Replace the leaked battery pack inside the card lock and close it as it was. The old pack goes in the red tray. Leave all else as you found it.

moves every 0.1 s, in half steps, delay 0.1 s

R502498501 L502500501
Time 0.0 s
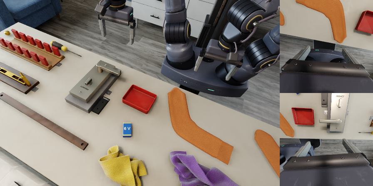C553 R486606396500600500407500536110e534542458 L578618363500600500407500536110e650538385

hold
R502500501e500494500 Le498494499
Re500486500 Le498488499
Re501480498 Le494480498
Re500474497 Le492476497
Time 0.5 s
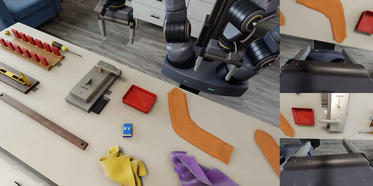C553 R486606396500600500407500536110e533541457 L578618363500600500407500536110e650537385

Re500468497 Le490470497
Re498464496 Le488466496
Re498460493 Le486462495
Re496456492 L502502501e484460495
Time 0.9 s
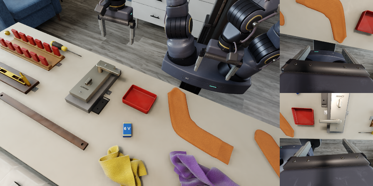C553 R486606396500600500407500536110e533535457 L578618363500600500407500536110e648531384

Re497454490 Le482458494
Re496456489 Le482460494
Re496456489 Le482460494
Re494458488 Le481462492
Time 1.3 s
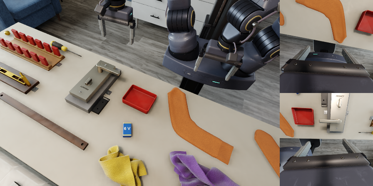C553 R486606396500600500407500536110e532526455 L578618363500600500407500536110e644523383

Re493456487 L504498501e481460492
Re492456484 Le478460493
Re494458485 Le478464493
R503498502e494464485 Le481470492
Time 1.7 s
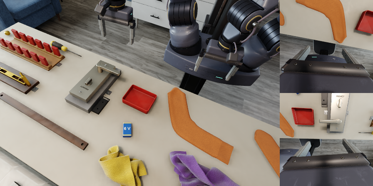C553 R486607396500600500407500536110e531517452 L578618363500600500407500536110e640515381

Re496472489 L502498501e484476495
Re496480492 Le488482496
L502496501
R503496500e498490496 Le497492498
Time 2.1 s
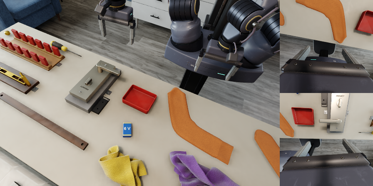C553 R486607396500600500407500536110e530511449 L578618363500600500407500536110e636510380

hold
hold
hold
hold
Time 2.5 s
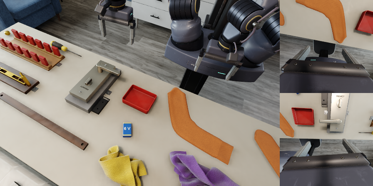C553 R486606396500600500407500536110e529509448 L578618363500600500407500536110e635509380

hold
B505497495
B516491484
B530484470
B542477458
B550472450
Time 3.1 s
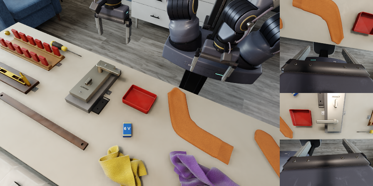C553 R480606397500600500408500540110e525509447 L571618361500600500408500540110e628509374

B553470447
B553469445
B550471448
B542476457
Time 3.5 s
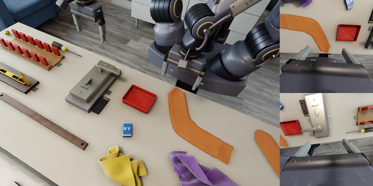C553 R456606401500600500415500553110e509509445 L540618351500600500415500553110e600509357

B531483469
B518490481
hold
hold
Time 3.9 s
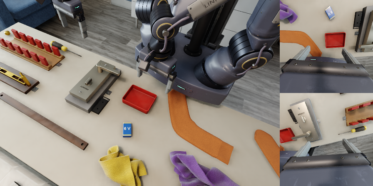C553 R441607406500600500421500561110e499509445 L520618349501600500421500561110e580508349

hold
hold
hold
hold
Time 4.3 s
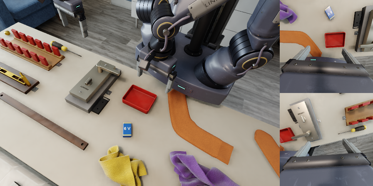C553 R442606407500600500421500561110e498509445 L520618349500600500421500561110e580509349

hold
R485508519499518502460 L491480485505500506460
R465518539500540503460 L477462467512500514460
R442530559500560503460 L463442446517500524460
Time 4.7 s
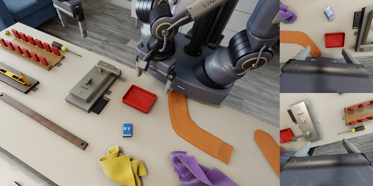C553 R440607407500600500423500564110e498509444 L520617348499600501421499561110e581509348

R432536568499570504500 L456430436519500528500
R425538576499578504460 L452422432521500529500
R426538579499580504468 L450420431522500530461
R424538578499578504500 L452422432522500530500
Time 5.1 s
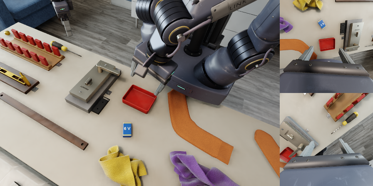C553 R427614421498600500461499592077e490511438 L511604336482597514423477559080e589509340

R427538578501578506500 L452422432522500530500
R428542576501580506500 L453420433521500529500
R431550573499578504500 L453418430522500530500
R449568552499552504500 L455422434522500527500
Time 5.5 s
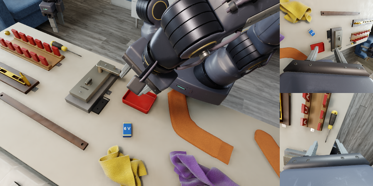C553 R411623437496600502518499598059e476517432 L500587321462588529431452554056e591511333

R471586534500528503500 L455424434522498527500
R490580513500510503500 L465438447517500524500
R499560504 L475454460514500518500
R503530500 L489476481507500511500
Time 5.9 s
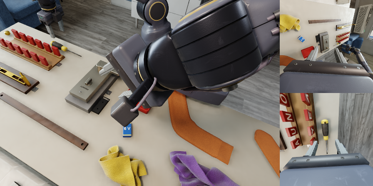C553 R403639445495600503543500590059e463528429 L491572308447574541441433545056e588516325

R503510500500500500500 L499490494
R503498500
hold
hold
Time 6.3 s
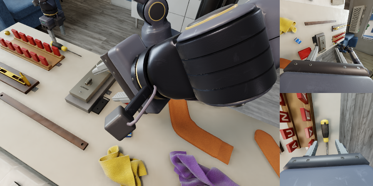C553 R403643444495600503543500590059e461530428 L489569306444570543444429543056e587517323

hold
R504496501
L504498501
R504496501
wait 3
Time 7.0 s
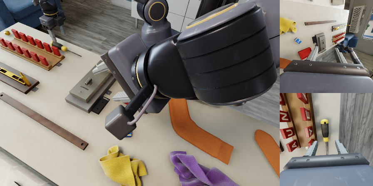C553 R404643444495600503543500590059e461529428 L489569306444571543444429543056e587517323

R502524497500502500486
R501552496
R501570496500504500500
R500566497
R502558497
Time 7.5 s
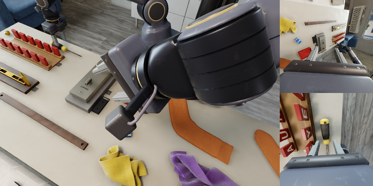C553 R403653444495600503545500589045e455536427 L489569306444571543444429543056e587517323

R503544500
R503524500
hold
hold
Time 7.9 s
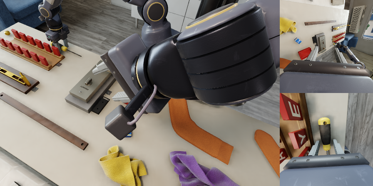C553 R403661443495600503545500589045e452540428 L489569306444571543444429543056e587517323

R504498501499500502460
R503498500499500502460
R502498501500500500460
hold
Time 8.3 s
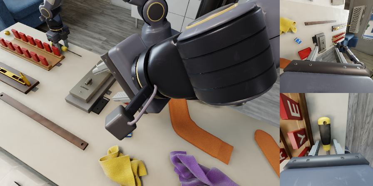C553 R403662443495600502545500589045e452540428 L489569306444571543444429543056e587517323

R502498501500500500467
R503498500
hold
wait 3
R503470500
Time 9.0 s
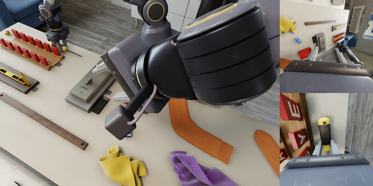C553 R403662443495600502545500589027e452540428 L489569306444571543444429543056e587517323

R503438500
R504408495
R511396483500496500500
R522404459501470498500
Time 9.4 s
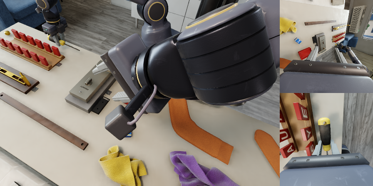C553 R404646442494600502544500590027e460530427 L489569306444571543444429543056e587517323

R534422433501442498500
R544442410501426496500
R548456403501424496500
R550462397501422496500
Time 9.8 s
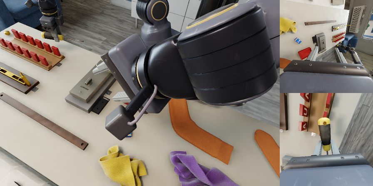C553 R410634428496600501506499600027e469522427 L489569306444571543444429543056e587517323

R550464397500422497500
R550464397501422496500
R549464398501422496500
R550464397501422496500
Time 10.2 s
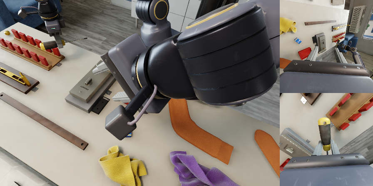C553 R420627407498600500453499588027e477517427 L489569306444571543444429543056e587517323

R551466398498422496500
R551470395487422497500
R552474391475424496500
R553478389464426495500
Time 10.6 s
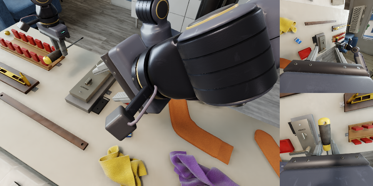C553 R430621386501600495413504549027e480515426 L489569306444571543444429543056e587517323

R554480385455424493500 L500502503
R554480388453426492500 L487518513
R554480388453426492500 L473536525
R557480387452424490500 L459552536
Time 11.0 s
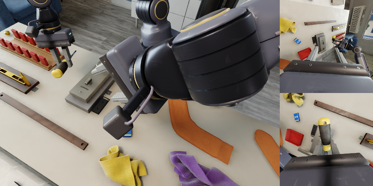C553 R441617362516594470401515494027e477516427 L487572308444571543444429543056e587517323

R556480392452426490500 L452560539
R558478393452426490500 L451564540
R557478397453426492500 L451564540
R548482418462440493500 L459552534
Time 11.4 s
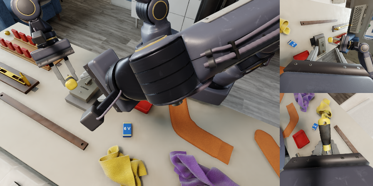C553 R453613339543579456421510440027e467524422 L477584315444571543444429543056e580520322

R536486444472458496500 L470538525
R521490470484478498500 L485520516
R507496491 L498506506
hold
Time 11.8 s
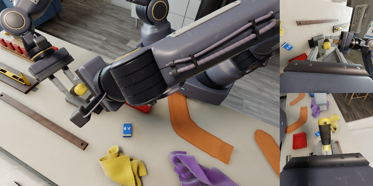C553 R458610329556570457439500421027e459532416 L471592320444571543444429543056e573523321

hold
hold
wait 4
L487516510
L473534522
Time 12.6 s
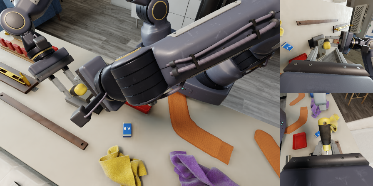C553 R458611329556570457439500421027e459532416 L471591320444571543444429543056e573523321

R502500501 L461546531498500499500
L461546531
L465544529
L476534522
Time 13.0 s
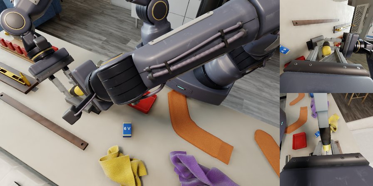C553 R458611329556571457439500421027e459533416 L464600325444571543444430544056e566526321

L487516513
L498504506
hold
L504498501500500500460
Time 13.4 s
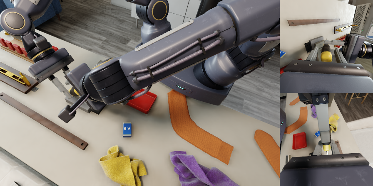C553 R458611329556570457439500421027e459532416 L460605328444571543444430544056e562529320

L504498498500500500460
L503498500500500500460
L503500500500500500460
L503498500500500500466
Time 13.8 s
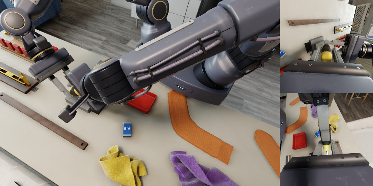C553 R458611329556571457439500421027e459532416 L460605328444571543444430544035e562529320

hold
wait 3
R502498501500498500532
hold
hold
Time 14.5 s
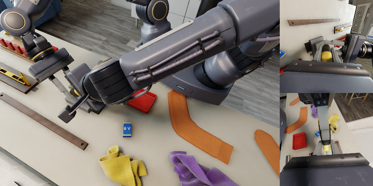C553 R458611329556570457439500421027e459533416 L460605328444571543443430543029e562529320

L504498501
hold
hold
hold
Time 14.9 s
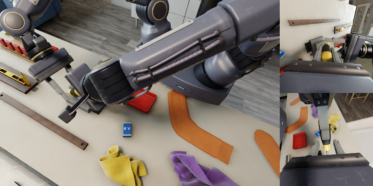C553 R458611329557570457439500421054e459533416 L460605327444571543443430544029e562529320

R504498501
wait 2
R502496501
R489482511
R474464523
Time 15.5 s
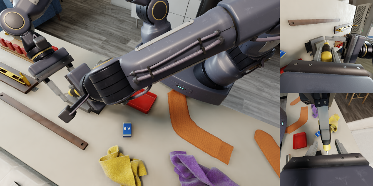C553 R458610330557570457439500420059e459533416 L460605328444571543443430544029e562529320

R459448539
R451444553 L500496503498504499500
R449458572 L494490508487520497500
R452482587 L482484516475538493500
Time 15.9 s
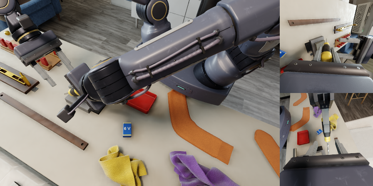C553 R449600338556571457439500421059e460530420 L460604328446572543444431546029e561529321

R458502596 L471476534462560491500
R462510597 L466472544451574488500
R465514597 L465472559447580487500
R465516600 L468474571445582485500
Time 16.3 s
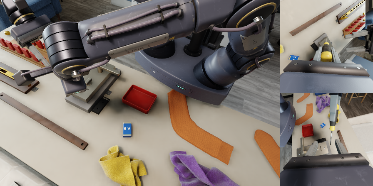C553 R440601358556570457439500421059e462529429 L454600335471588538469453583029e549533328

R468518597 L474482579447582487500
R468522597500502500500 L481488584446584488500
R468534589498504499500 L488500577453586492500
R469548582497508498500 L495506562464588495500
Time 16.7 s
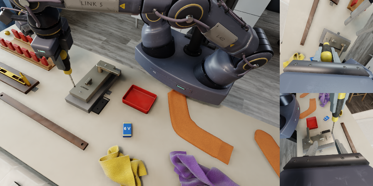C553 R432606378556570456438500421059e462529436 L448597351495599512522490597029e530545348

R471562566495512494500 L500512536480592497500
R475570554493516492500 L505512514493596499500
R482562539495514494500 L508514503500602500500
R489544527497510498500 L506514502502602501500
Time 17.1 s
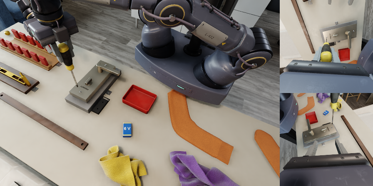C553 R426619391555566448432500427059e457536442 L447600357500600500577500563029e525551359

R496522515498506499500 L506516502502600501500
L504516501500598500500
L504516501500600500500
L504516501500594500500
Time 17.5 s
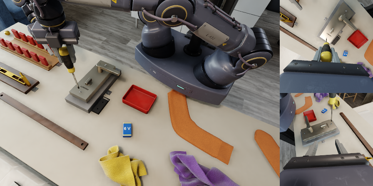C553 R425623394554564446429500430059e455539444 L448603358500600500600500498029e526550357

L504512501502578501500
L504506501502556501500
L504502501499530502500
L503500500499512502500
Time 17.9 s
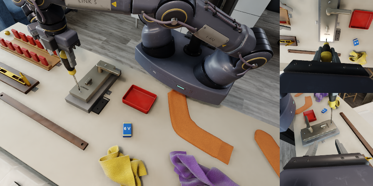C553 R425623394554564446429500430059e455539444 L448606358500600501586500449029e526550355

hold
hold
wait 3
R503496500 L506496499
hold
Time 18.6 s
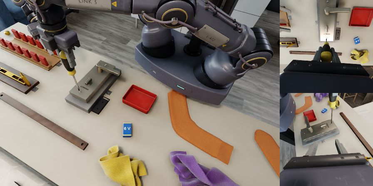C553 R425623394554564446429500430059e455539444 L447606358500600500585500448029e526550355

hold
R504498501
hold
L506500502
R503498500 L507502501
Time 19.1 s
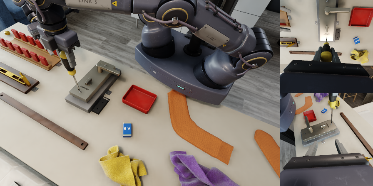C553 R425623394554564446429500430059e455539444 L448606357500600500585500448029e527549355

L507504501
L506506499500500500500
L504510501
L504512501
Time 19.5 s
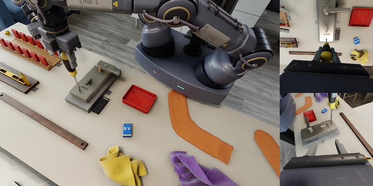C553 R425623394554564446429500430059e455539444 L448607357500600500585500448029e527549354

L504510501
hold
hold
L503504500501452498500
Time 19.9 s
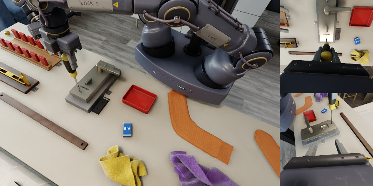C553 R425623394554564446429500430059e455539444 L448608358499600500585500448029e527548354

L503504500501402498500
L504504501500376500500
L504504501500376500500
L504506501500374500500
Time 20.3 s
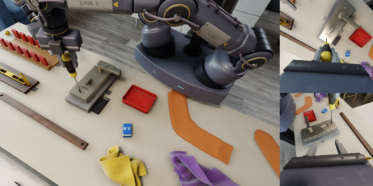C553 R425623394554564446429500430059e455539444 L448608357499600500599501510029e527548355

L506506499500376500500
L506506499500374500500
L506506499501374498500
L504506501500374497500
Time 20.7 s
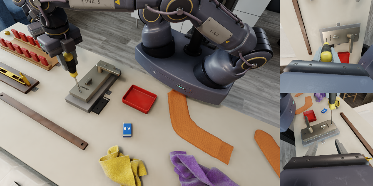C553 R425623394554564446429500430059e455539444 L448608357499600500555500583029e528547357

L504506501500376497500e494508524
L506506502498374499500
L507506501498372499500
L506506502498374499500
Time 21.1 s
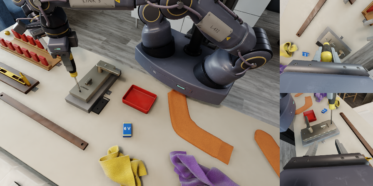C553 R425623394554564446429500430059e455539444 L448608357499600500471500596029e527547361

L506506499501376498500
L507506501501374498500
L506506502501374498500
L506506502500374497500
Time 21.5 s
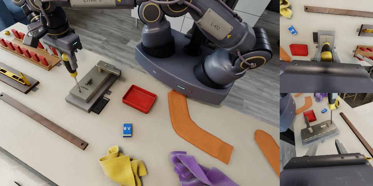C553 R425623394554564446429500430059e455539444 L448608357499600500408499539029e527547363

L505506504500374497500
L506506502500374497500
L506506502501374498500
L506506502501374498500
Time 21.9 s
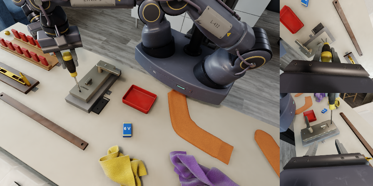C553 R425623394554564446429500430059e455539444 L448608357500600500411500455029e527548366

L505506504501380498500
L505506504500424497500
L505506504500468497500
hold
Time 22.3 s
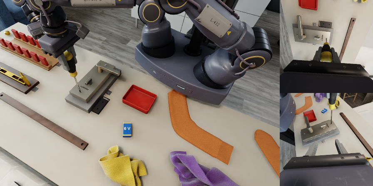C553 R425623394554564446429500430059e455539444 L448608357500600500458500409029e526548367

hold
L507498501
L506490499501508498500
L506488499501550498500
L506492499500594500500
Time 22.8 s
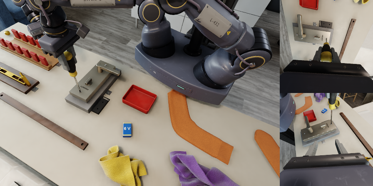C553 R425623394554564446429500430059e455539444 L448608357500600500458500409029e526549367

L504498501500618500500
L504496501500624500500
L503498500500626500500
L503498500502622501500
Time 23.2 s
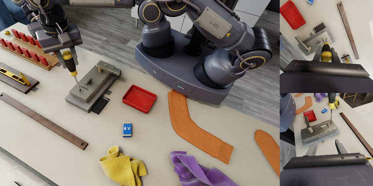C553 R425623394554564446429500430059e455539444 L448607357501600500407501463029e526548365

L503498500502626501500
L503496500500624500500
L504498501500624500500
L504500501500624500500
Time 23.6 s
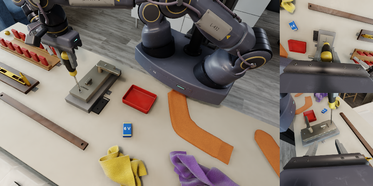C553 R425623394554564446429500430059e455539444 L448607357500600500418500557029e527548362

L503498500500624500500
L503498500500626500500
L504498501500624500500
L504498501500626500500
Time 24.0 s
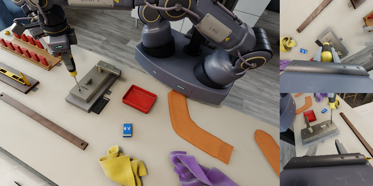C553 R425623394554564446429500430059e455539444 L448607357500600500480500598029e527548361

L504498501500624500500
L504498501500624500500
L503498502500624500500
L503498502500626500500
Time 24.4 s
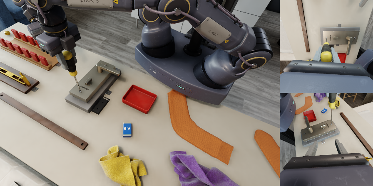C553 R425623394554564446429500430059e455539444 L448607357500600500563500577029e527548358

L504498501502624501500
L504500501502622501500
L504506501500624503500e498502496
L504512501499608502500
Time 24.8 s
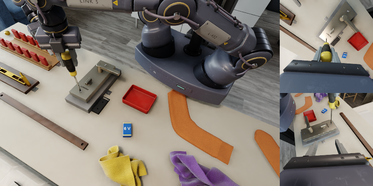C553 R425623394554564446429500430059e455539444 L448607357500600501600500500029e527548356

L504508501500526500500
L504504501500438500500
L504504501500386500500
L503504500500376500500
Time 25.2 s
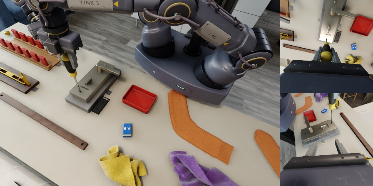C553 R425623394554564446429500430059e455539444 L448608357499600500597501477029e527548356

L503504500501372498500
L503504500500370500500
L504504501500374500500
L504504501500374500500
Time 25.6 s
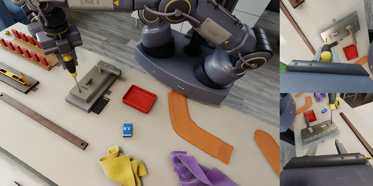C553 R425623394554564446429500430059e455539444 L448608357500600500580500560029e527548358

L504504498500372500500
L504504498500370500500
L504504498500374500500
L504504501498374499500
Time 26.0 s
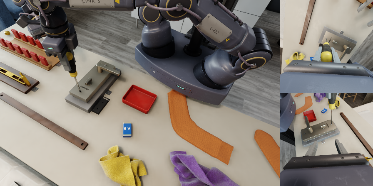C553 R425623394554564446429500430059e455539444 L448608357499600500504500600029e527547360

L504504501498372499500
L506504499500372500500
L506504499500374500500
L506504499500370500500
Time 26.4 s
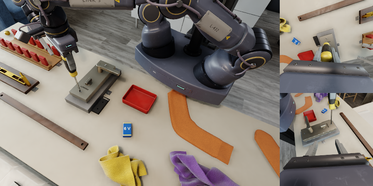C553 R425623394554564446429500430059e455539444 L448608357499600500427500568029e527548363

L504504501498372499500
L504504501498374499500
L504504501500374500500
L506504499500370500500
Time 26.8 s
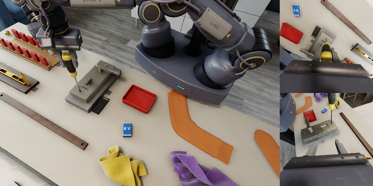C553 R425623394554564446429500430059e455539444 L448608357500600500403500475029e527548365

L504504501500372500500
L504504501501380498500
L504504501498420499500
hold
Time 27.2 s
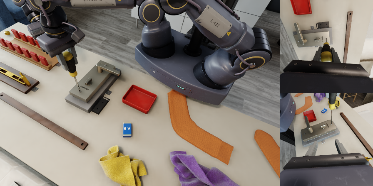C553 R425623394554564446429500430059e455539444 L448608357500600500446500416029e527548367

L504504501500492500500
L506504499
hold
hold
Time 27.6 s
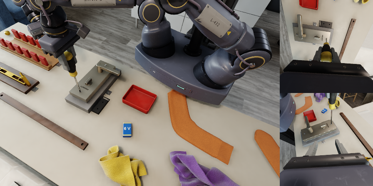C553 R425623394554564446429500430059e455539444 L448608357500600500459500409029e527548367

L504496501
L504490501500506497500
L504488501500548497500
L506492499500594500500
L506498499502618501500e500498497
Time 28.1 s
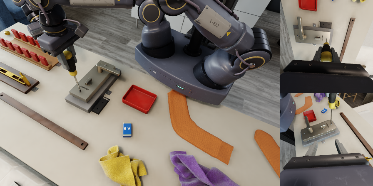C553 R425623394554564446429500430059e455539444 L448607357501600500448500415029e526549367

L503498500500626500500
L502498501500624500500
L503498500500626500500
L504498498500624500500
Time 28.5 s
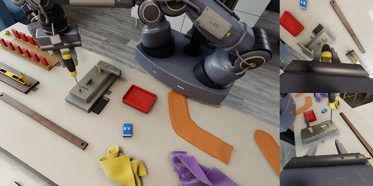C553 R425623394554564446429500430059e455539444 L448607357501600500401501484029e526549366

L503498500500624500500
L503498500502626501500
L504498501502626501500
L504496501500626500500
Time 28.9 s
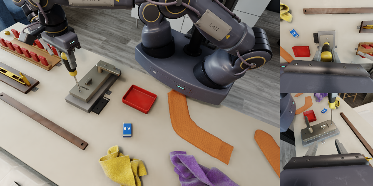C553 R425623394554564446429500430059e455539444 L448607357500600500424500565029e527548363

L503498502500624500500
L503500502500626500500
L504498501500622500500
L504498501499626502500
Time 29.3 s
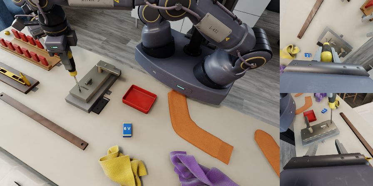C553 R425623394554564446429500430059e455539444 L448607357500600500502500600029e527548361

L504498501499624502500
L504498501500626500500
L504498501500626500500
L504498501500626500500
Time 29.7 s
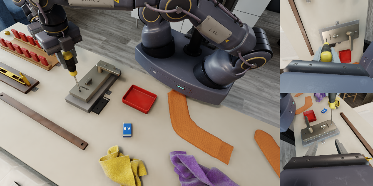C553 R425623394554564446429500430059e455539444 L448607357500600500579500562029e527548359

L504498501500624500500
L504504501500624500500
L504512501500608500500
L504510501500526500500
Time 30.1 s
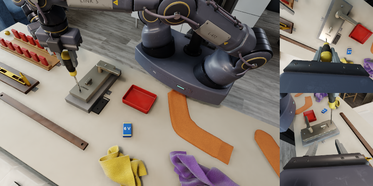C553 R425623394554564446429500430059e455539444 L448607357500600500598500478029e527549356

L504504501500438500500
L504504501500388500500
L503504500500374500500
L503504500500370500500
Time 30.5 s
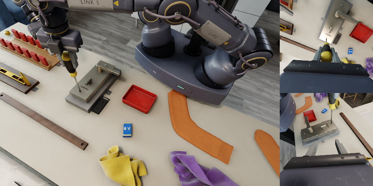C553 R425623394554564446429500430059e455539444 L448608357500600500600501497029e527548357

L503504500500372500500
L503504500500372500500
L503504500500372500500e496504522
L503504500500372500500
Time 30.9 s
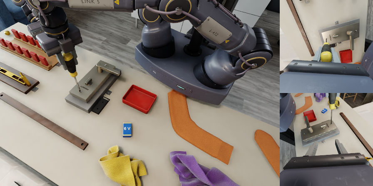C553 R425623394554564446429500430059e455539444 L448608357499600500565500576029e527548359

L504504501498372499500
L506504499498374499500
L506504499500374500500
L506504499500370500500
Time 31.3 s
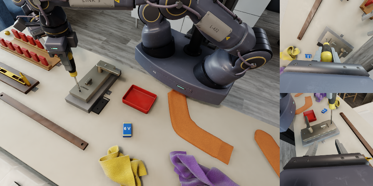C553 R425623394554564446429500430059e455539444 L448608357499600500484500599029e527548362

L506504499498370499500
L504504501498372499500
L506504499498374499500
L506504499500372500500
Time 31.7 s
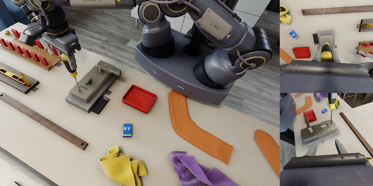C553 R425623394554564446429500430059e455539444 L448608357500600500414500550029e527548364

L506504499500372500500
L506504502501370498500
L506504502500374497500
L506504502500372497500
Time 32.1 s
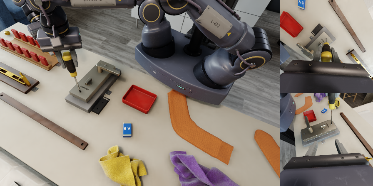C553 R425623394554564446429500430059e455539444 L448608357500600500406500465029e527548366

L506504502498382499500
L506504502500422500500
hold
L504504501501492498500
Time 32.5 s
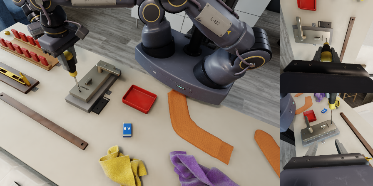C553 R425623394554564446429500430059e455539444 L448608357500600500456500410029e527548368

hold
hold
L504496501
L504490501500506500500
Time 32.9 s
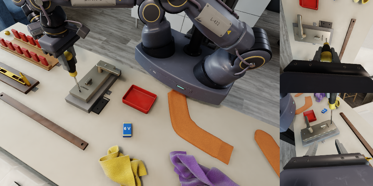C553 R425623394554564446429500430059e455539444 L448608357500600500459500409029e527548368

L504488501500548500500
L504492501500594500500
L504496501500620500500
L504498498500624500500
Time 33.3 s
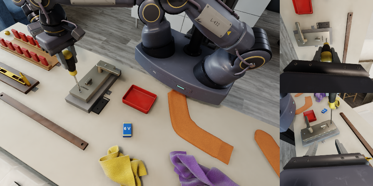C553 R425623394554564446429500430059e455539444 L448607357500600500432500427029e527548367

L503498500500622500500
L503498500500624500500
L504498501500624500500
L503498500500626500500
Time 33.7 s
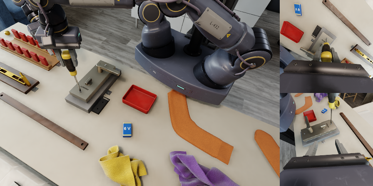C553 R425623394554564446429500430059e455539444 L448607357501600500401501517029e527548364

L503498500500622500500e500504497
L503498500500624500500
L503496502500626500500
L503498502500626500500
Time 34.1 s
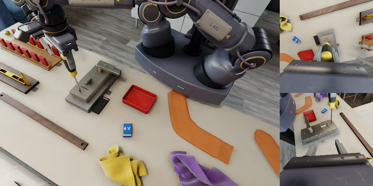C553 R425623394554564446429500430059e455539444 L448607357500600500450500586029e527548363

L504498501502624501500
L504498501500624500500
L504498501500626500500
L504500501500626500500
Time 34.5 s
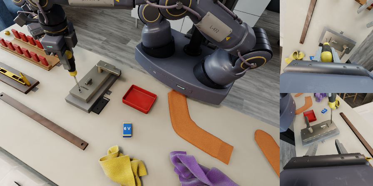C553 R425623394554564446429500430059e455539444 L448606357500600500523500597029e527547361

L504498501500626500500
L504498501500622500500
L504498501500624500500
L504500501500624500500
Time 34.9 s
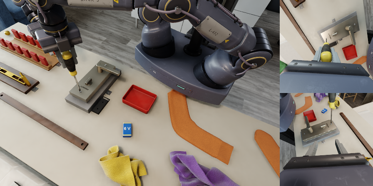C553 R425623394554564446429500430059e455539444 L448607357500600500590500543029e527548359

L504506501502626501500
L504510501502608501500
L503508500499526502500
L504504501500438500500
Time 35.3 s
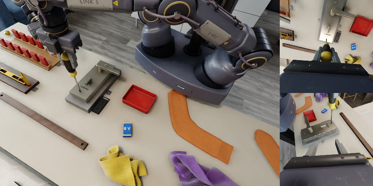C553 R425623394554564446429500430059e455539444 L448608357500600501592500461029e527548356

L504504501500386500500
L503504500500372500500
L503504500500372500500
L503504500500374500500
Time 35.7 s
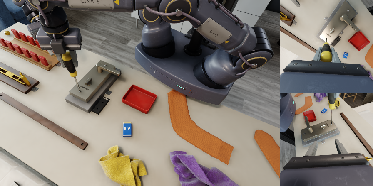C553 R425623394554564446429500430059e455539444 L448608357499600500598500520029e527547358

L503504500500374500500
L503504500498372499500
L504504498500370500500
L506504499500370500500e495504519
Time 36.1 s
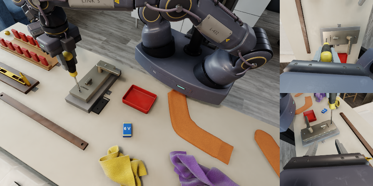C553 R425623394554564446429500430059e455539444 L448608357499600500548500588029e527548360

L506504499500372500500
L504504501498374499500
L506504499498370499500
L506504499498374499500
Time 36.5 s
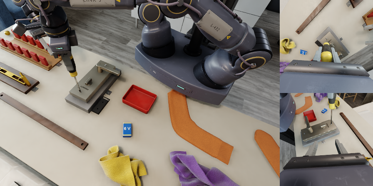C553 R425623394554564446429500430059e455539444 L448608357499600500462500592029e527547363

L506504499498374499500
L506504499500372497500
L506504499501372498500
L507504501500374500500
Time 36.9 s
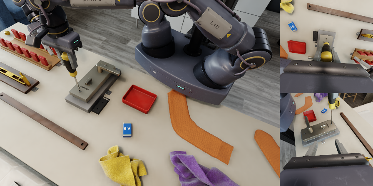C553 R425623394554564446429500430059e455539444 L448608357500600500404500529029e527548365

L506504502498372499500
L506504502500372497500
L504504501501372498500
L506504502500380500500
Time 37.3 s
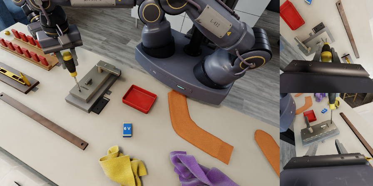C553 R425623394554564446429500430059e455539444 L448608357500600500416500445029e527548367

L506504502498420499500
L504504501498466499500
L504504501
hold
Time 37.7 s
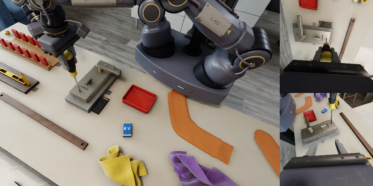C553 R425623394554564446429500430059e455539444 L448608357500600500458500409029e527548368

hold
L504496501501498498500
L504490501501506498500
L504488501500546500500
L504494501500592500500
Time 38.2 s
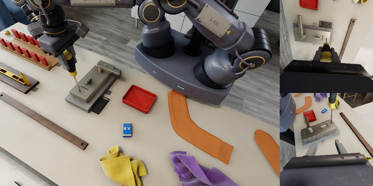C553 R425623394554564446429500430059e455539444 L448607357501600500457500410029e526549368

L506496499500620500500
L504498498500624500500
L503496500500624500500e499504494
L503498500500626500500
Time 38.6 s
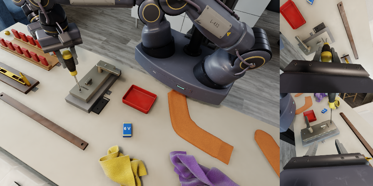C553 R425623394554564446429500430059e455539444 L448607357501600500408500462029e527548366

L503498500500626500500
L503498500500626500500
L503498500500624500500
L504498501500626500500
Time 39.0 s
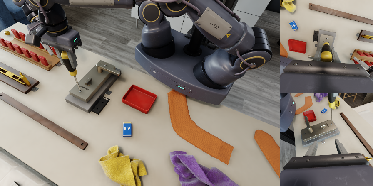C553 R425623394554564446429500430059e455539444 L448607357500600499412501547029e527548365

L504498501500624500500
L503498502500626500500
L503498502500624500500
L504498501500626500500
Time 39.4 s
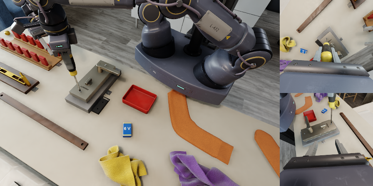C553 R425623394554564446429500430059e455539444 L448606357500600499480501598029e527548362

L504498501500624500500
L504498501500626500500
L504498501500624500500
L504498501500626500500e497506498
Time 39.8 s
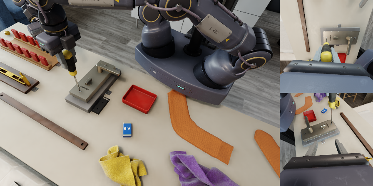C553 R425623394554564446429500430059e455539444 L448606357500600500563500578029e527548360

L504498501500624500500
L503500502500624500500
L504506501500622500500
L504512501500610500500
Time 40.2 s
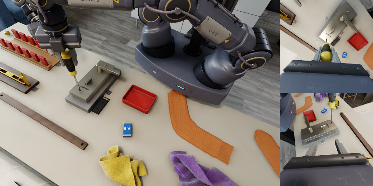C553 R425623394554564446429500430059e455539444 L448607358500600500600500501029e527548359

L504508501500528500500
L504504501500438500500
L503504500500386500500
L503504500500374500500
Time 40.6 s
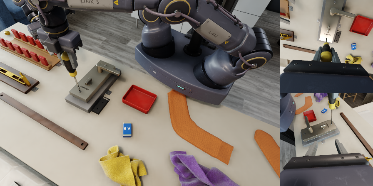C553 R425623394554564446429500430059e455539444 L448608357500600500597500476029e527548358

L503504500500372500500
L503504500500374500500
L504504498500372500500
L504504498500374500500
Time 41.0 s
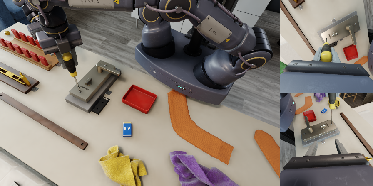C553 R425623394554564446429500430059e455539444 L448608357500600501573500568029e527548360

L506504499498372499500
L504504501498372499500
L506504499498372499500
L506504499498372499500
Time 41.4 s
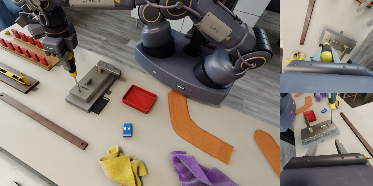C553 R425623394554564446429500430059e455539444 L448608357499600500506500600029e527547362

L506504499500374500500
L506504499498374499500
L506504499500372497500
L506504499500370497500e495514516
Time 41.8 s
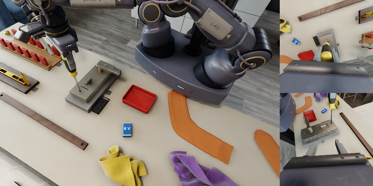C553 R425623394554564446429500430059e455539444 L448608357499600500427500568029e527547364

L507504501500370500500
L506504502498372499500
L506504502500374497500
L504504501501372498500
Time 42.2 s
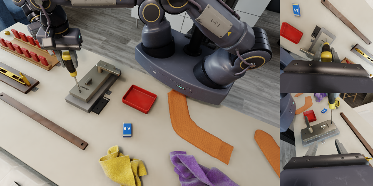C553 R425623394554564446429500430059e455539444 L448608357499600500401499486029e527548367

L506504502500370500500
L506504502500378500500
L506504502500420500500
L504504501501466498500
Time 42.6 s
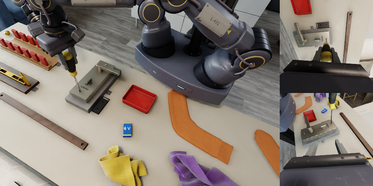C553 R425623394554564446429500430059e455539444 L448608357500600500446500416029e526548369

hold
hold
L506496502
L506490502500506500500
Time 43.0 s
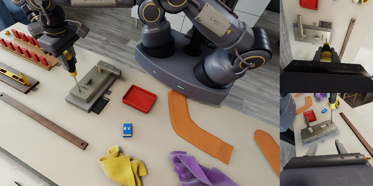C553 R425623394554564446429500430059e455539444 L448608357500600500459500409029e526549369

L506488502500544500500
L504492501500586500500
L503496500500610500500
L503498500500614500500
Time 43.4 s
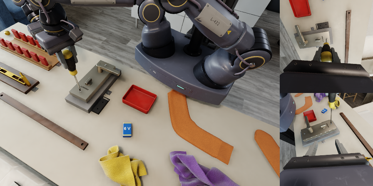C553 R425623394554564446429500430059e455539444 L448606357500600500420500440029e527548367

L503498500500614500500
L503498500500614500500e498506496
L503498500500616500500
L504498501500618500500
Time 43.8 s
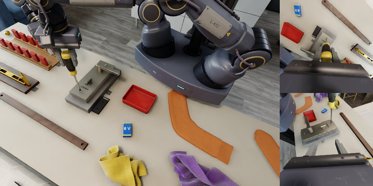C553 R425623394554564446429500430059e455539444 L448606357500600500400500506029e526548366

L503498500500618500500
L503498500500616500500
L503498500500614500500
L504498501500616500500
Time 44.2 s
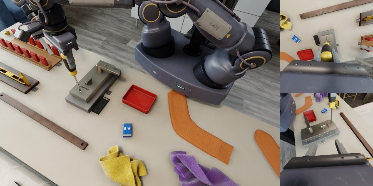C553 R425623394554564446429500430059e455539444 L448606357500600500437501577029e526548364

L504498501500618500500
L504498501500618500500
L503504500500616500500
L503512500500600500500
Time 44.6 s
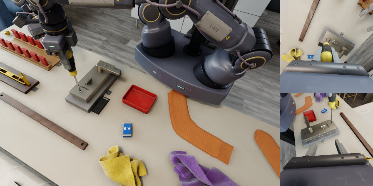C553 R425623394554564446429500430059e455539444 L448606357500600500513500599029e527548362

L504510501500524500500
L504510501500436500500
L504510501500388500500
L504510501500376500500
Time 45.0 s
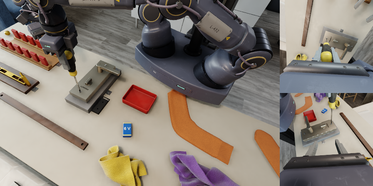C553 R425623394554564446429500430059e455539444 L448607357500600499515501599029e527548362

L504510501500374500500
L504510501500374500500
L504510501500372500500e496506518
L504510501500374500500e496506518
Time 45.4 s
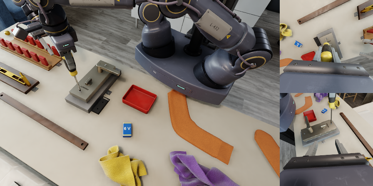C553 R425623394554564446429500430059e455539444 L448607357500600500434500575029e527548364

L504510501500374500500e498506516
L504510501500376500500e497508513
L504510501500372500500
L504510501500382500500
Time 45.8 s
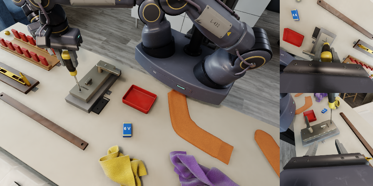C553 R425623394554564446429500430059e455539444 L448607357500600500400500499029e526548366

L503510500498422499500
L503510500498468499500
hold
hold
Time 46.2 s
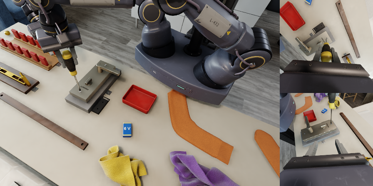C553 R425623394554564446429500430059e455539444 L448607357500600500410500456029e526549367

L506498499
L506488499500506500500
L504486498500544500500
L503490500500588500500
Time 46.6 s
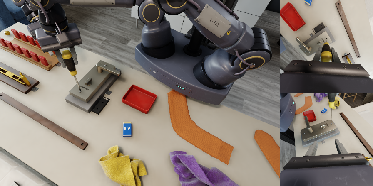C553 R425623394554564446429500430059e455539444 L448606357501600500408501460029e526549367

L504496501500612500500
L504498501500618500500
L503498500500618500500
L503498500500618500500
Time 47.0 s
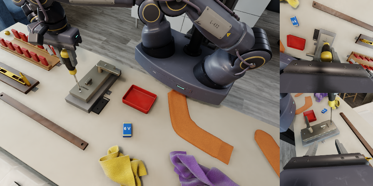C553 R425623394554564446429500430059e455539444 L448605357501600500406501535029e526549366

L504498501500618500500
L504498501502618501500
L504498501500616500500
L503498500500618500500
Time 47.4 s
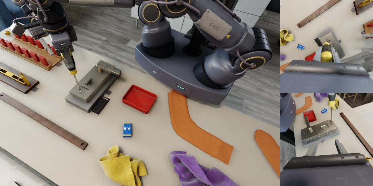C553 R425623394554564446429500430059e455539444 L448605357500600500474500596029e527548363

L503498502500616500500
L503498502500616500500
L504498501500618500500
L504498501500618500500
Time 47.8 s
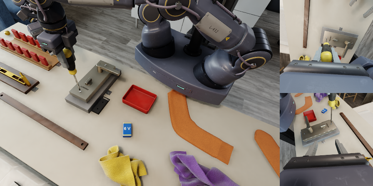C553 R425623394554564446429500430059e455539444 L448605357500600500544500590029e527548362

L504498501500618500500
L503498502502620501500
L504498501502618501500
L504498501500616500500e500504500
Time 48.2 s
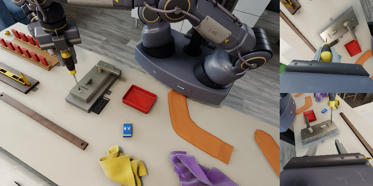C553 R425623394554564446429500430059e455539444 L448605358500600501596500527029e527548360

L504498501499616502500
L503500502499610502500
L506498499500570500500
L504498498500528500500
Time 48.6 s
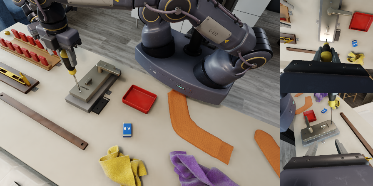C553 R425623394554564446429500430059e455539444 L448605357500600500586500449029e527548358

hold
hold
L503500502500500500500
L503502502
L503504502
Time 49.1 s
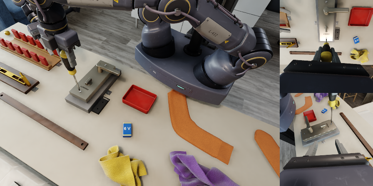C553 R425623394554564446429500430059e455539444 L448606357500600500585500447029e527548358

L503506502
L504510501
L504512501
hold
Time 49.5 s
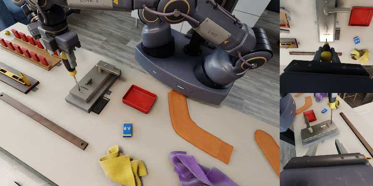C553 R425623394554564446429500430059e455539444 L448607358500600500585500447029e527548358

hold
hold
L503506500502472501500
L503506500502442501500
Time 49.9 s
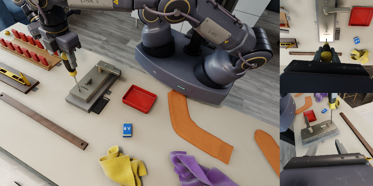C553 R425623394554564446429500430059e455539444 L448607358500600500585500448029e527548358

L502506501500428500500
L503506502500432500500
L503506502500454500500
hold
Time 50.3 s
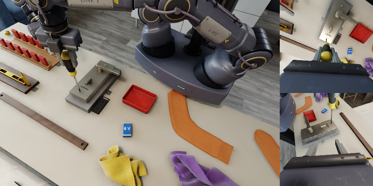C553 R425623394554564446429500430059e455539444 L448607358500600500600500492029e527548359

hold
hold
L503506500502456501500
L503506500502412501500
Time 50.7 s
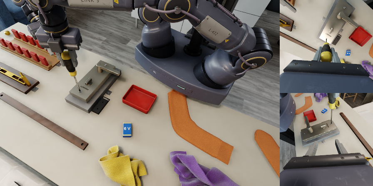C553 R425623394554564446429500430059e455539444 L448607358500600500600500498029e527548360

L503506500500390500500
L503506500500396500500
L503506500500434500500
L504506501500470500500
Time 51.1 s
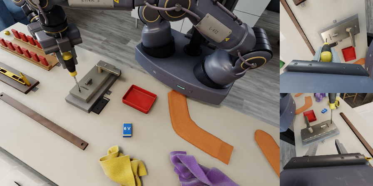C553 R425623394554564446429500430059e455539444 L448607358500600500577500563029e527548361

hold
hold
L503506500500452500500
L503506500500402500500
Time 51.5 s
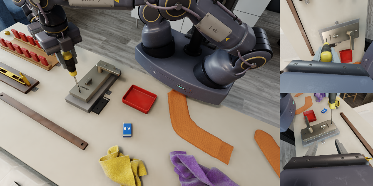C553 R425623394554564446429500430059e455539444 L448607358500600500572500569029e527548361

L503506500500376500500
L506506499500384500500
L506506499500422500500
L506506499500468500500
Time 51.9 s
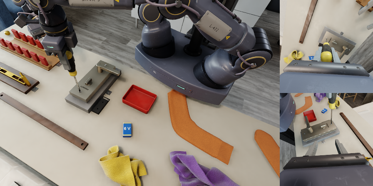C553 R425623394554564446429500430059e455539444 L448607357500600500502501600029e527548363

hold
hold
L504506501500450500500
L504506501500402500500
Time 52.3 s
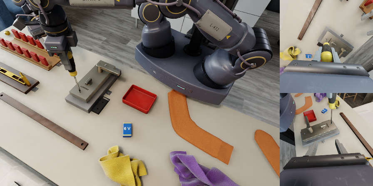C553 R425623394554564446429500430059e455539444 L448607357499600500494500600029e527548363

L504506501500378500500
L506506499501378498500
L506506499501374498500e493512515
L506506499500374500500
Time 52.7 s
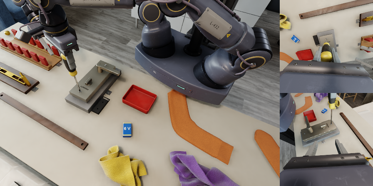C553 R425623394554564446429500430059e455539444 L448607357500600500422500562029e527548365

L506506502500376500500
L506506502500386500500
L504506501501424498500
L504506501501468498500
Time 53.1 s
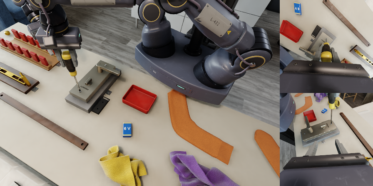C553 R425623394554564446429500430059e455539444 L448607357500600499402500481029e526549368

hold
hold
R511500521502504501500 L504496501
R521502544503508502500 L504486501500504500500
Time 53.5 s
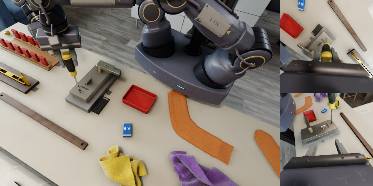C553 R425623395553565445428500430059e455538445 L448607357500600500402500478029e526549368

R532504570505510504500 L504470501500526500500
R539506583506512505500 L506456502500552500500
R540508592508514506500e541466522 L508448503500578500500
R542508593508516506500 L508442509500598500500
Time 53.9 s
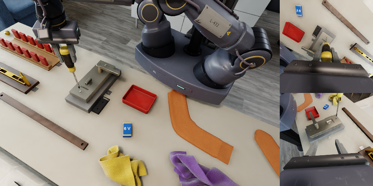C553 R431624408548568444423501436059e461534449 L448601358501600500400501502029e526549367

R541508590506514505500 L514452524500608500500
R538508585506514505500 L522470537500608500500
R530506572505512504500 L528484552500612500500
R523502548503508502500 L533494559500608500500
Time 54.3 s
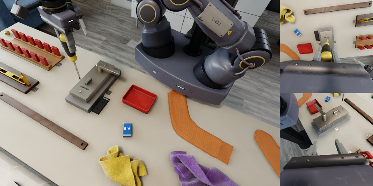C553 R439626426539572443417500444059e469527453 L451593363500600499429500570029e528546367

R513500525 L535498563500612500500
R505500509502500501500 L535498563500612500500
L536498561500610500500e529468525
L535500560500608500500e527472521
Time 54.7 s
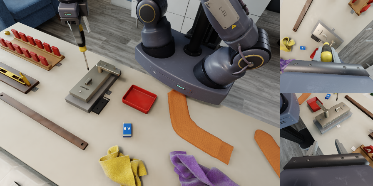C553 R440627431537573442416500446059e471526454 L457593376500600499499501600029e535536373

L535498563500610500500e523474516
L535496563500610500500e520478510
L536498561500610500500e519482508
L535500560500610500500e516486505
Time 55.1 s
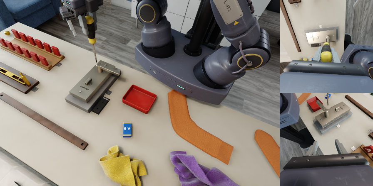C553 R440627431537573443416500446059e471526454 L464593388500600500570500572029e541530376

L531510552500610500500e510490500
L525522542500610500500e502494497
L518540526501608498500e495502491
L510550513500602500500
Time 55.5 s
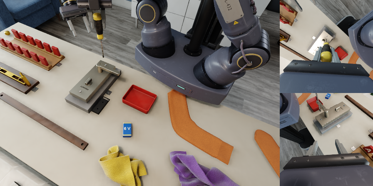C553 R440627431537573443416500446059e471526454 L469596398500600500600500501029e544527376

L506550502500582500500
L504538501500562500500
L503520500502532501500
L503506500502512501500
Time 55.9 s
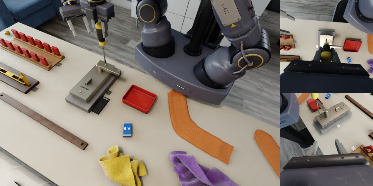C553 R440627431537573443416500446059e471526454 L470606399500600500587500450029e542529373

hold
hold
hold
L504502498
L504506498
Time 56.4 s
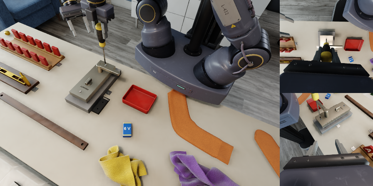C553 R440627431537573443416500446059e471526454 L469606399500600501585500448029e541529372

L504508498
L503510500
L503510500
L503506500
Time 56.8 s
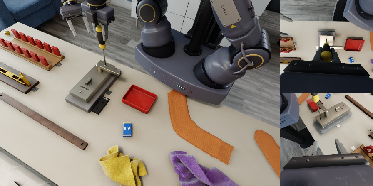C553 R440627431537573443416500446059e471526454 L470608399500600501586501448029e541529372

hold
hold
L504502501500456500500
L504502501500410500500
L502502501498384499500
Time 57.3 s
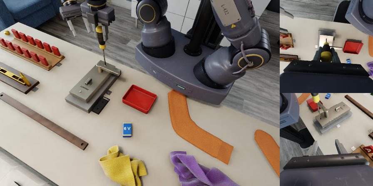C553 R440627431537573443416500446059e471526454 L470608399499600501597501475029e542529374

L502502501498384499500
L503502500500384500500
L504502498500382500500e508502539
L503504500500382500500
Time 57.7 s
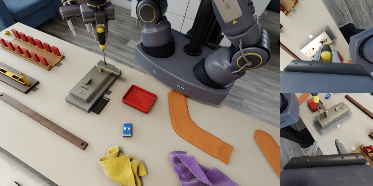C553 R440627431537573443416500446059e471526454 L469608399499600501585500553029e543528380

L503504500498380499500
L503504500498382499500
R503498500 L504504498500382500500
L504504498500382500500
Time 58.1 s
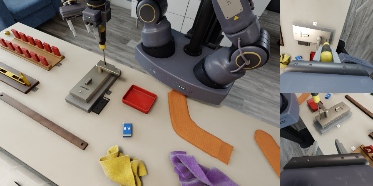C553 R440627431537573443416500446059e471526454 L469608399500600500527500596029e544529385

L504504498498384499500
L504504498498382499500e502516540
L504504498498384499500
L506504499498382499500
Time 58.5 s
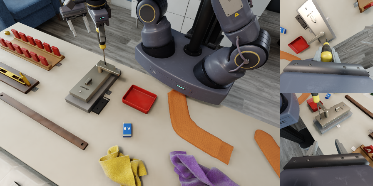C553 R440627431537573443416500446059e471526454 L469608398500600500449500586029e545530391

L506504499498382499500
L506504499498384499500
L506504499498382499500e500518536
L506504499498380499500
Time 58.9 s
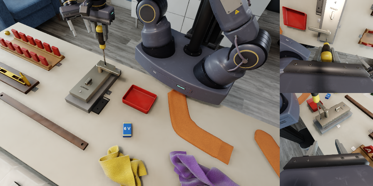C553 R440627431537573443416500446059e471526454 L469608398500600500402500522029e546532397

L506504499498382499500
L506504499498382499500
L506504499498390499500e499524530
L506504499498428499500
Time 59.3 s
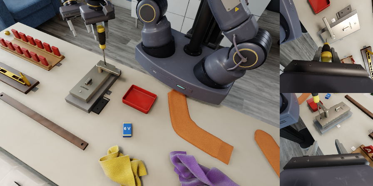C553 R440627431537573443416500446059e471526454 L469608398500600500418500443029e547535403

hold
R503498500
hold
L506502499
L506496499
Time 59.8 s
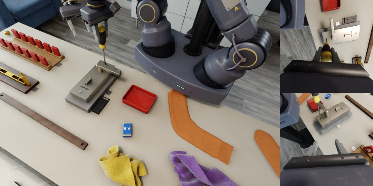C553 R441627431537573443416500446059e471526454 L470608398500600500432500427029e547537405

L504490498498508499500
L504488498498548499500
L503492500500594500500
L500498500500618500500
L501498498500622500500e494490475
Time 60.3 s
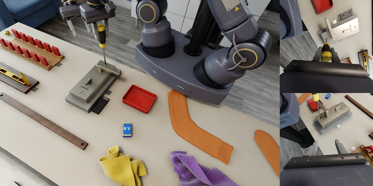C553 R441627431537573443416500446059e471526454 L470607398500600500407500462029e547534401

L500498500500624500500
L502498501501622498500
L502498501500624500500
L503498500500626500500
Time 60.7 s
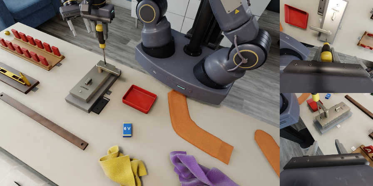C553 R441627431537573443416500446059e472526454 L469607398500600499407501537029e546533397

L503498500500624500500
L502498501500626500500e492494474
L502498501500624500500
L503498502500624500500
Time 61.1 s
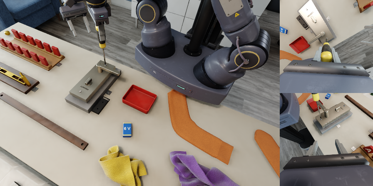C553 R440627431537573443416500446059e472526454 L469607398500600500469500595029e545530390

L504498501500626500500
L504498501500626500500
L504498501500624500500e491500473
L503498502500624500500
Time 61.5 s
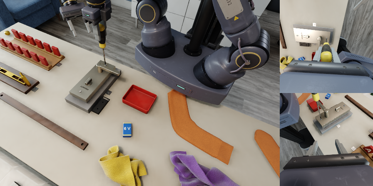C553 R440627431537573443416500446059e471526454 L469607398500600500554500584029e544529383

L504498501500626500500
L504498501500622500500
L506498499500624500500
L504500501500626500500e491504473
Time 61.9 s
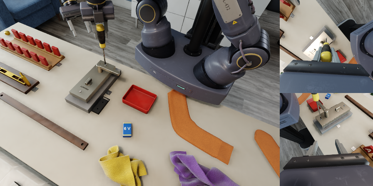C553 R440627431537573443416500446059e472526454 L469607399500600500599500512029e543529377

L503506500500626500500
L504512501500610500500
L503510500500526500500
L503504500500436500500
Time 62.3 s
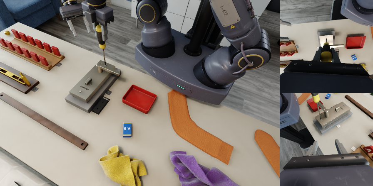C553 R440627431537573443416500446059e471526454 L470608399500600500575500433029e541530371

L503504500500386500500
L503504500500374500500e509498540
L503504500500374500500
L502504501498372499500
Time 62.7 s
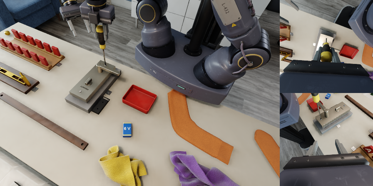C553 R441627431537573443416500446059e471526454 L469608399500600501599500487029e542529375

L502504501498370499500
L503504500498370499500
L504504498500372500500
L504504498500370500500e505508542
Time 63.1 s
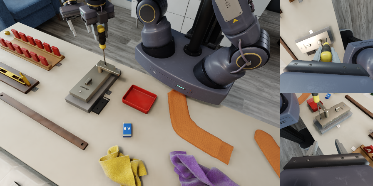C553 R440627431537573443416500446059e471526454 L469608399500600500573500568029e543529382

L503504500498374499500
L503504500498372499500
L504504498498372499500
L504504498500372500500
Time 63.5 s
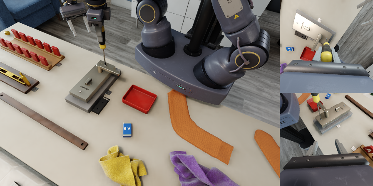C553 R441627431537573443416500446059e472526454 L469608399500600500494500600029e545530389

L504504498498372499500
L504504498498374499500e501518541
L506504499498372499500
L506504499498370499500
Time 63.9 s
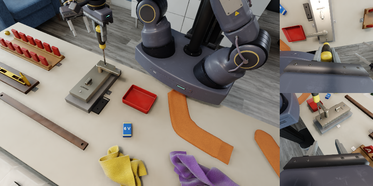C553 R441627431537573443416500446059e472526454 L469608398500600501420500559029e546532395

L506504499498374499500
L506504499498370499500
L506504499498370499500e499526537
L504504501498380499500
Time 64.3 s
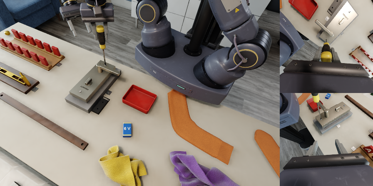C553 R441627431537573443416500446059e471526454 L469608398500600501403500475029e547534401

L504504501498422499500
hold
hold
hold
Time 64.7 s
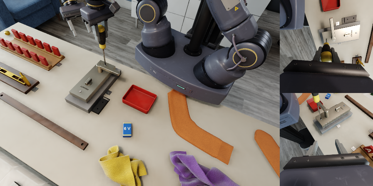C553 R441627431537573443416500446059e471526454 L470608398500600500431500427029e547537405

L506496499
L506490499498504499500
L503488500498546499500
L503492500498592499500
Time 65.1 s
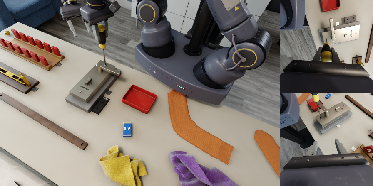C553 R440627431537573443416500446059e471526454 L470607398500600500429500430029e547537405

L500496500502620501500
L501498498502624501500e496488476
L501498498500624500500
L502498501500624500500
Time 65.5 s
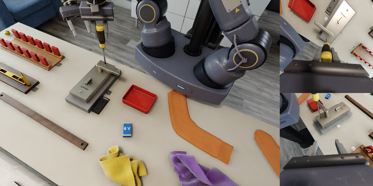C553 R441627431537573443416500446059e471526454 L470607398500600500400500504029e547534400

L502496501500626500500
L502498501500624500500
L502500501500624500500
L502498501500624500500e494494472
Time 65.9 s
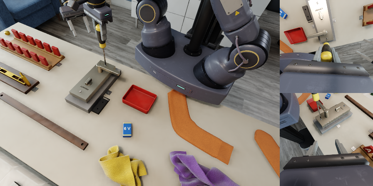C553 R440627431537573443416500446059e472526454 L469607398500600500440500580029e546531394

L503498500500624500500
L503498502500626500500
L503498502500626500500
L504498501500624500500e494496472
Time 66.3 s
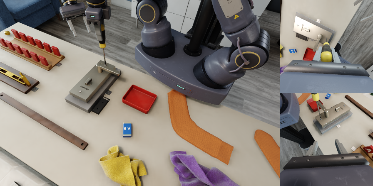C553 R440627431537573443416500446059e472526454 L469607399500600500523500597029e545529387

L504498501500626500500
L504498501500624500500
L503498500500622500500
L504498501500626500500
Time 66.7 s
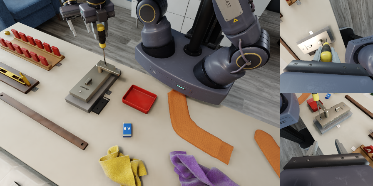C553 R440627431537573443416500446059e471526454 L469607399500600500590500544029e544528381

L504498501500626500500e491504473
L504500501500626500500
L506506499500622500500
L506512499500610500500
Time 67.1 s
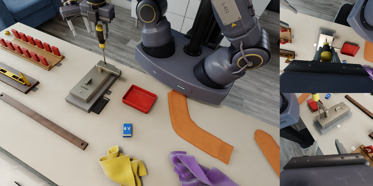C553 R440627431537573443416500446059e471526454 L470607399500600500586500449029e541529373

L503510500502528501500
L503504500501438498500
L502504501500386500500e505500539
L502504501498372499500
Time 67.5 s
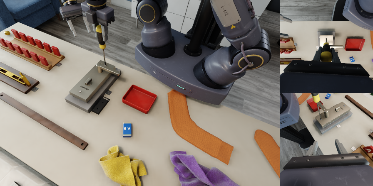C553 R441627431537573443416500446059e471526454 L470608399500600501590501456029e541529372

L502504501498372499500
L503504500500372500500
L503504500500374500500
L503504500500372500500e505504542
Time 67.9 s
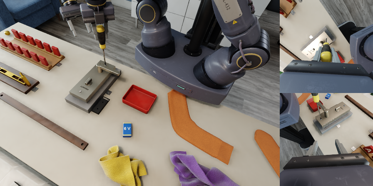C553 R440627431537573443416500446059e471526454 L469608399500600501591500541029e543529379

L503504500498372499500
L503504500498372499500
L503504500498372499500
L504504498498374499500
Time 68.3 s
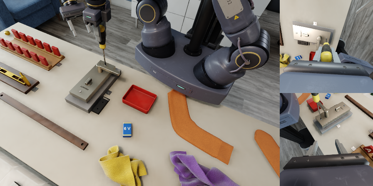C553 R440627431537573443416500446059e471526454 L469608399500600501526500597029e545529386

L504504498498374499500
L504504498498374499500e504516541
L504504498498372499500
L506504499498372499500
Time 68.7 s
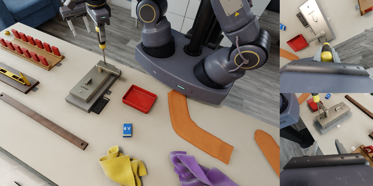C553 R440627431537573443416500446059e471526454 L469608398500600501443499582029e546531392

L506504499498370499500
L506504499498370499500
L506504499498374499500e501522538
L506504499498374499500
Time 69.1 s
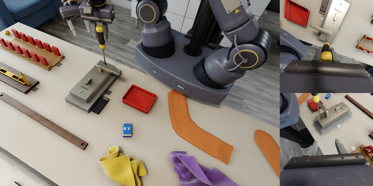C553 R441627431537573443416500446059e471526454 L469608398500600500400500507029e546533398

L506504499498372499500
L504504501498380499500
L504504501498420499500
L504504501498466499500
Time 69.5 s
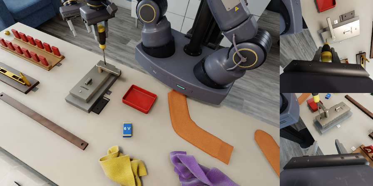C553 R441627431537573443416500446059e471526454 L470608398500600501427500431029e547536404

hold
hold
L503496500
L503490500498506499500
L503488500498548499500e498498493
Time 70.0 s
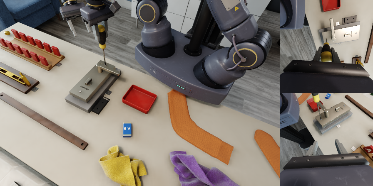C553 R440627431537573443416500446059e471526454 L470608398500600500432500427029e547537405

L503492500500592500500e497492485
L503496500500618500500e497488478
L501498498500624500500
L502498501500626500500
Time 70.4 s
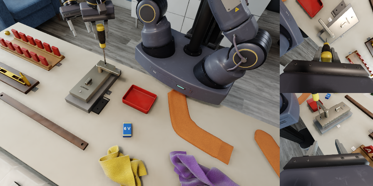C553 R441627431537573443416500446059e472526454 L470607398500600499401500483029e547535402

L500498500502624501500
L502498501500626500500e495488474
L503498500500626500500
L503498502500624500500
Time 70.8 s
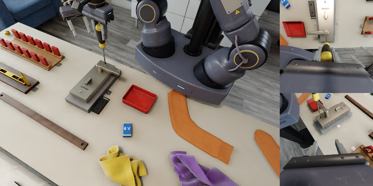C553 R440627431537573443416500446059e472526454 L469607398500600499425500566029e546532396

L503498500500622500500
L502498501500624500500e492496474
L502498501500622500500
L503498502500624500500
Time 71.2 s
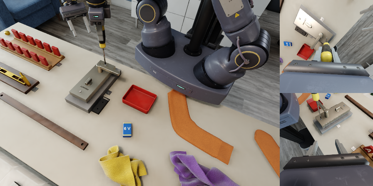C553 R440627431537573443416500446059e471526454 L469607398500600500512500599029e545529388

L504498501500626500500
L504498501500626500500
L504498501500626500500
L504498501500622500500e492502474
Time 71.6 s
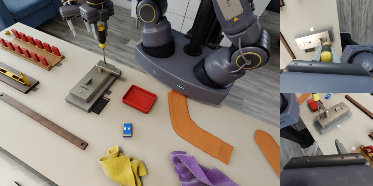C553 R440627431537573443416500446059e471526454 L469607399500600500578500562029e544528382

L504498501500626500500
L504498501500626500500
L503500500500624500500
L504506501500624500500
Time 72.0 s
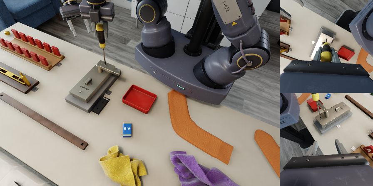C553 R440627431537573443416500446059e472526454 L470607399500600500598500478029e542529376

L504512501502608501500e489506479
L504508501502526501500
L503504500500436500500
L502504501500386500500
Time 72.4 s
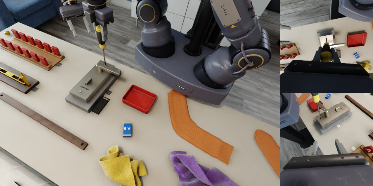C553 R440627431537573443416500446059e471526454 L470608399500600501579501438029e541529372

L502504501500372500500
L503504500500372500500
L503504500500372500500
L501504498498374499500e505506542
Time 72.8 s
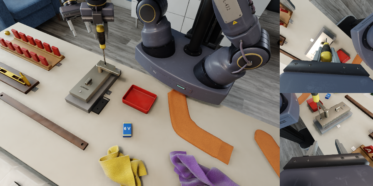C553 R441627431537573443416500446059e471526454 L469608399500600501598500520029e543528377

L501504498498372499500
L503504500498372499500
L504504498498370499500
L504504498498370499500
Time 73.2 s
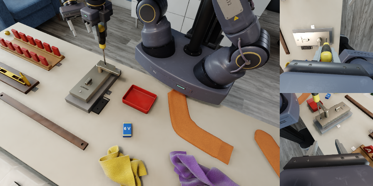C553 R440627431537573443416500446059e471526454 L469608399500600501547500588029e544529384

L504504498498372499500e504514544
L504504498498374499500
L504504498498372499500
L504504498498372499500
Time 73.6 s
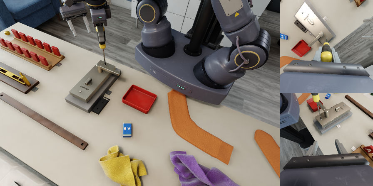C553 R441627431537573443416500446059e471526454 L469608398500600501462499593029e545530391

L506504499498370499500
L506504499498372499500e502520540
L506504499498374499500
L506504499498372499500
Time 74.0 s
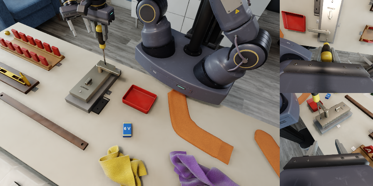C553 R441627431537573443416500446059e471526454 L469608398500600501404500529029e546533397

L506504499498372499500
L506504499498372499500
L506504499498380499500e498526532
L504504501498420499500
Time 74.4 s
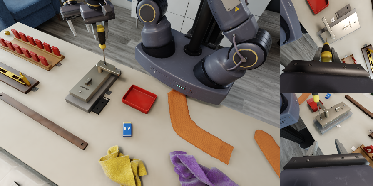C553 R441627431537573443416500446059e471526454 L470608398500600501416500445029e547535403

L504504501498466499500
hold
hold
L503496500
L503490500498506499500
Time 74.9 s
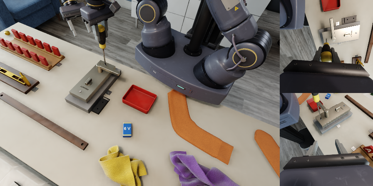C553 R441627431537573443416500446059e472526454 L470608398500600500432500427029e547537406

L503488500498546499500
L503492500500592500500
L503496500500618500500
L501498498500624500500e496486476
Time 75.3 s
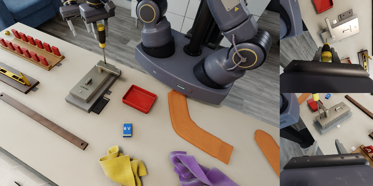C553 R441627431537573443416500446059e472526454 L470607398500600500407500462029e547535402

L502498501500624500500
L501498498502626501500
L503498500500626500500
L503498500500624500500e494492472
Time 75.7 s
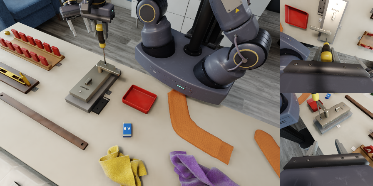C553 R440627431537573443416500446059e471526454 L469607398500600500407500537029e547532398

L502498504500624500500
L502498501500622500500
L502498501500624500500
L503498500500626500500e491496473
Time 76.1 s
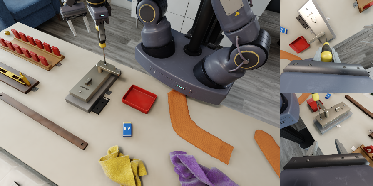C553 R440627431537573443416500446059e471526454 L469606398500600500469500595029e546530391

L503498502500624500500
L503498502500622500500
L504498501500622500500
L504498501500624500500
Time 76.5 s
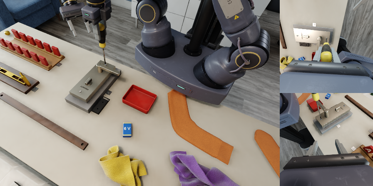C553 R440627431537573443416500446059e471526454 L469607399500600500554500584029e545529385

L504498501500626500500
L504498501500626500500e491502473
L504498501500626500500
L504500501500626500500
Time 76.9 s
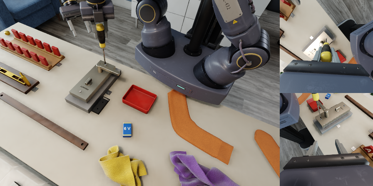C553 R440627431537573443416500446059e471526454 L469606399500600500599500513029e543528378

L504506498500624500500
L504512498502610501500
L504510501502526501500
L504504501500438500500e503500525
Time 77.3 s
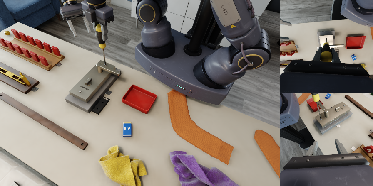C553 R440627431537573443416500446059e471526454 L470608399500600501575500434029e541529371

L502504501498386499500
L502504501498376499500
L502504501500374500500
L503504500500372500500
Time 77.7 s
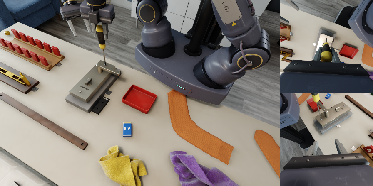C553 R440627431537573443416500446059e471526454 L469608399500600501599500487029e542529376

L503504500500372500500
L503504500498370499500e504506544
L503504500498372499500
L503504500498374499500
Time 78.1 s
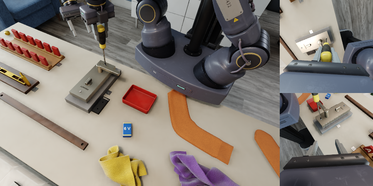C553 R440627431537573443416500446059e471526454 L469608399500600501572500569029e544529383

L504504498498372499500
L504504498500370500500e504514541
L504504498498370499500
L504504498498374499500
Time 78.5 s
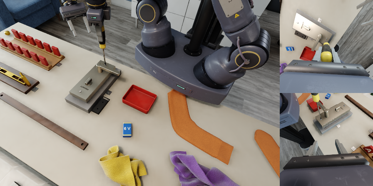C553 R440627431537573443416500446059e471526454 L469608398499600501493499600029e545530390

L504504498498374499500
L504504498498374499500
L506504499498372499500e502520540
L506504499498372499500
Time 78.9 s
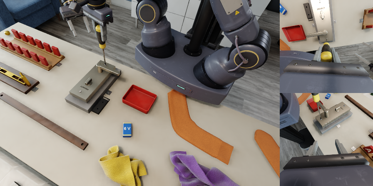C553 R441627431537573443416500446059e472526454 L469608398500600501419499559029e546532396

L506504499498370499500
L506504499498372499500
L504504501498374499500e499526534
L504504501498382499500
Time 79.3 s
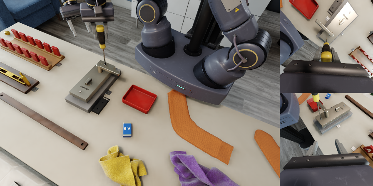C553 R441627431537573443416500446059e471526454 L469608398500600501404500474029e547535402

L504504501498422499500
hold
hold
hold
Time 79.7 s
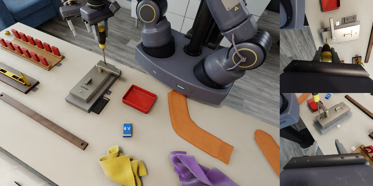C553 R441627431537573443416500446059e472526454 L470608398500600501432500427029e547537406

L504496501
L504490501498506499500
L503488500498546499500
L503492500500592500500
L501496498500618500500e496486479
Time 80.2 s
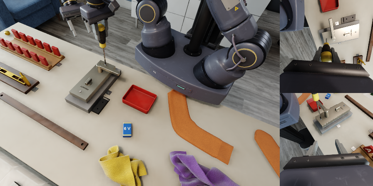C553 R440627431537573443416500446059e472526454 L470607398500600500423500436029e547537405

L501498498500626500500
L502498501500624500500
L502498501500624500500
L503498500500626500500
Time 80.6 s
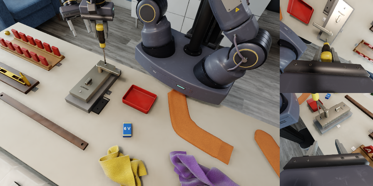C553 R440627431537573443416500446059e471526454 L469606398500600500401500515029e547533400

L501498498500622500500e495492474
L502498501500626500500
L502498501500626500500
L503496502500624500500
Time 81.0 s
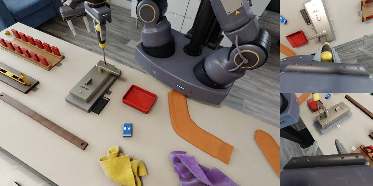C553 R441627431537573443416500446059e471526454 L469607398500600499450501586029e546531394

L503498500500624500500e494496472
L503498502500622500500
L503498502500626500500
L504498501500624500500
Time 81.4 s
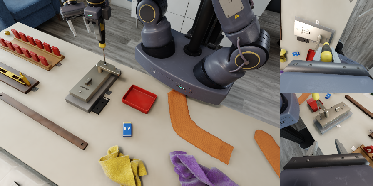C553 R440627431537573443416500446059e472526454 L469606398500600500535500594029e545529387

L504500501500624500500
L504500501500626500500e491500473
L504498501500624500500
L504498501500622500500
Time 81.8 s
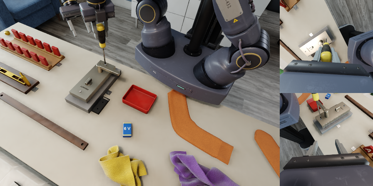C553 R440627431537573443416500446059e472526454 L469607399500600500595500532029e544528380

L504498501500622500500
L504506498500624500500
L504512498500610500500
L503510500500532500500e496504499
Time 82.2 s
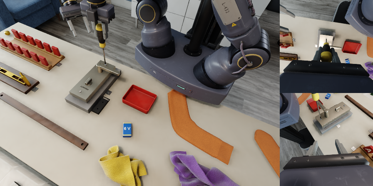C553 R440627431537573443416500446059e471526454 L470607399500600500586500449029e542529373

L503504500500442500500e503500525
L502504501500390500500
L503504502500382500500
L502504501500380500500
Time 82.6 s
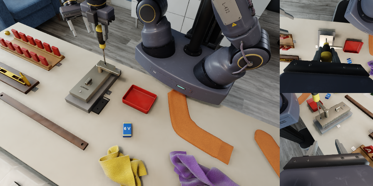C553 R441627431537573443416500446059e471526454 L470608399500600501593500464029e542529375

L502504501500378500500
L502504501498378499500
L503504500500380500500e505506539
L501504498500378500500
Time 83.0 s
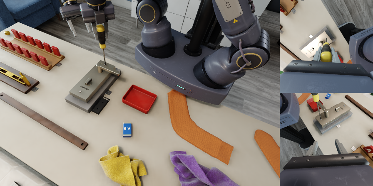C553 R441627431537573443416500446059e471526454 L469608399500600500590500544029e543529381

L501504498500380500500
L503504500498378499500
L504504498498378499500
L504504498498380499500e505512539
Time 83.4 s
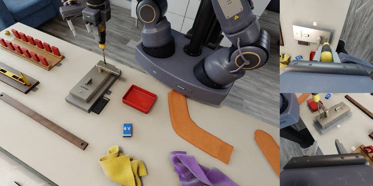C553 R440627431537573443416500446059e472526454 L469608399500600500517500599029e545530389

L504504498500388500500
L503504500497428500500
L503504500497468500500
hold
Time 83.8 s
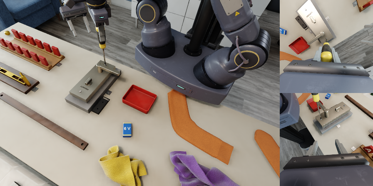C553 R441627431537573443416500446059e471526454 L469608398500600500458500591029e546531393

hold
L504494498
L504484498500496500500
L503458500500492500500
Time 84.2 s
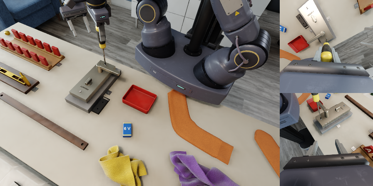C553 R441627431537573443416500446059e471526454 L469608398500600500456500590029e546531393

L505438496498490499500
L522424482498486499500
L542428462500484500500
L564448441502484501500
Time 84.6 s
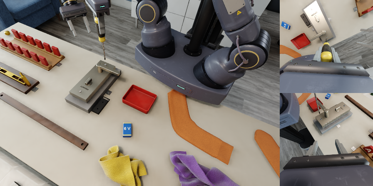C553 R440627431537573443416500446059e472526454 L470597397500600499450501586029e548528392

L579476427500488500500e569446480
L587494421498490499500
L585496419498490499500
L585496419500492500500
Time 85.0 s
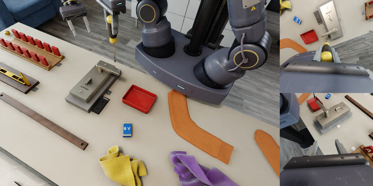C553 R441627431537573443416500446059e471526454 L485590383500600500442500581029e562517387

R504498498502498501486 L587494418500492500500
R515498481508492509500 L587494418500490500500e567470466
R526498460517482521500 L585494419498490499500
R536496437527474531500 L587496421498490499500
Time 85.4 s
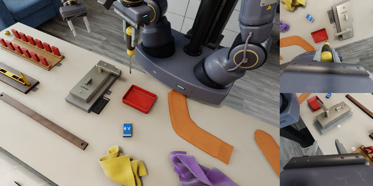C553 R442627429536577447418499443059e475522452 L504590364500600500436500577029e580508377

R543496425535468537500 L585496419500492500500
R548494418538464539500 L585494419500492500500
R548494418538462542500 L585494419500490500500
R545494419538462542500 L584494421498490499500e568496459
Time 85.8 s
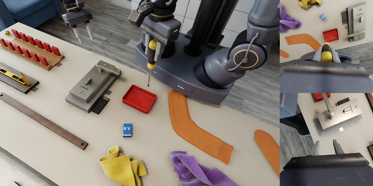C553 R449626415525592471432496427045e486514446 L519589350500600500432500573029e591505369

R543496419535466540500 L583496423498490499500e568500459
R544510420525476530500 L584496421498492499500e571504454
R547526423514486518500 L587496418500492500500e576508448
R541534441507494508500 L585494419500490500500
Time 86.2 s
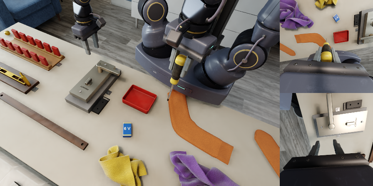C553 R458626399503600497452499412045e491512443 L536588333500600500427500568029e606505360

R529528462 L584494421498490499500
R516516482 L586494422498490499500
L580494426498492499500
L566496438500492500500
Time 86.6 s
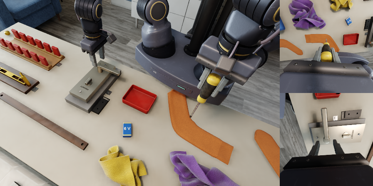C553 R465632389500600501454500411045e482514437 L553588317500600500423500564029e622509348

R502498501 L547496456
L527496478
L511496493
hold
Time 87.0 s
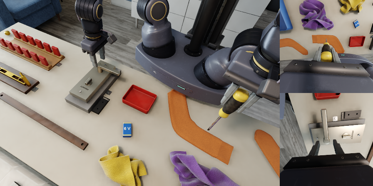C553 R465632389500600500454500411045e482514437 L564587307500600500421500561029e631513344

hold
hold
R500500503
R499500504 L498498503
hold
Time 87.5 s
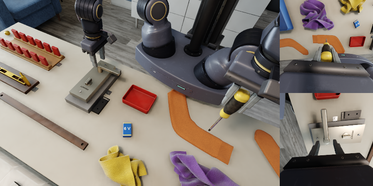C553 R465632389500600500454500411045e482514437 L564587307500600500421500561029e631513344

hold
hold
R500514500 L502498501
R500530500498500499500
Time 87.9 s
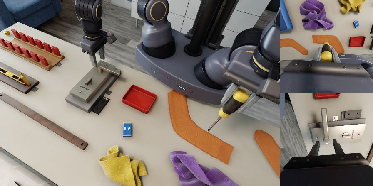C553 R465632389500600500454500411045e482514437 L563587307500600500421500561029e631513344

R500540500
R502538501
R502534501
R502528501
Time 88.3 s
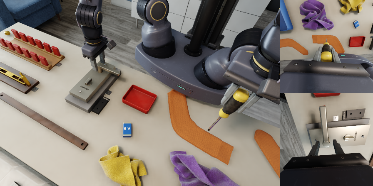C553 R464640389501600500454500411045e476518434 L563587307500600500421500561029e631513344

R502516501
R502506501
hold
R502498501500500500460
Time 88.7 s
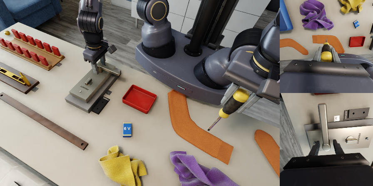C553 R464644389500600500454500411045e473520432 L563587307500600500421500561029e631513344

R502498501500500500460
R502498501500500500460
hold
R502498501500500500460
R500500503500500500471
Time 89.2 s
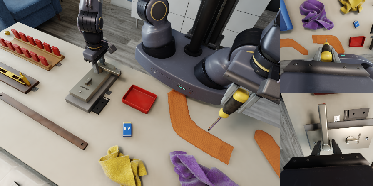C553 R464644389501600500454500411028e473520431 L563587307500600500421500561029e631513344

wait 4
R502494501
R502488501
R502482501
R502474501
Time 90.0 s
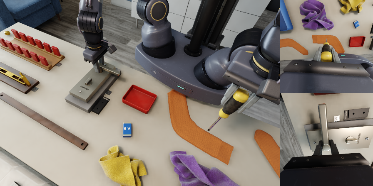C553 R464644389501600500454500411025e473520432 L563587307500600500421500561029e631513344

R500472503
R500472500
R500468500
R502468501
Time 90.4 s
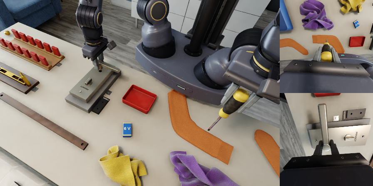C553 R464638389500600500454500411025e477517434 L563587307500600500421500561029e631513344

R503478502
hold
R502498501
hold
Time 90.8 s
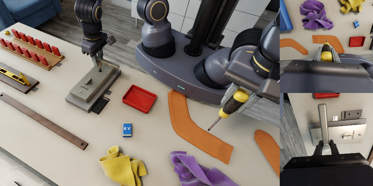C553 R464634389500600500454500411025e481515437 L563587307500600500421500561029e631513344

R497498498
R481498482
R457498464
R435498444
R420498433499500502500
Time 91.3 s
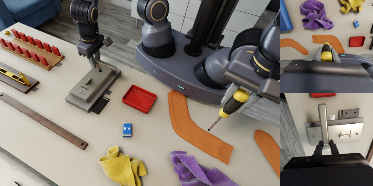C553 R460634385501600500454500411025e477517435 L563587307500600500421500561029e631513344

R412502427501500506500
R411508428504500511500
R411516428508500516500
R411522428510500523500
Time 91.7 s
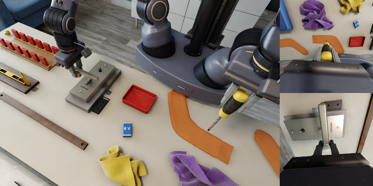C553 R443635371498600502454500411025e466525425 L563587307500600500421500561029e631513344

R410526430512500527500
R413532432512500527500e469558415
R431556449508500522500
R455578467506500515500
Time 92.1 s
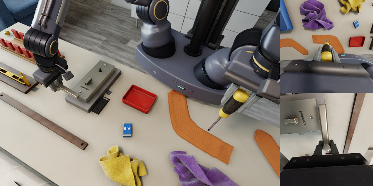C553 R422642355480597511454501411025e457539405 L563587307500600500421500561029e631513344

R477578484
R494564495
R502540501
R503524502499500502519
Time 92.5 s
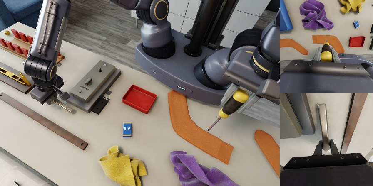C553 R418656352476596513454500411025e454546398 L563587307500600500421500561029e631513344

R502510501
hold
hold
hold
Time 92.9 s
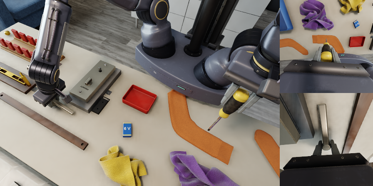C553 R418659352475596513454500411042e453548397 L563587307500600500421500561029e631513344

hold
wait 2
R502470501
R503438502500500500540
R512410507498506499540
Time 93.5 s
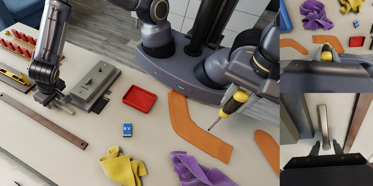C553 R418658352475596513454500411044e454547397 L563587307500600500421500561029e631513344

R525408517495518494540
R547428531485546486540
R568452546478574480540
R584476552474588475540
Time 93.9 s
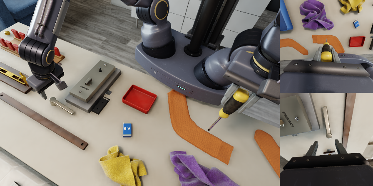C553 R423641355481598511441498419065e459536406 L563587307500600500421500561029e631513344

R588484553476590476529
R590490557482594484500
R589498562492596494500
R589504562498598499500
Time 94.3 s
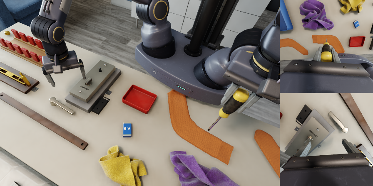C553 R440637366499600501405499470108e465526418 L563587307500600500421500561029e631513344

R585504561500594500500
R568504550500578500500
R551504539501558498500
R527502521501532498500
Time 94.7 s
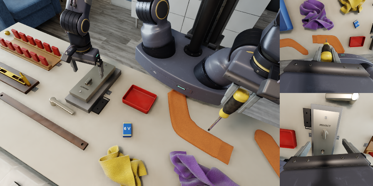C553 R456638377499600500406499533108e476518422 L563587307500600500421500561029e631513344

R509500507
hold
hold
R502516501498500499491
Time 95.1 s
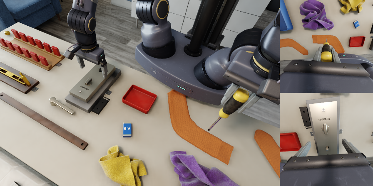C553 R460638380500600500411500546108e477517423 L563587307500600500421500561029e631513344

R502536501e474518482
R500546503500498500500e467524474
R500544500e471522469
R502538501
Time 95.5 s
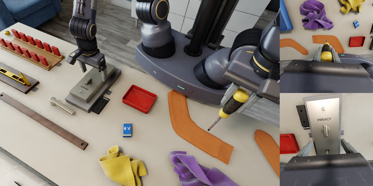C553 R460645380500600500411500545099e473520420 L563587307500600500421500561029e631513344

R502532501
R502520501
hold
hold
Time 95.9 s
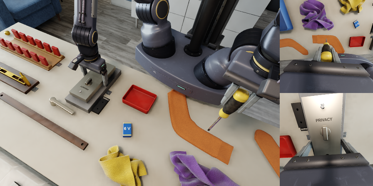C553 R460651380500600500411500545099e469523414 L563587307500600500421500561029e631513344

R500498503500500500460
R500498503500500500460
R502498501500500500460
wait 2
R500500503500500500460
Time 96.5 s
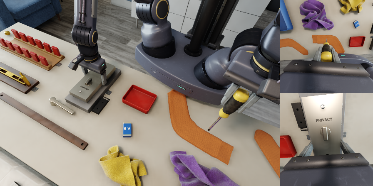C553 R460651380500600500411500545086e470523415 L563587307500600500421500561029e631513344

R500500503500500500490
R500500503500500500490
R502500501500500500490
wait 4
R502490501
R502484501
R500484500
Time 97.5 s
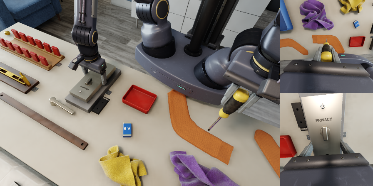C553 R460650380500600500411500545086e470522416 L563587307500600500421500561029e631513344

hold
hold
hold
R502486501
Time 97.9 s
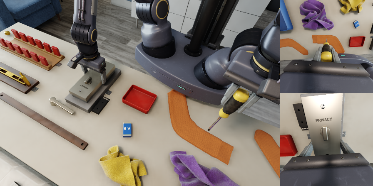C553 R460649380500600500411500545086e471522416 L563587307500600500421500561029e631513344

R502474501
R502462501
R499454504
R487438513
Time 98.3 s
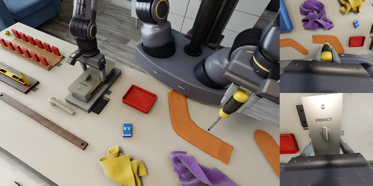C553 R460644380500600500411500545086e473520419 L563587307500600500421500561029e631513344

R472432526
R449450549
R430482567
R417498577
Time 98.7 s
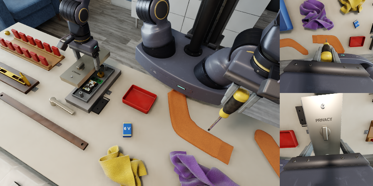C553 R452633387500600500411500545086e479515429 L563587307500600500421500561029e631513344

R417500577
R418504576
R424516572
R443548554
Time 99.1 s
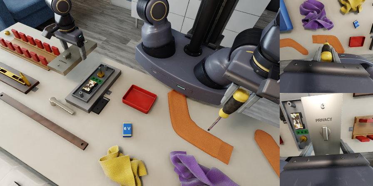C553 R435634402501600500411501545086e477517434 L563587307500600500421500561029e631513344

R465582536
R488596516
R498592506
R503572500
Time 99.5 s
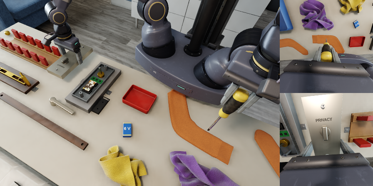C553 R428651409501600500411501545086e466525432 L563587307500600500421500561029e631513344

R503552500
R503528500
R503514500
R503506500
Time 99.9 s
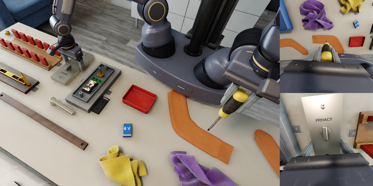C553 R428661408500600500411500545086e458532428 L563587307500600500421500561029e631513344

R502506501500500500514
hold
hold
hold
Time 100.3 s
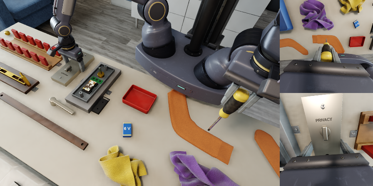C553 R428662408500600500411500545086e457533428 L563587307500600500421500561029e631513344

hold
hold
hold
hold
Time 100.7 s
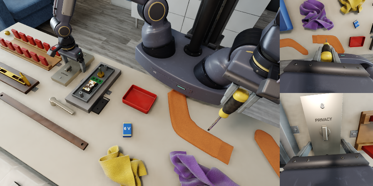C553 R428662409500600500411500545100e457533428 L563587307500600500421500561029e631513344

hold
R503474500
R503448500499500502460
R506424492499500502460
R515412484500500500460
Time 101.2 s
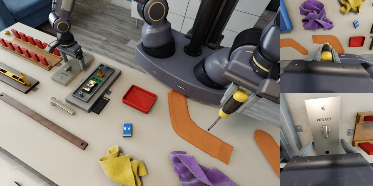C553 R428656408500600500411500545100e460530429 L563587307500600500421500561029e631513344

R527412462
R540426445
R550450432500500500460
R557472423500500500472
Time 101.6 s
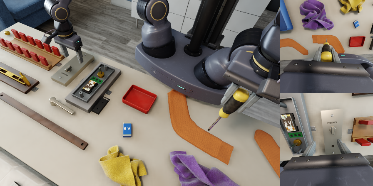C553 R434639400500600500411500545067e472520431 L563587307500600500421500561029e631513344

R561490415
R562502414
R559506417
R559506421
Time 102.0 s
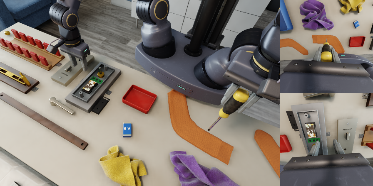C553 R446638382500600500411500545046e474518425 L563587307500600500421500561029e631513344

R545504439
R534504456498500499500e493508477
R518500476
hold
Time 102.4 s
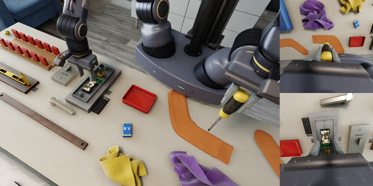C553 R455639370500600500411500545046e474519417 L563587307500600500421500561029e631513344

hold
hold
R500522503
R500542503
R502554501500502500500
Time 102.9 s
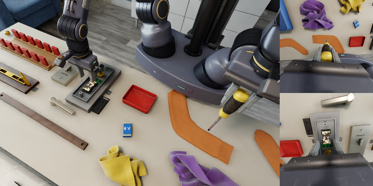C553 R455641370500600500411500545046e472521414 L563587307500600500421500561029e631513344

R500552500
R502542501
R502534501
R502518501
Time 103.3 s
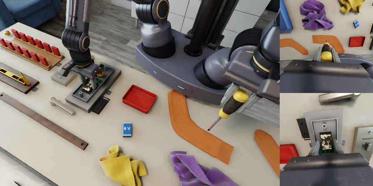C553 R455651370500600500411500546046e468525409 L563587307500600500421500561029e631513344

hold
hold
R502498501500500500460
R502500501500500500460
R502500501500500500460
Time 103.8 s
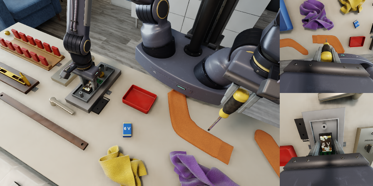C553 R455653370500600500411500546046e467527408 L563587307500600500421500561029e631513344

R500498503500500500460
R500498503500500500490
R502498501500500500490
R502498501500500500490
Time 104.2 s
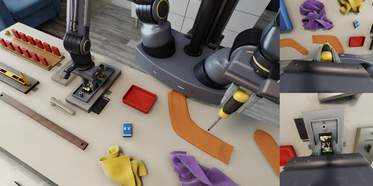C553 R455653370500600500411500546033e467527408 L563587307500600500421500561029e631513344

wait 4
R502480501
R503458500
R511432499
R528420496
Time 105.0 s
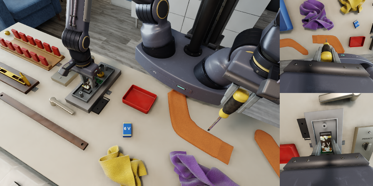C553 R455648370500600500411500546033e469524410 L563587307500600500421500561029e631513344

R561440489
R592474483
R610494479
R613498479
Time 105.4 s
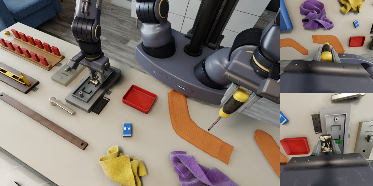C553 R469638367500600500411500546033e477518415 L563587307500600500421500561029e631513344

R613500479
R609502481500502500500
R595508485500516500500
R575516488498534499500
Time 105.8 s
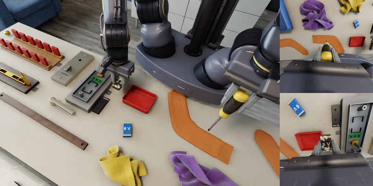C553 R491638363499600500412499547033e484515408 L563587307500600500421500561029e631513344

R557522491498554499500
R543522493500568500500
R535522494500574500500
R535524494500574500500
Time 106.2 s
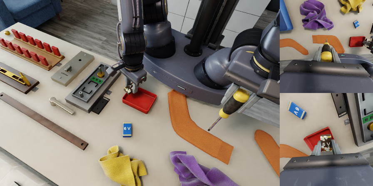C553 R502643361500600500437500578033e492515397 L563587307500600500421500561029e631513344

R535528494498574499500
R534528496498572499500
R525520497500558500500
R518514499500542500500
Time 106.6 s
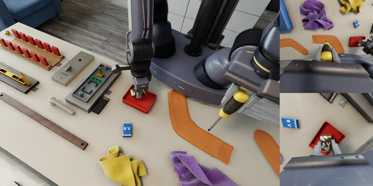C553 R510649359500600500488500599033e505517386 L563587307500600500421500561029e631513344

R510506500500522500500
R503502502
hold
hold
R500516503498500499500
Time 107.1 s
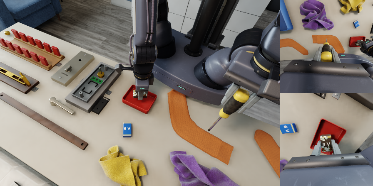C553 R511650359500600500498500600033e507518384 L563587307500600500421500561029e631513344

R502532504
R501540506
R502536504
R502528504
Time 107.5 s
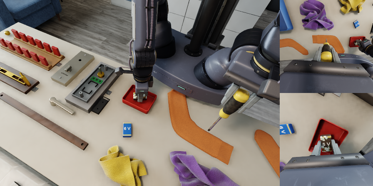C553 R511657359501600500498500600033e508523376 L563587307500600500421500561029e631513344

R500522503500500500511
hold
hold
R500500503
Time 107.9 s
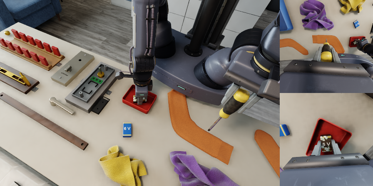C553 R511661360500600500498500600033e508525373 L563587307500600500421500561029e631513344

hold
hold
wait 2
R499476502
R498452499
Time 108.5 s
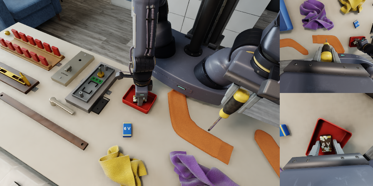C553 R511661360501600500498500600044e508524374 L563587307500600500421500561029e631513344

R495430486e478454571
R490422467500500500540e472460572
R478442440499500502540e471484538
R471474419500500500540e475510493
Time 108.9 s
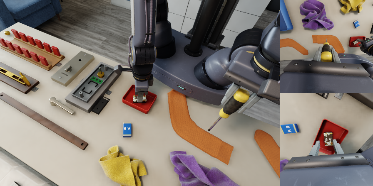C553 R510648356500600500498500600044e505517385 L563587307500600500421500561029e631513344

R468494407500500500533e479526466
R468500404
R470506411
R472512415
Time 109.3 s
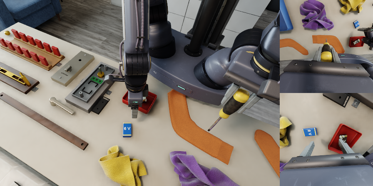C553 R504645338500600500498500600085e500521381 L563587306500600500421500561029e631513344

R477512432
R483510454
R492506478
R498502493
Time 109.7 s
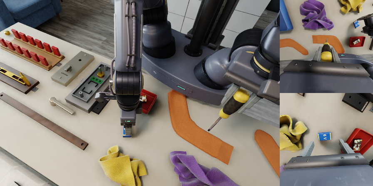C553 R499647323500600500498500600085e498528373 L563587307500600500421500561029e631513344

hold
hold
R498516503500502500490
R498534503
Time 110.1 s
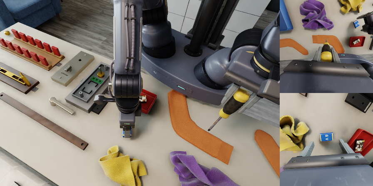C553 R499648322500600500498500600085e498529372 L563587307500600500421500561029e631513344

R496546505500502500500
R498544503500502500500
R498538503
R500530503
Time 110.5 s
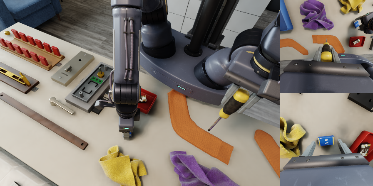C553 R498657323500600500499500600075e497533368 L563587307500600500421500561029e631513344

R500516503
hold
hold
R499498502499500502460
R500498503499500502460
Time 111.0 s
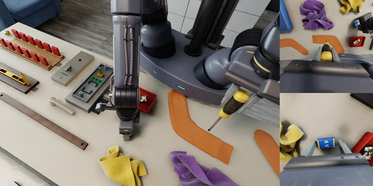C553 R498660323500600500499500600075e497536365 L563587307500600500421500561029e631513344

R500498503500500500460
hold
hold
R502500501500500500460
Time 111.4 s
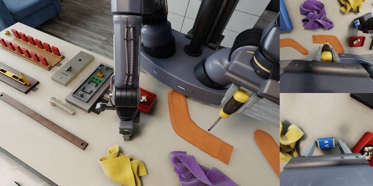C553 R498660323500600500499500600073e498536365 L563587307500600500421500561029e631513344

R500500503500500500460
R500500503500500500490
R500500503500500500490
R500500503500500500490
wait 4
R495472506500492500500
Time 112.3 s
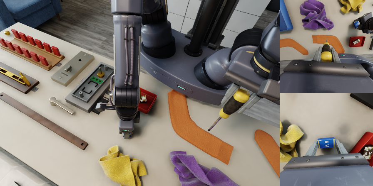C553 R498660323500600500499500600059e498536365 L563587307500600500421500561029e631513344

R490442513500480500500
R478414526500462500500
R468408538500442500500
R458430548500420500500
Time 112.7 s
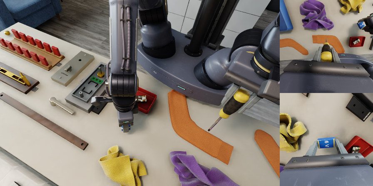C553 R495648326500600500480500598059e495529373 L563587307500600500421500561029e631513344

R450458555500400500500
R445484561500390500500e430496567
R442494564500386500500
R443498567500388500500
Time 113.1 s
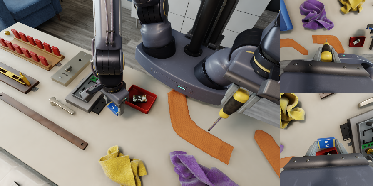C553 R485640337500600500421500561059e483524389 L563587307500600500421500561029e631513344

R442498569500388500500
R435500574500388500500
R432502574500388500500
R431502578502388501500
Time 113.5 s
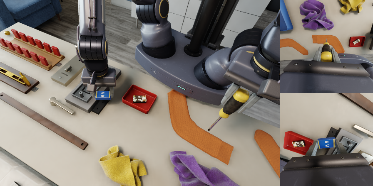C553 R472640351501600500401501488059e472524403 L563587307500600500421500561029e631513344

R430502580502386501500
R438504573500394500500
R444510563500402500500
R462526542499436502500
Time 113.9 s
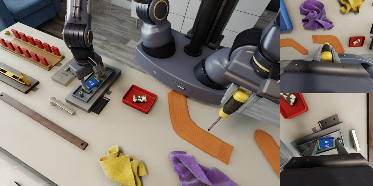C553 R458641367501600500438501421059e466526418 L563587307500600500421500561029e631513344

R485536519
R498528506500496500500
R502510501
hold
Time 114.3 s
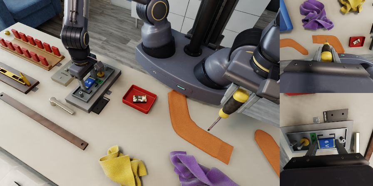C553 R454647370500600500454500411059e462529421 L563587307500600500421500561029e631513344

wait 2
R503504500
R503510500
R503514500
R502514501
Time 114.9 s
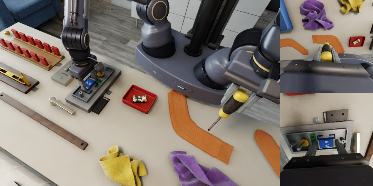C553 R455648370500600500454500411059e461530420 L563587307500600500421500561029e631513344

R502512501
R502510501
R502508501
hold
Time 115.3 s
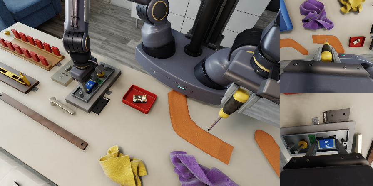C553 R455651370500600500454500411059e460531418 L563587307500600500421500561029e631513344

hold
R502500501500500500510
hold
hold
hold
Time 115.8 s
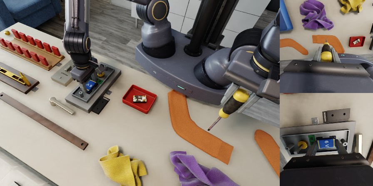C553 R455652370500600500454500411061e460531418 L563587307500600500421500561029e631513344

hold
hold
R500486503
R500462503
R497442508500514500539
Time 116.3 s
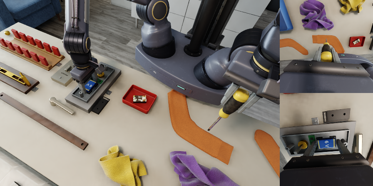C553 R455651370500600500454500411069e460531419 L563587307500600500421500561029e631513344

R487430520500536500500
R472438542500560500500
R456464567500578500500
R445484581500590500500
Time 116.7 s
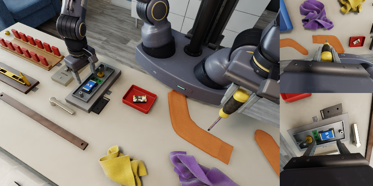C553 R452639374500600500434500425069e468523426 L563587307500600500421500561029e631513344

R440492587500596500500
R442498587500594500500
R445506584502592501500
R447526578502588501500e486512515
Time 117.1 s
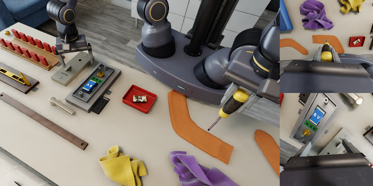C553 R440637391500600500402500480108e472520433 L563587307500600500421500561029e631513344

R453548567500576500500
R464558556500560500500
R472548542500544500500
R485530526502526501500
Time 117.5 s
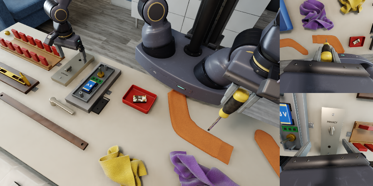C553 R430645405501600500406501535108e467524435 L563587307500600500421500561029e631513344

R496512512502512501500
R502502501
hold
hold
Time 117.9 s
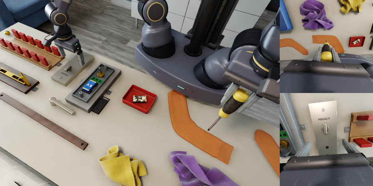C553 R428649409500600501411500546108e465526434 L563587307500600500421500561029e631513344

R503516500499498502497
R503534500499498502496
R503546500
R500542500
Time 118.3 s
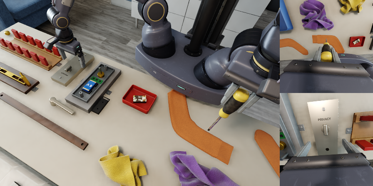C553 R428654408500600500411500545108e463528433 L563587307500600500421500561029e631513344

R501536498498500499497
R502528501
R502516501500500500497
hold
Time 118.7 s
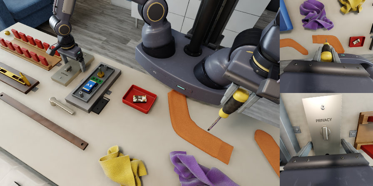C553 R428661408501600500411501545098e458533432 L563587307500600500421500561029e631513344

hold
R502498501499500502497
hold
R502498501500500500497
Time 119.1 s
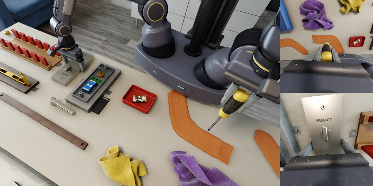C553 R428662408500600500411500545095e457534431 L563587307500600500421500561029e631513344

hold
R503498500500500500497
hold
R502500501500500500497
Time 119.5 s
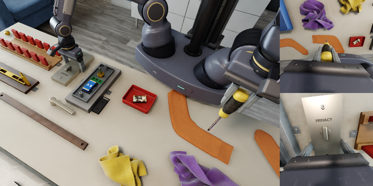C553 R428661408500600500411500546089e457534431 L563587307500600500421500561029e631513344

hold
R502498501500500500497
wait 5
R501496498
hold
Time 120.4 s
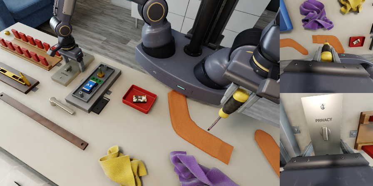C553 R428662408500600500411500545086e457534431 L563587307500600500421500561029e631513344

hold
hold
R502488501500500500490 L482502514502496497500
R502476501500500500490 L459504529506494495500
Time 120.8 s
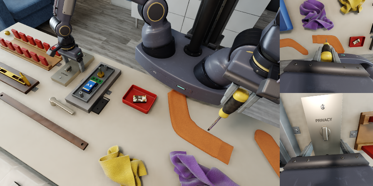C553 R428661408500600500411500546086e457534431 L563587307500600500421500561029e631513344

R502458501500500500490 L434506545509492495500e373454569
R502442501 L423508554512490494500e364468567
R502418501 L415510558513490493500
R504402498 L416514559515490491500
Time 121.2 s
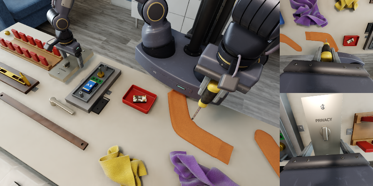C553 R428652408500600500411500546086e462529433 L549589316505600507417500555029e609505356

R519402485 L417514557513490493500
R540412465 L415514561513490493500
R563446445 L418518560513488493500
R577478433 L421524560513490493500e410522518
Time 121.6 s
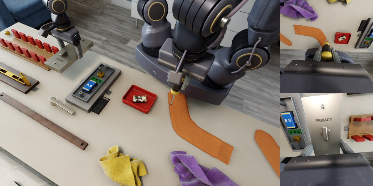C553 R433634403500600500411500546086e474519436 L531592328510598517413501549029e585506362

R584496428 L431536560510494497500e427522522
R585498427 L441544563
R581498431 L458540554
R576500435 L472530539
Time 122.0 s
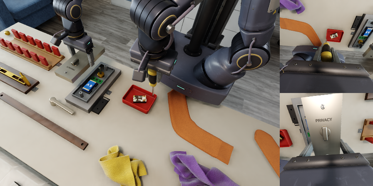C553 R451633387500600500411500546086e478516432 L516601342512597523411500546029e568511368

R556514450 L487516520
R537530468
R517538488 L503500500500500500500
R507534498 L503498500
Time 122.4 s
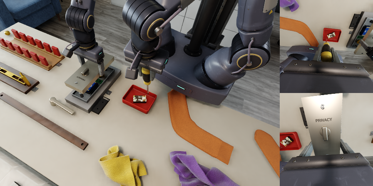C553 R459638380500600500411500546086e476517426 L514604344512597523411500546029e566512369

R502520501
R502506501499500502500
hold
R503496500
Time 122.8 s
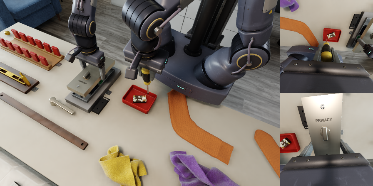C553 R459642380500600500411500546086e473519423 L514604344512597523411500546029e566512369

hold
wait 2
R503498500 L506500499
hold
hold
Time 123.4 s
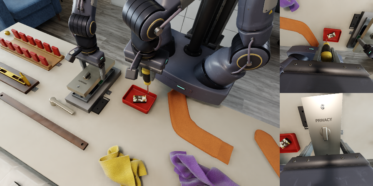C553 R460642380500600500411500545086e473519423 L514604344512597523411500546029e566512369

L503498500
hold
R503500500
R503504500
R504510501
R504516501500502500500
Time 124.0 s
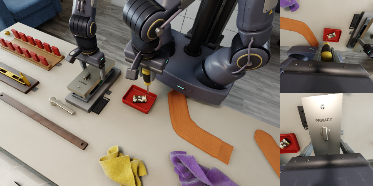C553 R460643379500600500411500545086e473519422 L514604344512597523411500546029e566512369

R503520502
R502520501
R502514501
hold
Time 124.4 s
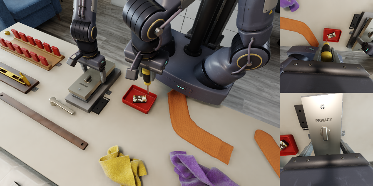C553 R460647380500600500411500546086e471521420 L514604344512597523411500546029e566512369

R503498500
hold
hold
R501498498
R502500497
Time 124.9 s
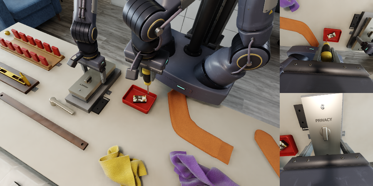C553 R460648380500600500411500546086e470522419 L514604344512597523411500546029e566512369

R506502499
R505500504
R502498507
R498498506
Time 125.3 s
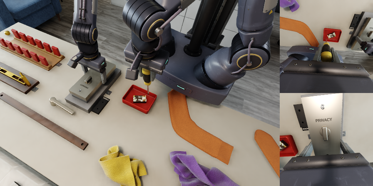C553 R460648380500600500411500546086e470522418 L514604344512597523411500546029e566512369

R497500500
R499500494
R504498495
R507498498
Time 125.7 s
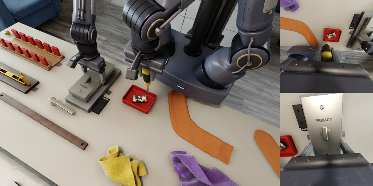C553 R459649379500600500411500546086e469523418 L514604344512597523411500546029e566512369

R506500502
R503502502
hold
hold
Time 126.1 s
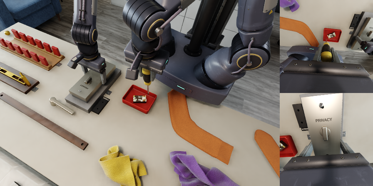C553 R460650380500600500411500546086e469523418 L514604344512597523411500546029e566512369

hold
hold
R503502500
R503504500
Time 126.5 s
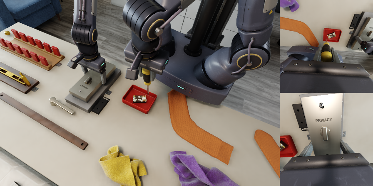C553 R460650380500600500411500546086e469523418 L514604344512597523411500546029e566512369

R503506500
R503506500
R503506500
hold
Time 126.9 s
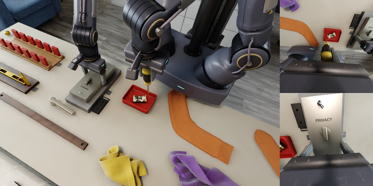C553 R460651379500600500411500546086e469523416 L514604344512597523411500546029e566512369

hold
R503500502500500500516
hold
hold
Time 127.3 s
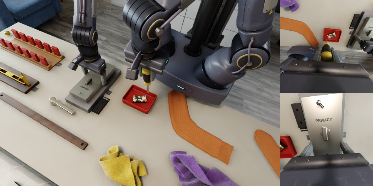C553 R460651380500600500411500546086e468524416 L514604344512597523411500546029e566512369

hold
R503500500
hold
R503494500
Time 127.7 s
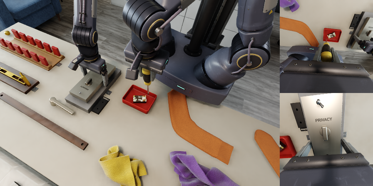C553 R460652380500600500411500546102e468524416 L514604344512597523411500546029e566512369

R502472501
R499446502500500500460
R484424508496494502460
R464418517493486502460
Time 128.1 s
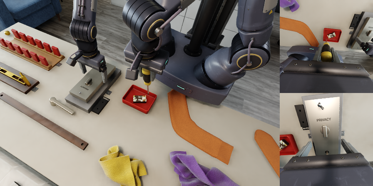C553 R459645380500600500411500546102e471521420 L514604344512597523411500546029e566512369

R437432532489476504500
R419456539486470505461
R438478531489476504500 Le502498491
R475490513 Le508496481
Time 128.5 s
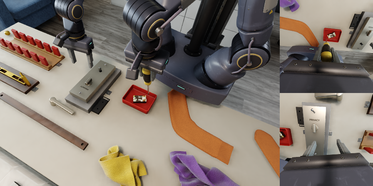C553 R446633386498600491405501530063e478517434 L514604344512597523411500546029e566512369

Le512494471
R483492515496490502500 L497494513497490500500
R451484543486474505500 L486488537494478501500
R446482567476462502500 L475484562489468501500
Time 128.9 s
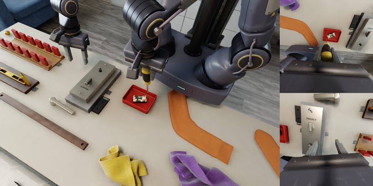C553 R441631389498599488403501523060e478516436 L513603345511597522409501542029e568511365

R470486571471460498500 L470482568487462500500
R491490567468460495500 L469482569487458500500
R502492572465456493500 L464480576486454502500
R511492587461452492500 L457478588485448503500
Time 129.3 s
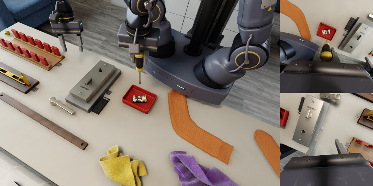C553 R435629405508593465401505491060e481517447 L505599361505599514401503511029e570511379

R521492597458450492500e484528553 L451480599483444502500
R524492602456448491500 L447482601482442501500e486524560
R522492596459452491500 L438486599484438501500e473524535
R518494575468462493500 L430492587489434501500e454528517
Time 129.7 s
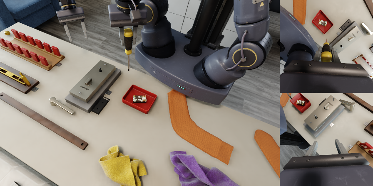C553 R438627423527581447409504459060e478522455 L496596379501600504403502476029e569515391

R514496547480476497500 L423502569494430501500e437540519
R508496522 L419510556497428500500e425554528
L419518549500428500500e424568539
L425524541502430501500e431572537
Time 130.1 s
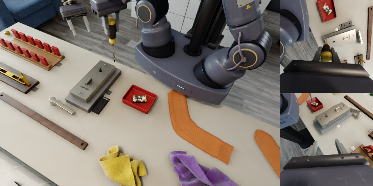C553 R440627431536573442415500447060e474528462 L479597394501600499426500433029e558523395

L444532530502438501500e446562527
L475536513500452503500e472536516
L496528502500470503500
R504498498 L503514500
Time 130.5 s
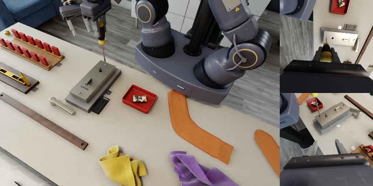C553 R440627431536573442415500447060e474528462 L469604399500600500458500409029e547534401

L503502500500496500500
hold
hold
L504500498
L504502498
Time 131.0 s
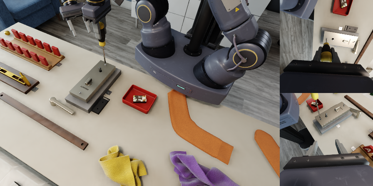C553 R440627431536573442415500447060e474528462 L469605399500600500461500408029e547535402

L504504498
L503508500
L503512500
L503512500500508500500
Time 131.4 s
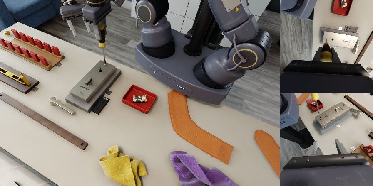C553 R440627431536573442415500447060e474528462 L470606398500600500461500408029e547535402

L503506500500550500500
L504504498500594500500
L502504497500620500500
L502504497500624500500
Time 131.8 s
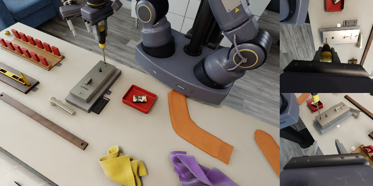C553 R440627431536573442415500447060e474528462 L470607398500600500433500426029e547534400

L501504498498628499500
L501504498498626499500e490496474
L501504498498626499500
L502504497500626500500
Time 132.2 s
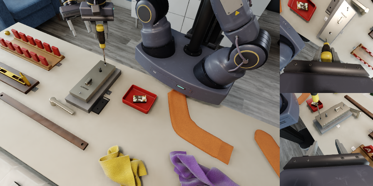C553 R440627431536573442415500447060e474528462 L469607398500600500400500504029e546531394

L502504497500626500500
L501504498500628500500
L501502498498626499500
L501502498498628499500
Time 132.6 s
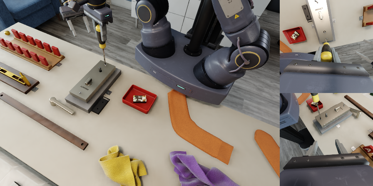C553 R440627431536573442415500447060e474528462 L469608398500600500439500579029e545529387

L503502500500628500500e491500473
L503502500500624500500
L503502500500626500500
L503502500500624500500
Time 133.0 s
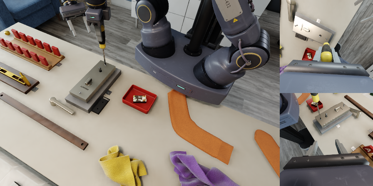C553 R440627431536573442415500447060e474528462 L469608399500600500534500594029e543529379

L503502500500626500500
L506502499500626500500
L504502498500626500500
L504502498500626500500
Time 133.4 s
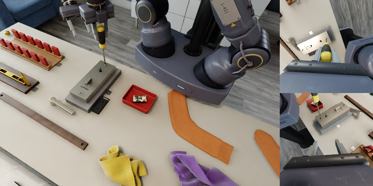C553 R440627431536573442415500447060e474528462 L469608399500600500589500545029e541529374

L504502498500626500500
L504502498500616500500e492508478
L504502498500578500500
L503502500500532500500
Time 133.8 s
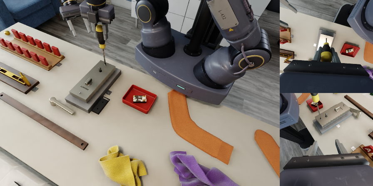C553 R440627431536573442415500447060e474528462 L469608399500600500592500461029e539531368

hold
hold
L503494500
L503490500500492500500
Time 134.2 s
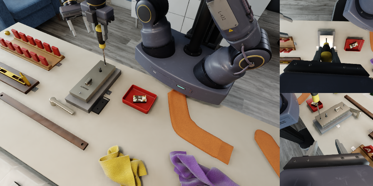C553 R440627431536573442415500447060e474528462 L469608399500600500585500448029e539531367

L503488500500452500500
L503494500500406500500
L503496500499380502500
L502498501499376502500
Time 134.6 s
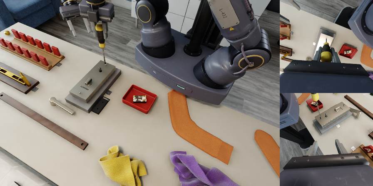C553 R440627431536573442415500447060e474528462 L469607399500600501599500489029e540530369

L502498501500376500500
L503498500500376500500
L503498500500376500500
L503498500500374500500
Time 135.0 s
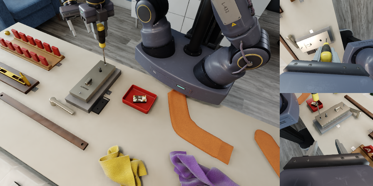C553 R440627431536573442415500447060e474528462 L469607399500600500572500570029e542529375

L503498500500378500500
L503498500500376500500e508502539
L502498497499374502500
L504498498500376500500
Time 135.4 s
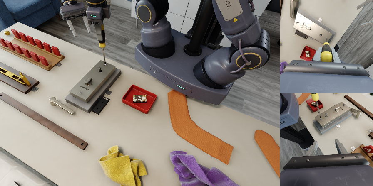C553 R440627431536573442415500447060e474527462 L469606398500600500481500598029e544529384

L504498498500376500500
L503498500500374500500
L503500500500374500500
L504498501500376500500
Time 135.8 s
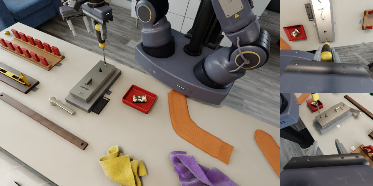C553 R440627431536573442415500447060e474528462 L469606398500600500412500548029e545530390

L506498499500376500500e506512538
L506498499499374502500
L504500501499376502500
L504500501500376500500
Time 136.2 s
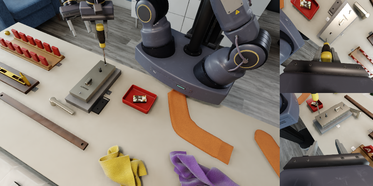C553 R440627431536573442415500447060e474528462 L469606398500600500404500472029e546531395

L503506500500376500500
L503510500500390500500
L503508500500474500500
L504504498500562500500
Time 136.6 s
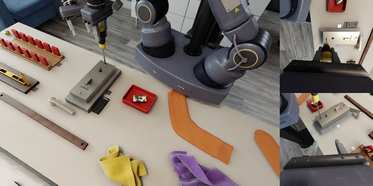C553 R440627431536573442415500447060e474528462 L469608398500600500450500413029e547534401

L503502500500612500500
L501502498500624500500e494494475
L501502498498626499500
L501502498498628499500
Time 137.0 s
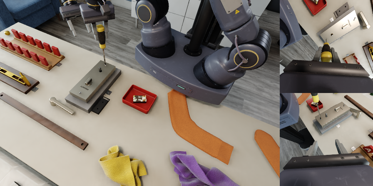C553 R440627431536573442415500447060e474528462 L469608398500600500402500482029e546532396

L502502497500626500500
L502502497500628500500
L501502498500628500500
L501502498498628499500
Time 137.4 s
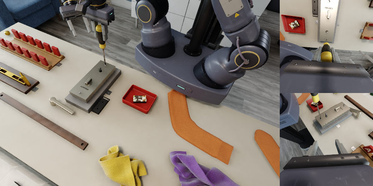C553 R440627431536573442415500447060e474528462 L469608398500600500416500555029e545530390

L501502498498628499500
L501502498500624500500
L503502500500626500500e490500474
L503502500500628500500
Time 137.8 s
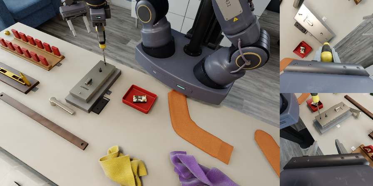C553 R440627431536573442415500447060e474528462 L469608399500600500489500599029e544529383

L503502500499628502500
L503502500500628500500
L503502500500630500500
L503502500500630500500
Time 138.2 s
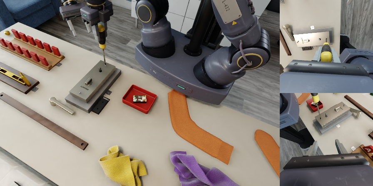C553 R440627431536573442415500447060e474528462 L469608399500600500578500563029e542529375

L504502498500626500500
L504502498500626500500
L504502498500626500500
L504502498500620500500
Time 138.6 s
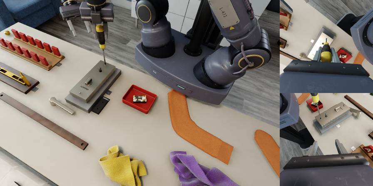C553 R440627431536573442415500447060e474528462 L469608399500600500600500491029e540530370

L504502498500580500500
hold
hold
hold
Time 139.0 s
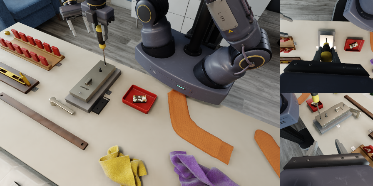C553 R440627431536573442415500447060e474528462 L469608399500600500586500449029e539531366

L503494500
L503490500500494500500
L503488500500452500500e507494521
L503492500500408500500
L502496501499382502500
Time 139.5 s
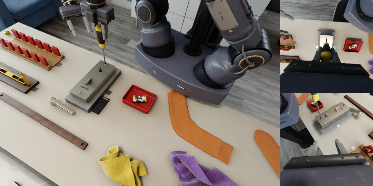C553 R440627431536573442415500447060e474528462 L469607398500600500591500459029e539531367

L502498501499376502500
L502498501500376500500
L501498498500374500500
L501498498500376500500
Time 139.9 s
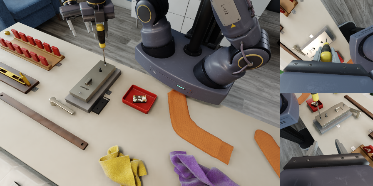C553 R440627431536573442415500447060e474528462 L469607399500600500590500543029e542529374

L503498500500374500500
L503498500500376500500
L503498500500374500500
L504498498500378500500
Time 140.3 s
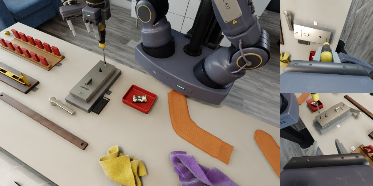C553 R440627431536573442415500447060e474528462 L469607399500600500524500597029e543529380

L504498498499378502500e508504539
L504498498499376502500
L503498500500376500500
L503500500500376500500
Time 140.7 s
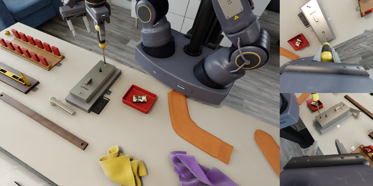C553 R440627431536573442415500447060e474528462 L469607398500600499432500573029e545530388

L503498500500378500500
L504498501500376500500
L506498499500374500500
L506500499499374502500e506514538
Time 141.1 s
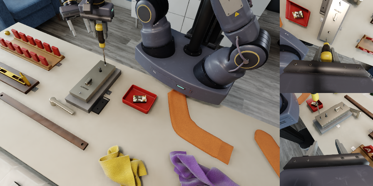C553 R440627431536573442415500447060e474528462 L469607398501600500400501495029e546531394

L504500501499376502500
L504506501500376500500
L504510501500390500500
L503508500500472500500
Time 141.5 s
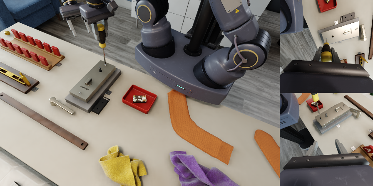C553 R440627431536573442415500447060e474528462 L470607398500600500432500427029e547533399

L503504500500564500500
L501502498500614500500
L502502497500624500500e492492474
L501502498500626500500
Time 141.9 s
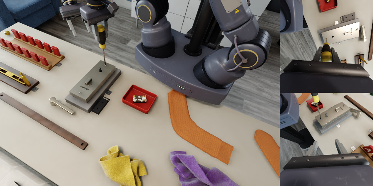C553 R440627431536573442415500447060e474528462 L469608398500600500419500442029e546533398

L501502498500628500500
L501502498498630499500
L501502498500628500500
L501502498500628500500
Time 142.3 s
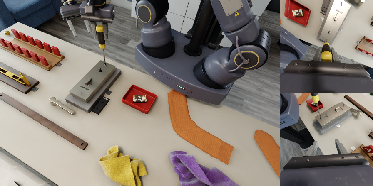C553 R440627431536573442415500447060e474528462 L469608398500600500403500525029e546531392

L501502498500628500500
L503502500498628499500e490500474
L503502500498626499500
L503502500500628500500
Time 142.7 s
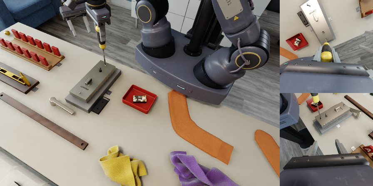C553 R440627431536573442415500447060e474528462 L469608399500600500468500595029e544529384

L503502500500626500500
L503502500500628500500
L503502500500626500500
L503502500500628500500
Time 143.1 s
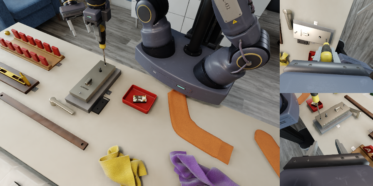C553 R440627431536573442415500447060e474528462 L469608399500600500543500590029e543529378

L503502500500628500500
L504502498500626500500
L504502498500628500500e490508474
L504502498500628500500
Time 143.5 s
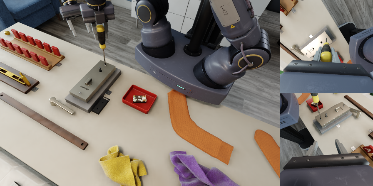C553 R440627431536573442415500447060e474528462 L469608399500600500597500524029e541530371

L504502498500622500500
L504502498500580500500
L503502500500534500500
hold
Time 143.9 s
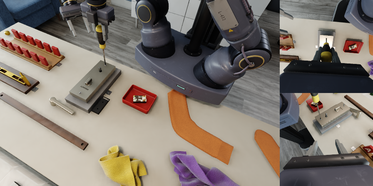C553 R440627431536573442415500447060e474528462 L470608399500600500587500451029e539531367

hold
L503494500
L503490500500494500500
L503488500500452500500
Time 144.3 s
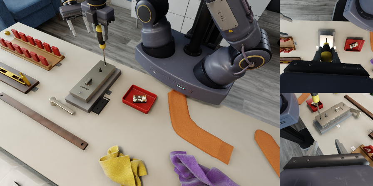C553 R440627431536573442415500447060e474528462 L469608399500600500586500448029e539531366

L502492501500406500500
L500496500499382502500
L500498500499378502500
L501498498500374500500
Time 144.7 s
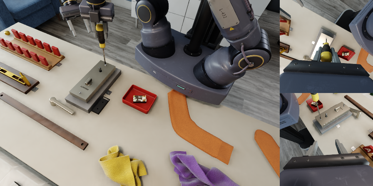C553 R440627431536573442415500447060e474528462 L469607399500600500600500499029e540530370

L503498500500376500500
L503498500500376500500
L503498500500376500500
L503498500500374500500e508500539
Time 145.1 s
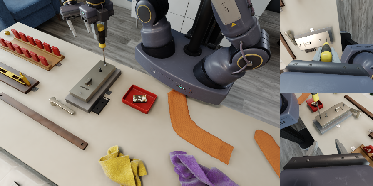C553 R440627431536573442415500447060e474528462 L469607399500600500564500577029e542529376

L504498498500378500500
L503498500499378502500
L502498497500374500500
L503498500500376500500
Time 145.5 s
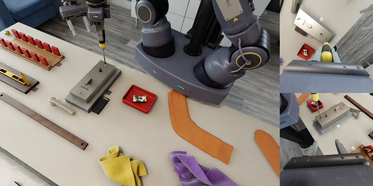C553 R440627431536573442415500447060e474528462 L469607398500600500481500598029e544529383

L504498498500374500500
L506498499499378502500
L506498499500376500500
L504498501500374500500e503514538
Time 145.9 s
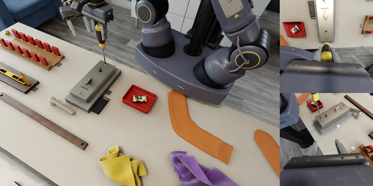C553 R440627431536573442415500447060e474528462 L469607398500600500413500549029e545530389

L503500500500376500500
L504500501499374502500
L503500500499378502500
L504506501500376500500
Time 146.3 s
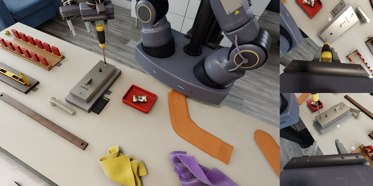C553 R440627431536573442415500447060e474528462 L469607398500600500412500452029e547532398

L504510501500392500500
L503508500500470500500
L503504500500562500500
L502502497500616500500e494494478
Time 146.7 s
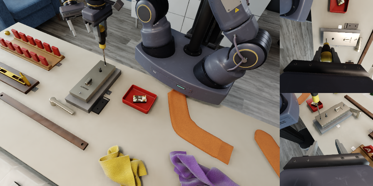C553 R440627431536573442415500447060e474528462 L470608398500600500442500419029e546533399

L502502497500628500500
L501502498500626500500
L501502498498630499500
L501502498500628500500
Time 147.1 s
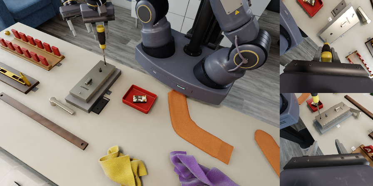C553 R440627431536573442415500447060e474528462 L469608398500600500400500492029e546531393

L501502498500626500500
L501502498500628500500
L501502498500628500500
L501502498500626500500
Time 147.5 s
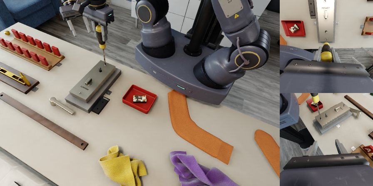C553 R440627431536573442415500447060e474528462 L469608398500600500423500564029e545530388

L503502500500626500500
L503502500498628499500e490502474
L503502500498628499500
L503502500500628500500
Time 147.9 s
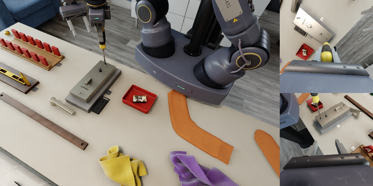C553 R440627431536573442415500447060e474528462 L469608399500600500511500599029e543529380

L503502500500628500500
L503502500500628500500
L503502500500626500500
L504502498500626500500
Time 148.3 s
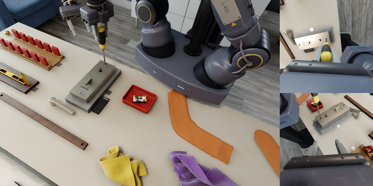C553 R440627431536573442415500447060e474528462 L469608399500600500578500563029e541529375

L504502498500630500500
L504502498500630500500
L504502498500618500500e490510477
L504502498500580500500
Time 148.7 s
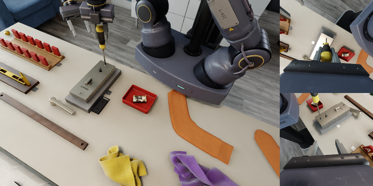C553 R440627431536573442415500447060e474528462 L469608399500600500598500481029e539531368

hold
hold
hold
L503494500
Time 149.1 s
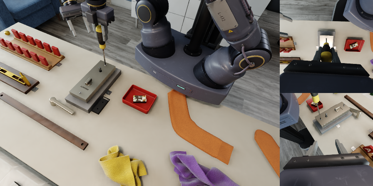C553 R440627431536573442415500447060e474528462 L469608399500600501586500449029e539531366

L503490500500494500500
L503488500500454500500
L502492501499408502500
L502496501499382502500
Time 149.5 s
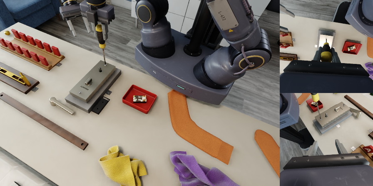C553 R440627431536573442415500447060e474528462 L469607399500600501595500468029e539531367

L502498501500376500500
L501498498500376500500
L501498498500376500500
L503498500500376500500
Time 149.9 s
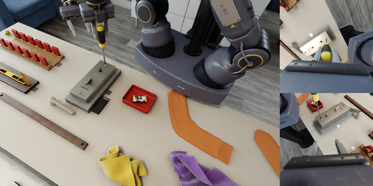C553 R440627431536573442415500447060e474528462 L469607399500600500586500552029e541529373

L503498500500374500500
L503498500500374500500e508500539
L502498497500376500500
L503498500500374500500
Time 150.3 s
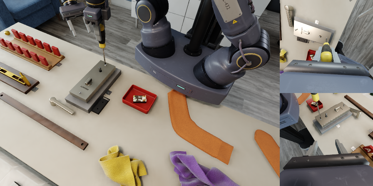C553 R440627431536573442415500447060e474528462 L469607398500600500503500600029e543529381

L503498500500376500500
L503498500499376502500
L504498498499376502500
L506500499500374500500
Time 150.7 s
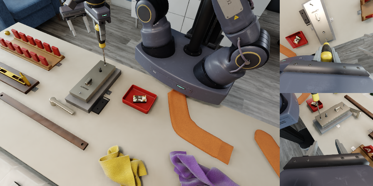C553 R440627431536573442415500447060e474528462 L469607398500600499425500566029e545529387

L506498499500374500500
L504498498500374500500e505514536
L504498501500374500500
L504500501500374500500
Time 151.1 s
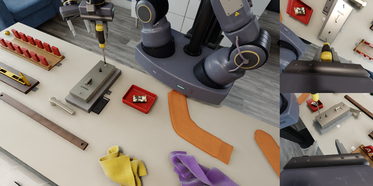C553 R440627431536573442415500447060e474528462 L469607398501600500401501483029e546531394

L504498501499378502500
L504506501499374502500
L504512501500390500500
L503510500500474500500
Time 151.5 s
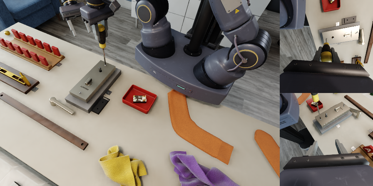C553 R440627431536573442415500447060e474528462 L470608398500600500447500415029e547534400

L501504498500564500500
L501502498500614500500e494492478
L501502498500626500500
L501502498500630500500
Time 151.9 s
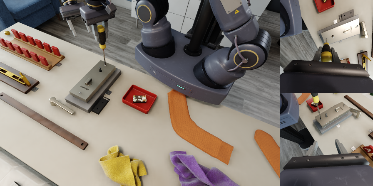C553 R440627431536573442415500447060e474528462 L469608398500600500413500451029e546533397

L501502498500626500500
L501502498500626500500
L501502498500626500500
L501502498500628500500
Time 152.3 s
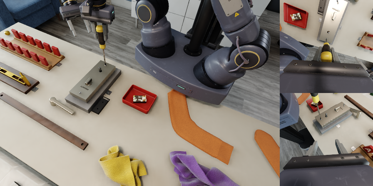C553 R440627431536573442415500447060e474528462 L469608398500600500407500536029e545530391

L501502498500628500500
L503502500500630500500e489500471
L503502500498626499500
L503502500498626499500
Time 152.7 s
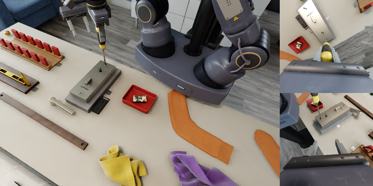C553 R440627431536573442415500447060e474528462 L469608398500600500468500595029e544529384

L503502500500628500500
L503502500500628500500
L503502500500630500500
L503502500498628499500
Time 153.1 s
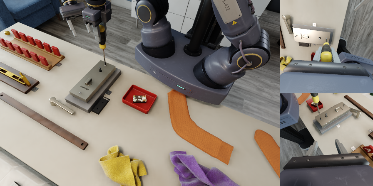C553 R440627431536573442415500447060e474528462 L469608399499600500552500585029e542529378

L504502498500628500500
L504502498500626500500
L504502498500628500500
L504502498500628500500e488510476
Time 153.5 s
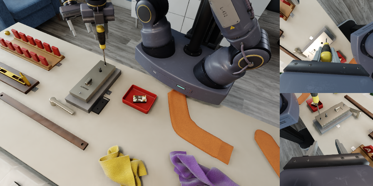C553 R440627431536573442415500447060e474528462 L469608399500600500599500513029e541530371

L504502498500620500500
L504502498500580500500
L503502500500534500500
hold
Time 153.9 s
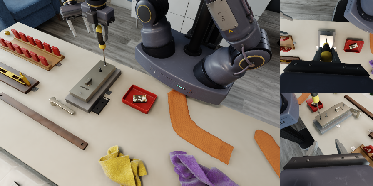C553 R440627431536573442415500447060e474528462 L469608399500600501586500450029e539531366

hold
L503494500
L503490500500494500500
L503488500500452500500
L502492501499406502500
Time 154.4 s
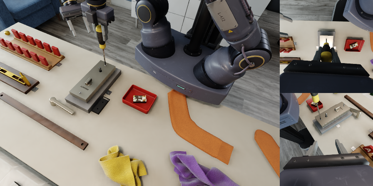C553 R440627431536573442415500447060e474528462 L470608399500600501586500450029e539531366

L502496501499380502500
L502498501500378500500
L501498498500378500500
L501498498500376500500
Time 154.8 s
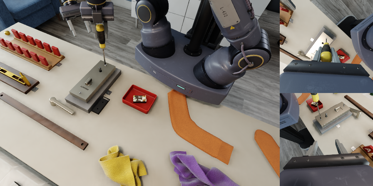C553 R440627431536573442415500447060e474528462 L469607399500600500598500521029e541529371

L501498498500374500500
L503498500500376500500
L503498500500376500500
L504498498500374500500
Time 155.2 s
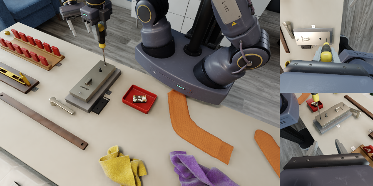C553 R440627431536573442415500447060e474528462 L469607399500600500546500589029e542529377

L504498498500374500500e508504539
L503498500500376500500
L503498500500378500500
L504498498500378500500
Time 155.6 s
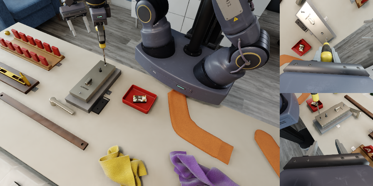C553 R440627431536573442415500447060e474528462 L469607398500600500459500591029e544529384

L504498498500376500500
L504498501499374502500
L504498501499374502500
L504500501500376500500
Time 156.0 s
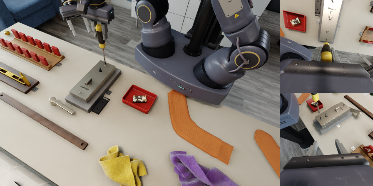C553 R440627431536573442415500447060e474528462 L469607398500600500404500527029e545530390

L504500498500374500500
L504500501500374500500e502516537
L504504501500376500500
L504512501500392500500
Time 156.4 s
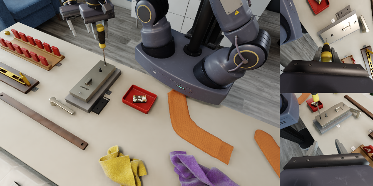C553 R440627431536573442415500447060e474528462 L469607398501600500418500443029e546532397

L503510500499472502500
L503504500500562500500
L501502498500612500500
L501502498500624500500
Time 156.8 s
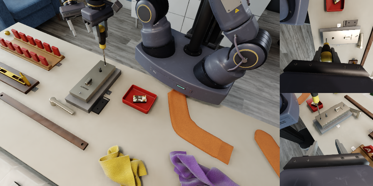C553 R440627431536573442415500447060e474528462 L470608398500600500433500425029e546533399

L501502498500626500500e492494474
L501502498500626500500
L501502498500628500500
L501502498500628500500
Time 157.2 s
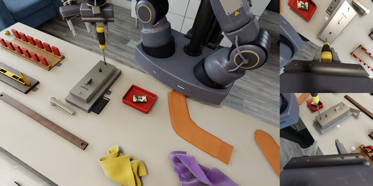C553 R440627431536573442415500447060e474528462 L469608398500600499401500513029e545530391

L501502498500626500500
L501502498500626500500
L501502498500626500500
L503502500498626499500
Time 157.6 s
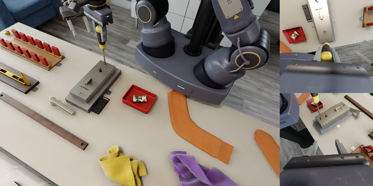C553 R440627431536573442415500447060e474528462 L469608398499600500438500578029e544529386

L502502501498628499500
L503502500498618499500
L503502500500578500500e491504485
L504502498500536500500
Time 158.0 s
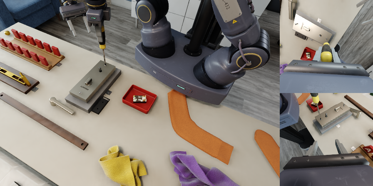C553 R440627431536573442415500447060e474528462 L469608399500600500516500599029e543529379

hold
hold
L503500500498498499500
L503496500500490500500
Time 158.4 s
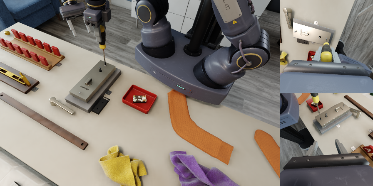C553 R440627431536573442415500447060e474528462 L469608399499600500530500595029e543529379

L503490500
L504482498500492500500
L503470500500472500500
L501460496500442500500
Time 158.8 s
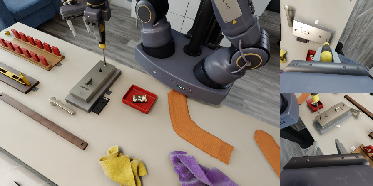C553 R440627431536573442415500447060e474528462 L469607399500600500524500597029e543529379

L492458481500412500500
L484464462500392500500
L473478441500384500500
L463490423500382500500
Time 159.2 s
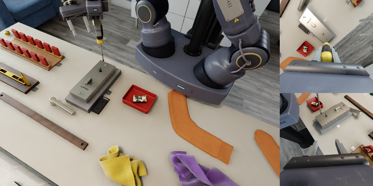C553 R440627431536573442415500447060e474528462 L467600395500600500469500595029e544528381

L459498415500382500500
L461500417499382502500
L461498417499380502500
L461498417500382500500
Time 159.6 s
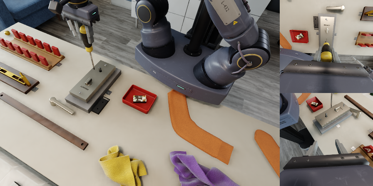C553 R440627431536573442415500447060e474528462 L459598379500600500408500540029e537534377

L461498417500382500500
L465504422500382500500
L475516445499380502500
L488526470499388502500
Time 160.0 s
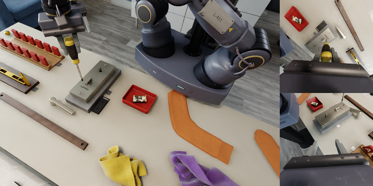C553 R440627431536573442415500447060e474528462 L450599361501600500409501458029e528546369

L497528488499404502500
L502524497500432500500
L503514500500462500500
hold
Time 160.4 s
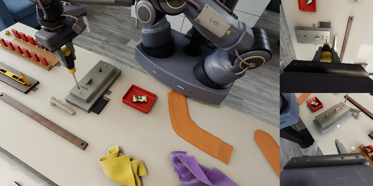C553 R440627431536573442415500447060e474528462 L448605357501600500458500409029e526550368

hold
hold
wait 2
L506498502
hold
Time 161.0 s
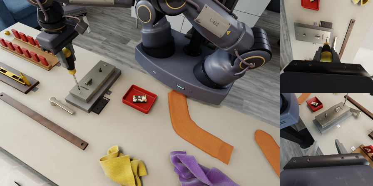C553 R440627431536573442415500447060e474528462 L448605357501600500460500408029e526550368

hold
hold
L501500498
L501502498
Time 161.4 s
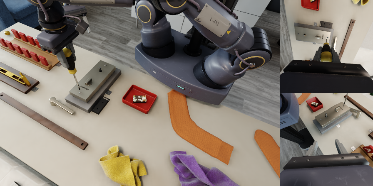C553 R440627431536573442415500447060e474528462 L448605357501600500460500408029e526550368

L501504498
L503506500
L504510501
L504512501500508500500
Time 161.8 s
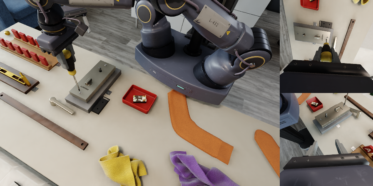C553 R440627431536573442415500447060e474528462 L448607357501600500460500408029e525550368

L504506501500548500500
L504502498500592500500
L504498498500618500500
L503498500500624500500
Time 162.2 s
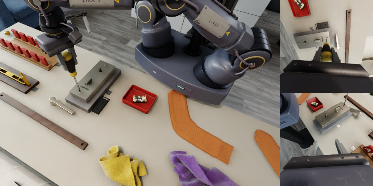C553 R440627431536573442415500447060e474528462 L448608357501600500426501433029e526550367

L503496500500626500500e498502499
L503498500502624501500
L502498501502624501500
L502498501500626500500
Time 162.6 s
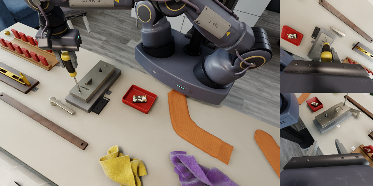C553 R440627431536573442415500447060e474527462 L448608357500600500401500514029e526550366

L502496501500626500500
L504498501500624500500
L504498501500626500500
L503498502500626500500
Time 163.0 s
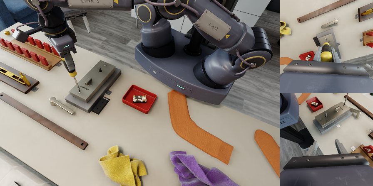C553 R440627431536573442415500447060e474527462 L447608357500600500458500591029e526549364

L503498502500624500500
L504500501500624500500
L504498501500624500500
L504498501500626500500
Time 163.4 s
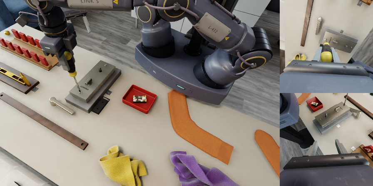C553 R440627431536573442415500447060e474527462 L447608357500600500533500594029e526549362

L504498501500626500500
L504498501502626501500
L504498501500626500500
L504498501499624502500
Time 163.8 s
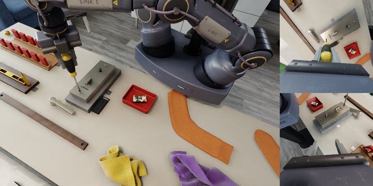C553 R440627431536573442415500447060e474527462 L447608358500600500594500533029e526549360

L506498502499622502500
L506496499502616501500
L506496499500576500500
hold
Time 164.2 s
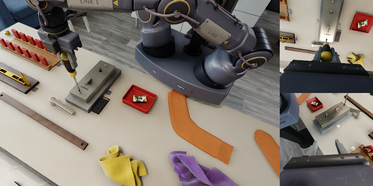C553 R440627431536573442415500447060e474527462 L448608357500600500589500454029e527548358

L503498502500506500500
hold
hold
L504492501
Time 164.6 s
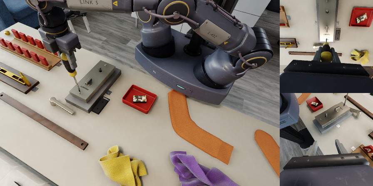C553 R440627431536573442415500447060e474527462 L448608358500600500585500448029e527549357

L504488501500492500500
L503488500500452500500
L503494500500406500500
L502498501500380500500
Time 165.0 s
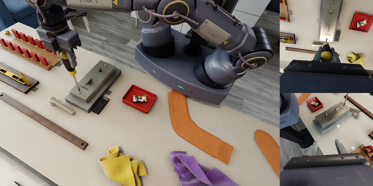C553 R440627431536573442415500447060e474527462 L448606358500600500595500468029e526549358

L502498501499376502500e498502519
L503498500500376500500
L503496500500378500500
L503498500500374500500
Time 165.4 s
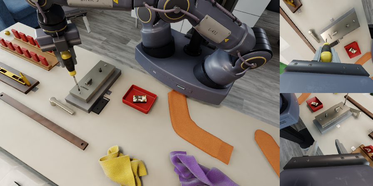C553 R440627431536573442415500447060e474528462 L447606358500600500586500552029e526549360

L503498500500374500500
L506498499500376500500
L504498498500374500500
L504498498500374500500
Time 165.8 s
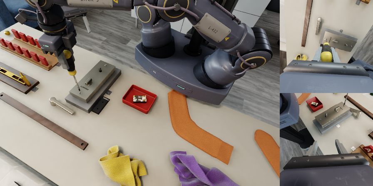C553 R440627431536573442415500447060e474528462 L447606357500600500515500599029e526549362

L503498500500374500500
L506498499500376500500
L506498499500376500500
L506498499500374500500
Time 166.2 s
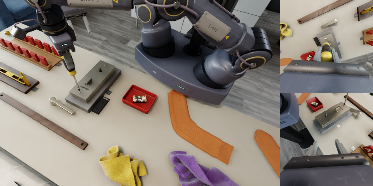C553 R440627431536573442415500447060e474528462 L447606357500600500433500574029e526550363

L504498501500374500500
L504498501499374502500
L504498501499376502500
L506498502500376500500
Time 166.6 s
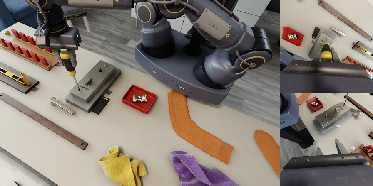C553 R440627431536573442415500447060e474528462 L448607357500600500400500494029e526550365

L506500499500376500500e496508515
L504506501500376500500
L504510501500390500500
L504508501500472500500
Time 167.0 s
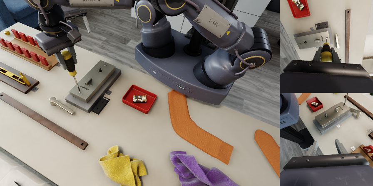C553 R440627431536573442415500447060e474528462 L448608357501600500440501420029e526550368

L503502500499564502500
L503498500499614502500
L504498498500622500500
L503498500501624498500
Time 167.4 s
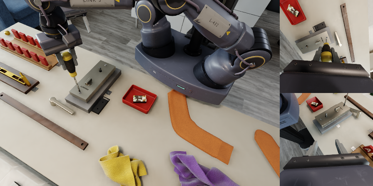C553 R440627431536573442415500447060e474528462 L448608357500600499412500452029e526550368

L503498500500622500500
L503498500500622500500
L503498500500624500500
L503498500500624500500
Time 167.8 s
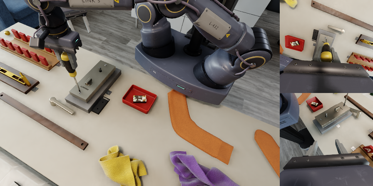C553 R440627431536573442415500447060e474528462 L448608357500600500407500536029e526549365

L504498501500626500500
L503498502500624500500
L503498502498622499500
L504498501500624500500
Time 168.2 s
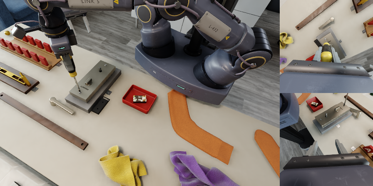C553 R440627431536573442415500447060e474528462 L447608357500600500469500595029e526549363

L504498501500624500500
L504498501500626500500
L504498501500624500500
L504498501500622500500e500502500
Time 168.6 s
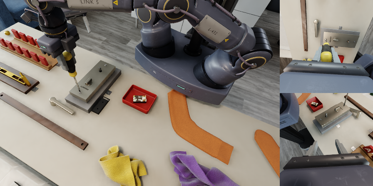C553 R440627431536573442415500447060e474528462 L447608358500600500554500584029e526549361

L504498501500624500500
L506498502497624500500
L506500502499626502500
L506498499500624500500
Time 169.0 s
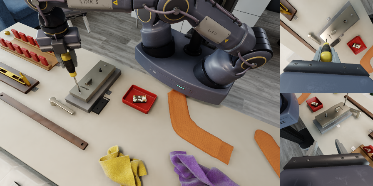C553 R440627431536573442415500447060e474527462 L448608358500600500599500513029e526549360

L504498498500616500500
L504498501500574500500
L504498501500532500500
hold
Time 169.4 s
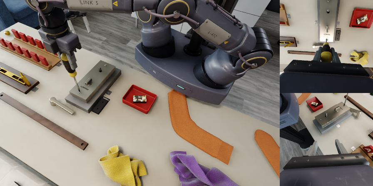C553 R440627431536573442415500447060e474527462 L448608358500600500586500449029e527549358

hold
L504492501
L504488501500492500500
L503488500500452500500
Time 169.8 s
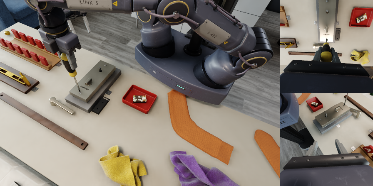C553 R440627431536573442415500447060e474527462 L448608358500600500586500448029e526549358

L503494500499406502500
L503498500499380502500
L503498502500374500500
L503498500500376500500
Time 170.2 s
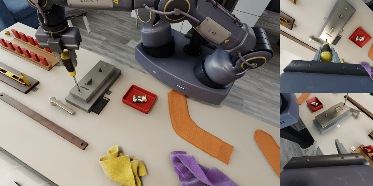C553 R440627431536573442415500447060e474527462 L448607358500600500599500510029e527548359

L503498500500374500500
L503498500500374500500
L503498500500376500500
L503498500500376500500
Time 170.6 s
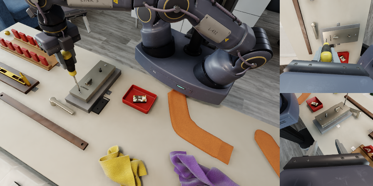C553 R440627431536573442415500447060e474527462 L447607357500600500556500583029e526549361

L503498500500374500500
L504498498500376500500
L506498499499376502500
L506498499500376500500
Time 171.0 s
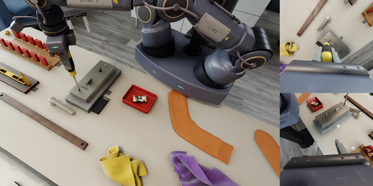C553 R440627431536573442415500447060e474527462 L447607357500600500470500595029e526550362

L506498499500376500500
L504500498500374500500
L504498501499376502500
L504498501499378502500e498504516
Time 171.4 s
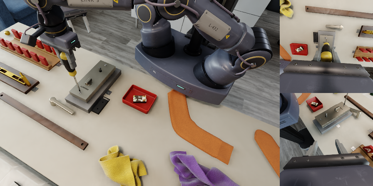C553 R440627431536573442415500447060e474527462 L448607357501600500408501538029e526550364

L504496501500374500500
L504498501500376500500
L504498501500374500500
L506506502499374502500
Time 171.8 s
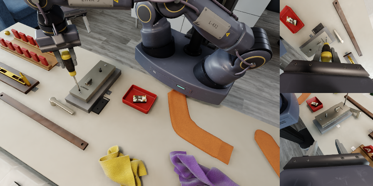C553 R440627431536573442415500447060e474528462 L448607357501600500412501453029e525550366

L506510502499392502500
L504508501500474500500
L504502498500564500500
L502500497500614500500
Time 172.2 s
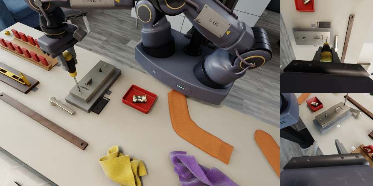C553 R440627431536573442415500447060e474527462 L448609357501600500433501426029e526550367

L502498497499624502500
L501498498499622502500
L501498498499624502500
L501500498497626500500
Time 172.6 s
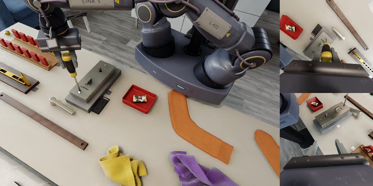C553 R440627431536573442415500447060e474528462 L448609357500600500400500494029e526549365

L503500500497624500500
L504498501500624500500
L503498500500622500500e497506498
L503498500498624499500
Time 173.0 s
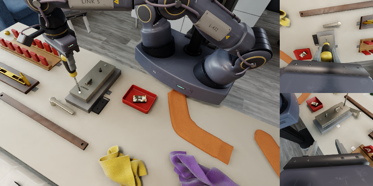C553 R440627431536573442415500447060e474528462 L447609357500600501431500573029e526549363

L503498502497626500500
L504500501497626500500
L503500500499626502500
L504500498499626502500
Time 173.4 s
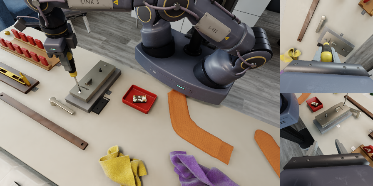C553 R440627431536573442415500447060e474528462 L447609358500600500512500599029e526549362

L504498498499626502500
L504498501497624500500
L504498501497624500500
L506498499497626500500
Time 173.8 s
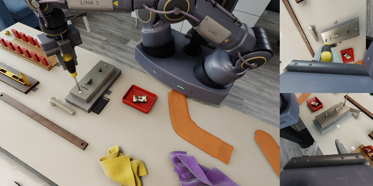C553 R440627431536573442415500447060e474528462 L448609358500600501585499553029e526549360

L504498498499624502500
L504498498499624502500
L504500498499616502500
L506498499497576500500
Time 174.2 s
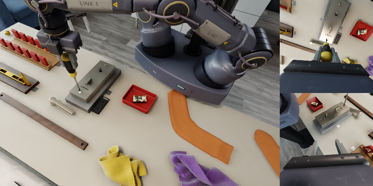C553 R440627431536573442415500447060e474528462 L448609358500600501595500469029e526549357

L504498501497532500500
hold
hold
L504494498
L504488498500492500500
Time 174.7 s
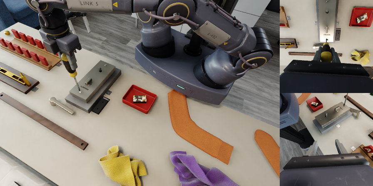C553 R440627431536573442415500447060e474528462 L448609358500600501585500448029e527549356

L503488500500450500500
L503494502500406500500
L503498502500380500500
L502498501500378500500
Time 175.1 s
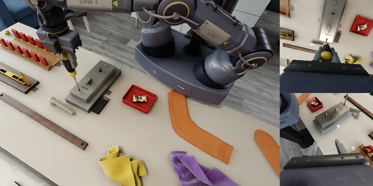C553 R440627431536573442415500447060e474528462 L448607358500600500598500479029e527549357

L502498501500378500500
L502498501500374500500
L503498500500376500500
L504498498500378500500
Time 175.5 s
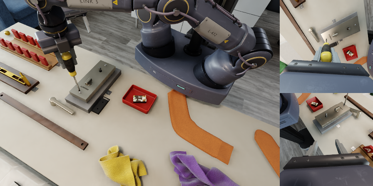C553 R440627431536573442415500447060e474528462 L447607358500600500579500562029e526549359

L504498498500376500500
L504498498500376500500
L504498501500374500500
L504498501500374500500e496506518
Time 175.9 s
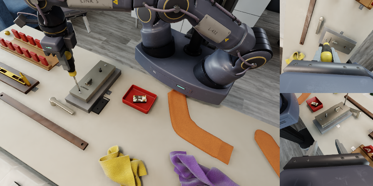C553 R440627431536573442415500447060e474528462 L447608357500600500503500600029e526549361

L504498501500376500500
L504498498500374500500
L506498499500378500500
L506498499500376500500
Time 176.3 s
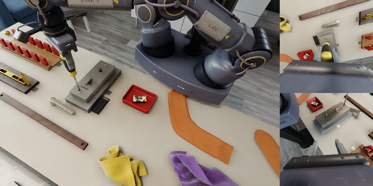C553 R440627431536573442415500447060e474528462 L447607357500600500425500566029e526550364

L504498501499374502500
L504498501499376502500
L504498501500376500500
L504498501500374500500
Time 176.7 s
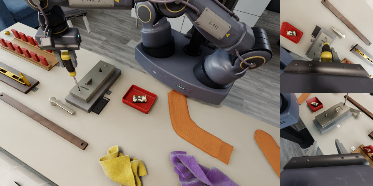C553 R440627431536573442415500447060e474528462 L448608357500600500401500484029e526549366

L504506501500376500500
L506510502500392500500
L504508501500474500500
L503502500499564502500
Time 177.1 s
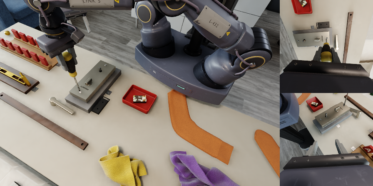C553 R440627431536573442415500447060e474528462 L448609357501600501451501413029e526550367

L502502497499614502500
L502500497499624502500
L502502497500626500500
L501502498497626500500
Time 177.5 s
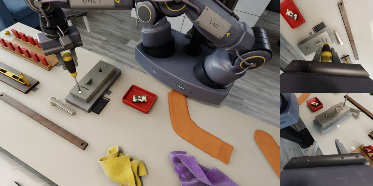C553 R440627431536573442415500447060e474528462 L448609357500600500408500461029e526549366

L501502498497624500500
L501502498499626502500
L502502497500626500500
L501502498500624500500e497508498
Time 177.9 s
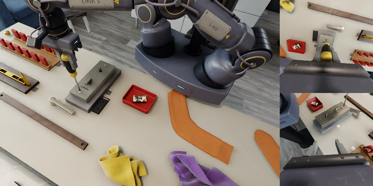C553 R440627431536573442415500447060e474528462 L448609357500600500412500547029e526549363

L503500500497626500500
L503502500497624500500
L503502500497626500500
L504502498499626502500
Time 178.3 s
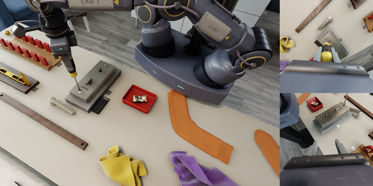C553 R440627431536573442415500447060e474528462 L447609358500600500479500598029e526549362

L504502498499626502500
L503502500497624500500
L503502500497624500500
L504500498499622502500
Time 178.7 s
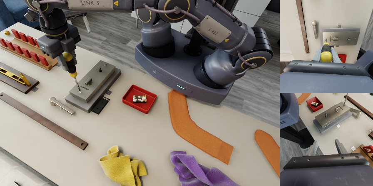C553 R440627431536573442415500447060e474528462 L448609358500600501563499577029e526549360

L504502498499624502500
L504502498497624500500
L504502498497626500500
L504502498499616502500
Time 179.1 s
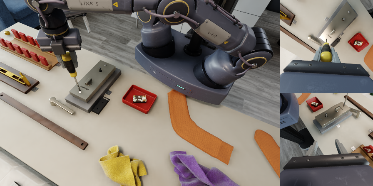C553 R440627431536573442415500447060e474528462 L448609358500600501600500501029e526549358

L504502498499576502500
hold
hold
hold
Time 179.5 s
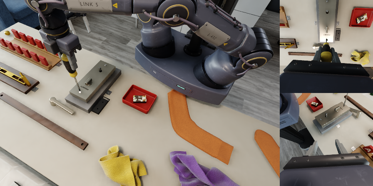C553 R440627431536573442415500447060e474528462 L448609358500600501585500448029e527549356

L504494498
L503488500499492502500
L503488500499450502500
L503494502498406499500
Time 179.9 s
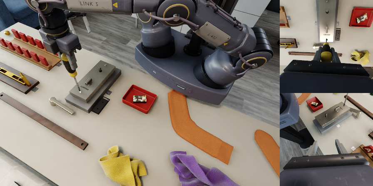C553 R440627431536573442415500447060e474528462 L448608357500600501586500449029e527549356

L503498500500380500500
L502498501500376500500
L503496500500374500500
L503498500500374500500
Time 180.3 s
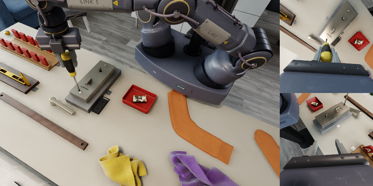C553 R440627431536573442415500447060e474528462 L448608357500600500598500521029e527549358

L503498500500378500500
L503498500500376500500
L503498500500374500500
L504498498500376500500
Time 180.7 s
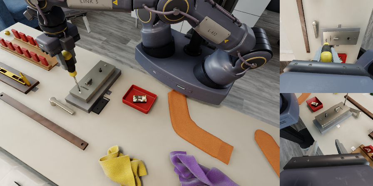C553 R440627431536573442415500447060e474528462 L447608357500600500545500589029e526549360

L504498498500376500500
L504498498499376502500
L504498501499376502500
L504496501500376500500
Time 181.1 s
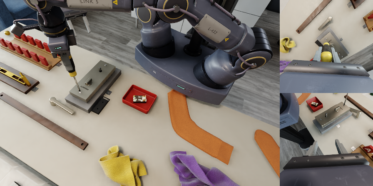C553 R440627431536573442415500447060e474528462 L447608357500600500460501592029e526549362

L506498499500376500500e496506515
L506498499500376500500
L504498501499376502500
L504498501500374500500
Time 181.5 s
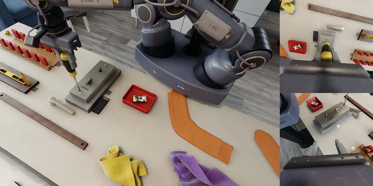C553 R440627431536573442415500447060e474527462 L448608357501600500404501528029e526549364

L504500501502378501500
L504500501502376501500
L504504501499378502500
L504510501498390499500
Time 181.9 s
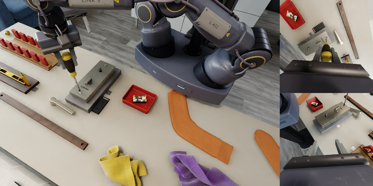C553 R440627431536573442415500447060e474527462 L448608357500600501417501444029e526549366

L504508501500474500500
L506504499500564500500
L504504498500614500500
L504504498498626499500
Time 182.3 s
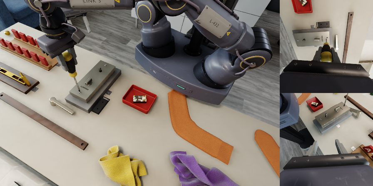C553 R440627431536573442415500447060e474527462 L448609357500600500433500425029e526549367

L503504500498626499500
L503504500500628500500
L504504498500628500500
L504504498500628500500
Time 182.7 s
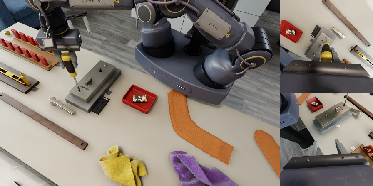C553 R440627431536573442415500447060e474528462 L448609357500600499400500503029e526549364

L503504500498626499500e495510496
L503504500498626499500
L504504501498628499500
L504504501498626499500
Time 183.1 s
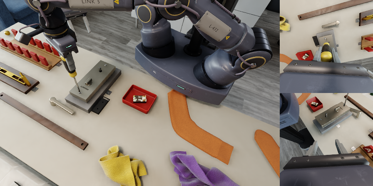C553 R440627431536573442415500447060e474528462 L447609357499600500439500580029e526549363

L504504501500628497500
L506504499500630497500
L506504499501628498500
L507504501500626500500
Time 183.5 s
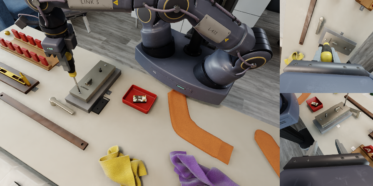C553 R440627431536573442415500447060e474528462 L447609358499600500523500597029e526549361

L507504501498626499500
L507504501498626499500
L506504499500628497500
L506504499500626497500
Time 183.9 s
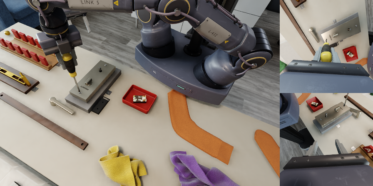C553 R440627431536573442415500447060e474528462 L447609358499600500590501544029e527549358

L506504499498630499500
L508504499500622500500
L507504498500578500500
L506504499500532500500
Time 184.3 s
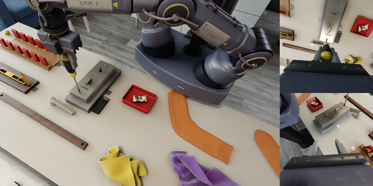C553 R440627431536573442415500447060e474528462 L448609358499600500592501460029e527549356

hold
hold
L506498499500502497500
L506492499500494497500
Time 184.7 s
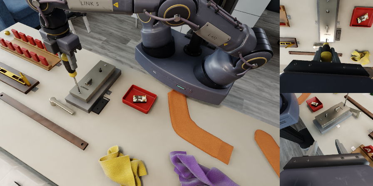C553 R440627431536573442415500447060e474528462 L448609358499600501586501449029e527549355

L503490500500452500500
L503492500500408500500
L503496500500382500500
L502498501500374500500
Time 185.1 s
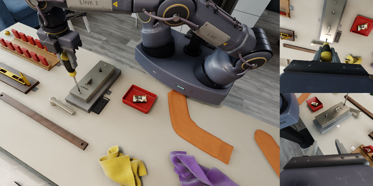C553 R440627431536573442415500447060e474528462 L448608358500600500597500477029e527549356

L502498501500374500500
L503498500500374500500
L504498498500374500500
L503498500500376500500
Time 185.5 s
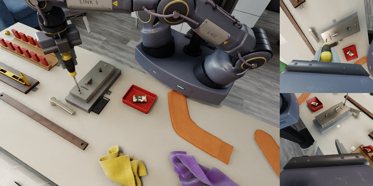C553 R440627431536573442415500447060e474528462 L447608358500600500579500561029e526549358

L503498500500374500500
L504498501500376500500
L506498499500376500500
L504498498500374500500
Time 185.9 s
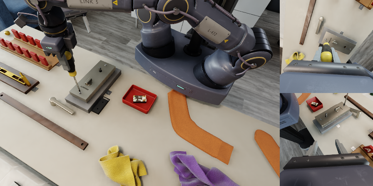C553 R440627431536573442415500447060e474528462 L447608357500600500504500600029e526549360

L504498498500376500500e496504518
L504498501500374500500
L504498501500374500500
L506498499500374500500
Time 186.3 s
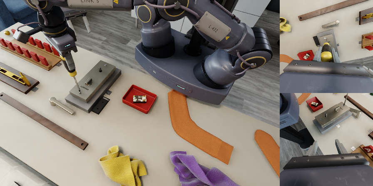C553 R440627431536573442415500447060e474527462 L448608357500600500418500557029e526550364

L506498499499376502500
L504498501499374502500
L504498501500378500500
L504498501500376500500
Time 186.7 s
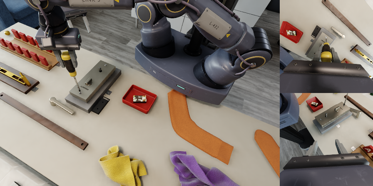C553 R440627431536573442415500447060e474527462 L448608357500600500404500473029e526549365

L504506501500376500500
L504512501500390500500
L504508501500474500500
L503502500499564502500
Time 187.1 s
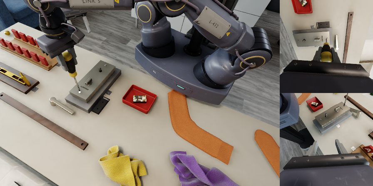C553 R440627431536573442415500447060e474527462 L448609357501600501447501415029e526550367

L501502498499612502500
L502502497500624500500
L502504497500624500500
L502504497499626502500
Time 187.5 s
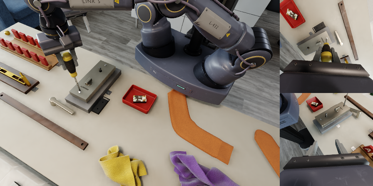C553 R440627431536573442415500447060e474528462 L448609357501600500409501460029e526550365

L502504497499628502500
L501504498499628502500
L501504498498624499500
L501504498497628500500
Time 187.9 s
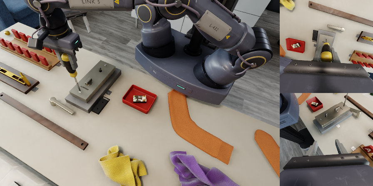C553 R440627431536573442415500447060e474528462 L448609357500600500415500553029e526549362

L503502500499626502500
L503502500499628502500
L503504500500626500500
L501504498497620500500
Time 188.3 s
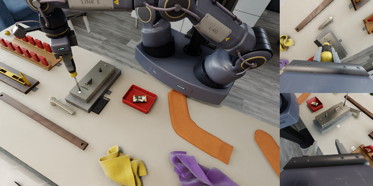C553 R440627431536573442415500447060e474528462 L448609358500600500475500597029e526549361

L504504498497578500500
L504504498499532502500
hold
hold
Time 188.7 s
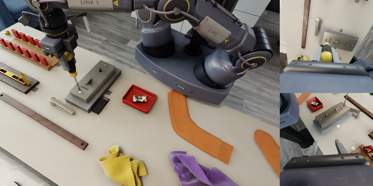C553 R440627431536573442415500447060e474528462 L448609358500600501531500595029e527549359

L501504498498530499500
L501504498497560500500
L504504498499576502500
L504502498499570502500
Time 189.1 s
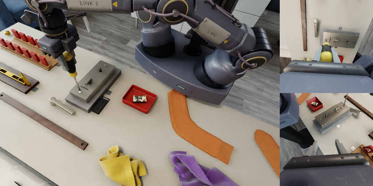C553 R440627431536573442415500447060e474528462 L447609358500600500549500587029e526550359

L503502500499546502500
hold
hold
hold
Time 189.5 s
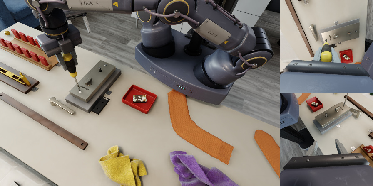C553 R440627431536573442415500447060e474528462 L448609358500600501574500567029e526549358

L502504497497530500500
L504504498499560502500
L504504498499574502500e496502502
L502504497497570500500
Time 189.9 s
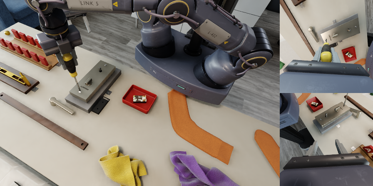C553 R440627431536573442415500447060e474528462 L448609358500600501586500551029e527549357

L501504498497548500500
hold
hold
hold
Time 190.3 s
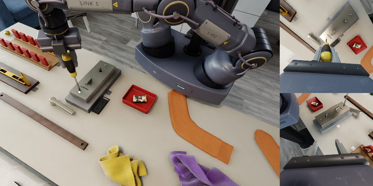C553 R440627431536573442415500447060e474528462 L448609358500600501598500521029e526549358

L502504497497530500500
L504504498497560500500
L504504498499574502500
L504504498499570502500
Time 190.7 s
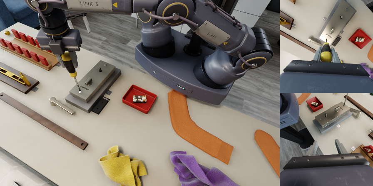C553 R440627431536573442415500447060e474528462 L448609358500600501600500495029e526550357

L502504497499548502500
hold
hold
hold
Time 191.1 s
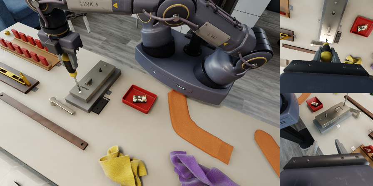C553 R440627431536573442415500447060e474528462 L448609358500600501595500469029e527549356

L504504498499530502500
L504504498499560502500
L504504498499574502500
L501502498497570500500
L501502498498546499500
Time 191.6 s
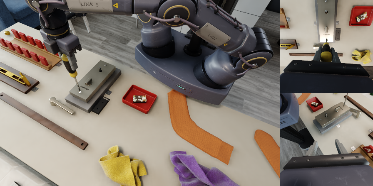C553 R440627431536573442415500447060e474528462 L448609358500600501576501435029e527549355

hold
L504502498499504502500
hold
hold
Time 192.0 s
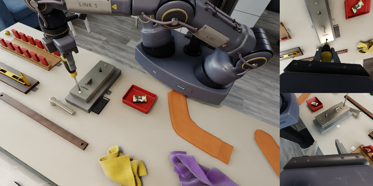C553 R440627431536573442415500447060e474528462 L448609358500600501567500425029e526550355

L501496498
L503490500499492502500
L503488500499454502500
L503490500499410502500
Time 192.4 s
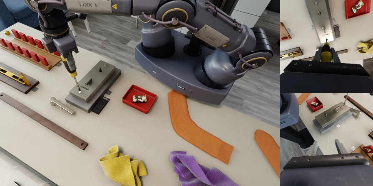C553 R440627431536573442415500447060e474528462 L448609358500600501568500427029e527550355

L503498500500384500500
L502498501500380500500
L502498501500382500500
L503500500500380500500
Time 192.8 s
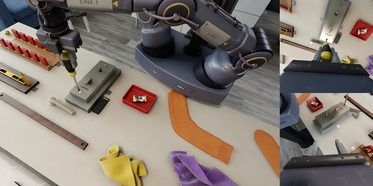C553 R440627431536573442415500447060e474528462 L448608358499600500599501490029e527549357

L503506500500380500500
L504510501500394500500
L504508501500462500500
L506506499501536498500
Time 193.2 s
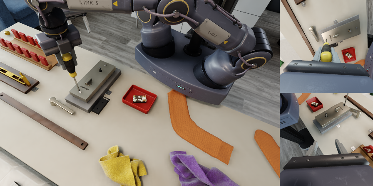C553 R440627431536573442415500447060e474528462 L447609358499600500575501566029e526549359

L506506499501578498500
L507506501500586497500
L506506502498588499500
L507506501500584497500
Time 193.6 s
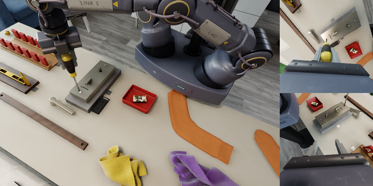C553 R440627431536573442415500447060e474528462 L447609358499600500594501533029e527549357

L506506499501556498500
hold
hold
hold
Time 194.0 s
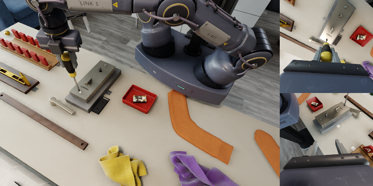C553 R440627431536573442415500447060e474528462 L447609358499600500600501495029e527549356

L507506501500532497500
L507506501500560497500
L507506501501574498500
L507506501501572498500
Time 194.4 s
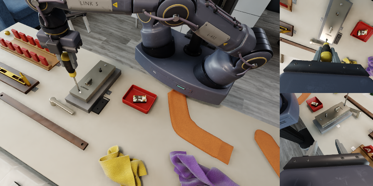C553 R440627431536573442415500447060e474528462 L447609358499600500597501476029e527549356

L507506501501548498500
L506506499500520497500
hold
hold
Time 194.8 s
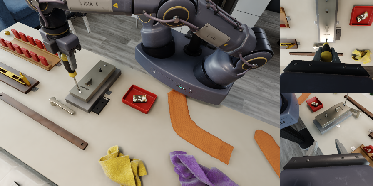C553 R440627431536573442415500447060e474528462 L448609358499600500584501445029e527550355

R493496479498496499500 L507492501
R484494455497492498500 L507480501
R476492430495488496500 L506474502
R471490417494486495500 L505478504500492500500
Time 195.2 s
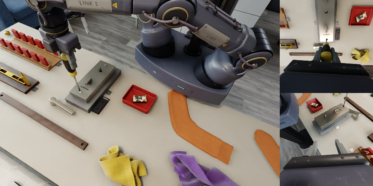C553 R438626427539572443417500445060e472529461 L448607358501600500584500445029e526550355

R466488410494486495500 L503486502499452502500
R464488409494486495500 L503492500499406502500
R466488410494486495500 L504496501500380500500
R469490415494486495500 L503498500502376501500
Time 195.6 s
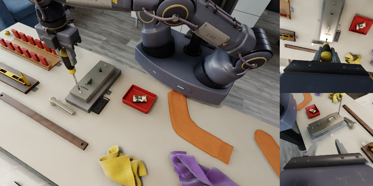C553 R431624409547568444423501436060e463535457 L448604358500600500597500476029e527549357

R476490430492488497500 L503500500500376500500
R482492451494492498500 L503498500500376500500
R491496475 L503498502500374500500
R501498493 L504498501500374500500
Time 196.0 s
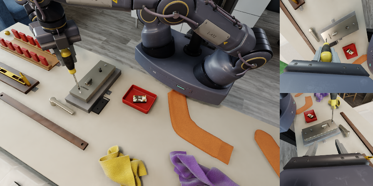C553 R425623394554564446429500430060e455542452 L448605358500600500581500559029e526549358

L506498499500376500500
L504498498500376500500
L504498498500374500500
L504500498500374500500
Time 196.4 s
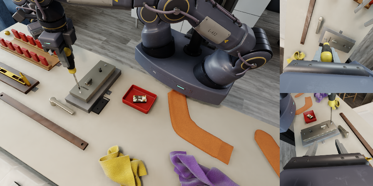C553 R425623393554564445429500430060e455543452 L448604358500600500505500600029e526549360

L504498501500372500500
R503498500 L504498501500374500500
L506498499499376502500
L506498499499376502500
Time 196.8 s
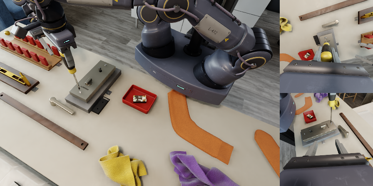C553 R425623393554564445429500430060e455543452 L448605358500600500425500567029e526549361

L504496501500376500500
L504498501500374500500
L506498499500374500500
L507498501500376500500e498502516
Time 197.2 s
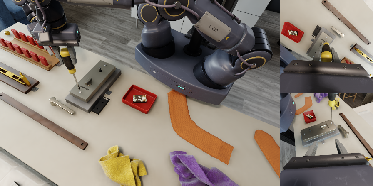C553 R425623393554564445429500430060e455543452 L448605357501600500401501484029e526549363

L506498502500376500500
L505498504499382502500
L504498501499424502500
hold
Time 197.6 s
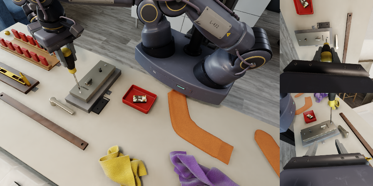C553 R425623393554564445429500430060e455543452 L448605358501600500448500414029e526548366

L503498500500494500500
hold
hold
L511476499500504500500
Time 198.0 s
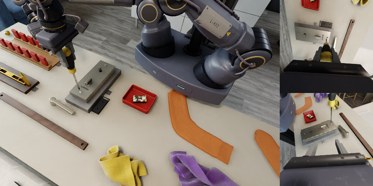C553 R425623393554564445429500430060e455543452 L448604358500600500460500408029e526549366

L521456493502510501500
L542460485503526502500
L564482476506540502500
L579496470508550503500
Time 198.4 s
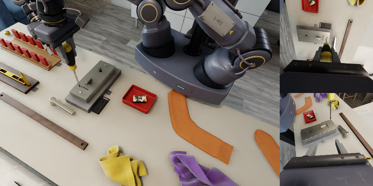C553 R425623393554564445429500430060e455543452 L453599355500600501449501414029e534537365

L591500464509560505500
R504500495506502502462 L601502462510568503500
R512506479520512510500 L605502460510572503500
R519514456536522518500 L604502457510574503500
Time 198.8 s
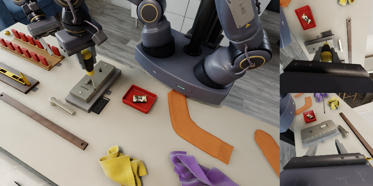C553 R425623393554565446428501430060e455542451 L469599349499600508421504438029e546525360

R530520435556532526500 L603502459511574506500
R533524425569538531500 L600502459512574504500
R535520423573540534500 L592502463510572503500
R534518427573542534500 L587504466508568503500
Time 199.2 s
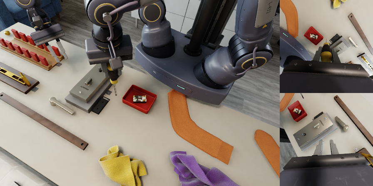C553 R430627381532588465415510448022e462529440 L489600341501599515401503485029e561516349

R534516430570542534500 L570502476508554503500
R535514429568540533500 L553500481506542502500
R543520432558534530500 L531500489504526501500
R556532437544526522500 L515500497
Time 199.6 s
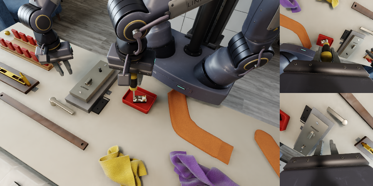C553 R436631367506600507403508479022e466525416 L503600335505598519403500525029e571513342

R560536453526516512500 L504498501
R548532471
R531522486502502501500
R515510497
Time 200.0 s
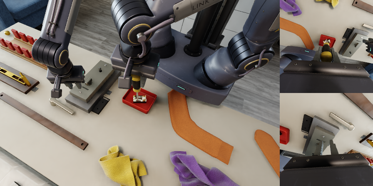C553 R446638357498596528400500492022e469530396 L505601334506598520405500530029e572513342

hold
hold
hold
hold
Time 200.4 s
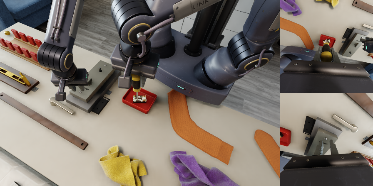C553 R448639356498596528400500492022e469530395 L505601334506598520405500530029e571513342

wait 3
R504502498515490504500
R504504498529482505500
R504506495538478507500
R502506497535480507500
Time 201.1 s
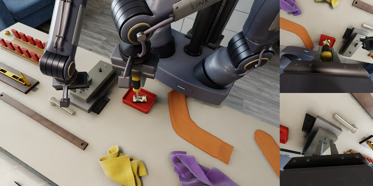C553 R448640356494592540401500484022e470533390 L505601334506598520405500530029e571513342

R503510502524486506500 L502498501
R501514508
R499514512
R500514510
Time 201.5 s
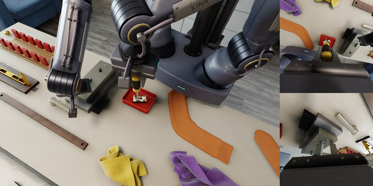C553 R448643356487585551403500476022e472538380 L505601334506598520405500530029e571513342

hold
R500502503
hold
hold
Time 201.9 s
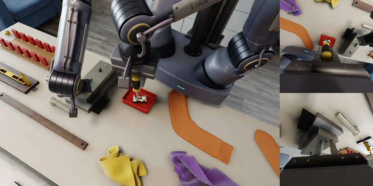C553 R448644357487585551403500476022e471539380 L505601334506598520405500530029e571513342

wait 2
R503500500503494500500
R503500500504488501500
R503500500504486501500
R503498500503488502500
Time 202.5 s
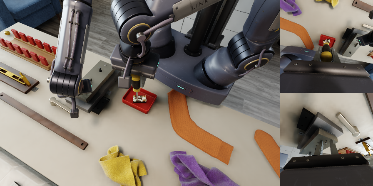C553 R448644357485584552404500472022e471539380 L505601334506598520405500530029e571513342

hold
R503498502
hold
R502498501500500500497
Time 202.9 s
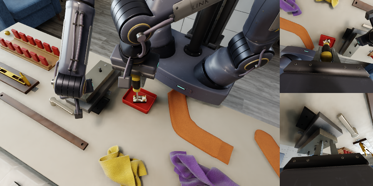C553 R448644357482583552406500467022e472539379 L505601334506598520405500530029e571513342

hold
hold
R502498501500500500497
hold
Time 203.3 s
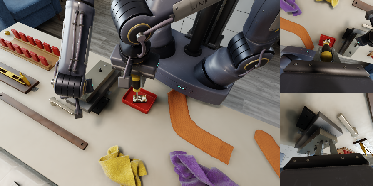C553 R448644357482583553406500467016e472539379 L505601334506598520405500530029e571513342

R502498501500500500497
hold
R502498501500500500497
hold
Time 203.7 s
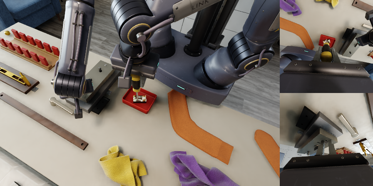C553 R448644357482583553406500467013e472539379 L505601334506598520405500530029e571513342

R502498501500500500497
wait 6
R503500502
hold
hold
R502498504485500496500
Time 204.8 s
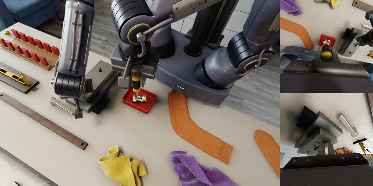C553 R448644357482583553406500467008e472539379 L505601334506598520405500530029e571513342

R502498504470500489500
R502496504464500487500
R502496504463500486500
R500496503461500488500
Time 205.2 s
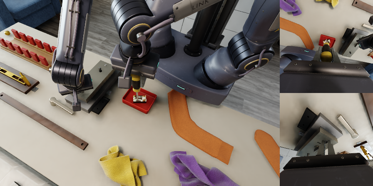C553 R448644357486591538406500467008e470534387 L505601334506598520405500530029e571513342

R500496503461500488500
R500498503464500487500
R502498504464500487500
R502500504463500486500
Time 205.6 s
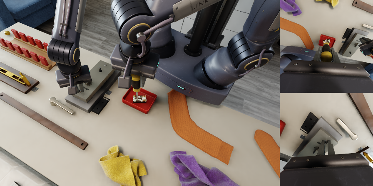C553 R448644358495599513406499467008e467529402 L505601334506598520405500530029e571513341

R501498506464500487500
R500498503478500493500
hold
hold
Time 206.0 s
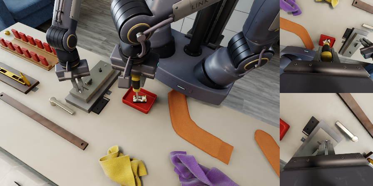C553 R448644359503599490406499467008e464528414 L505601334506598520405500530029e571513341

hold
R502500501
R502502501
R502504501
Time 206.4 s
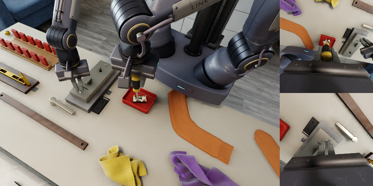C553 R448644358503599490406499467008e464528414 L505601334506598520405500530029e571513341

hold
R503502500
R503502500
R503502500
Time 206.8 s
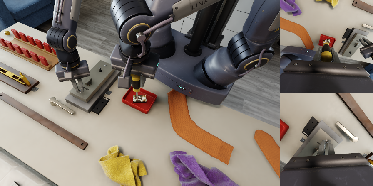C553 R448645358503599490406499467008e464528414 L505601334506598520405500530029e571513341

hold
R502500501
R502500501498500499500
hold
R503498500
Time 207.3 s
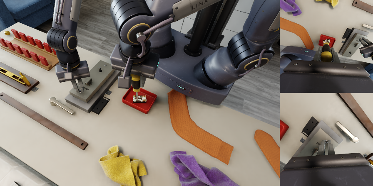C553 R448646359504599489406500467008e463529414 L505601334506598520405500530029e571513341

hold
hold
hold
R503498500
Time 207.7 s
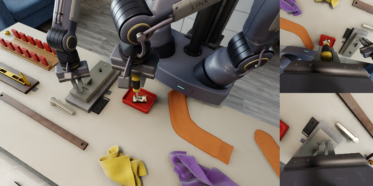C553 R448646358504599489406500467008e463529414 L505601334506598520405500530029e571513341

hold
hold
R503498500500500500514
hold
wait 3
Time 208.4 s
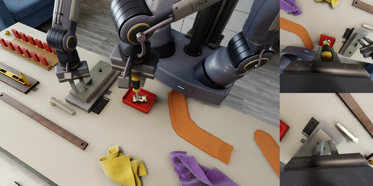C553 R448646358504599489406500467022e463529414 L505601334506598520405500530029e571513341

hold
R503490502
R503476502
R502466501
R503464500
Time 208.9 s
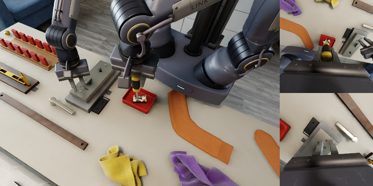C553 R448643358504599489406500467022e464528415 L505601334506598520405500530029e571513341

R503474500
R503486500
hold
hold
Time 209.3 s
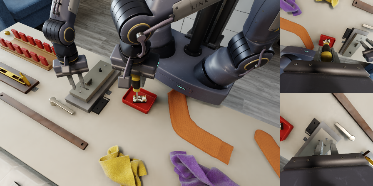C553 R448639358504599489406500467022e466525417 L505601334506598520405500530029e571513341

hold
R485480516
R466464534497498500538
R450454558485492493500
R448458571474482482500 L500498503499498502500
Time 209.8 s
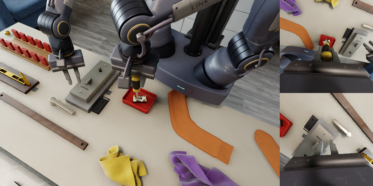C553 R443634363504599488406500466022e467524421 L505601334506598520405500530029e571513341

R449466579461474475500 L484498508496488499500
R455474577452470470500 L465496513493474499500
R456474582445466467500 L438492521488458499500
R455472587441462465500e450582588 L419490529486444499500
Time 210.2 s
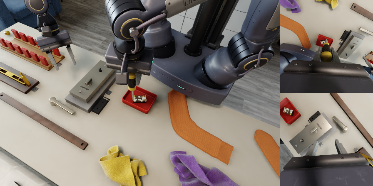C553 R433628378526589463414504449060e465527440 L500600336504598517402501518029e569514343

R461474579448466469500 L406490536483436499500
R472482562460474477500 L402492535481434498500
R487488536478484486500 L402494538483434499500
L400496541484432501500
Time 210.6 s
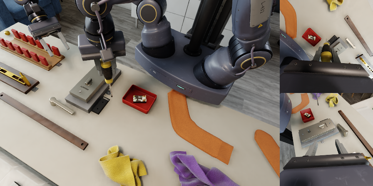C553 R425623393551566445427500431060e456542454 L480599343501600506404503473029e556518353

R503498502498498499500 L400498544490430500500
L402500545494428501500
L412504541499432502500
R503498500 L425506538500440503500
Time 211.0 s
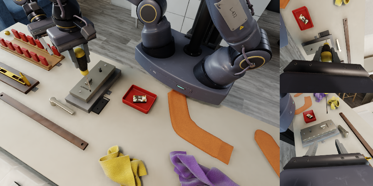C553 R425623394553564445429499430060e455545455 L459599352501600499428500430029e538532363

L440512532500446503500
L466526521500456500500
L487532510500470500500
L500522503500484503500
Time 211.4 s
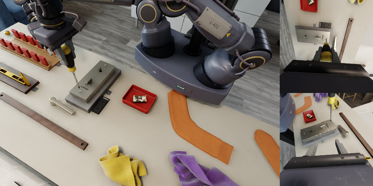C553 R425623393553564445429500430060e455544455 L448604358501600500458501409029e526550365

hold
hold
hold
L504498498
L505502496
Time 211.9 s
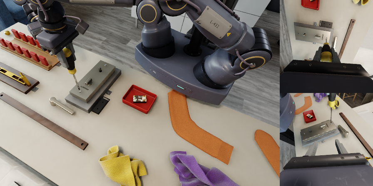C553 R425623394553564445429500430060e455544455 L448605358500600500461500408029e526548366

L505504496
L504504498
L503502500500500500500
hold
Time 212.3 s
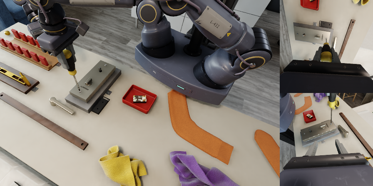C553 R425623393553564445429500430060e455544455 L448606357500600500460500408029e527548366

hold
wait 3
L504496501
hold
hold
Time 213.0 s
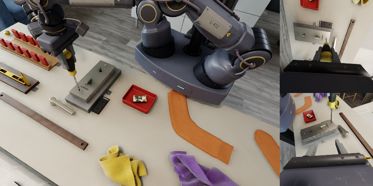C553 R425623393553564445429500430060e455544455 L448606357500600500460500408029e526549366

L506498499
hold
L504498501
L503500502
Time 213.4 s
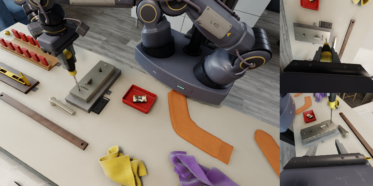C553 R425623393553564445429500430060e455544455 L448606357500600500460500408029e527548366

L504502501
L504506501
L504508501
L504506501
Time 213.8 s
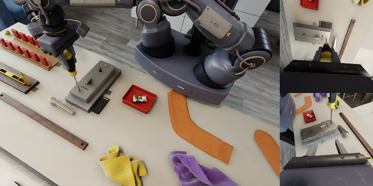C553 R425623393553564445429500430060e455544455 L448607357500600500460500408029e527548366

hold
hold
L503504500500548500500
L503504500500598500500
L504504498500624500500
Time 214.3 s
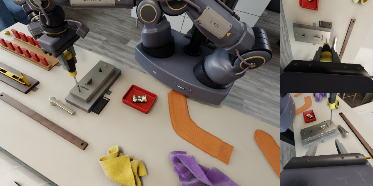C553 R425623393553564445429500430060e455545455 L448607357500600500451500413029e527548366

L504504498500626500500
L504504498500626500500
L503504500500626500500
L503504500500624500500
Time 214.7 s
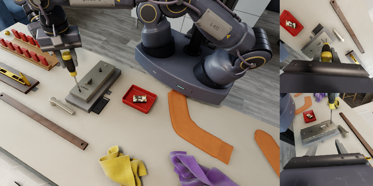C553 R425623393553564445429500430060e455545455 L448607357500600500402500482029e527548363

L503502500500624500500
L503502500500626500500
L503502500500626500500
L503502500500624500500
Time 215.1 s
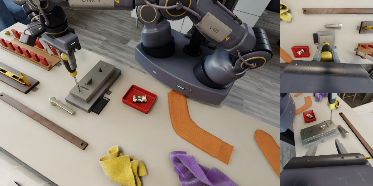C553 R425623393553564445429500430060e455545455 L448608357500600500424500565029e527548361

L503502500498628499500
L504502501498628499500
L504502501500626500500
L506500499500624500500
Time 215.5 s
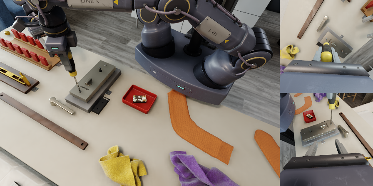C553 R425623394553564445429500430060e455544455 L448608357500600500512500599029e527548358

L504500501500626500500
L504500501500626500500
L504500501500624500500
L506500499500624500500
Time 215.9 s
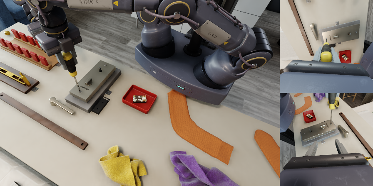C553 R425623393553564445429500430060e455544455 L448608358500600500578500562029e527549357

L506500499500626500500
L506500499500626500500
L506500499500618500500
L504500501499576502500
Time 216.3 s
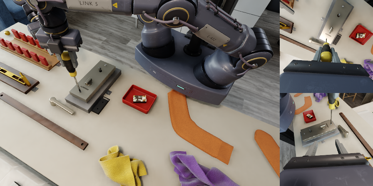C553 R425623393553564445429500430060e455544455 L448608357500600501598500479029e527549354

L504500501499532502500
hold
hold
L503494500
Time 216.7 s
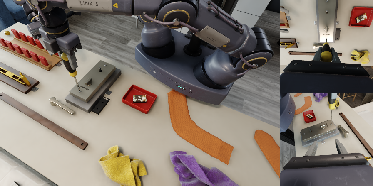C553 R425623394553564445429500430060e455544455 L448608358500600500585500447029e527549353

L504488501500490500500
L504488501500450500500
L503492502500406500500
L503496500500382500500
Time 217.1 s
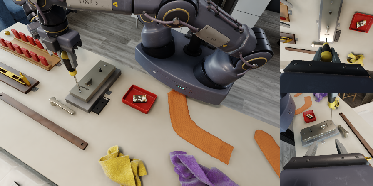C553 R425623393553564445429500430060e455544455 L448607357500600500597500478029e527549354

L503498500500374500500
L503498500500374500500
L502498501500374500500
L503498500500378500500
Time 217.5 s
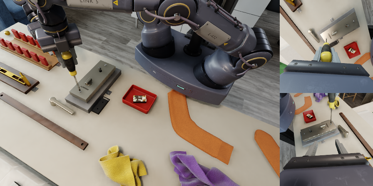C553 R425623393553564445429500430060e455544455 L448606357500600500585500553029e527548356

L503498500500376500500
L504498498500374500500
L503498500500376500500
L506498499500374500500
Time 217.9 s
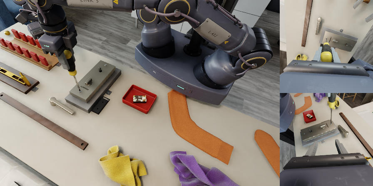C553 R425623393553564445429500430060e455544455 L448606357500600500515500599029e527548358

L504498501500374500500
L506498499500376500500
L504498498500376500500
L506498499500374500500
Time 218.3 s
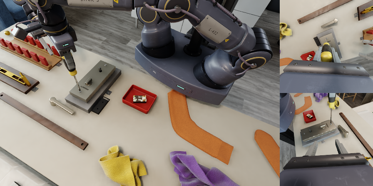C553 R425623393553564445429500430060e455544455 L448606357500600500424500565029e527548360

L504498501500378500500
L504498501500374500500
L504498501499374502500
L506498499499378502500
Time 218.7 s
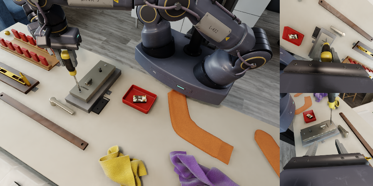C553 R425623393553564445429500430060e455544455 L448607357501600500400501495029e526549362

L506498499500376500500
L504506501500376500500e496508518
L505512504500392500500
L503508502499472502500
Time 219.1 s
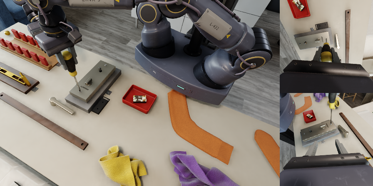C553 R425623393553564445429500430060e455544455 L448608357500600500440500420029e526548364

L506502499500564500500
L504502498500614500500
L504502498500628500500
L503502500500630500500
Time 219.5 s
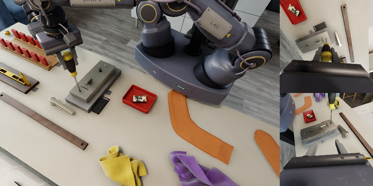C553 R425623393553564445429500430060e455544455 L448608357500600500413500450029e527548365

L503502500500628500500
L503502500500626500500
L503502500500628500500
L503502500500628500500
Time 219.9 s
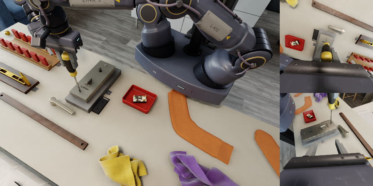C553 R425623393553564445429500430060e455544455 L448608357500600500407500536029e527547362

L503502500498628499500
L503502500498628499500
L503502500498626499500
L504502501500628500500
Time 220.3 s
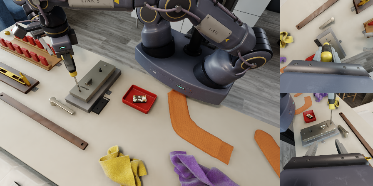C553 R425623394553564445429500430060e455544455 L448608357500600500468500595029e527548360

L504502501500628500500
L504502501500628500500
L504502501498626499500
L504502501500626500500
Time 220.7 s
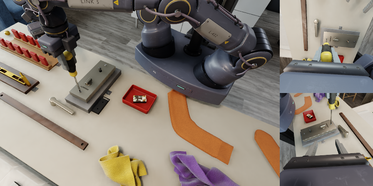C553 R425623393553564445429500430060e455544455 L448608358499600500553500585029e527548357

L506502499500628500500
L506502499500626500500
L506502499500628500500
L506502499500626500500
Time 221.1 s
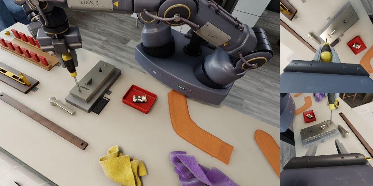C553 R425623393553564445429500430060e455544455 L448608358499600500599501514029e527548355

L506502499500620500500
L506502499500578500500
L503502500500534500500
hold
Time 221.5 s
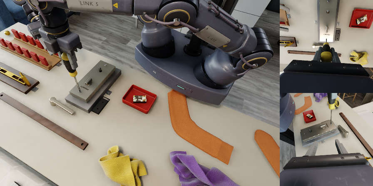C553 R425623393553564445429500430060e455544455 L448608358500600500586501449029e527549353

hold
L504494501500502500500
L504488501500494500500
L504488501500454500500
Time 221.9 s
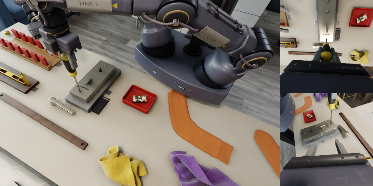C553 R425623393553564445429500430060e455544455 L448608358500600500586500449029e527549353

L503494500500408500500
L503498500500382500500
L503498500500374500500
L503498500500374500500
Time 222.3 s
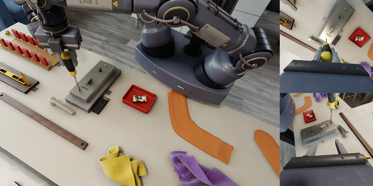C553 R425623393553564445429500430060e455544455 L448607357500600500599500510029e527549355

L503498500500376500500
L503498500500374500500
L503498500500376500500
L504498498500374500500
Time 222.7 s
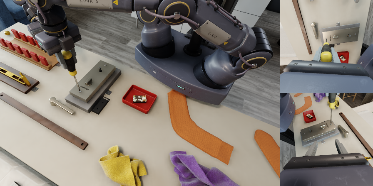C553 R425623393553564445429500430060e455544455 L448607357500600500555500583029e527548357

L504498498500374500500
L504498501500378500500
L504498501500378500500
L506498499500374500500
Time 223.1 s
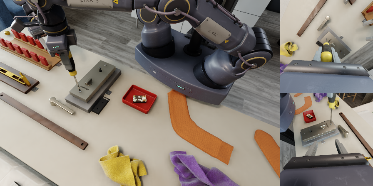C553 R425623393553564445429500430060e455544455 L448607357500600500471500596029e527548359

L504498498500376500500
L506498499500376500500
L504498501500376500500
L504496501499376502500
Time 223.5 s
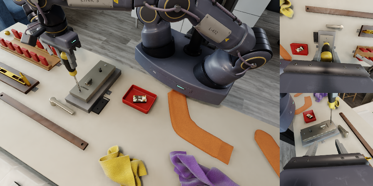C553 R425623393553564445429500430060e455544455 L448607357501600500408501538029e527549361

L504498501499374502500
L506498499500374500500
L506500499500376500500
L504506501500376500500
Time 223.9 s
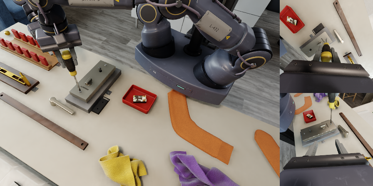C553 R425623394553564445429500430060e455544455 L448607357501600500412501452029e527548363

L505510504499392502500
L504508501499474502500
L506502499500562500500
L504502498501614498500
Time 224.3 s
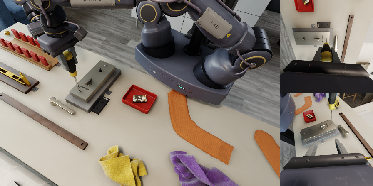C553 R425623394553564445429500430060e455544455 L448608357500600500434500425029e527547364

L504502498501626498500
L503502500500626500500
L503502500500628500500
L503502500500626500500
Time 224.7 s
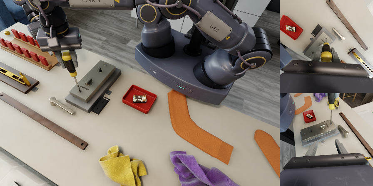C553 R425623393553564445429500430060e455544455 L448608357500600500400500493029e527548362

L503502500500624500500
L503502500500626500500
L503502500498628499500
L504502501498626499500
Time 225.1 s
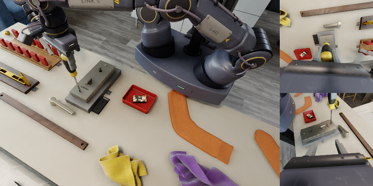C553 R425623393553564445429500430060e455544455 L448608357500600500431500572029e527548360

L504502501500628500500
L504502501500626500500
L504502501500628500500
L504502501498626499500e496510499
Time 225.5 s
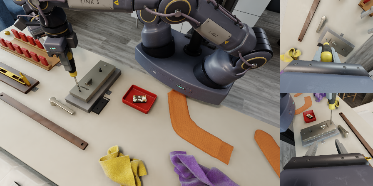C553 R425623393553564445429500430060e455544455 L448608357499600500512500599029e527548357

L504502501500626500500
L506502499500626500500
L506502499500626500500
L506502499500624500500
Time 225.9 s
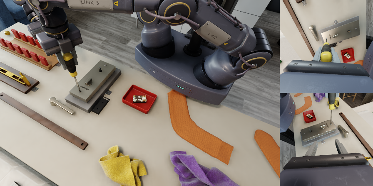C553 R425623394553564445429500430060e455545455 L448608358499600500584500554029e527548356

L504502501498628499500
L504502501498628499500
L506502499500618500500
L507502498500580500500
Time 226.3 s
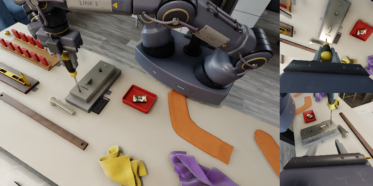C553 R425623394553564445429500430060e455545455 L448608358500600500595500470029e527549354

hold
hold
L503502500
hold
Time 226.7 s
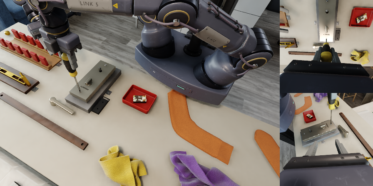C553 R425623394553564445429500430060e455545455 L448608358500600500586500448029e527549353

hold
L504494498
L504488498500494500500
L504488498500452500500
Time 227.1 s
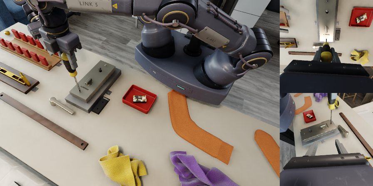C553 R425623393553564445429500430060e455545455 L448607357500600500586500449029e527549353

L503494502500406500500
L503498502500380500500
L503498500500378500500
L503498500500376500500
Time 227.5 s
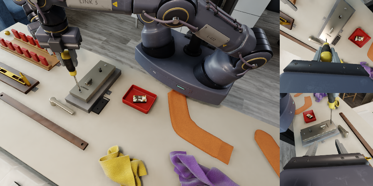C553 R425623394553564445429500430060e455545455 L448607358500600500599500510029e527549355

L503498500500374500500
L503498500500376500500
L503498500499376502500
L503498500500376500500
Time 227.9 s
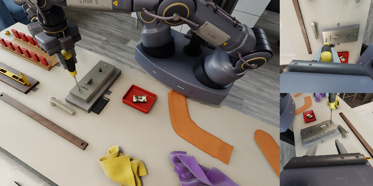C553 R425623393553564445429500430060e455545455 L448607357500600500555500583029e527549357

L506498499500376500500
L504498498500376500500
L506498499500376500500
L504498501500374500500
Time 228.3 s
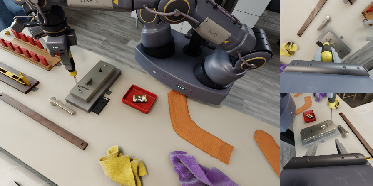C553 R425623393553564445429500430060e455545455 L448607357500600500471500596029e527549359

L506498499500374500500
L504498498499374502500
L506498499499374502500
L504498501500374500500
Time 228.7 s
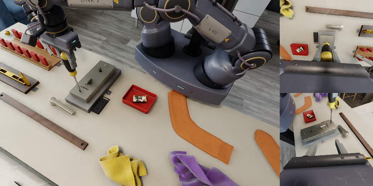C553 R425623393553564445429500430060e455545455 L448607357500600499407500538029e527549360

L504498501500376500500
L504498501500376500500
L506498502499376502500
L506504502499374502500
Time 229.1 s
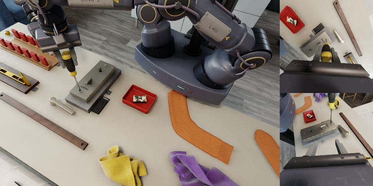C553 R425623393553564445429500430060e455545455 L448607357501600500412501453029e526549362

L504510501500392500500
L504510501500474500500
L506504499500564500500
L504502498500614500500
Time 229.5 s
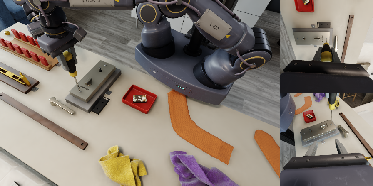C553 R425623394553564445429500430060e455545455 L448608357500600500441500419029e527548364

L504502498500626500500
L503502500500628500500
L503502500500626500500
L503502500498628499500
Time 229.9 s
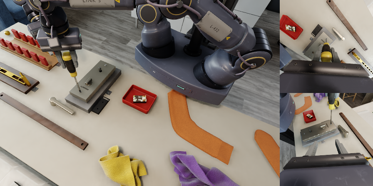C553 R425623393553564445429500430060e455545455 L448608357500600500400500492029e527548362

L503502500500628500500
L503502500500626500500
L503502500500626500500
L503502500498628499500
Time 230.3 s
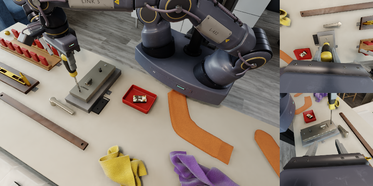C553 R425623393553564445429500430060e455545455 L448608357499600500431500572029e527548359

L504502501498626499500
L504502501498628499500
L504502501500626500500
L504502501500626500500
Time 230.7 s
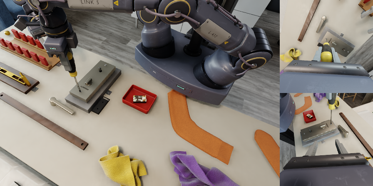C553 R425623394553564445429500430060e455545455 L448608357499600500513500599029e527548357

L504502501500624500500
L504502501498626499500
L506502499498626499500
L506502499500628500500
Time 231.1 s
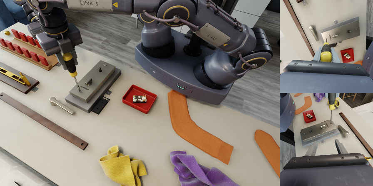C553 R425623393553564445429500430060e455545455 L448608358500600500585500553029e527549355

L506502499500626500500
L506502499500626500500
L506502499500616500500
L506502499500578500500
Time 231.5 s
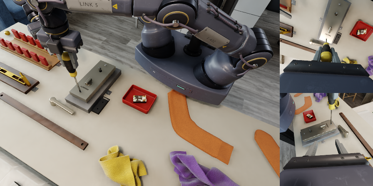C553 R425623393553564445429500430060e455545455 L448608358500600500595500469029e527549353

L504502501500532500500
hold
hold
L504494501
L504488501500492500500
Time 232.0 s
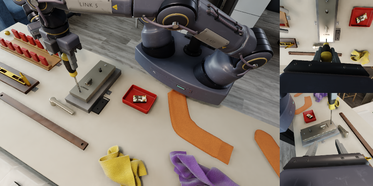C553 R425623393553564445429500430060e455545455 L448608358500600500585500448029e527550352

L503488500500452500500
L503494500500406500500
L503498500500382500500
L502498501500376500500
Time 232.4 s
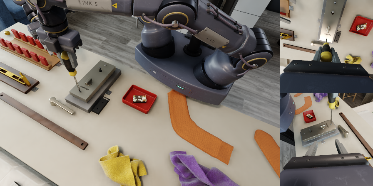C553 R425623393553564445429500430060e455545455 L448607357500600500598500478029e527550353

L503498500500374500500
L503498500500374500500
L504498498500374500500
L503498500500376500500
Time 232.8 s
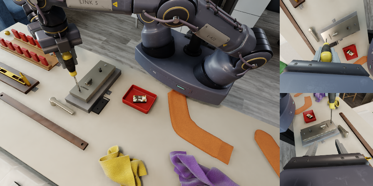C553 R425623393553564445429500430060e455545455 L448607357500600500579500561029e527549355

L504498501500374500500
L504498501500374500500
L504498498500374500500
L504498498500374500500
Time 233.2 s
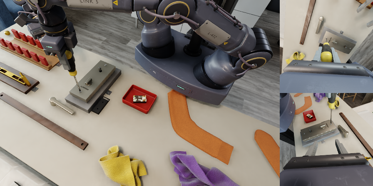C553 R425623393553564445429500430060e455545455 L448607357500600500504500600029e527549357

L506498499500378500500
L506498499500374500500
L506498499500374500500
L504498501500376500500
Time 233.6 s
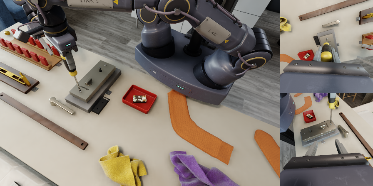C553 R425623393553564445429500430060e455545455 L448607357500600500418500557029e527549360

L504498501500374500500
L504498501499376502500
L504498501499376502500
L504498501500378500500
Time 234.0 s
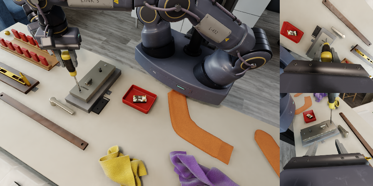C553 R425623393553564445429500430060e455545455 L448607357500600500404500472029e527548362

L506504499500378500500
L504510501500392500500
L504508501499472502500
L504504501500564500500
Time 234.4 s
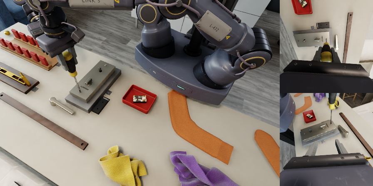C553 R425623393553564445429500430060e455545455 L448608357500600500451500413029e527548363

L503502500500614500500
L503502500500626500500
L504502498500626500500
L503502500500628500500
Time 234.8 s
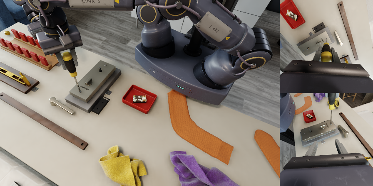C553 R425623393553564445429500430060e455545455 L448608357500600500408500460029e527548362

L503502500500630500500
L503502500500628500500
L503502500500628500500
L503502500498626499500
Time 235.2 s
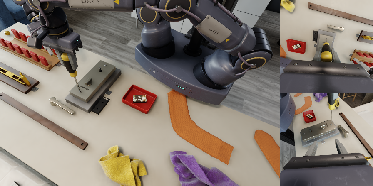C553 R425623393553564445429500430060e455545455 L448608357500600500411500546029e527548360

L504502501498626499500
L504502501500626500500
L504502501500626500500
L504502501498628499500
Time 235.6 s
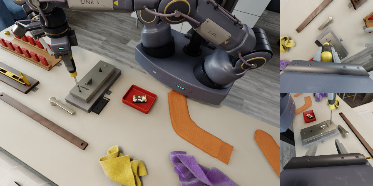C553 R425623394553564445429500430060e455545455 L448608357499600500478500598029e527548357

L504502501498626499500
L506502499500628500500
L506502499500626500500
L506502499498628499500
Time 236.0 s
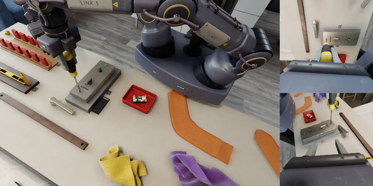C553 R425623394553564445429500430060e455545455 L448608358499600500561500579029e527549355

L504502501498628499500
L506502499500630500500
L506502499500626500500
L506502499500618500500
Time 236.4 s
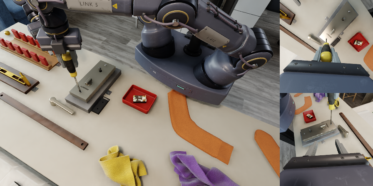C553 R425623394553564445429500430060e455545455 L448608358500600500600500502029e527549353

L506502499500576500500
L504502498500534500500
hold
hold
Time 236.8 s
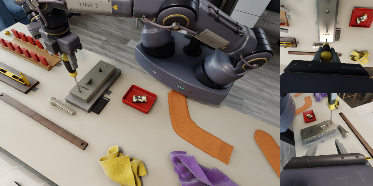C553 R425623393553564445429500430060e455545455 L448608358500600501585500448029e527550352

L504494501
L504488501500492500500
L503488500500452500500
L503494500500406500500
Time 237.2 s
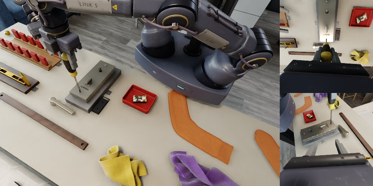C553 R425623393553564445429500430060e455545455 L448608358500600500586500450029e527550352

L503498500500382500500
L503498500500378500500
L502498501500376500500
L503498500500376500500
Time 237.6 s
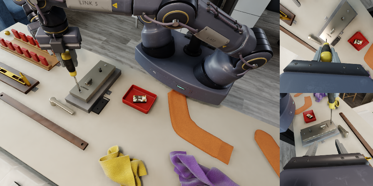C553 R425623393553564445429500430060e455545455 L448607357500600500598500521029e527549354

L503498500500376500500
L504498498500376500500
L504498501500376500500
L504498501500376500500
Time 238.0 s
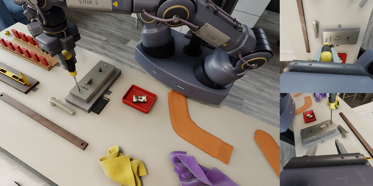C553 R425623393553564445429500430060e455545455 L448607357500600500546500589029e527549356

L503496500500376500500
L504498498500376500500
L504498498500374500500
L506498499500374500500
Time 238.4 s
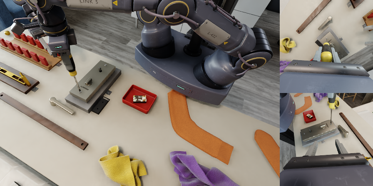C553 R425623393553564445429500430060e455545455 L448607357500600500451500587029e527549358

L506498499500374500500
L506498499499376502500
L506498499499376502500
L506498502500374500500
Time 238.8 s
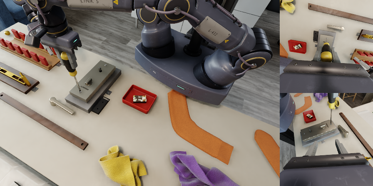C553 R425623393553564445429500430060e455545455 L448607357500600500404500528029e527549360

L506498502500378500500
L504500501500376500500
L504504501500376500500
L504512501500392500500
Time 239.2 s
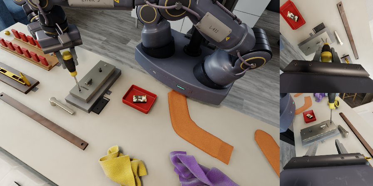C553 R425623393553564445429500430060e455545455 L448607357501600500418500443029e527548362

L504508501499472502500
L504504501500562500500
L503502500500612500500
L503502500500622500500
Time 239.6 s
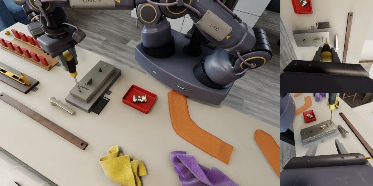C553 R425623394553564445429500430060e455545455 L448609357500600500433500426029e527548363

L504502498500626500500
L504502498500624500500
L503502500501624498500
L503502500498626499500
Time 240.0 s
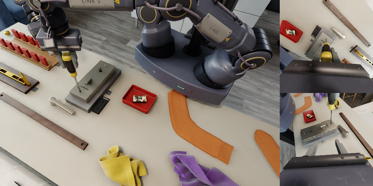C553 R425623394553564445429500430060e455545455 L448609357500600500400500502029e527548360

L503502500498624499500
L504502501500626500500
L503502500500622500500
L504502501500624500500
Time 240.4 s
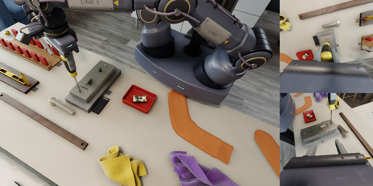C553 R425623394553564445429500430060e455545455 L448609357499600500438500578029e527548358

L504502501498624499500
L504502501498618499500
L503502500500578500500
L504502498
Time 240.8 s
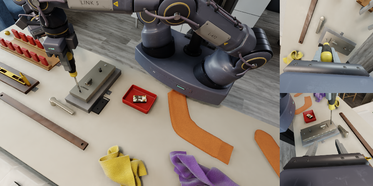C553 R425623394553564445429500430060e455545455 L448609358499600500518500598029e527549356

L504502498500508500500
hold
hold
L504502501498524499500
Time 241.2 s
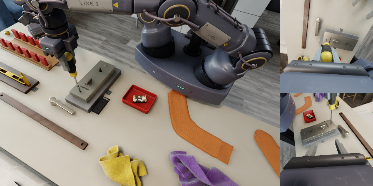C553 R425623394553564445429500430060e455545455 L448609357499600500531500595029e527549355

L504502501498544499500
L504502501498538499500
hold
hold
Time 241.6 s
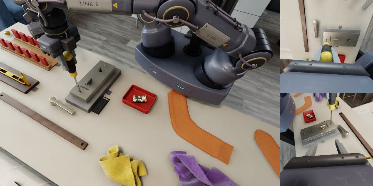C553 R425623393553564445429500430060e455545455 L448609358500600500550500587029e527549355

L506502499500502500500
hold
hold
L504502501498550499500
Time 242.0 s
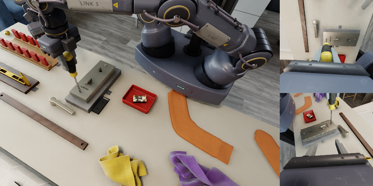C553 R425623393553564445429500430060e455545455 L448609357499600500550500586029e527549355

L504502501498590499500
L506502499500574500500
L504502498500536500500
hold
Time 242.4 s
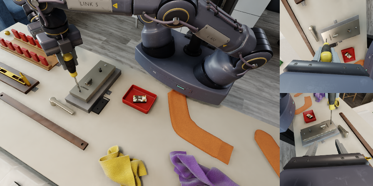C553 R425623393553564445429500430060e455545455 L448609358499600500581500559029e527549354

hold
R502476494500500500496 L504498501500494500500
R501450486 L506496499500488500500
R501422473 L506490499500490500500
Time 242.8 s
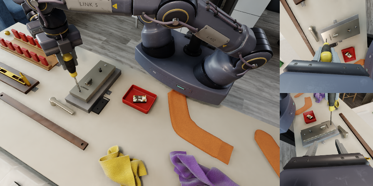C553 R425620393553564445429500430060e455544455 L448609358500600500580500560029e527549354

R504408465 L506482499500490500500
R513416447502498501500 L503468500498472499500
R524432433502496501500 L502456497500446500500
R535456419502494501500 L504450488506420502500
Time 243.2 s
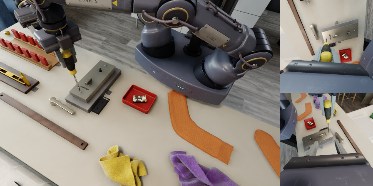C553 R426603384553565446429500429056e459537451 L448604357500600500570500572029e527549355

R543476412502494504500 L508450473515402507500
R546490412502494504500 L516466457524402511500
R543492419503494502500 L523482447532410515500
R543494419503492502500 L532494446536412518500e584420428
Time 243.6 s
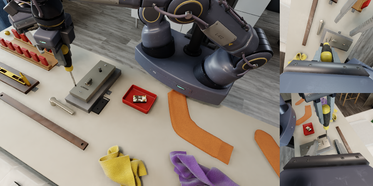C553 R434599366554567450432500426056e459534444 L449596351492599510512491599029e531544350

R545494413502492504500 L536502447541406522500e596422435
R547494410502494504500 L539516437554410522500e599442422
R547494410502494504500 L541530421568420523500
R541496421503494502500 L537538420568434523500
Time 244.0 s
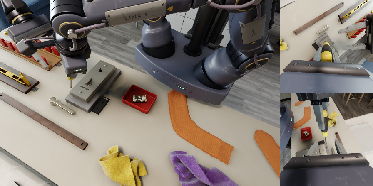C553 R443598348556569454436500423056e457534436 L456598339465589530456456579029e550528335

R530496442502496501500 L527534442554452519500
R519496466500498503500 L518522471534470511500
R509496489 L509508492515488504500
hold
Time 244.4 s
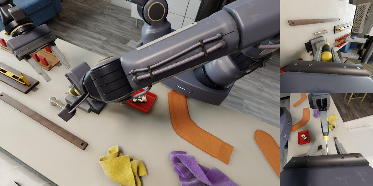C553 R448598337556571457439500421056e455535428 L461604328444571543444430543029e563530318

hold
hold
hold
R517516491498498499500
R532534482
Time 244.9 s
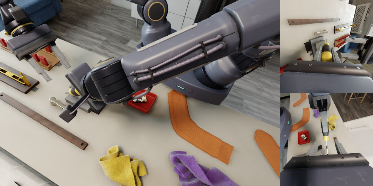C553 R448598337556571457439500421056e455535427 L461605328444571543443430543029e564530317

R542546475
R544546473500500500500
R540542475
R530532481
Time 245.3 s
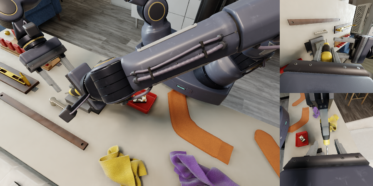C553 R455606333557570457439500421056e454538425 L461605328444571543443430543029e564530317

R519518489500500500500
hold
hold
R503498500500500500460
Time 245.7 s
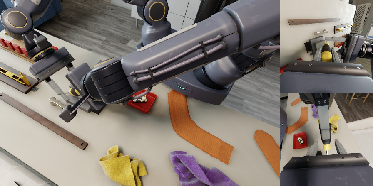C553 R459611330557570457439500420056e452539423 L461605328444571543443430543029e564530317

R503498500500500500460
R503498500500500500460
R502498501500500500460
R502498501500500500462
hold
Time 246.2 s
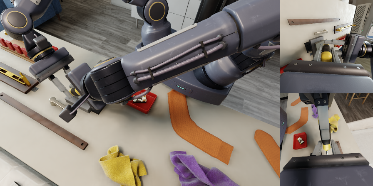C553 R459611330557570457439501420027e452539423 L461605328444571543443430543029e563530317

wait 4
L503498500499500502527
hold
R504498501
hold
hold
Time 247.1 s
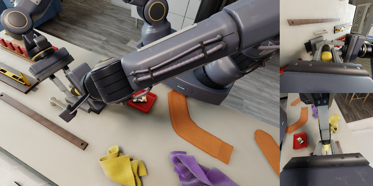C553 R459611330557570457439500420027e452539423 L460605328444571543444430544039e564530317

L504498501
hold
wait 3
L512488494
L526468482
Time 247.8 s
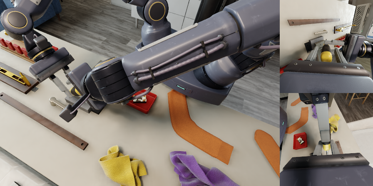C553 R459611330557570457439501420027e452539423 L461605328444571542444430544056e564530317

L546446470
L566434460
R495500514506510502500 L588444459497502498500
R482506536516528505500 L603470469491504493500
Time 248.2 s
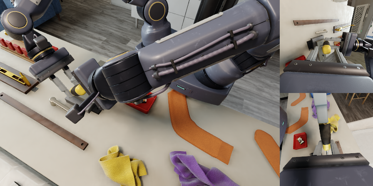C553 R459611330557570457439501420027e452539423 L469595322444571542444430544056e573525317

R466510567528548506500 L616498478483508489500
R453514590538562507500 L619520486480508487500
R445518604545572507500 L621530488480508487500
R445518609547576508500 L620534489480508487500
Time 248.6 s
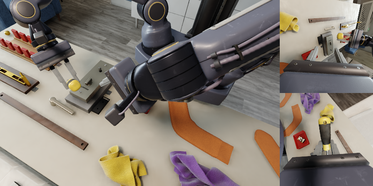C553 R452613342541579455419510443027e460530429 L491593317450578537442438553056e588518322

R444516611548576510500 L620534489480510487500
R447516611547574508500 L617532492480510487500
R446518612548576510500 L620534489480508487500
R448516612547574508500 L616532491479508488500
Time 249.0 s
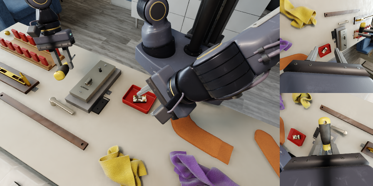C553 R440617364515594469401515498027e473519433 L515600315459587528440452564056e602513328

R450516613542576508500 L617532490479508488500
R450520613535578504500 L619530491480508487500
R452524610525578504500 L621532491480508487500
R455528604510576503500 L617530490480508487500
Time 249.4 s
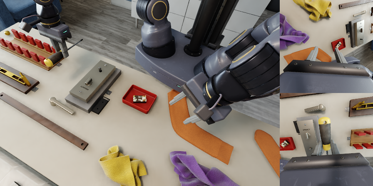C553 R429621387501600494415504553027e477517433 L539607312468593516441467573056e614510338

R454530601503576502500 L617530490480508487500
R455532604500578503500 L620530489480508487500
R454532601499576504500 L617530490480508487500
R454532601499578504500 L617530490480508487500
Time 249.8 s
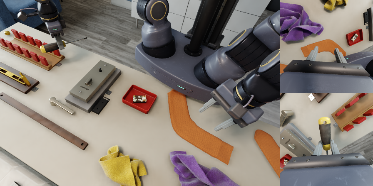C553 R420627408498600500455499589027e475518434 L563614310476597504443482580056e624509349

R455532600499576504500 L601526490481506488500
R455532600499576504500 L582520493485506491500
R458540596499574504500e462534513 L552512495491504493500
R461554589500572503500 L525504497
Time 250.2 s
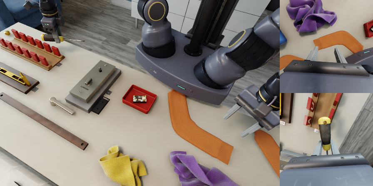C553 R410634429495600501509500600027e470522435 L584619308483598493446497584056e630510359

R470574568500554503500
R483590535500526503500
R495590514 L502500501
R502568501
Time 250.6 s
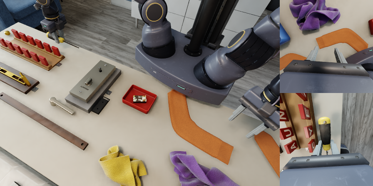C553 R404649443495600503545500589027e459532437 L587620308485599491447500585056e630510360

R503544500
R503528500 L503500500
R503516500500498500513
R501506498
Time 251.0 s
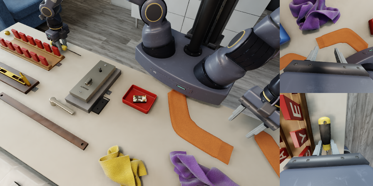C553 R404661444494600503545500589027e453539437 L587620308485599491447500585056e630510360

hold
hold
hold
R503498500
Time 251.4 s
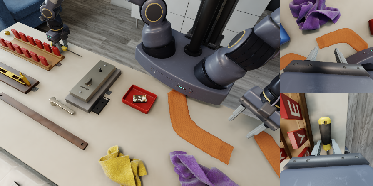C553 R404662443494600503545500589040e453540436 L587620308485599491447500585056e630510360

hold
hold
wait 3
R500498500
L500502500
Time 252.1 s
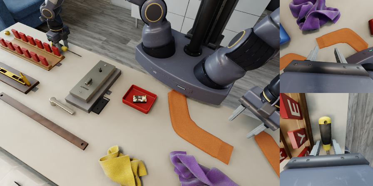C553 R404662443494600503545500590040e453540436 L587620308485599491447500585056e630510360

hold
R502498501
L503498500
R502494501
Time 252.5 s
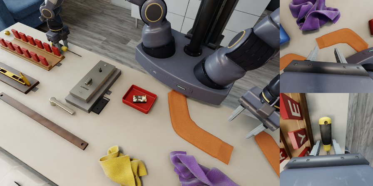C553 R403662443494600503545500590040e453540436 L586620308485599491447500585056e630510359

R502470501
R502442501
R503412500
R504396495500496500500
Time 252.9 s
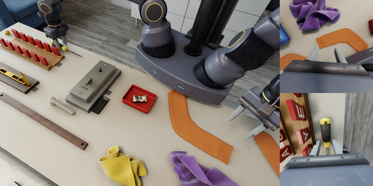C553 R403654443494600503544500590040e455536436 L586620308485599491447500585056e630510359

R508404476498478499500
R512430451500454497500
R518462425501430496500
R520486409502414497500
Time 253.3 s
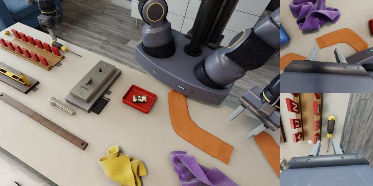C553 R405637437495600501524500597040e465526437 L586620308485599491447500585056e630510359

R522496400502406497500
R522500400501404496500
R523500402501404496500
R523500402501406496510
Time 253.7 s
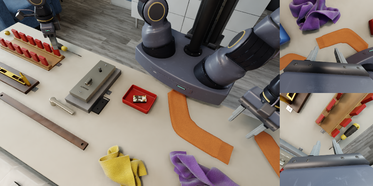C553 R409636416497600500459499591040e466525434 L586620308485599491447500585056e630510359

R523498399501404496500
R523498399502404497500
R522498403507404501500
R520498406513406503500
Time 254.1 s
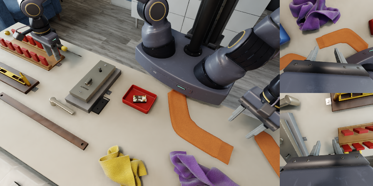C553 R414636393499600502407499536050e463527427 L586620308485599491447500585056e630510359

R518498408516408505500e484516455
R520498406518408506500e485518451
R518498405518406506500
R518498405518406506500
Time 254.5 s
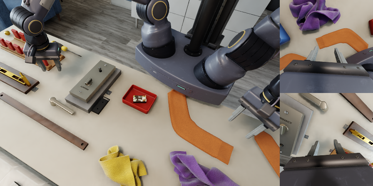C553 R417636376492599511402495479050e461530420 L586620308485599491447500585056e630510359

R516498404518406506500
R516500404518408506500
R514518417514420505500
R512540436512438504500
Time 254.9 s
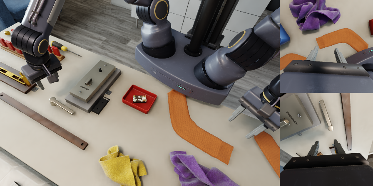C553 R420636356480597514436498423050e459534408 L586620308485599491447500585056e630510360

R506552466506466502500
R504552488
R500532503
hold
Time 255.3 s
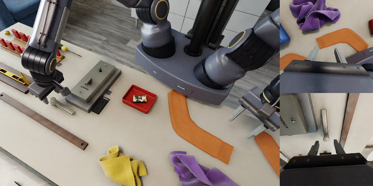C553 R421647350476596513454501411050e457540400 L586620308485599491447500585056e630510360

hold
hold
R496516505499500502500
R492532507
R490542510
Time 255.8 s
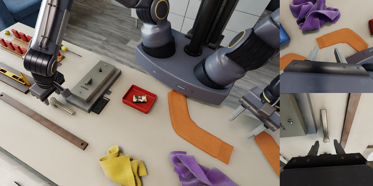C553 R421649351475596513454500411050e457542399 L587620308485599491447499585056e630510360

R489540507499500502500
R491536505
R494530505
R496516505
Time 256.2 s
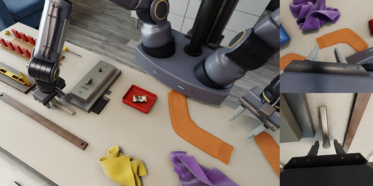C553 R418658352475596513454500411050e454546397 L586620308485599491447500585056e630510360

hold
R500500500
R500498500500500500460
R502498501500500500460
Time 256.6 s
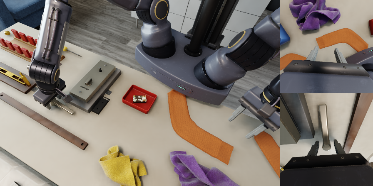C553 R418659352475596513454500411050e454548396 L586620308485599491447500585056e630510360

R502498501500500500460
hold
hold
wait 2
R502498501500500500460
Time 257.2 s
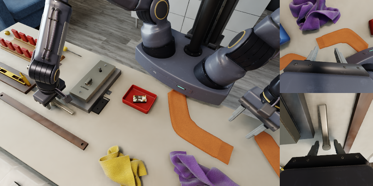C553 R418659352475596513454500411044e454548396 L586620308485599491447500585056e630510360

R502498501500500500470
hold
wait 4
R506474505497500498500
R511446509495500494500
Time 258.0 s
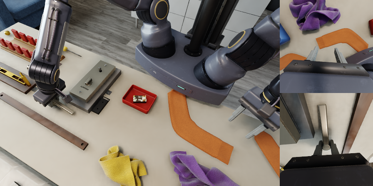C553 R418659352475596513454500411025e454548396 L586620308485599491447500585056e630510360

R522418514493500487500
R532406520490500480500
R544404532488500476500
R555414540488500476500e522450583
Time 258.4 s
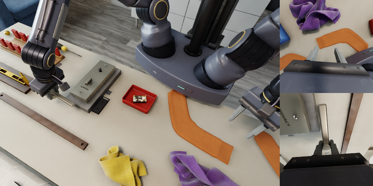C553 R422645354483598508454499411025e456539406 L586620308485599491447499585056e630510360

R569442554492500484500e529452576
R581468565496500489500
R588490573
R588496573499502494500
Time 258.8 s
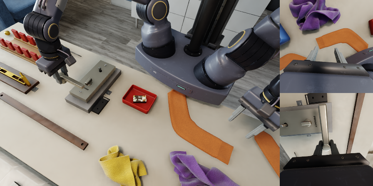C553 R435633364494600502454499411025e462528422 L586620308485599491447499585056e630510359

R588498573498502496500
R585498573498500496500
R583498572498500496500
R578500566499500494500
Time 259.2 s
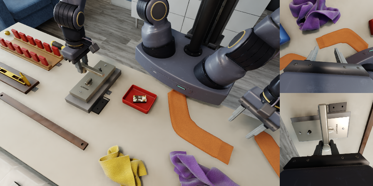C553 R452632379497600501454499411025e473519432 L586620308485599491447499585056e630510359

R557510547
R532518527500500497500
R513516513
hold
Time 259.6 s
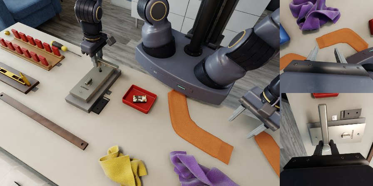C553 R464635389499600500454500411025e480516436 L587620308485599491447500585056e630510359

hold
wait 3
R500500500
hold
hold
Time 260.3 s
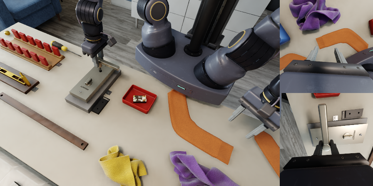C553 R464635389499600500454500411025e479516436 L586620308485599491447500585056e630510359

hold
R502504501
R503508500500498500500
R503512500
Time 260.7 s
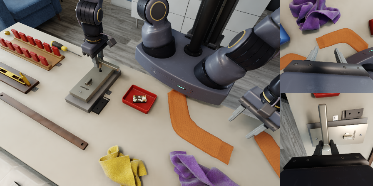C553 R464636389499600500454500411025e479516436 L587620308485599491447500585056e630510359

R503510500
R502510501
R502510501
hold
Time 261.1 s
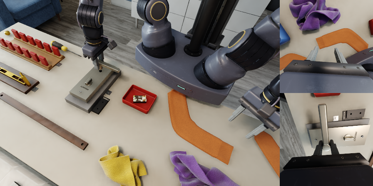C553 R464639389499600500454500411025e477517435 L586620308485599491447500585056e630510359

hold
hold
R502508501
R502516501
R502518501
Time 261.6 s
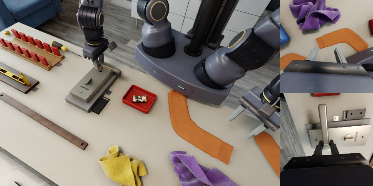C553 R465640389499600500454500411025e475518434 L587620308485599491447500585056e630510359

R502516501
R502516501
R502514501
R502518501
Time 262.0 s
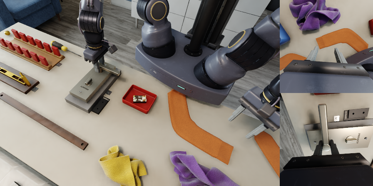C553 R465643389499600500454500411025e473520432 L587620308485599491447500585056e630510359

R502524501
hold
R502518501
hold
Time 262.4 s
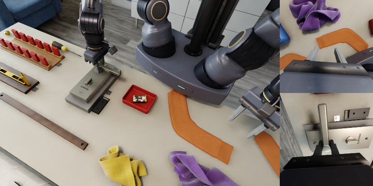C553 R464644389499600500455500411025e472520431 L587620308485599491447499585056e630510359

hold
R502510501
R502504501
R502498501
R502494501
R502492501
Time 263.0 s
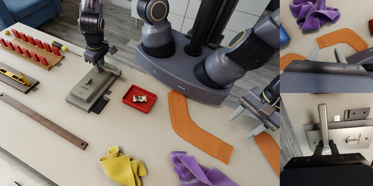C553 R465644389499600500455500411025e472520431 L586620308485599491447500585056e630510359

hold
hold
R502494501
R502498501500500500525
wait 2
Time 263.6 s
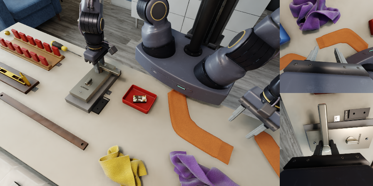C553 R465644389499600500455500411025e472520431 L586620308485599491447500585056e630510359

hold
hold
hold
R502496501
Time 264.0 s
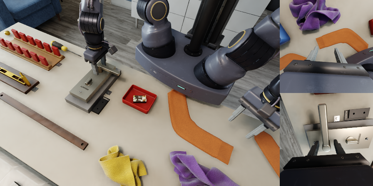C553 R465644389499600500454500411050e472520431 L586620308485599491447499585056e630510359

R502474501
R500446503
R504422508498508499500
R509412515497518498500
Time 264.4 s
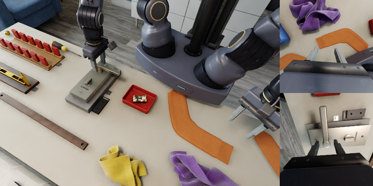C553 R464637389499600500454500411050e476518434 L586620308485599491447500585056e630510359

R514426524494540495500
R518450529491558493500
R520464533489570491500
R520464536489574491500
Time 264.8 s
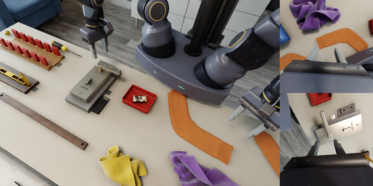C553 R467624394502600494429497430050e494510443 L587620308485599491447499585056e630510359

R519464538489574491500
R519466535489570491500
R515474529491556493500
R511480521494540495500
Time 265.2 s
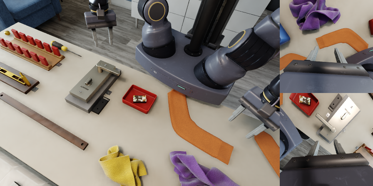C553 R471616402502599484403499478050e516507449 L587620308485599491447500585056e630510359

R506490512497522498500
hold
hold
hold
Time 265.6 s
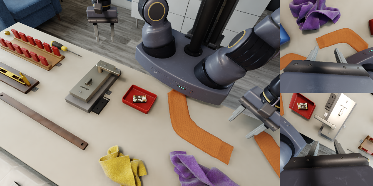C553 R472615403502598482401499488050e520507449 L587620308485599491447500585056e630510359

hold
hold
hold
hold
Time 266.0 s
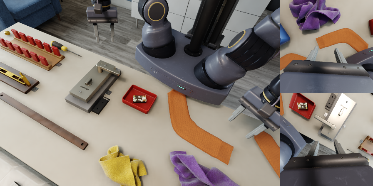C553 R472615403502598483401499487050e519507449 L587620308485599491447500585056e630510359

hold
hold
hold
hold
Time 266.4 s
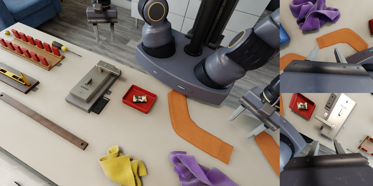C553 R472615403502598483401499487050e519507449 L587620308485599491447500585056e630510359

done
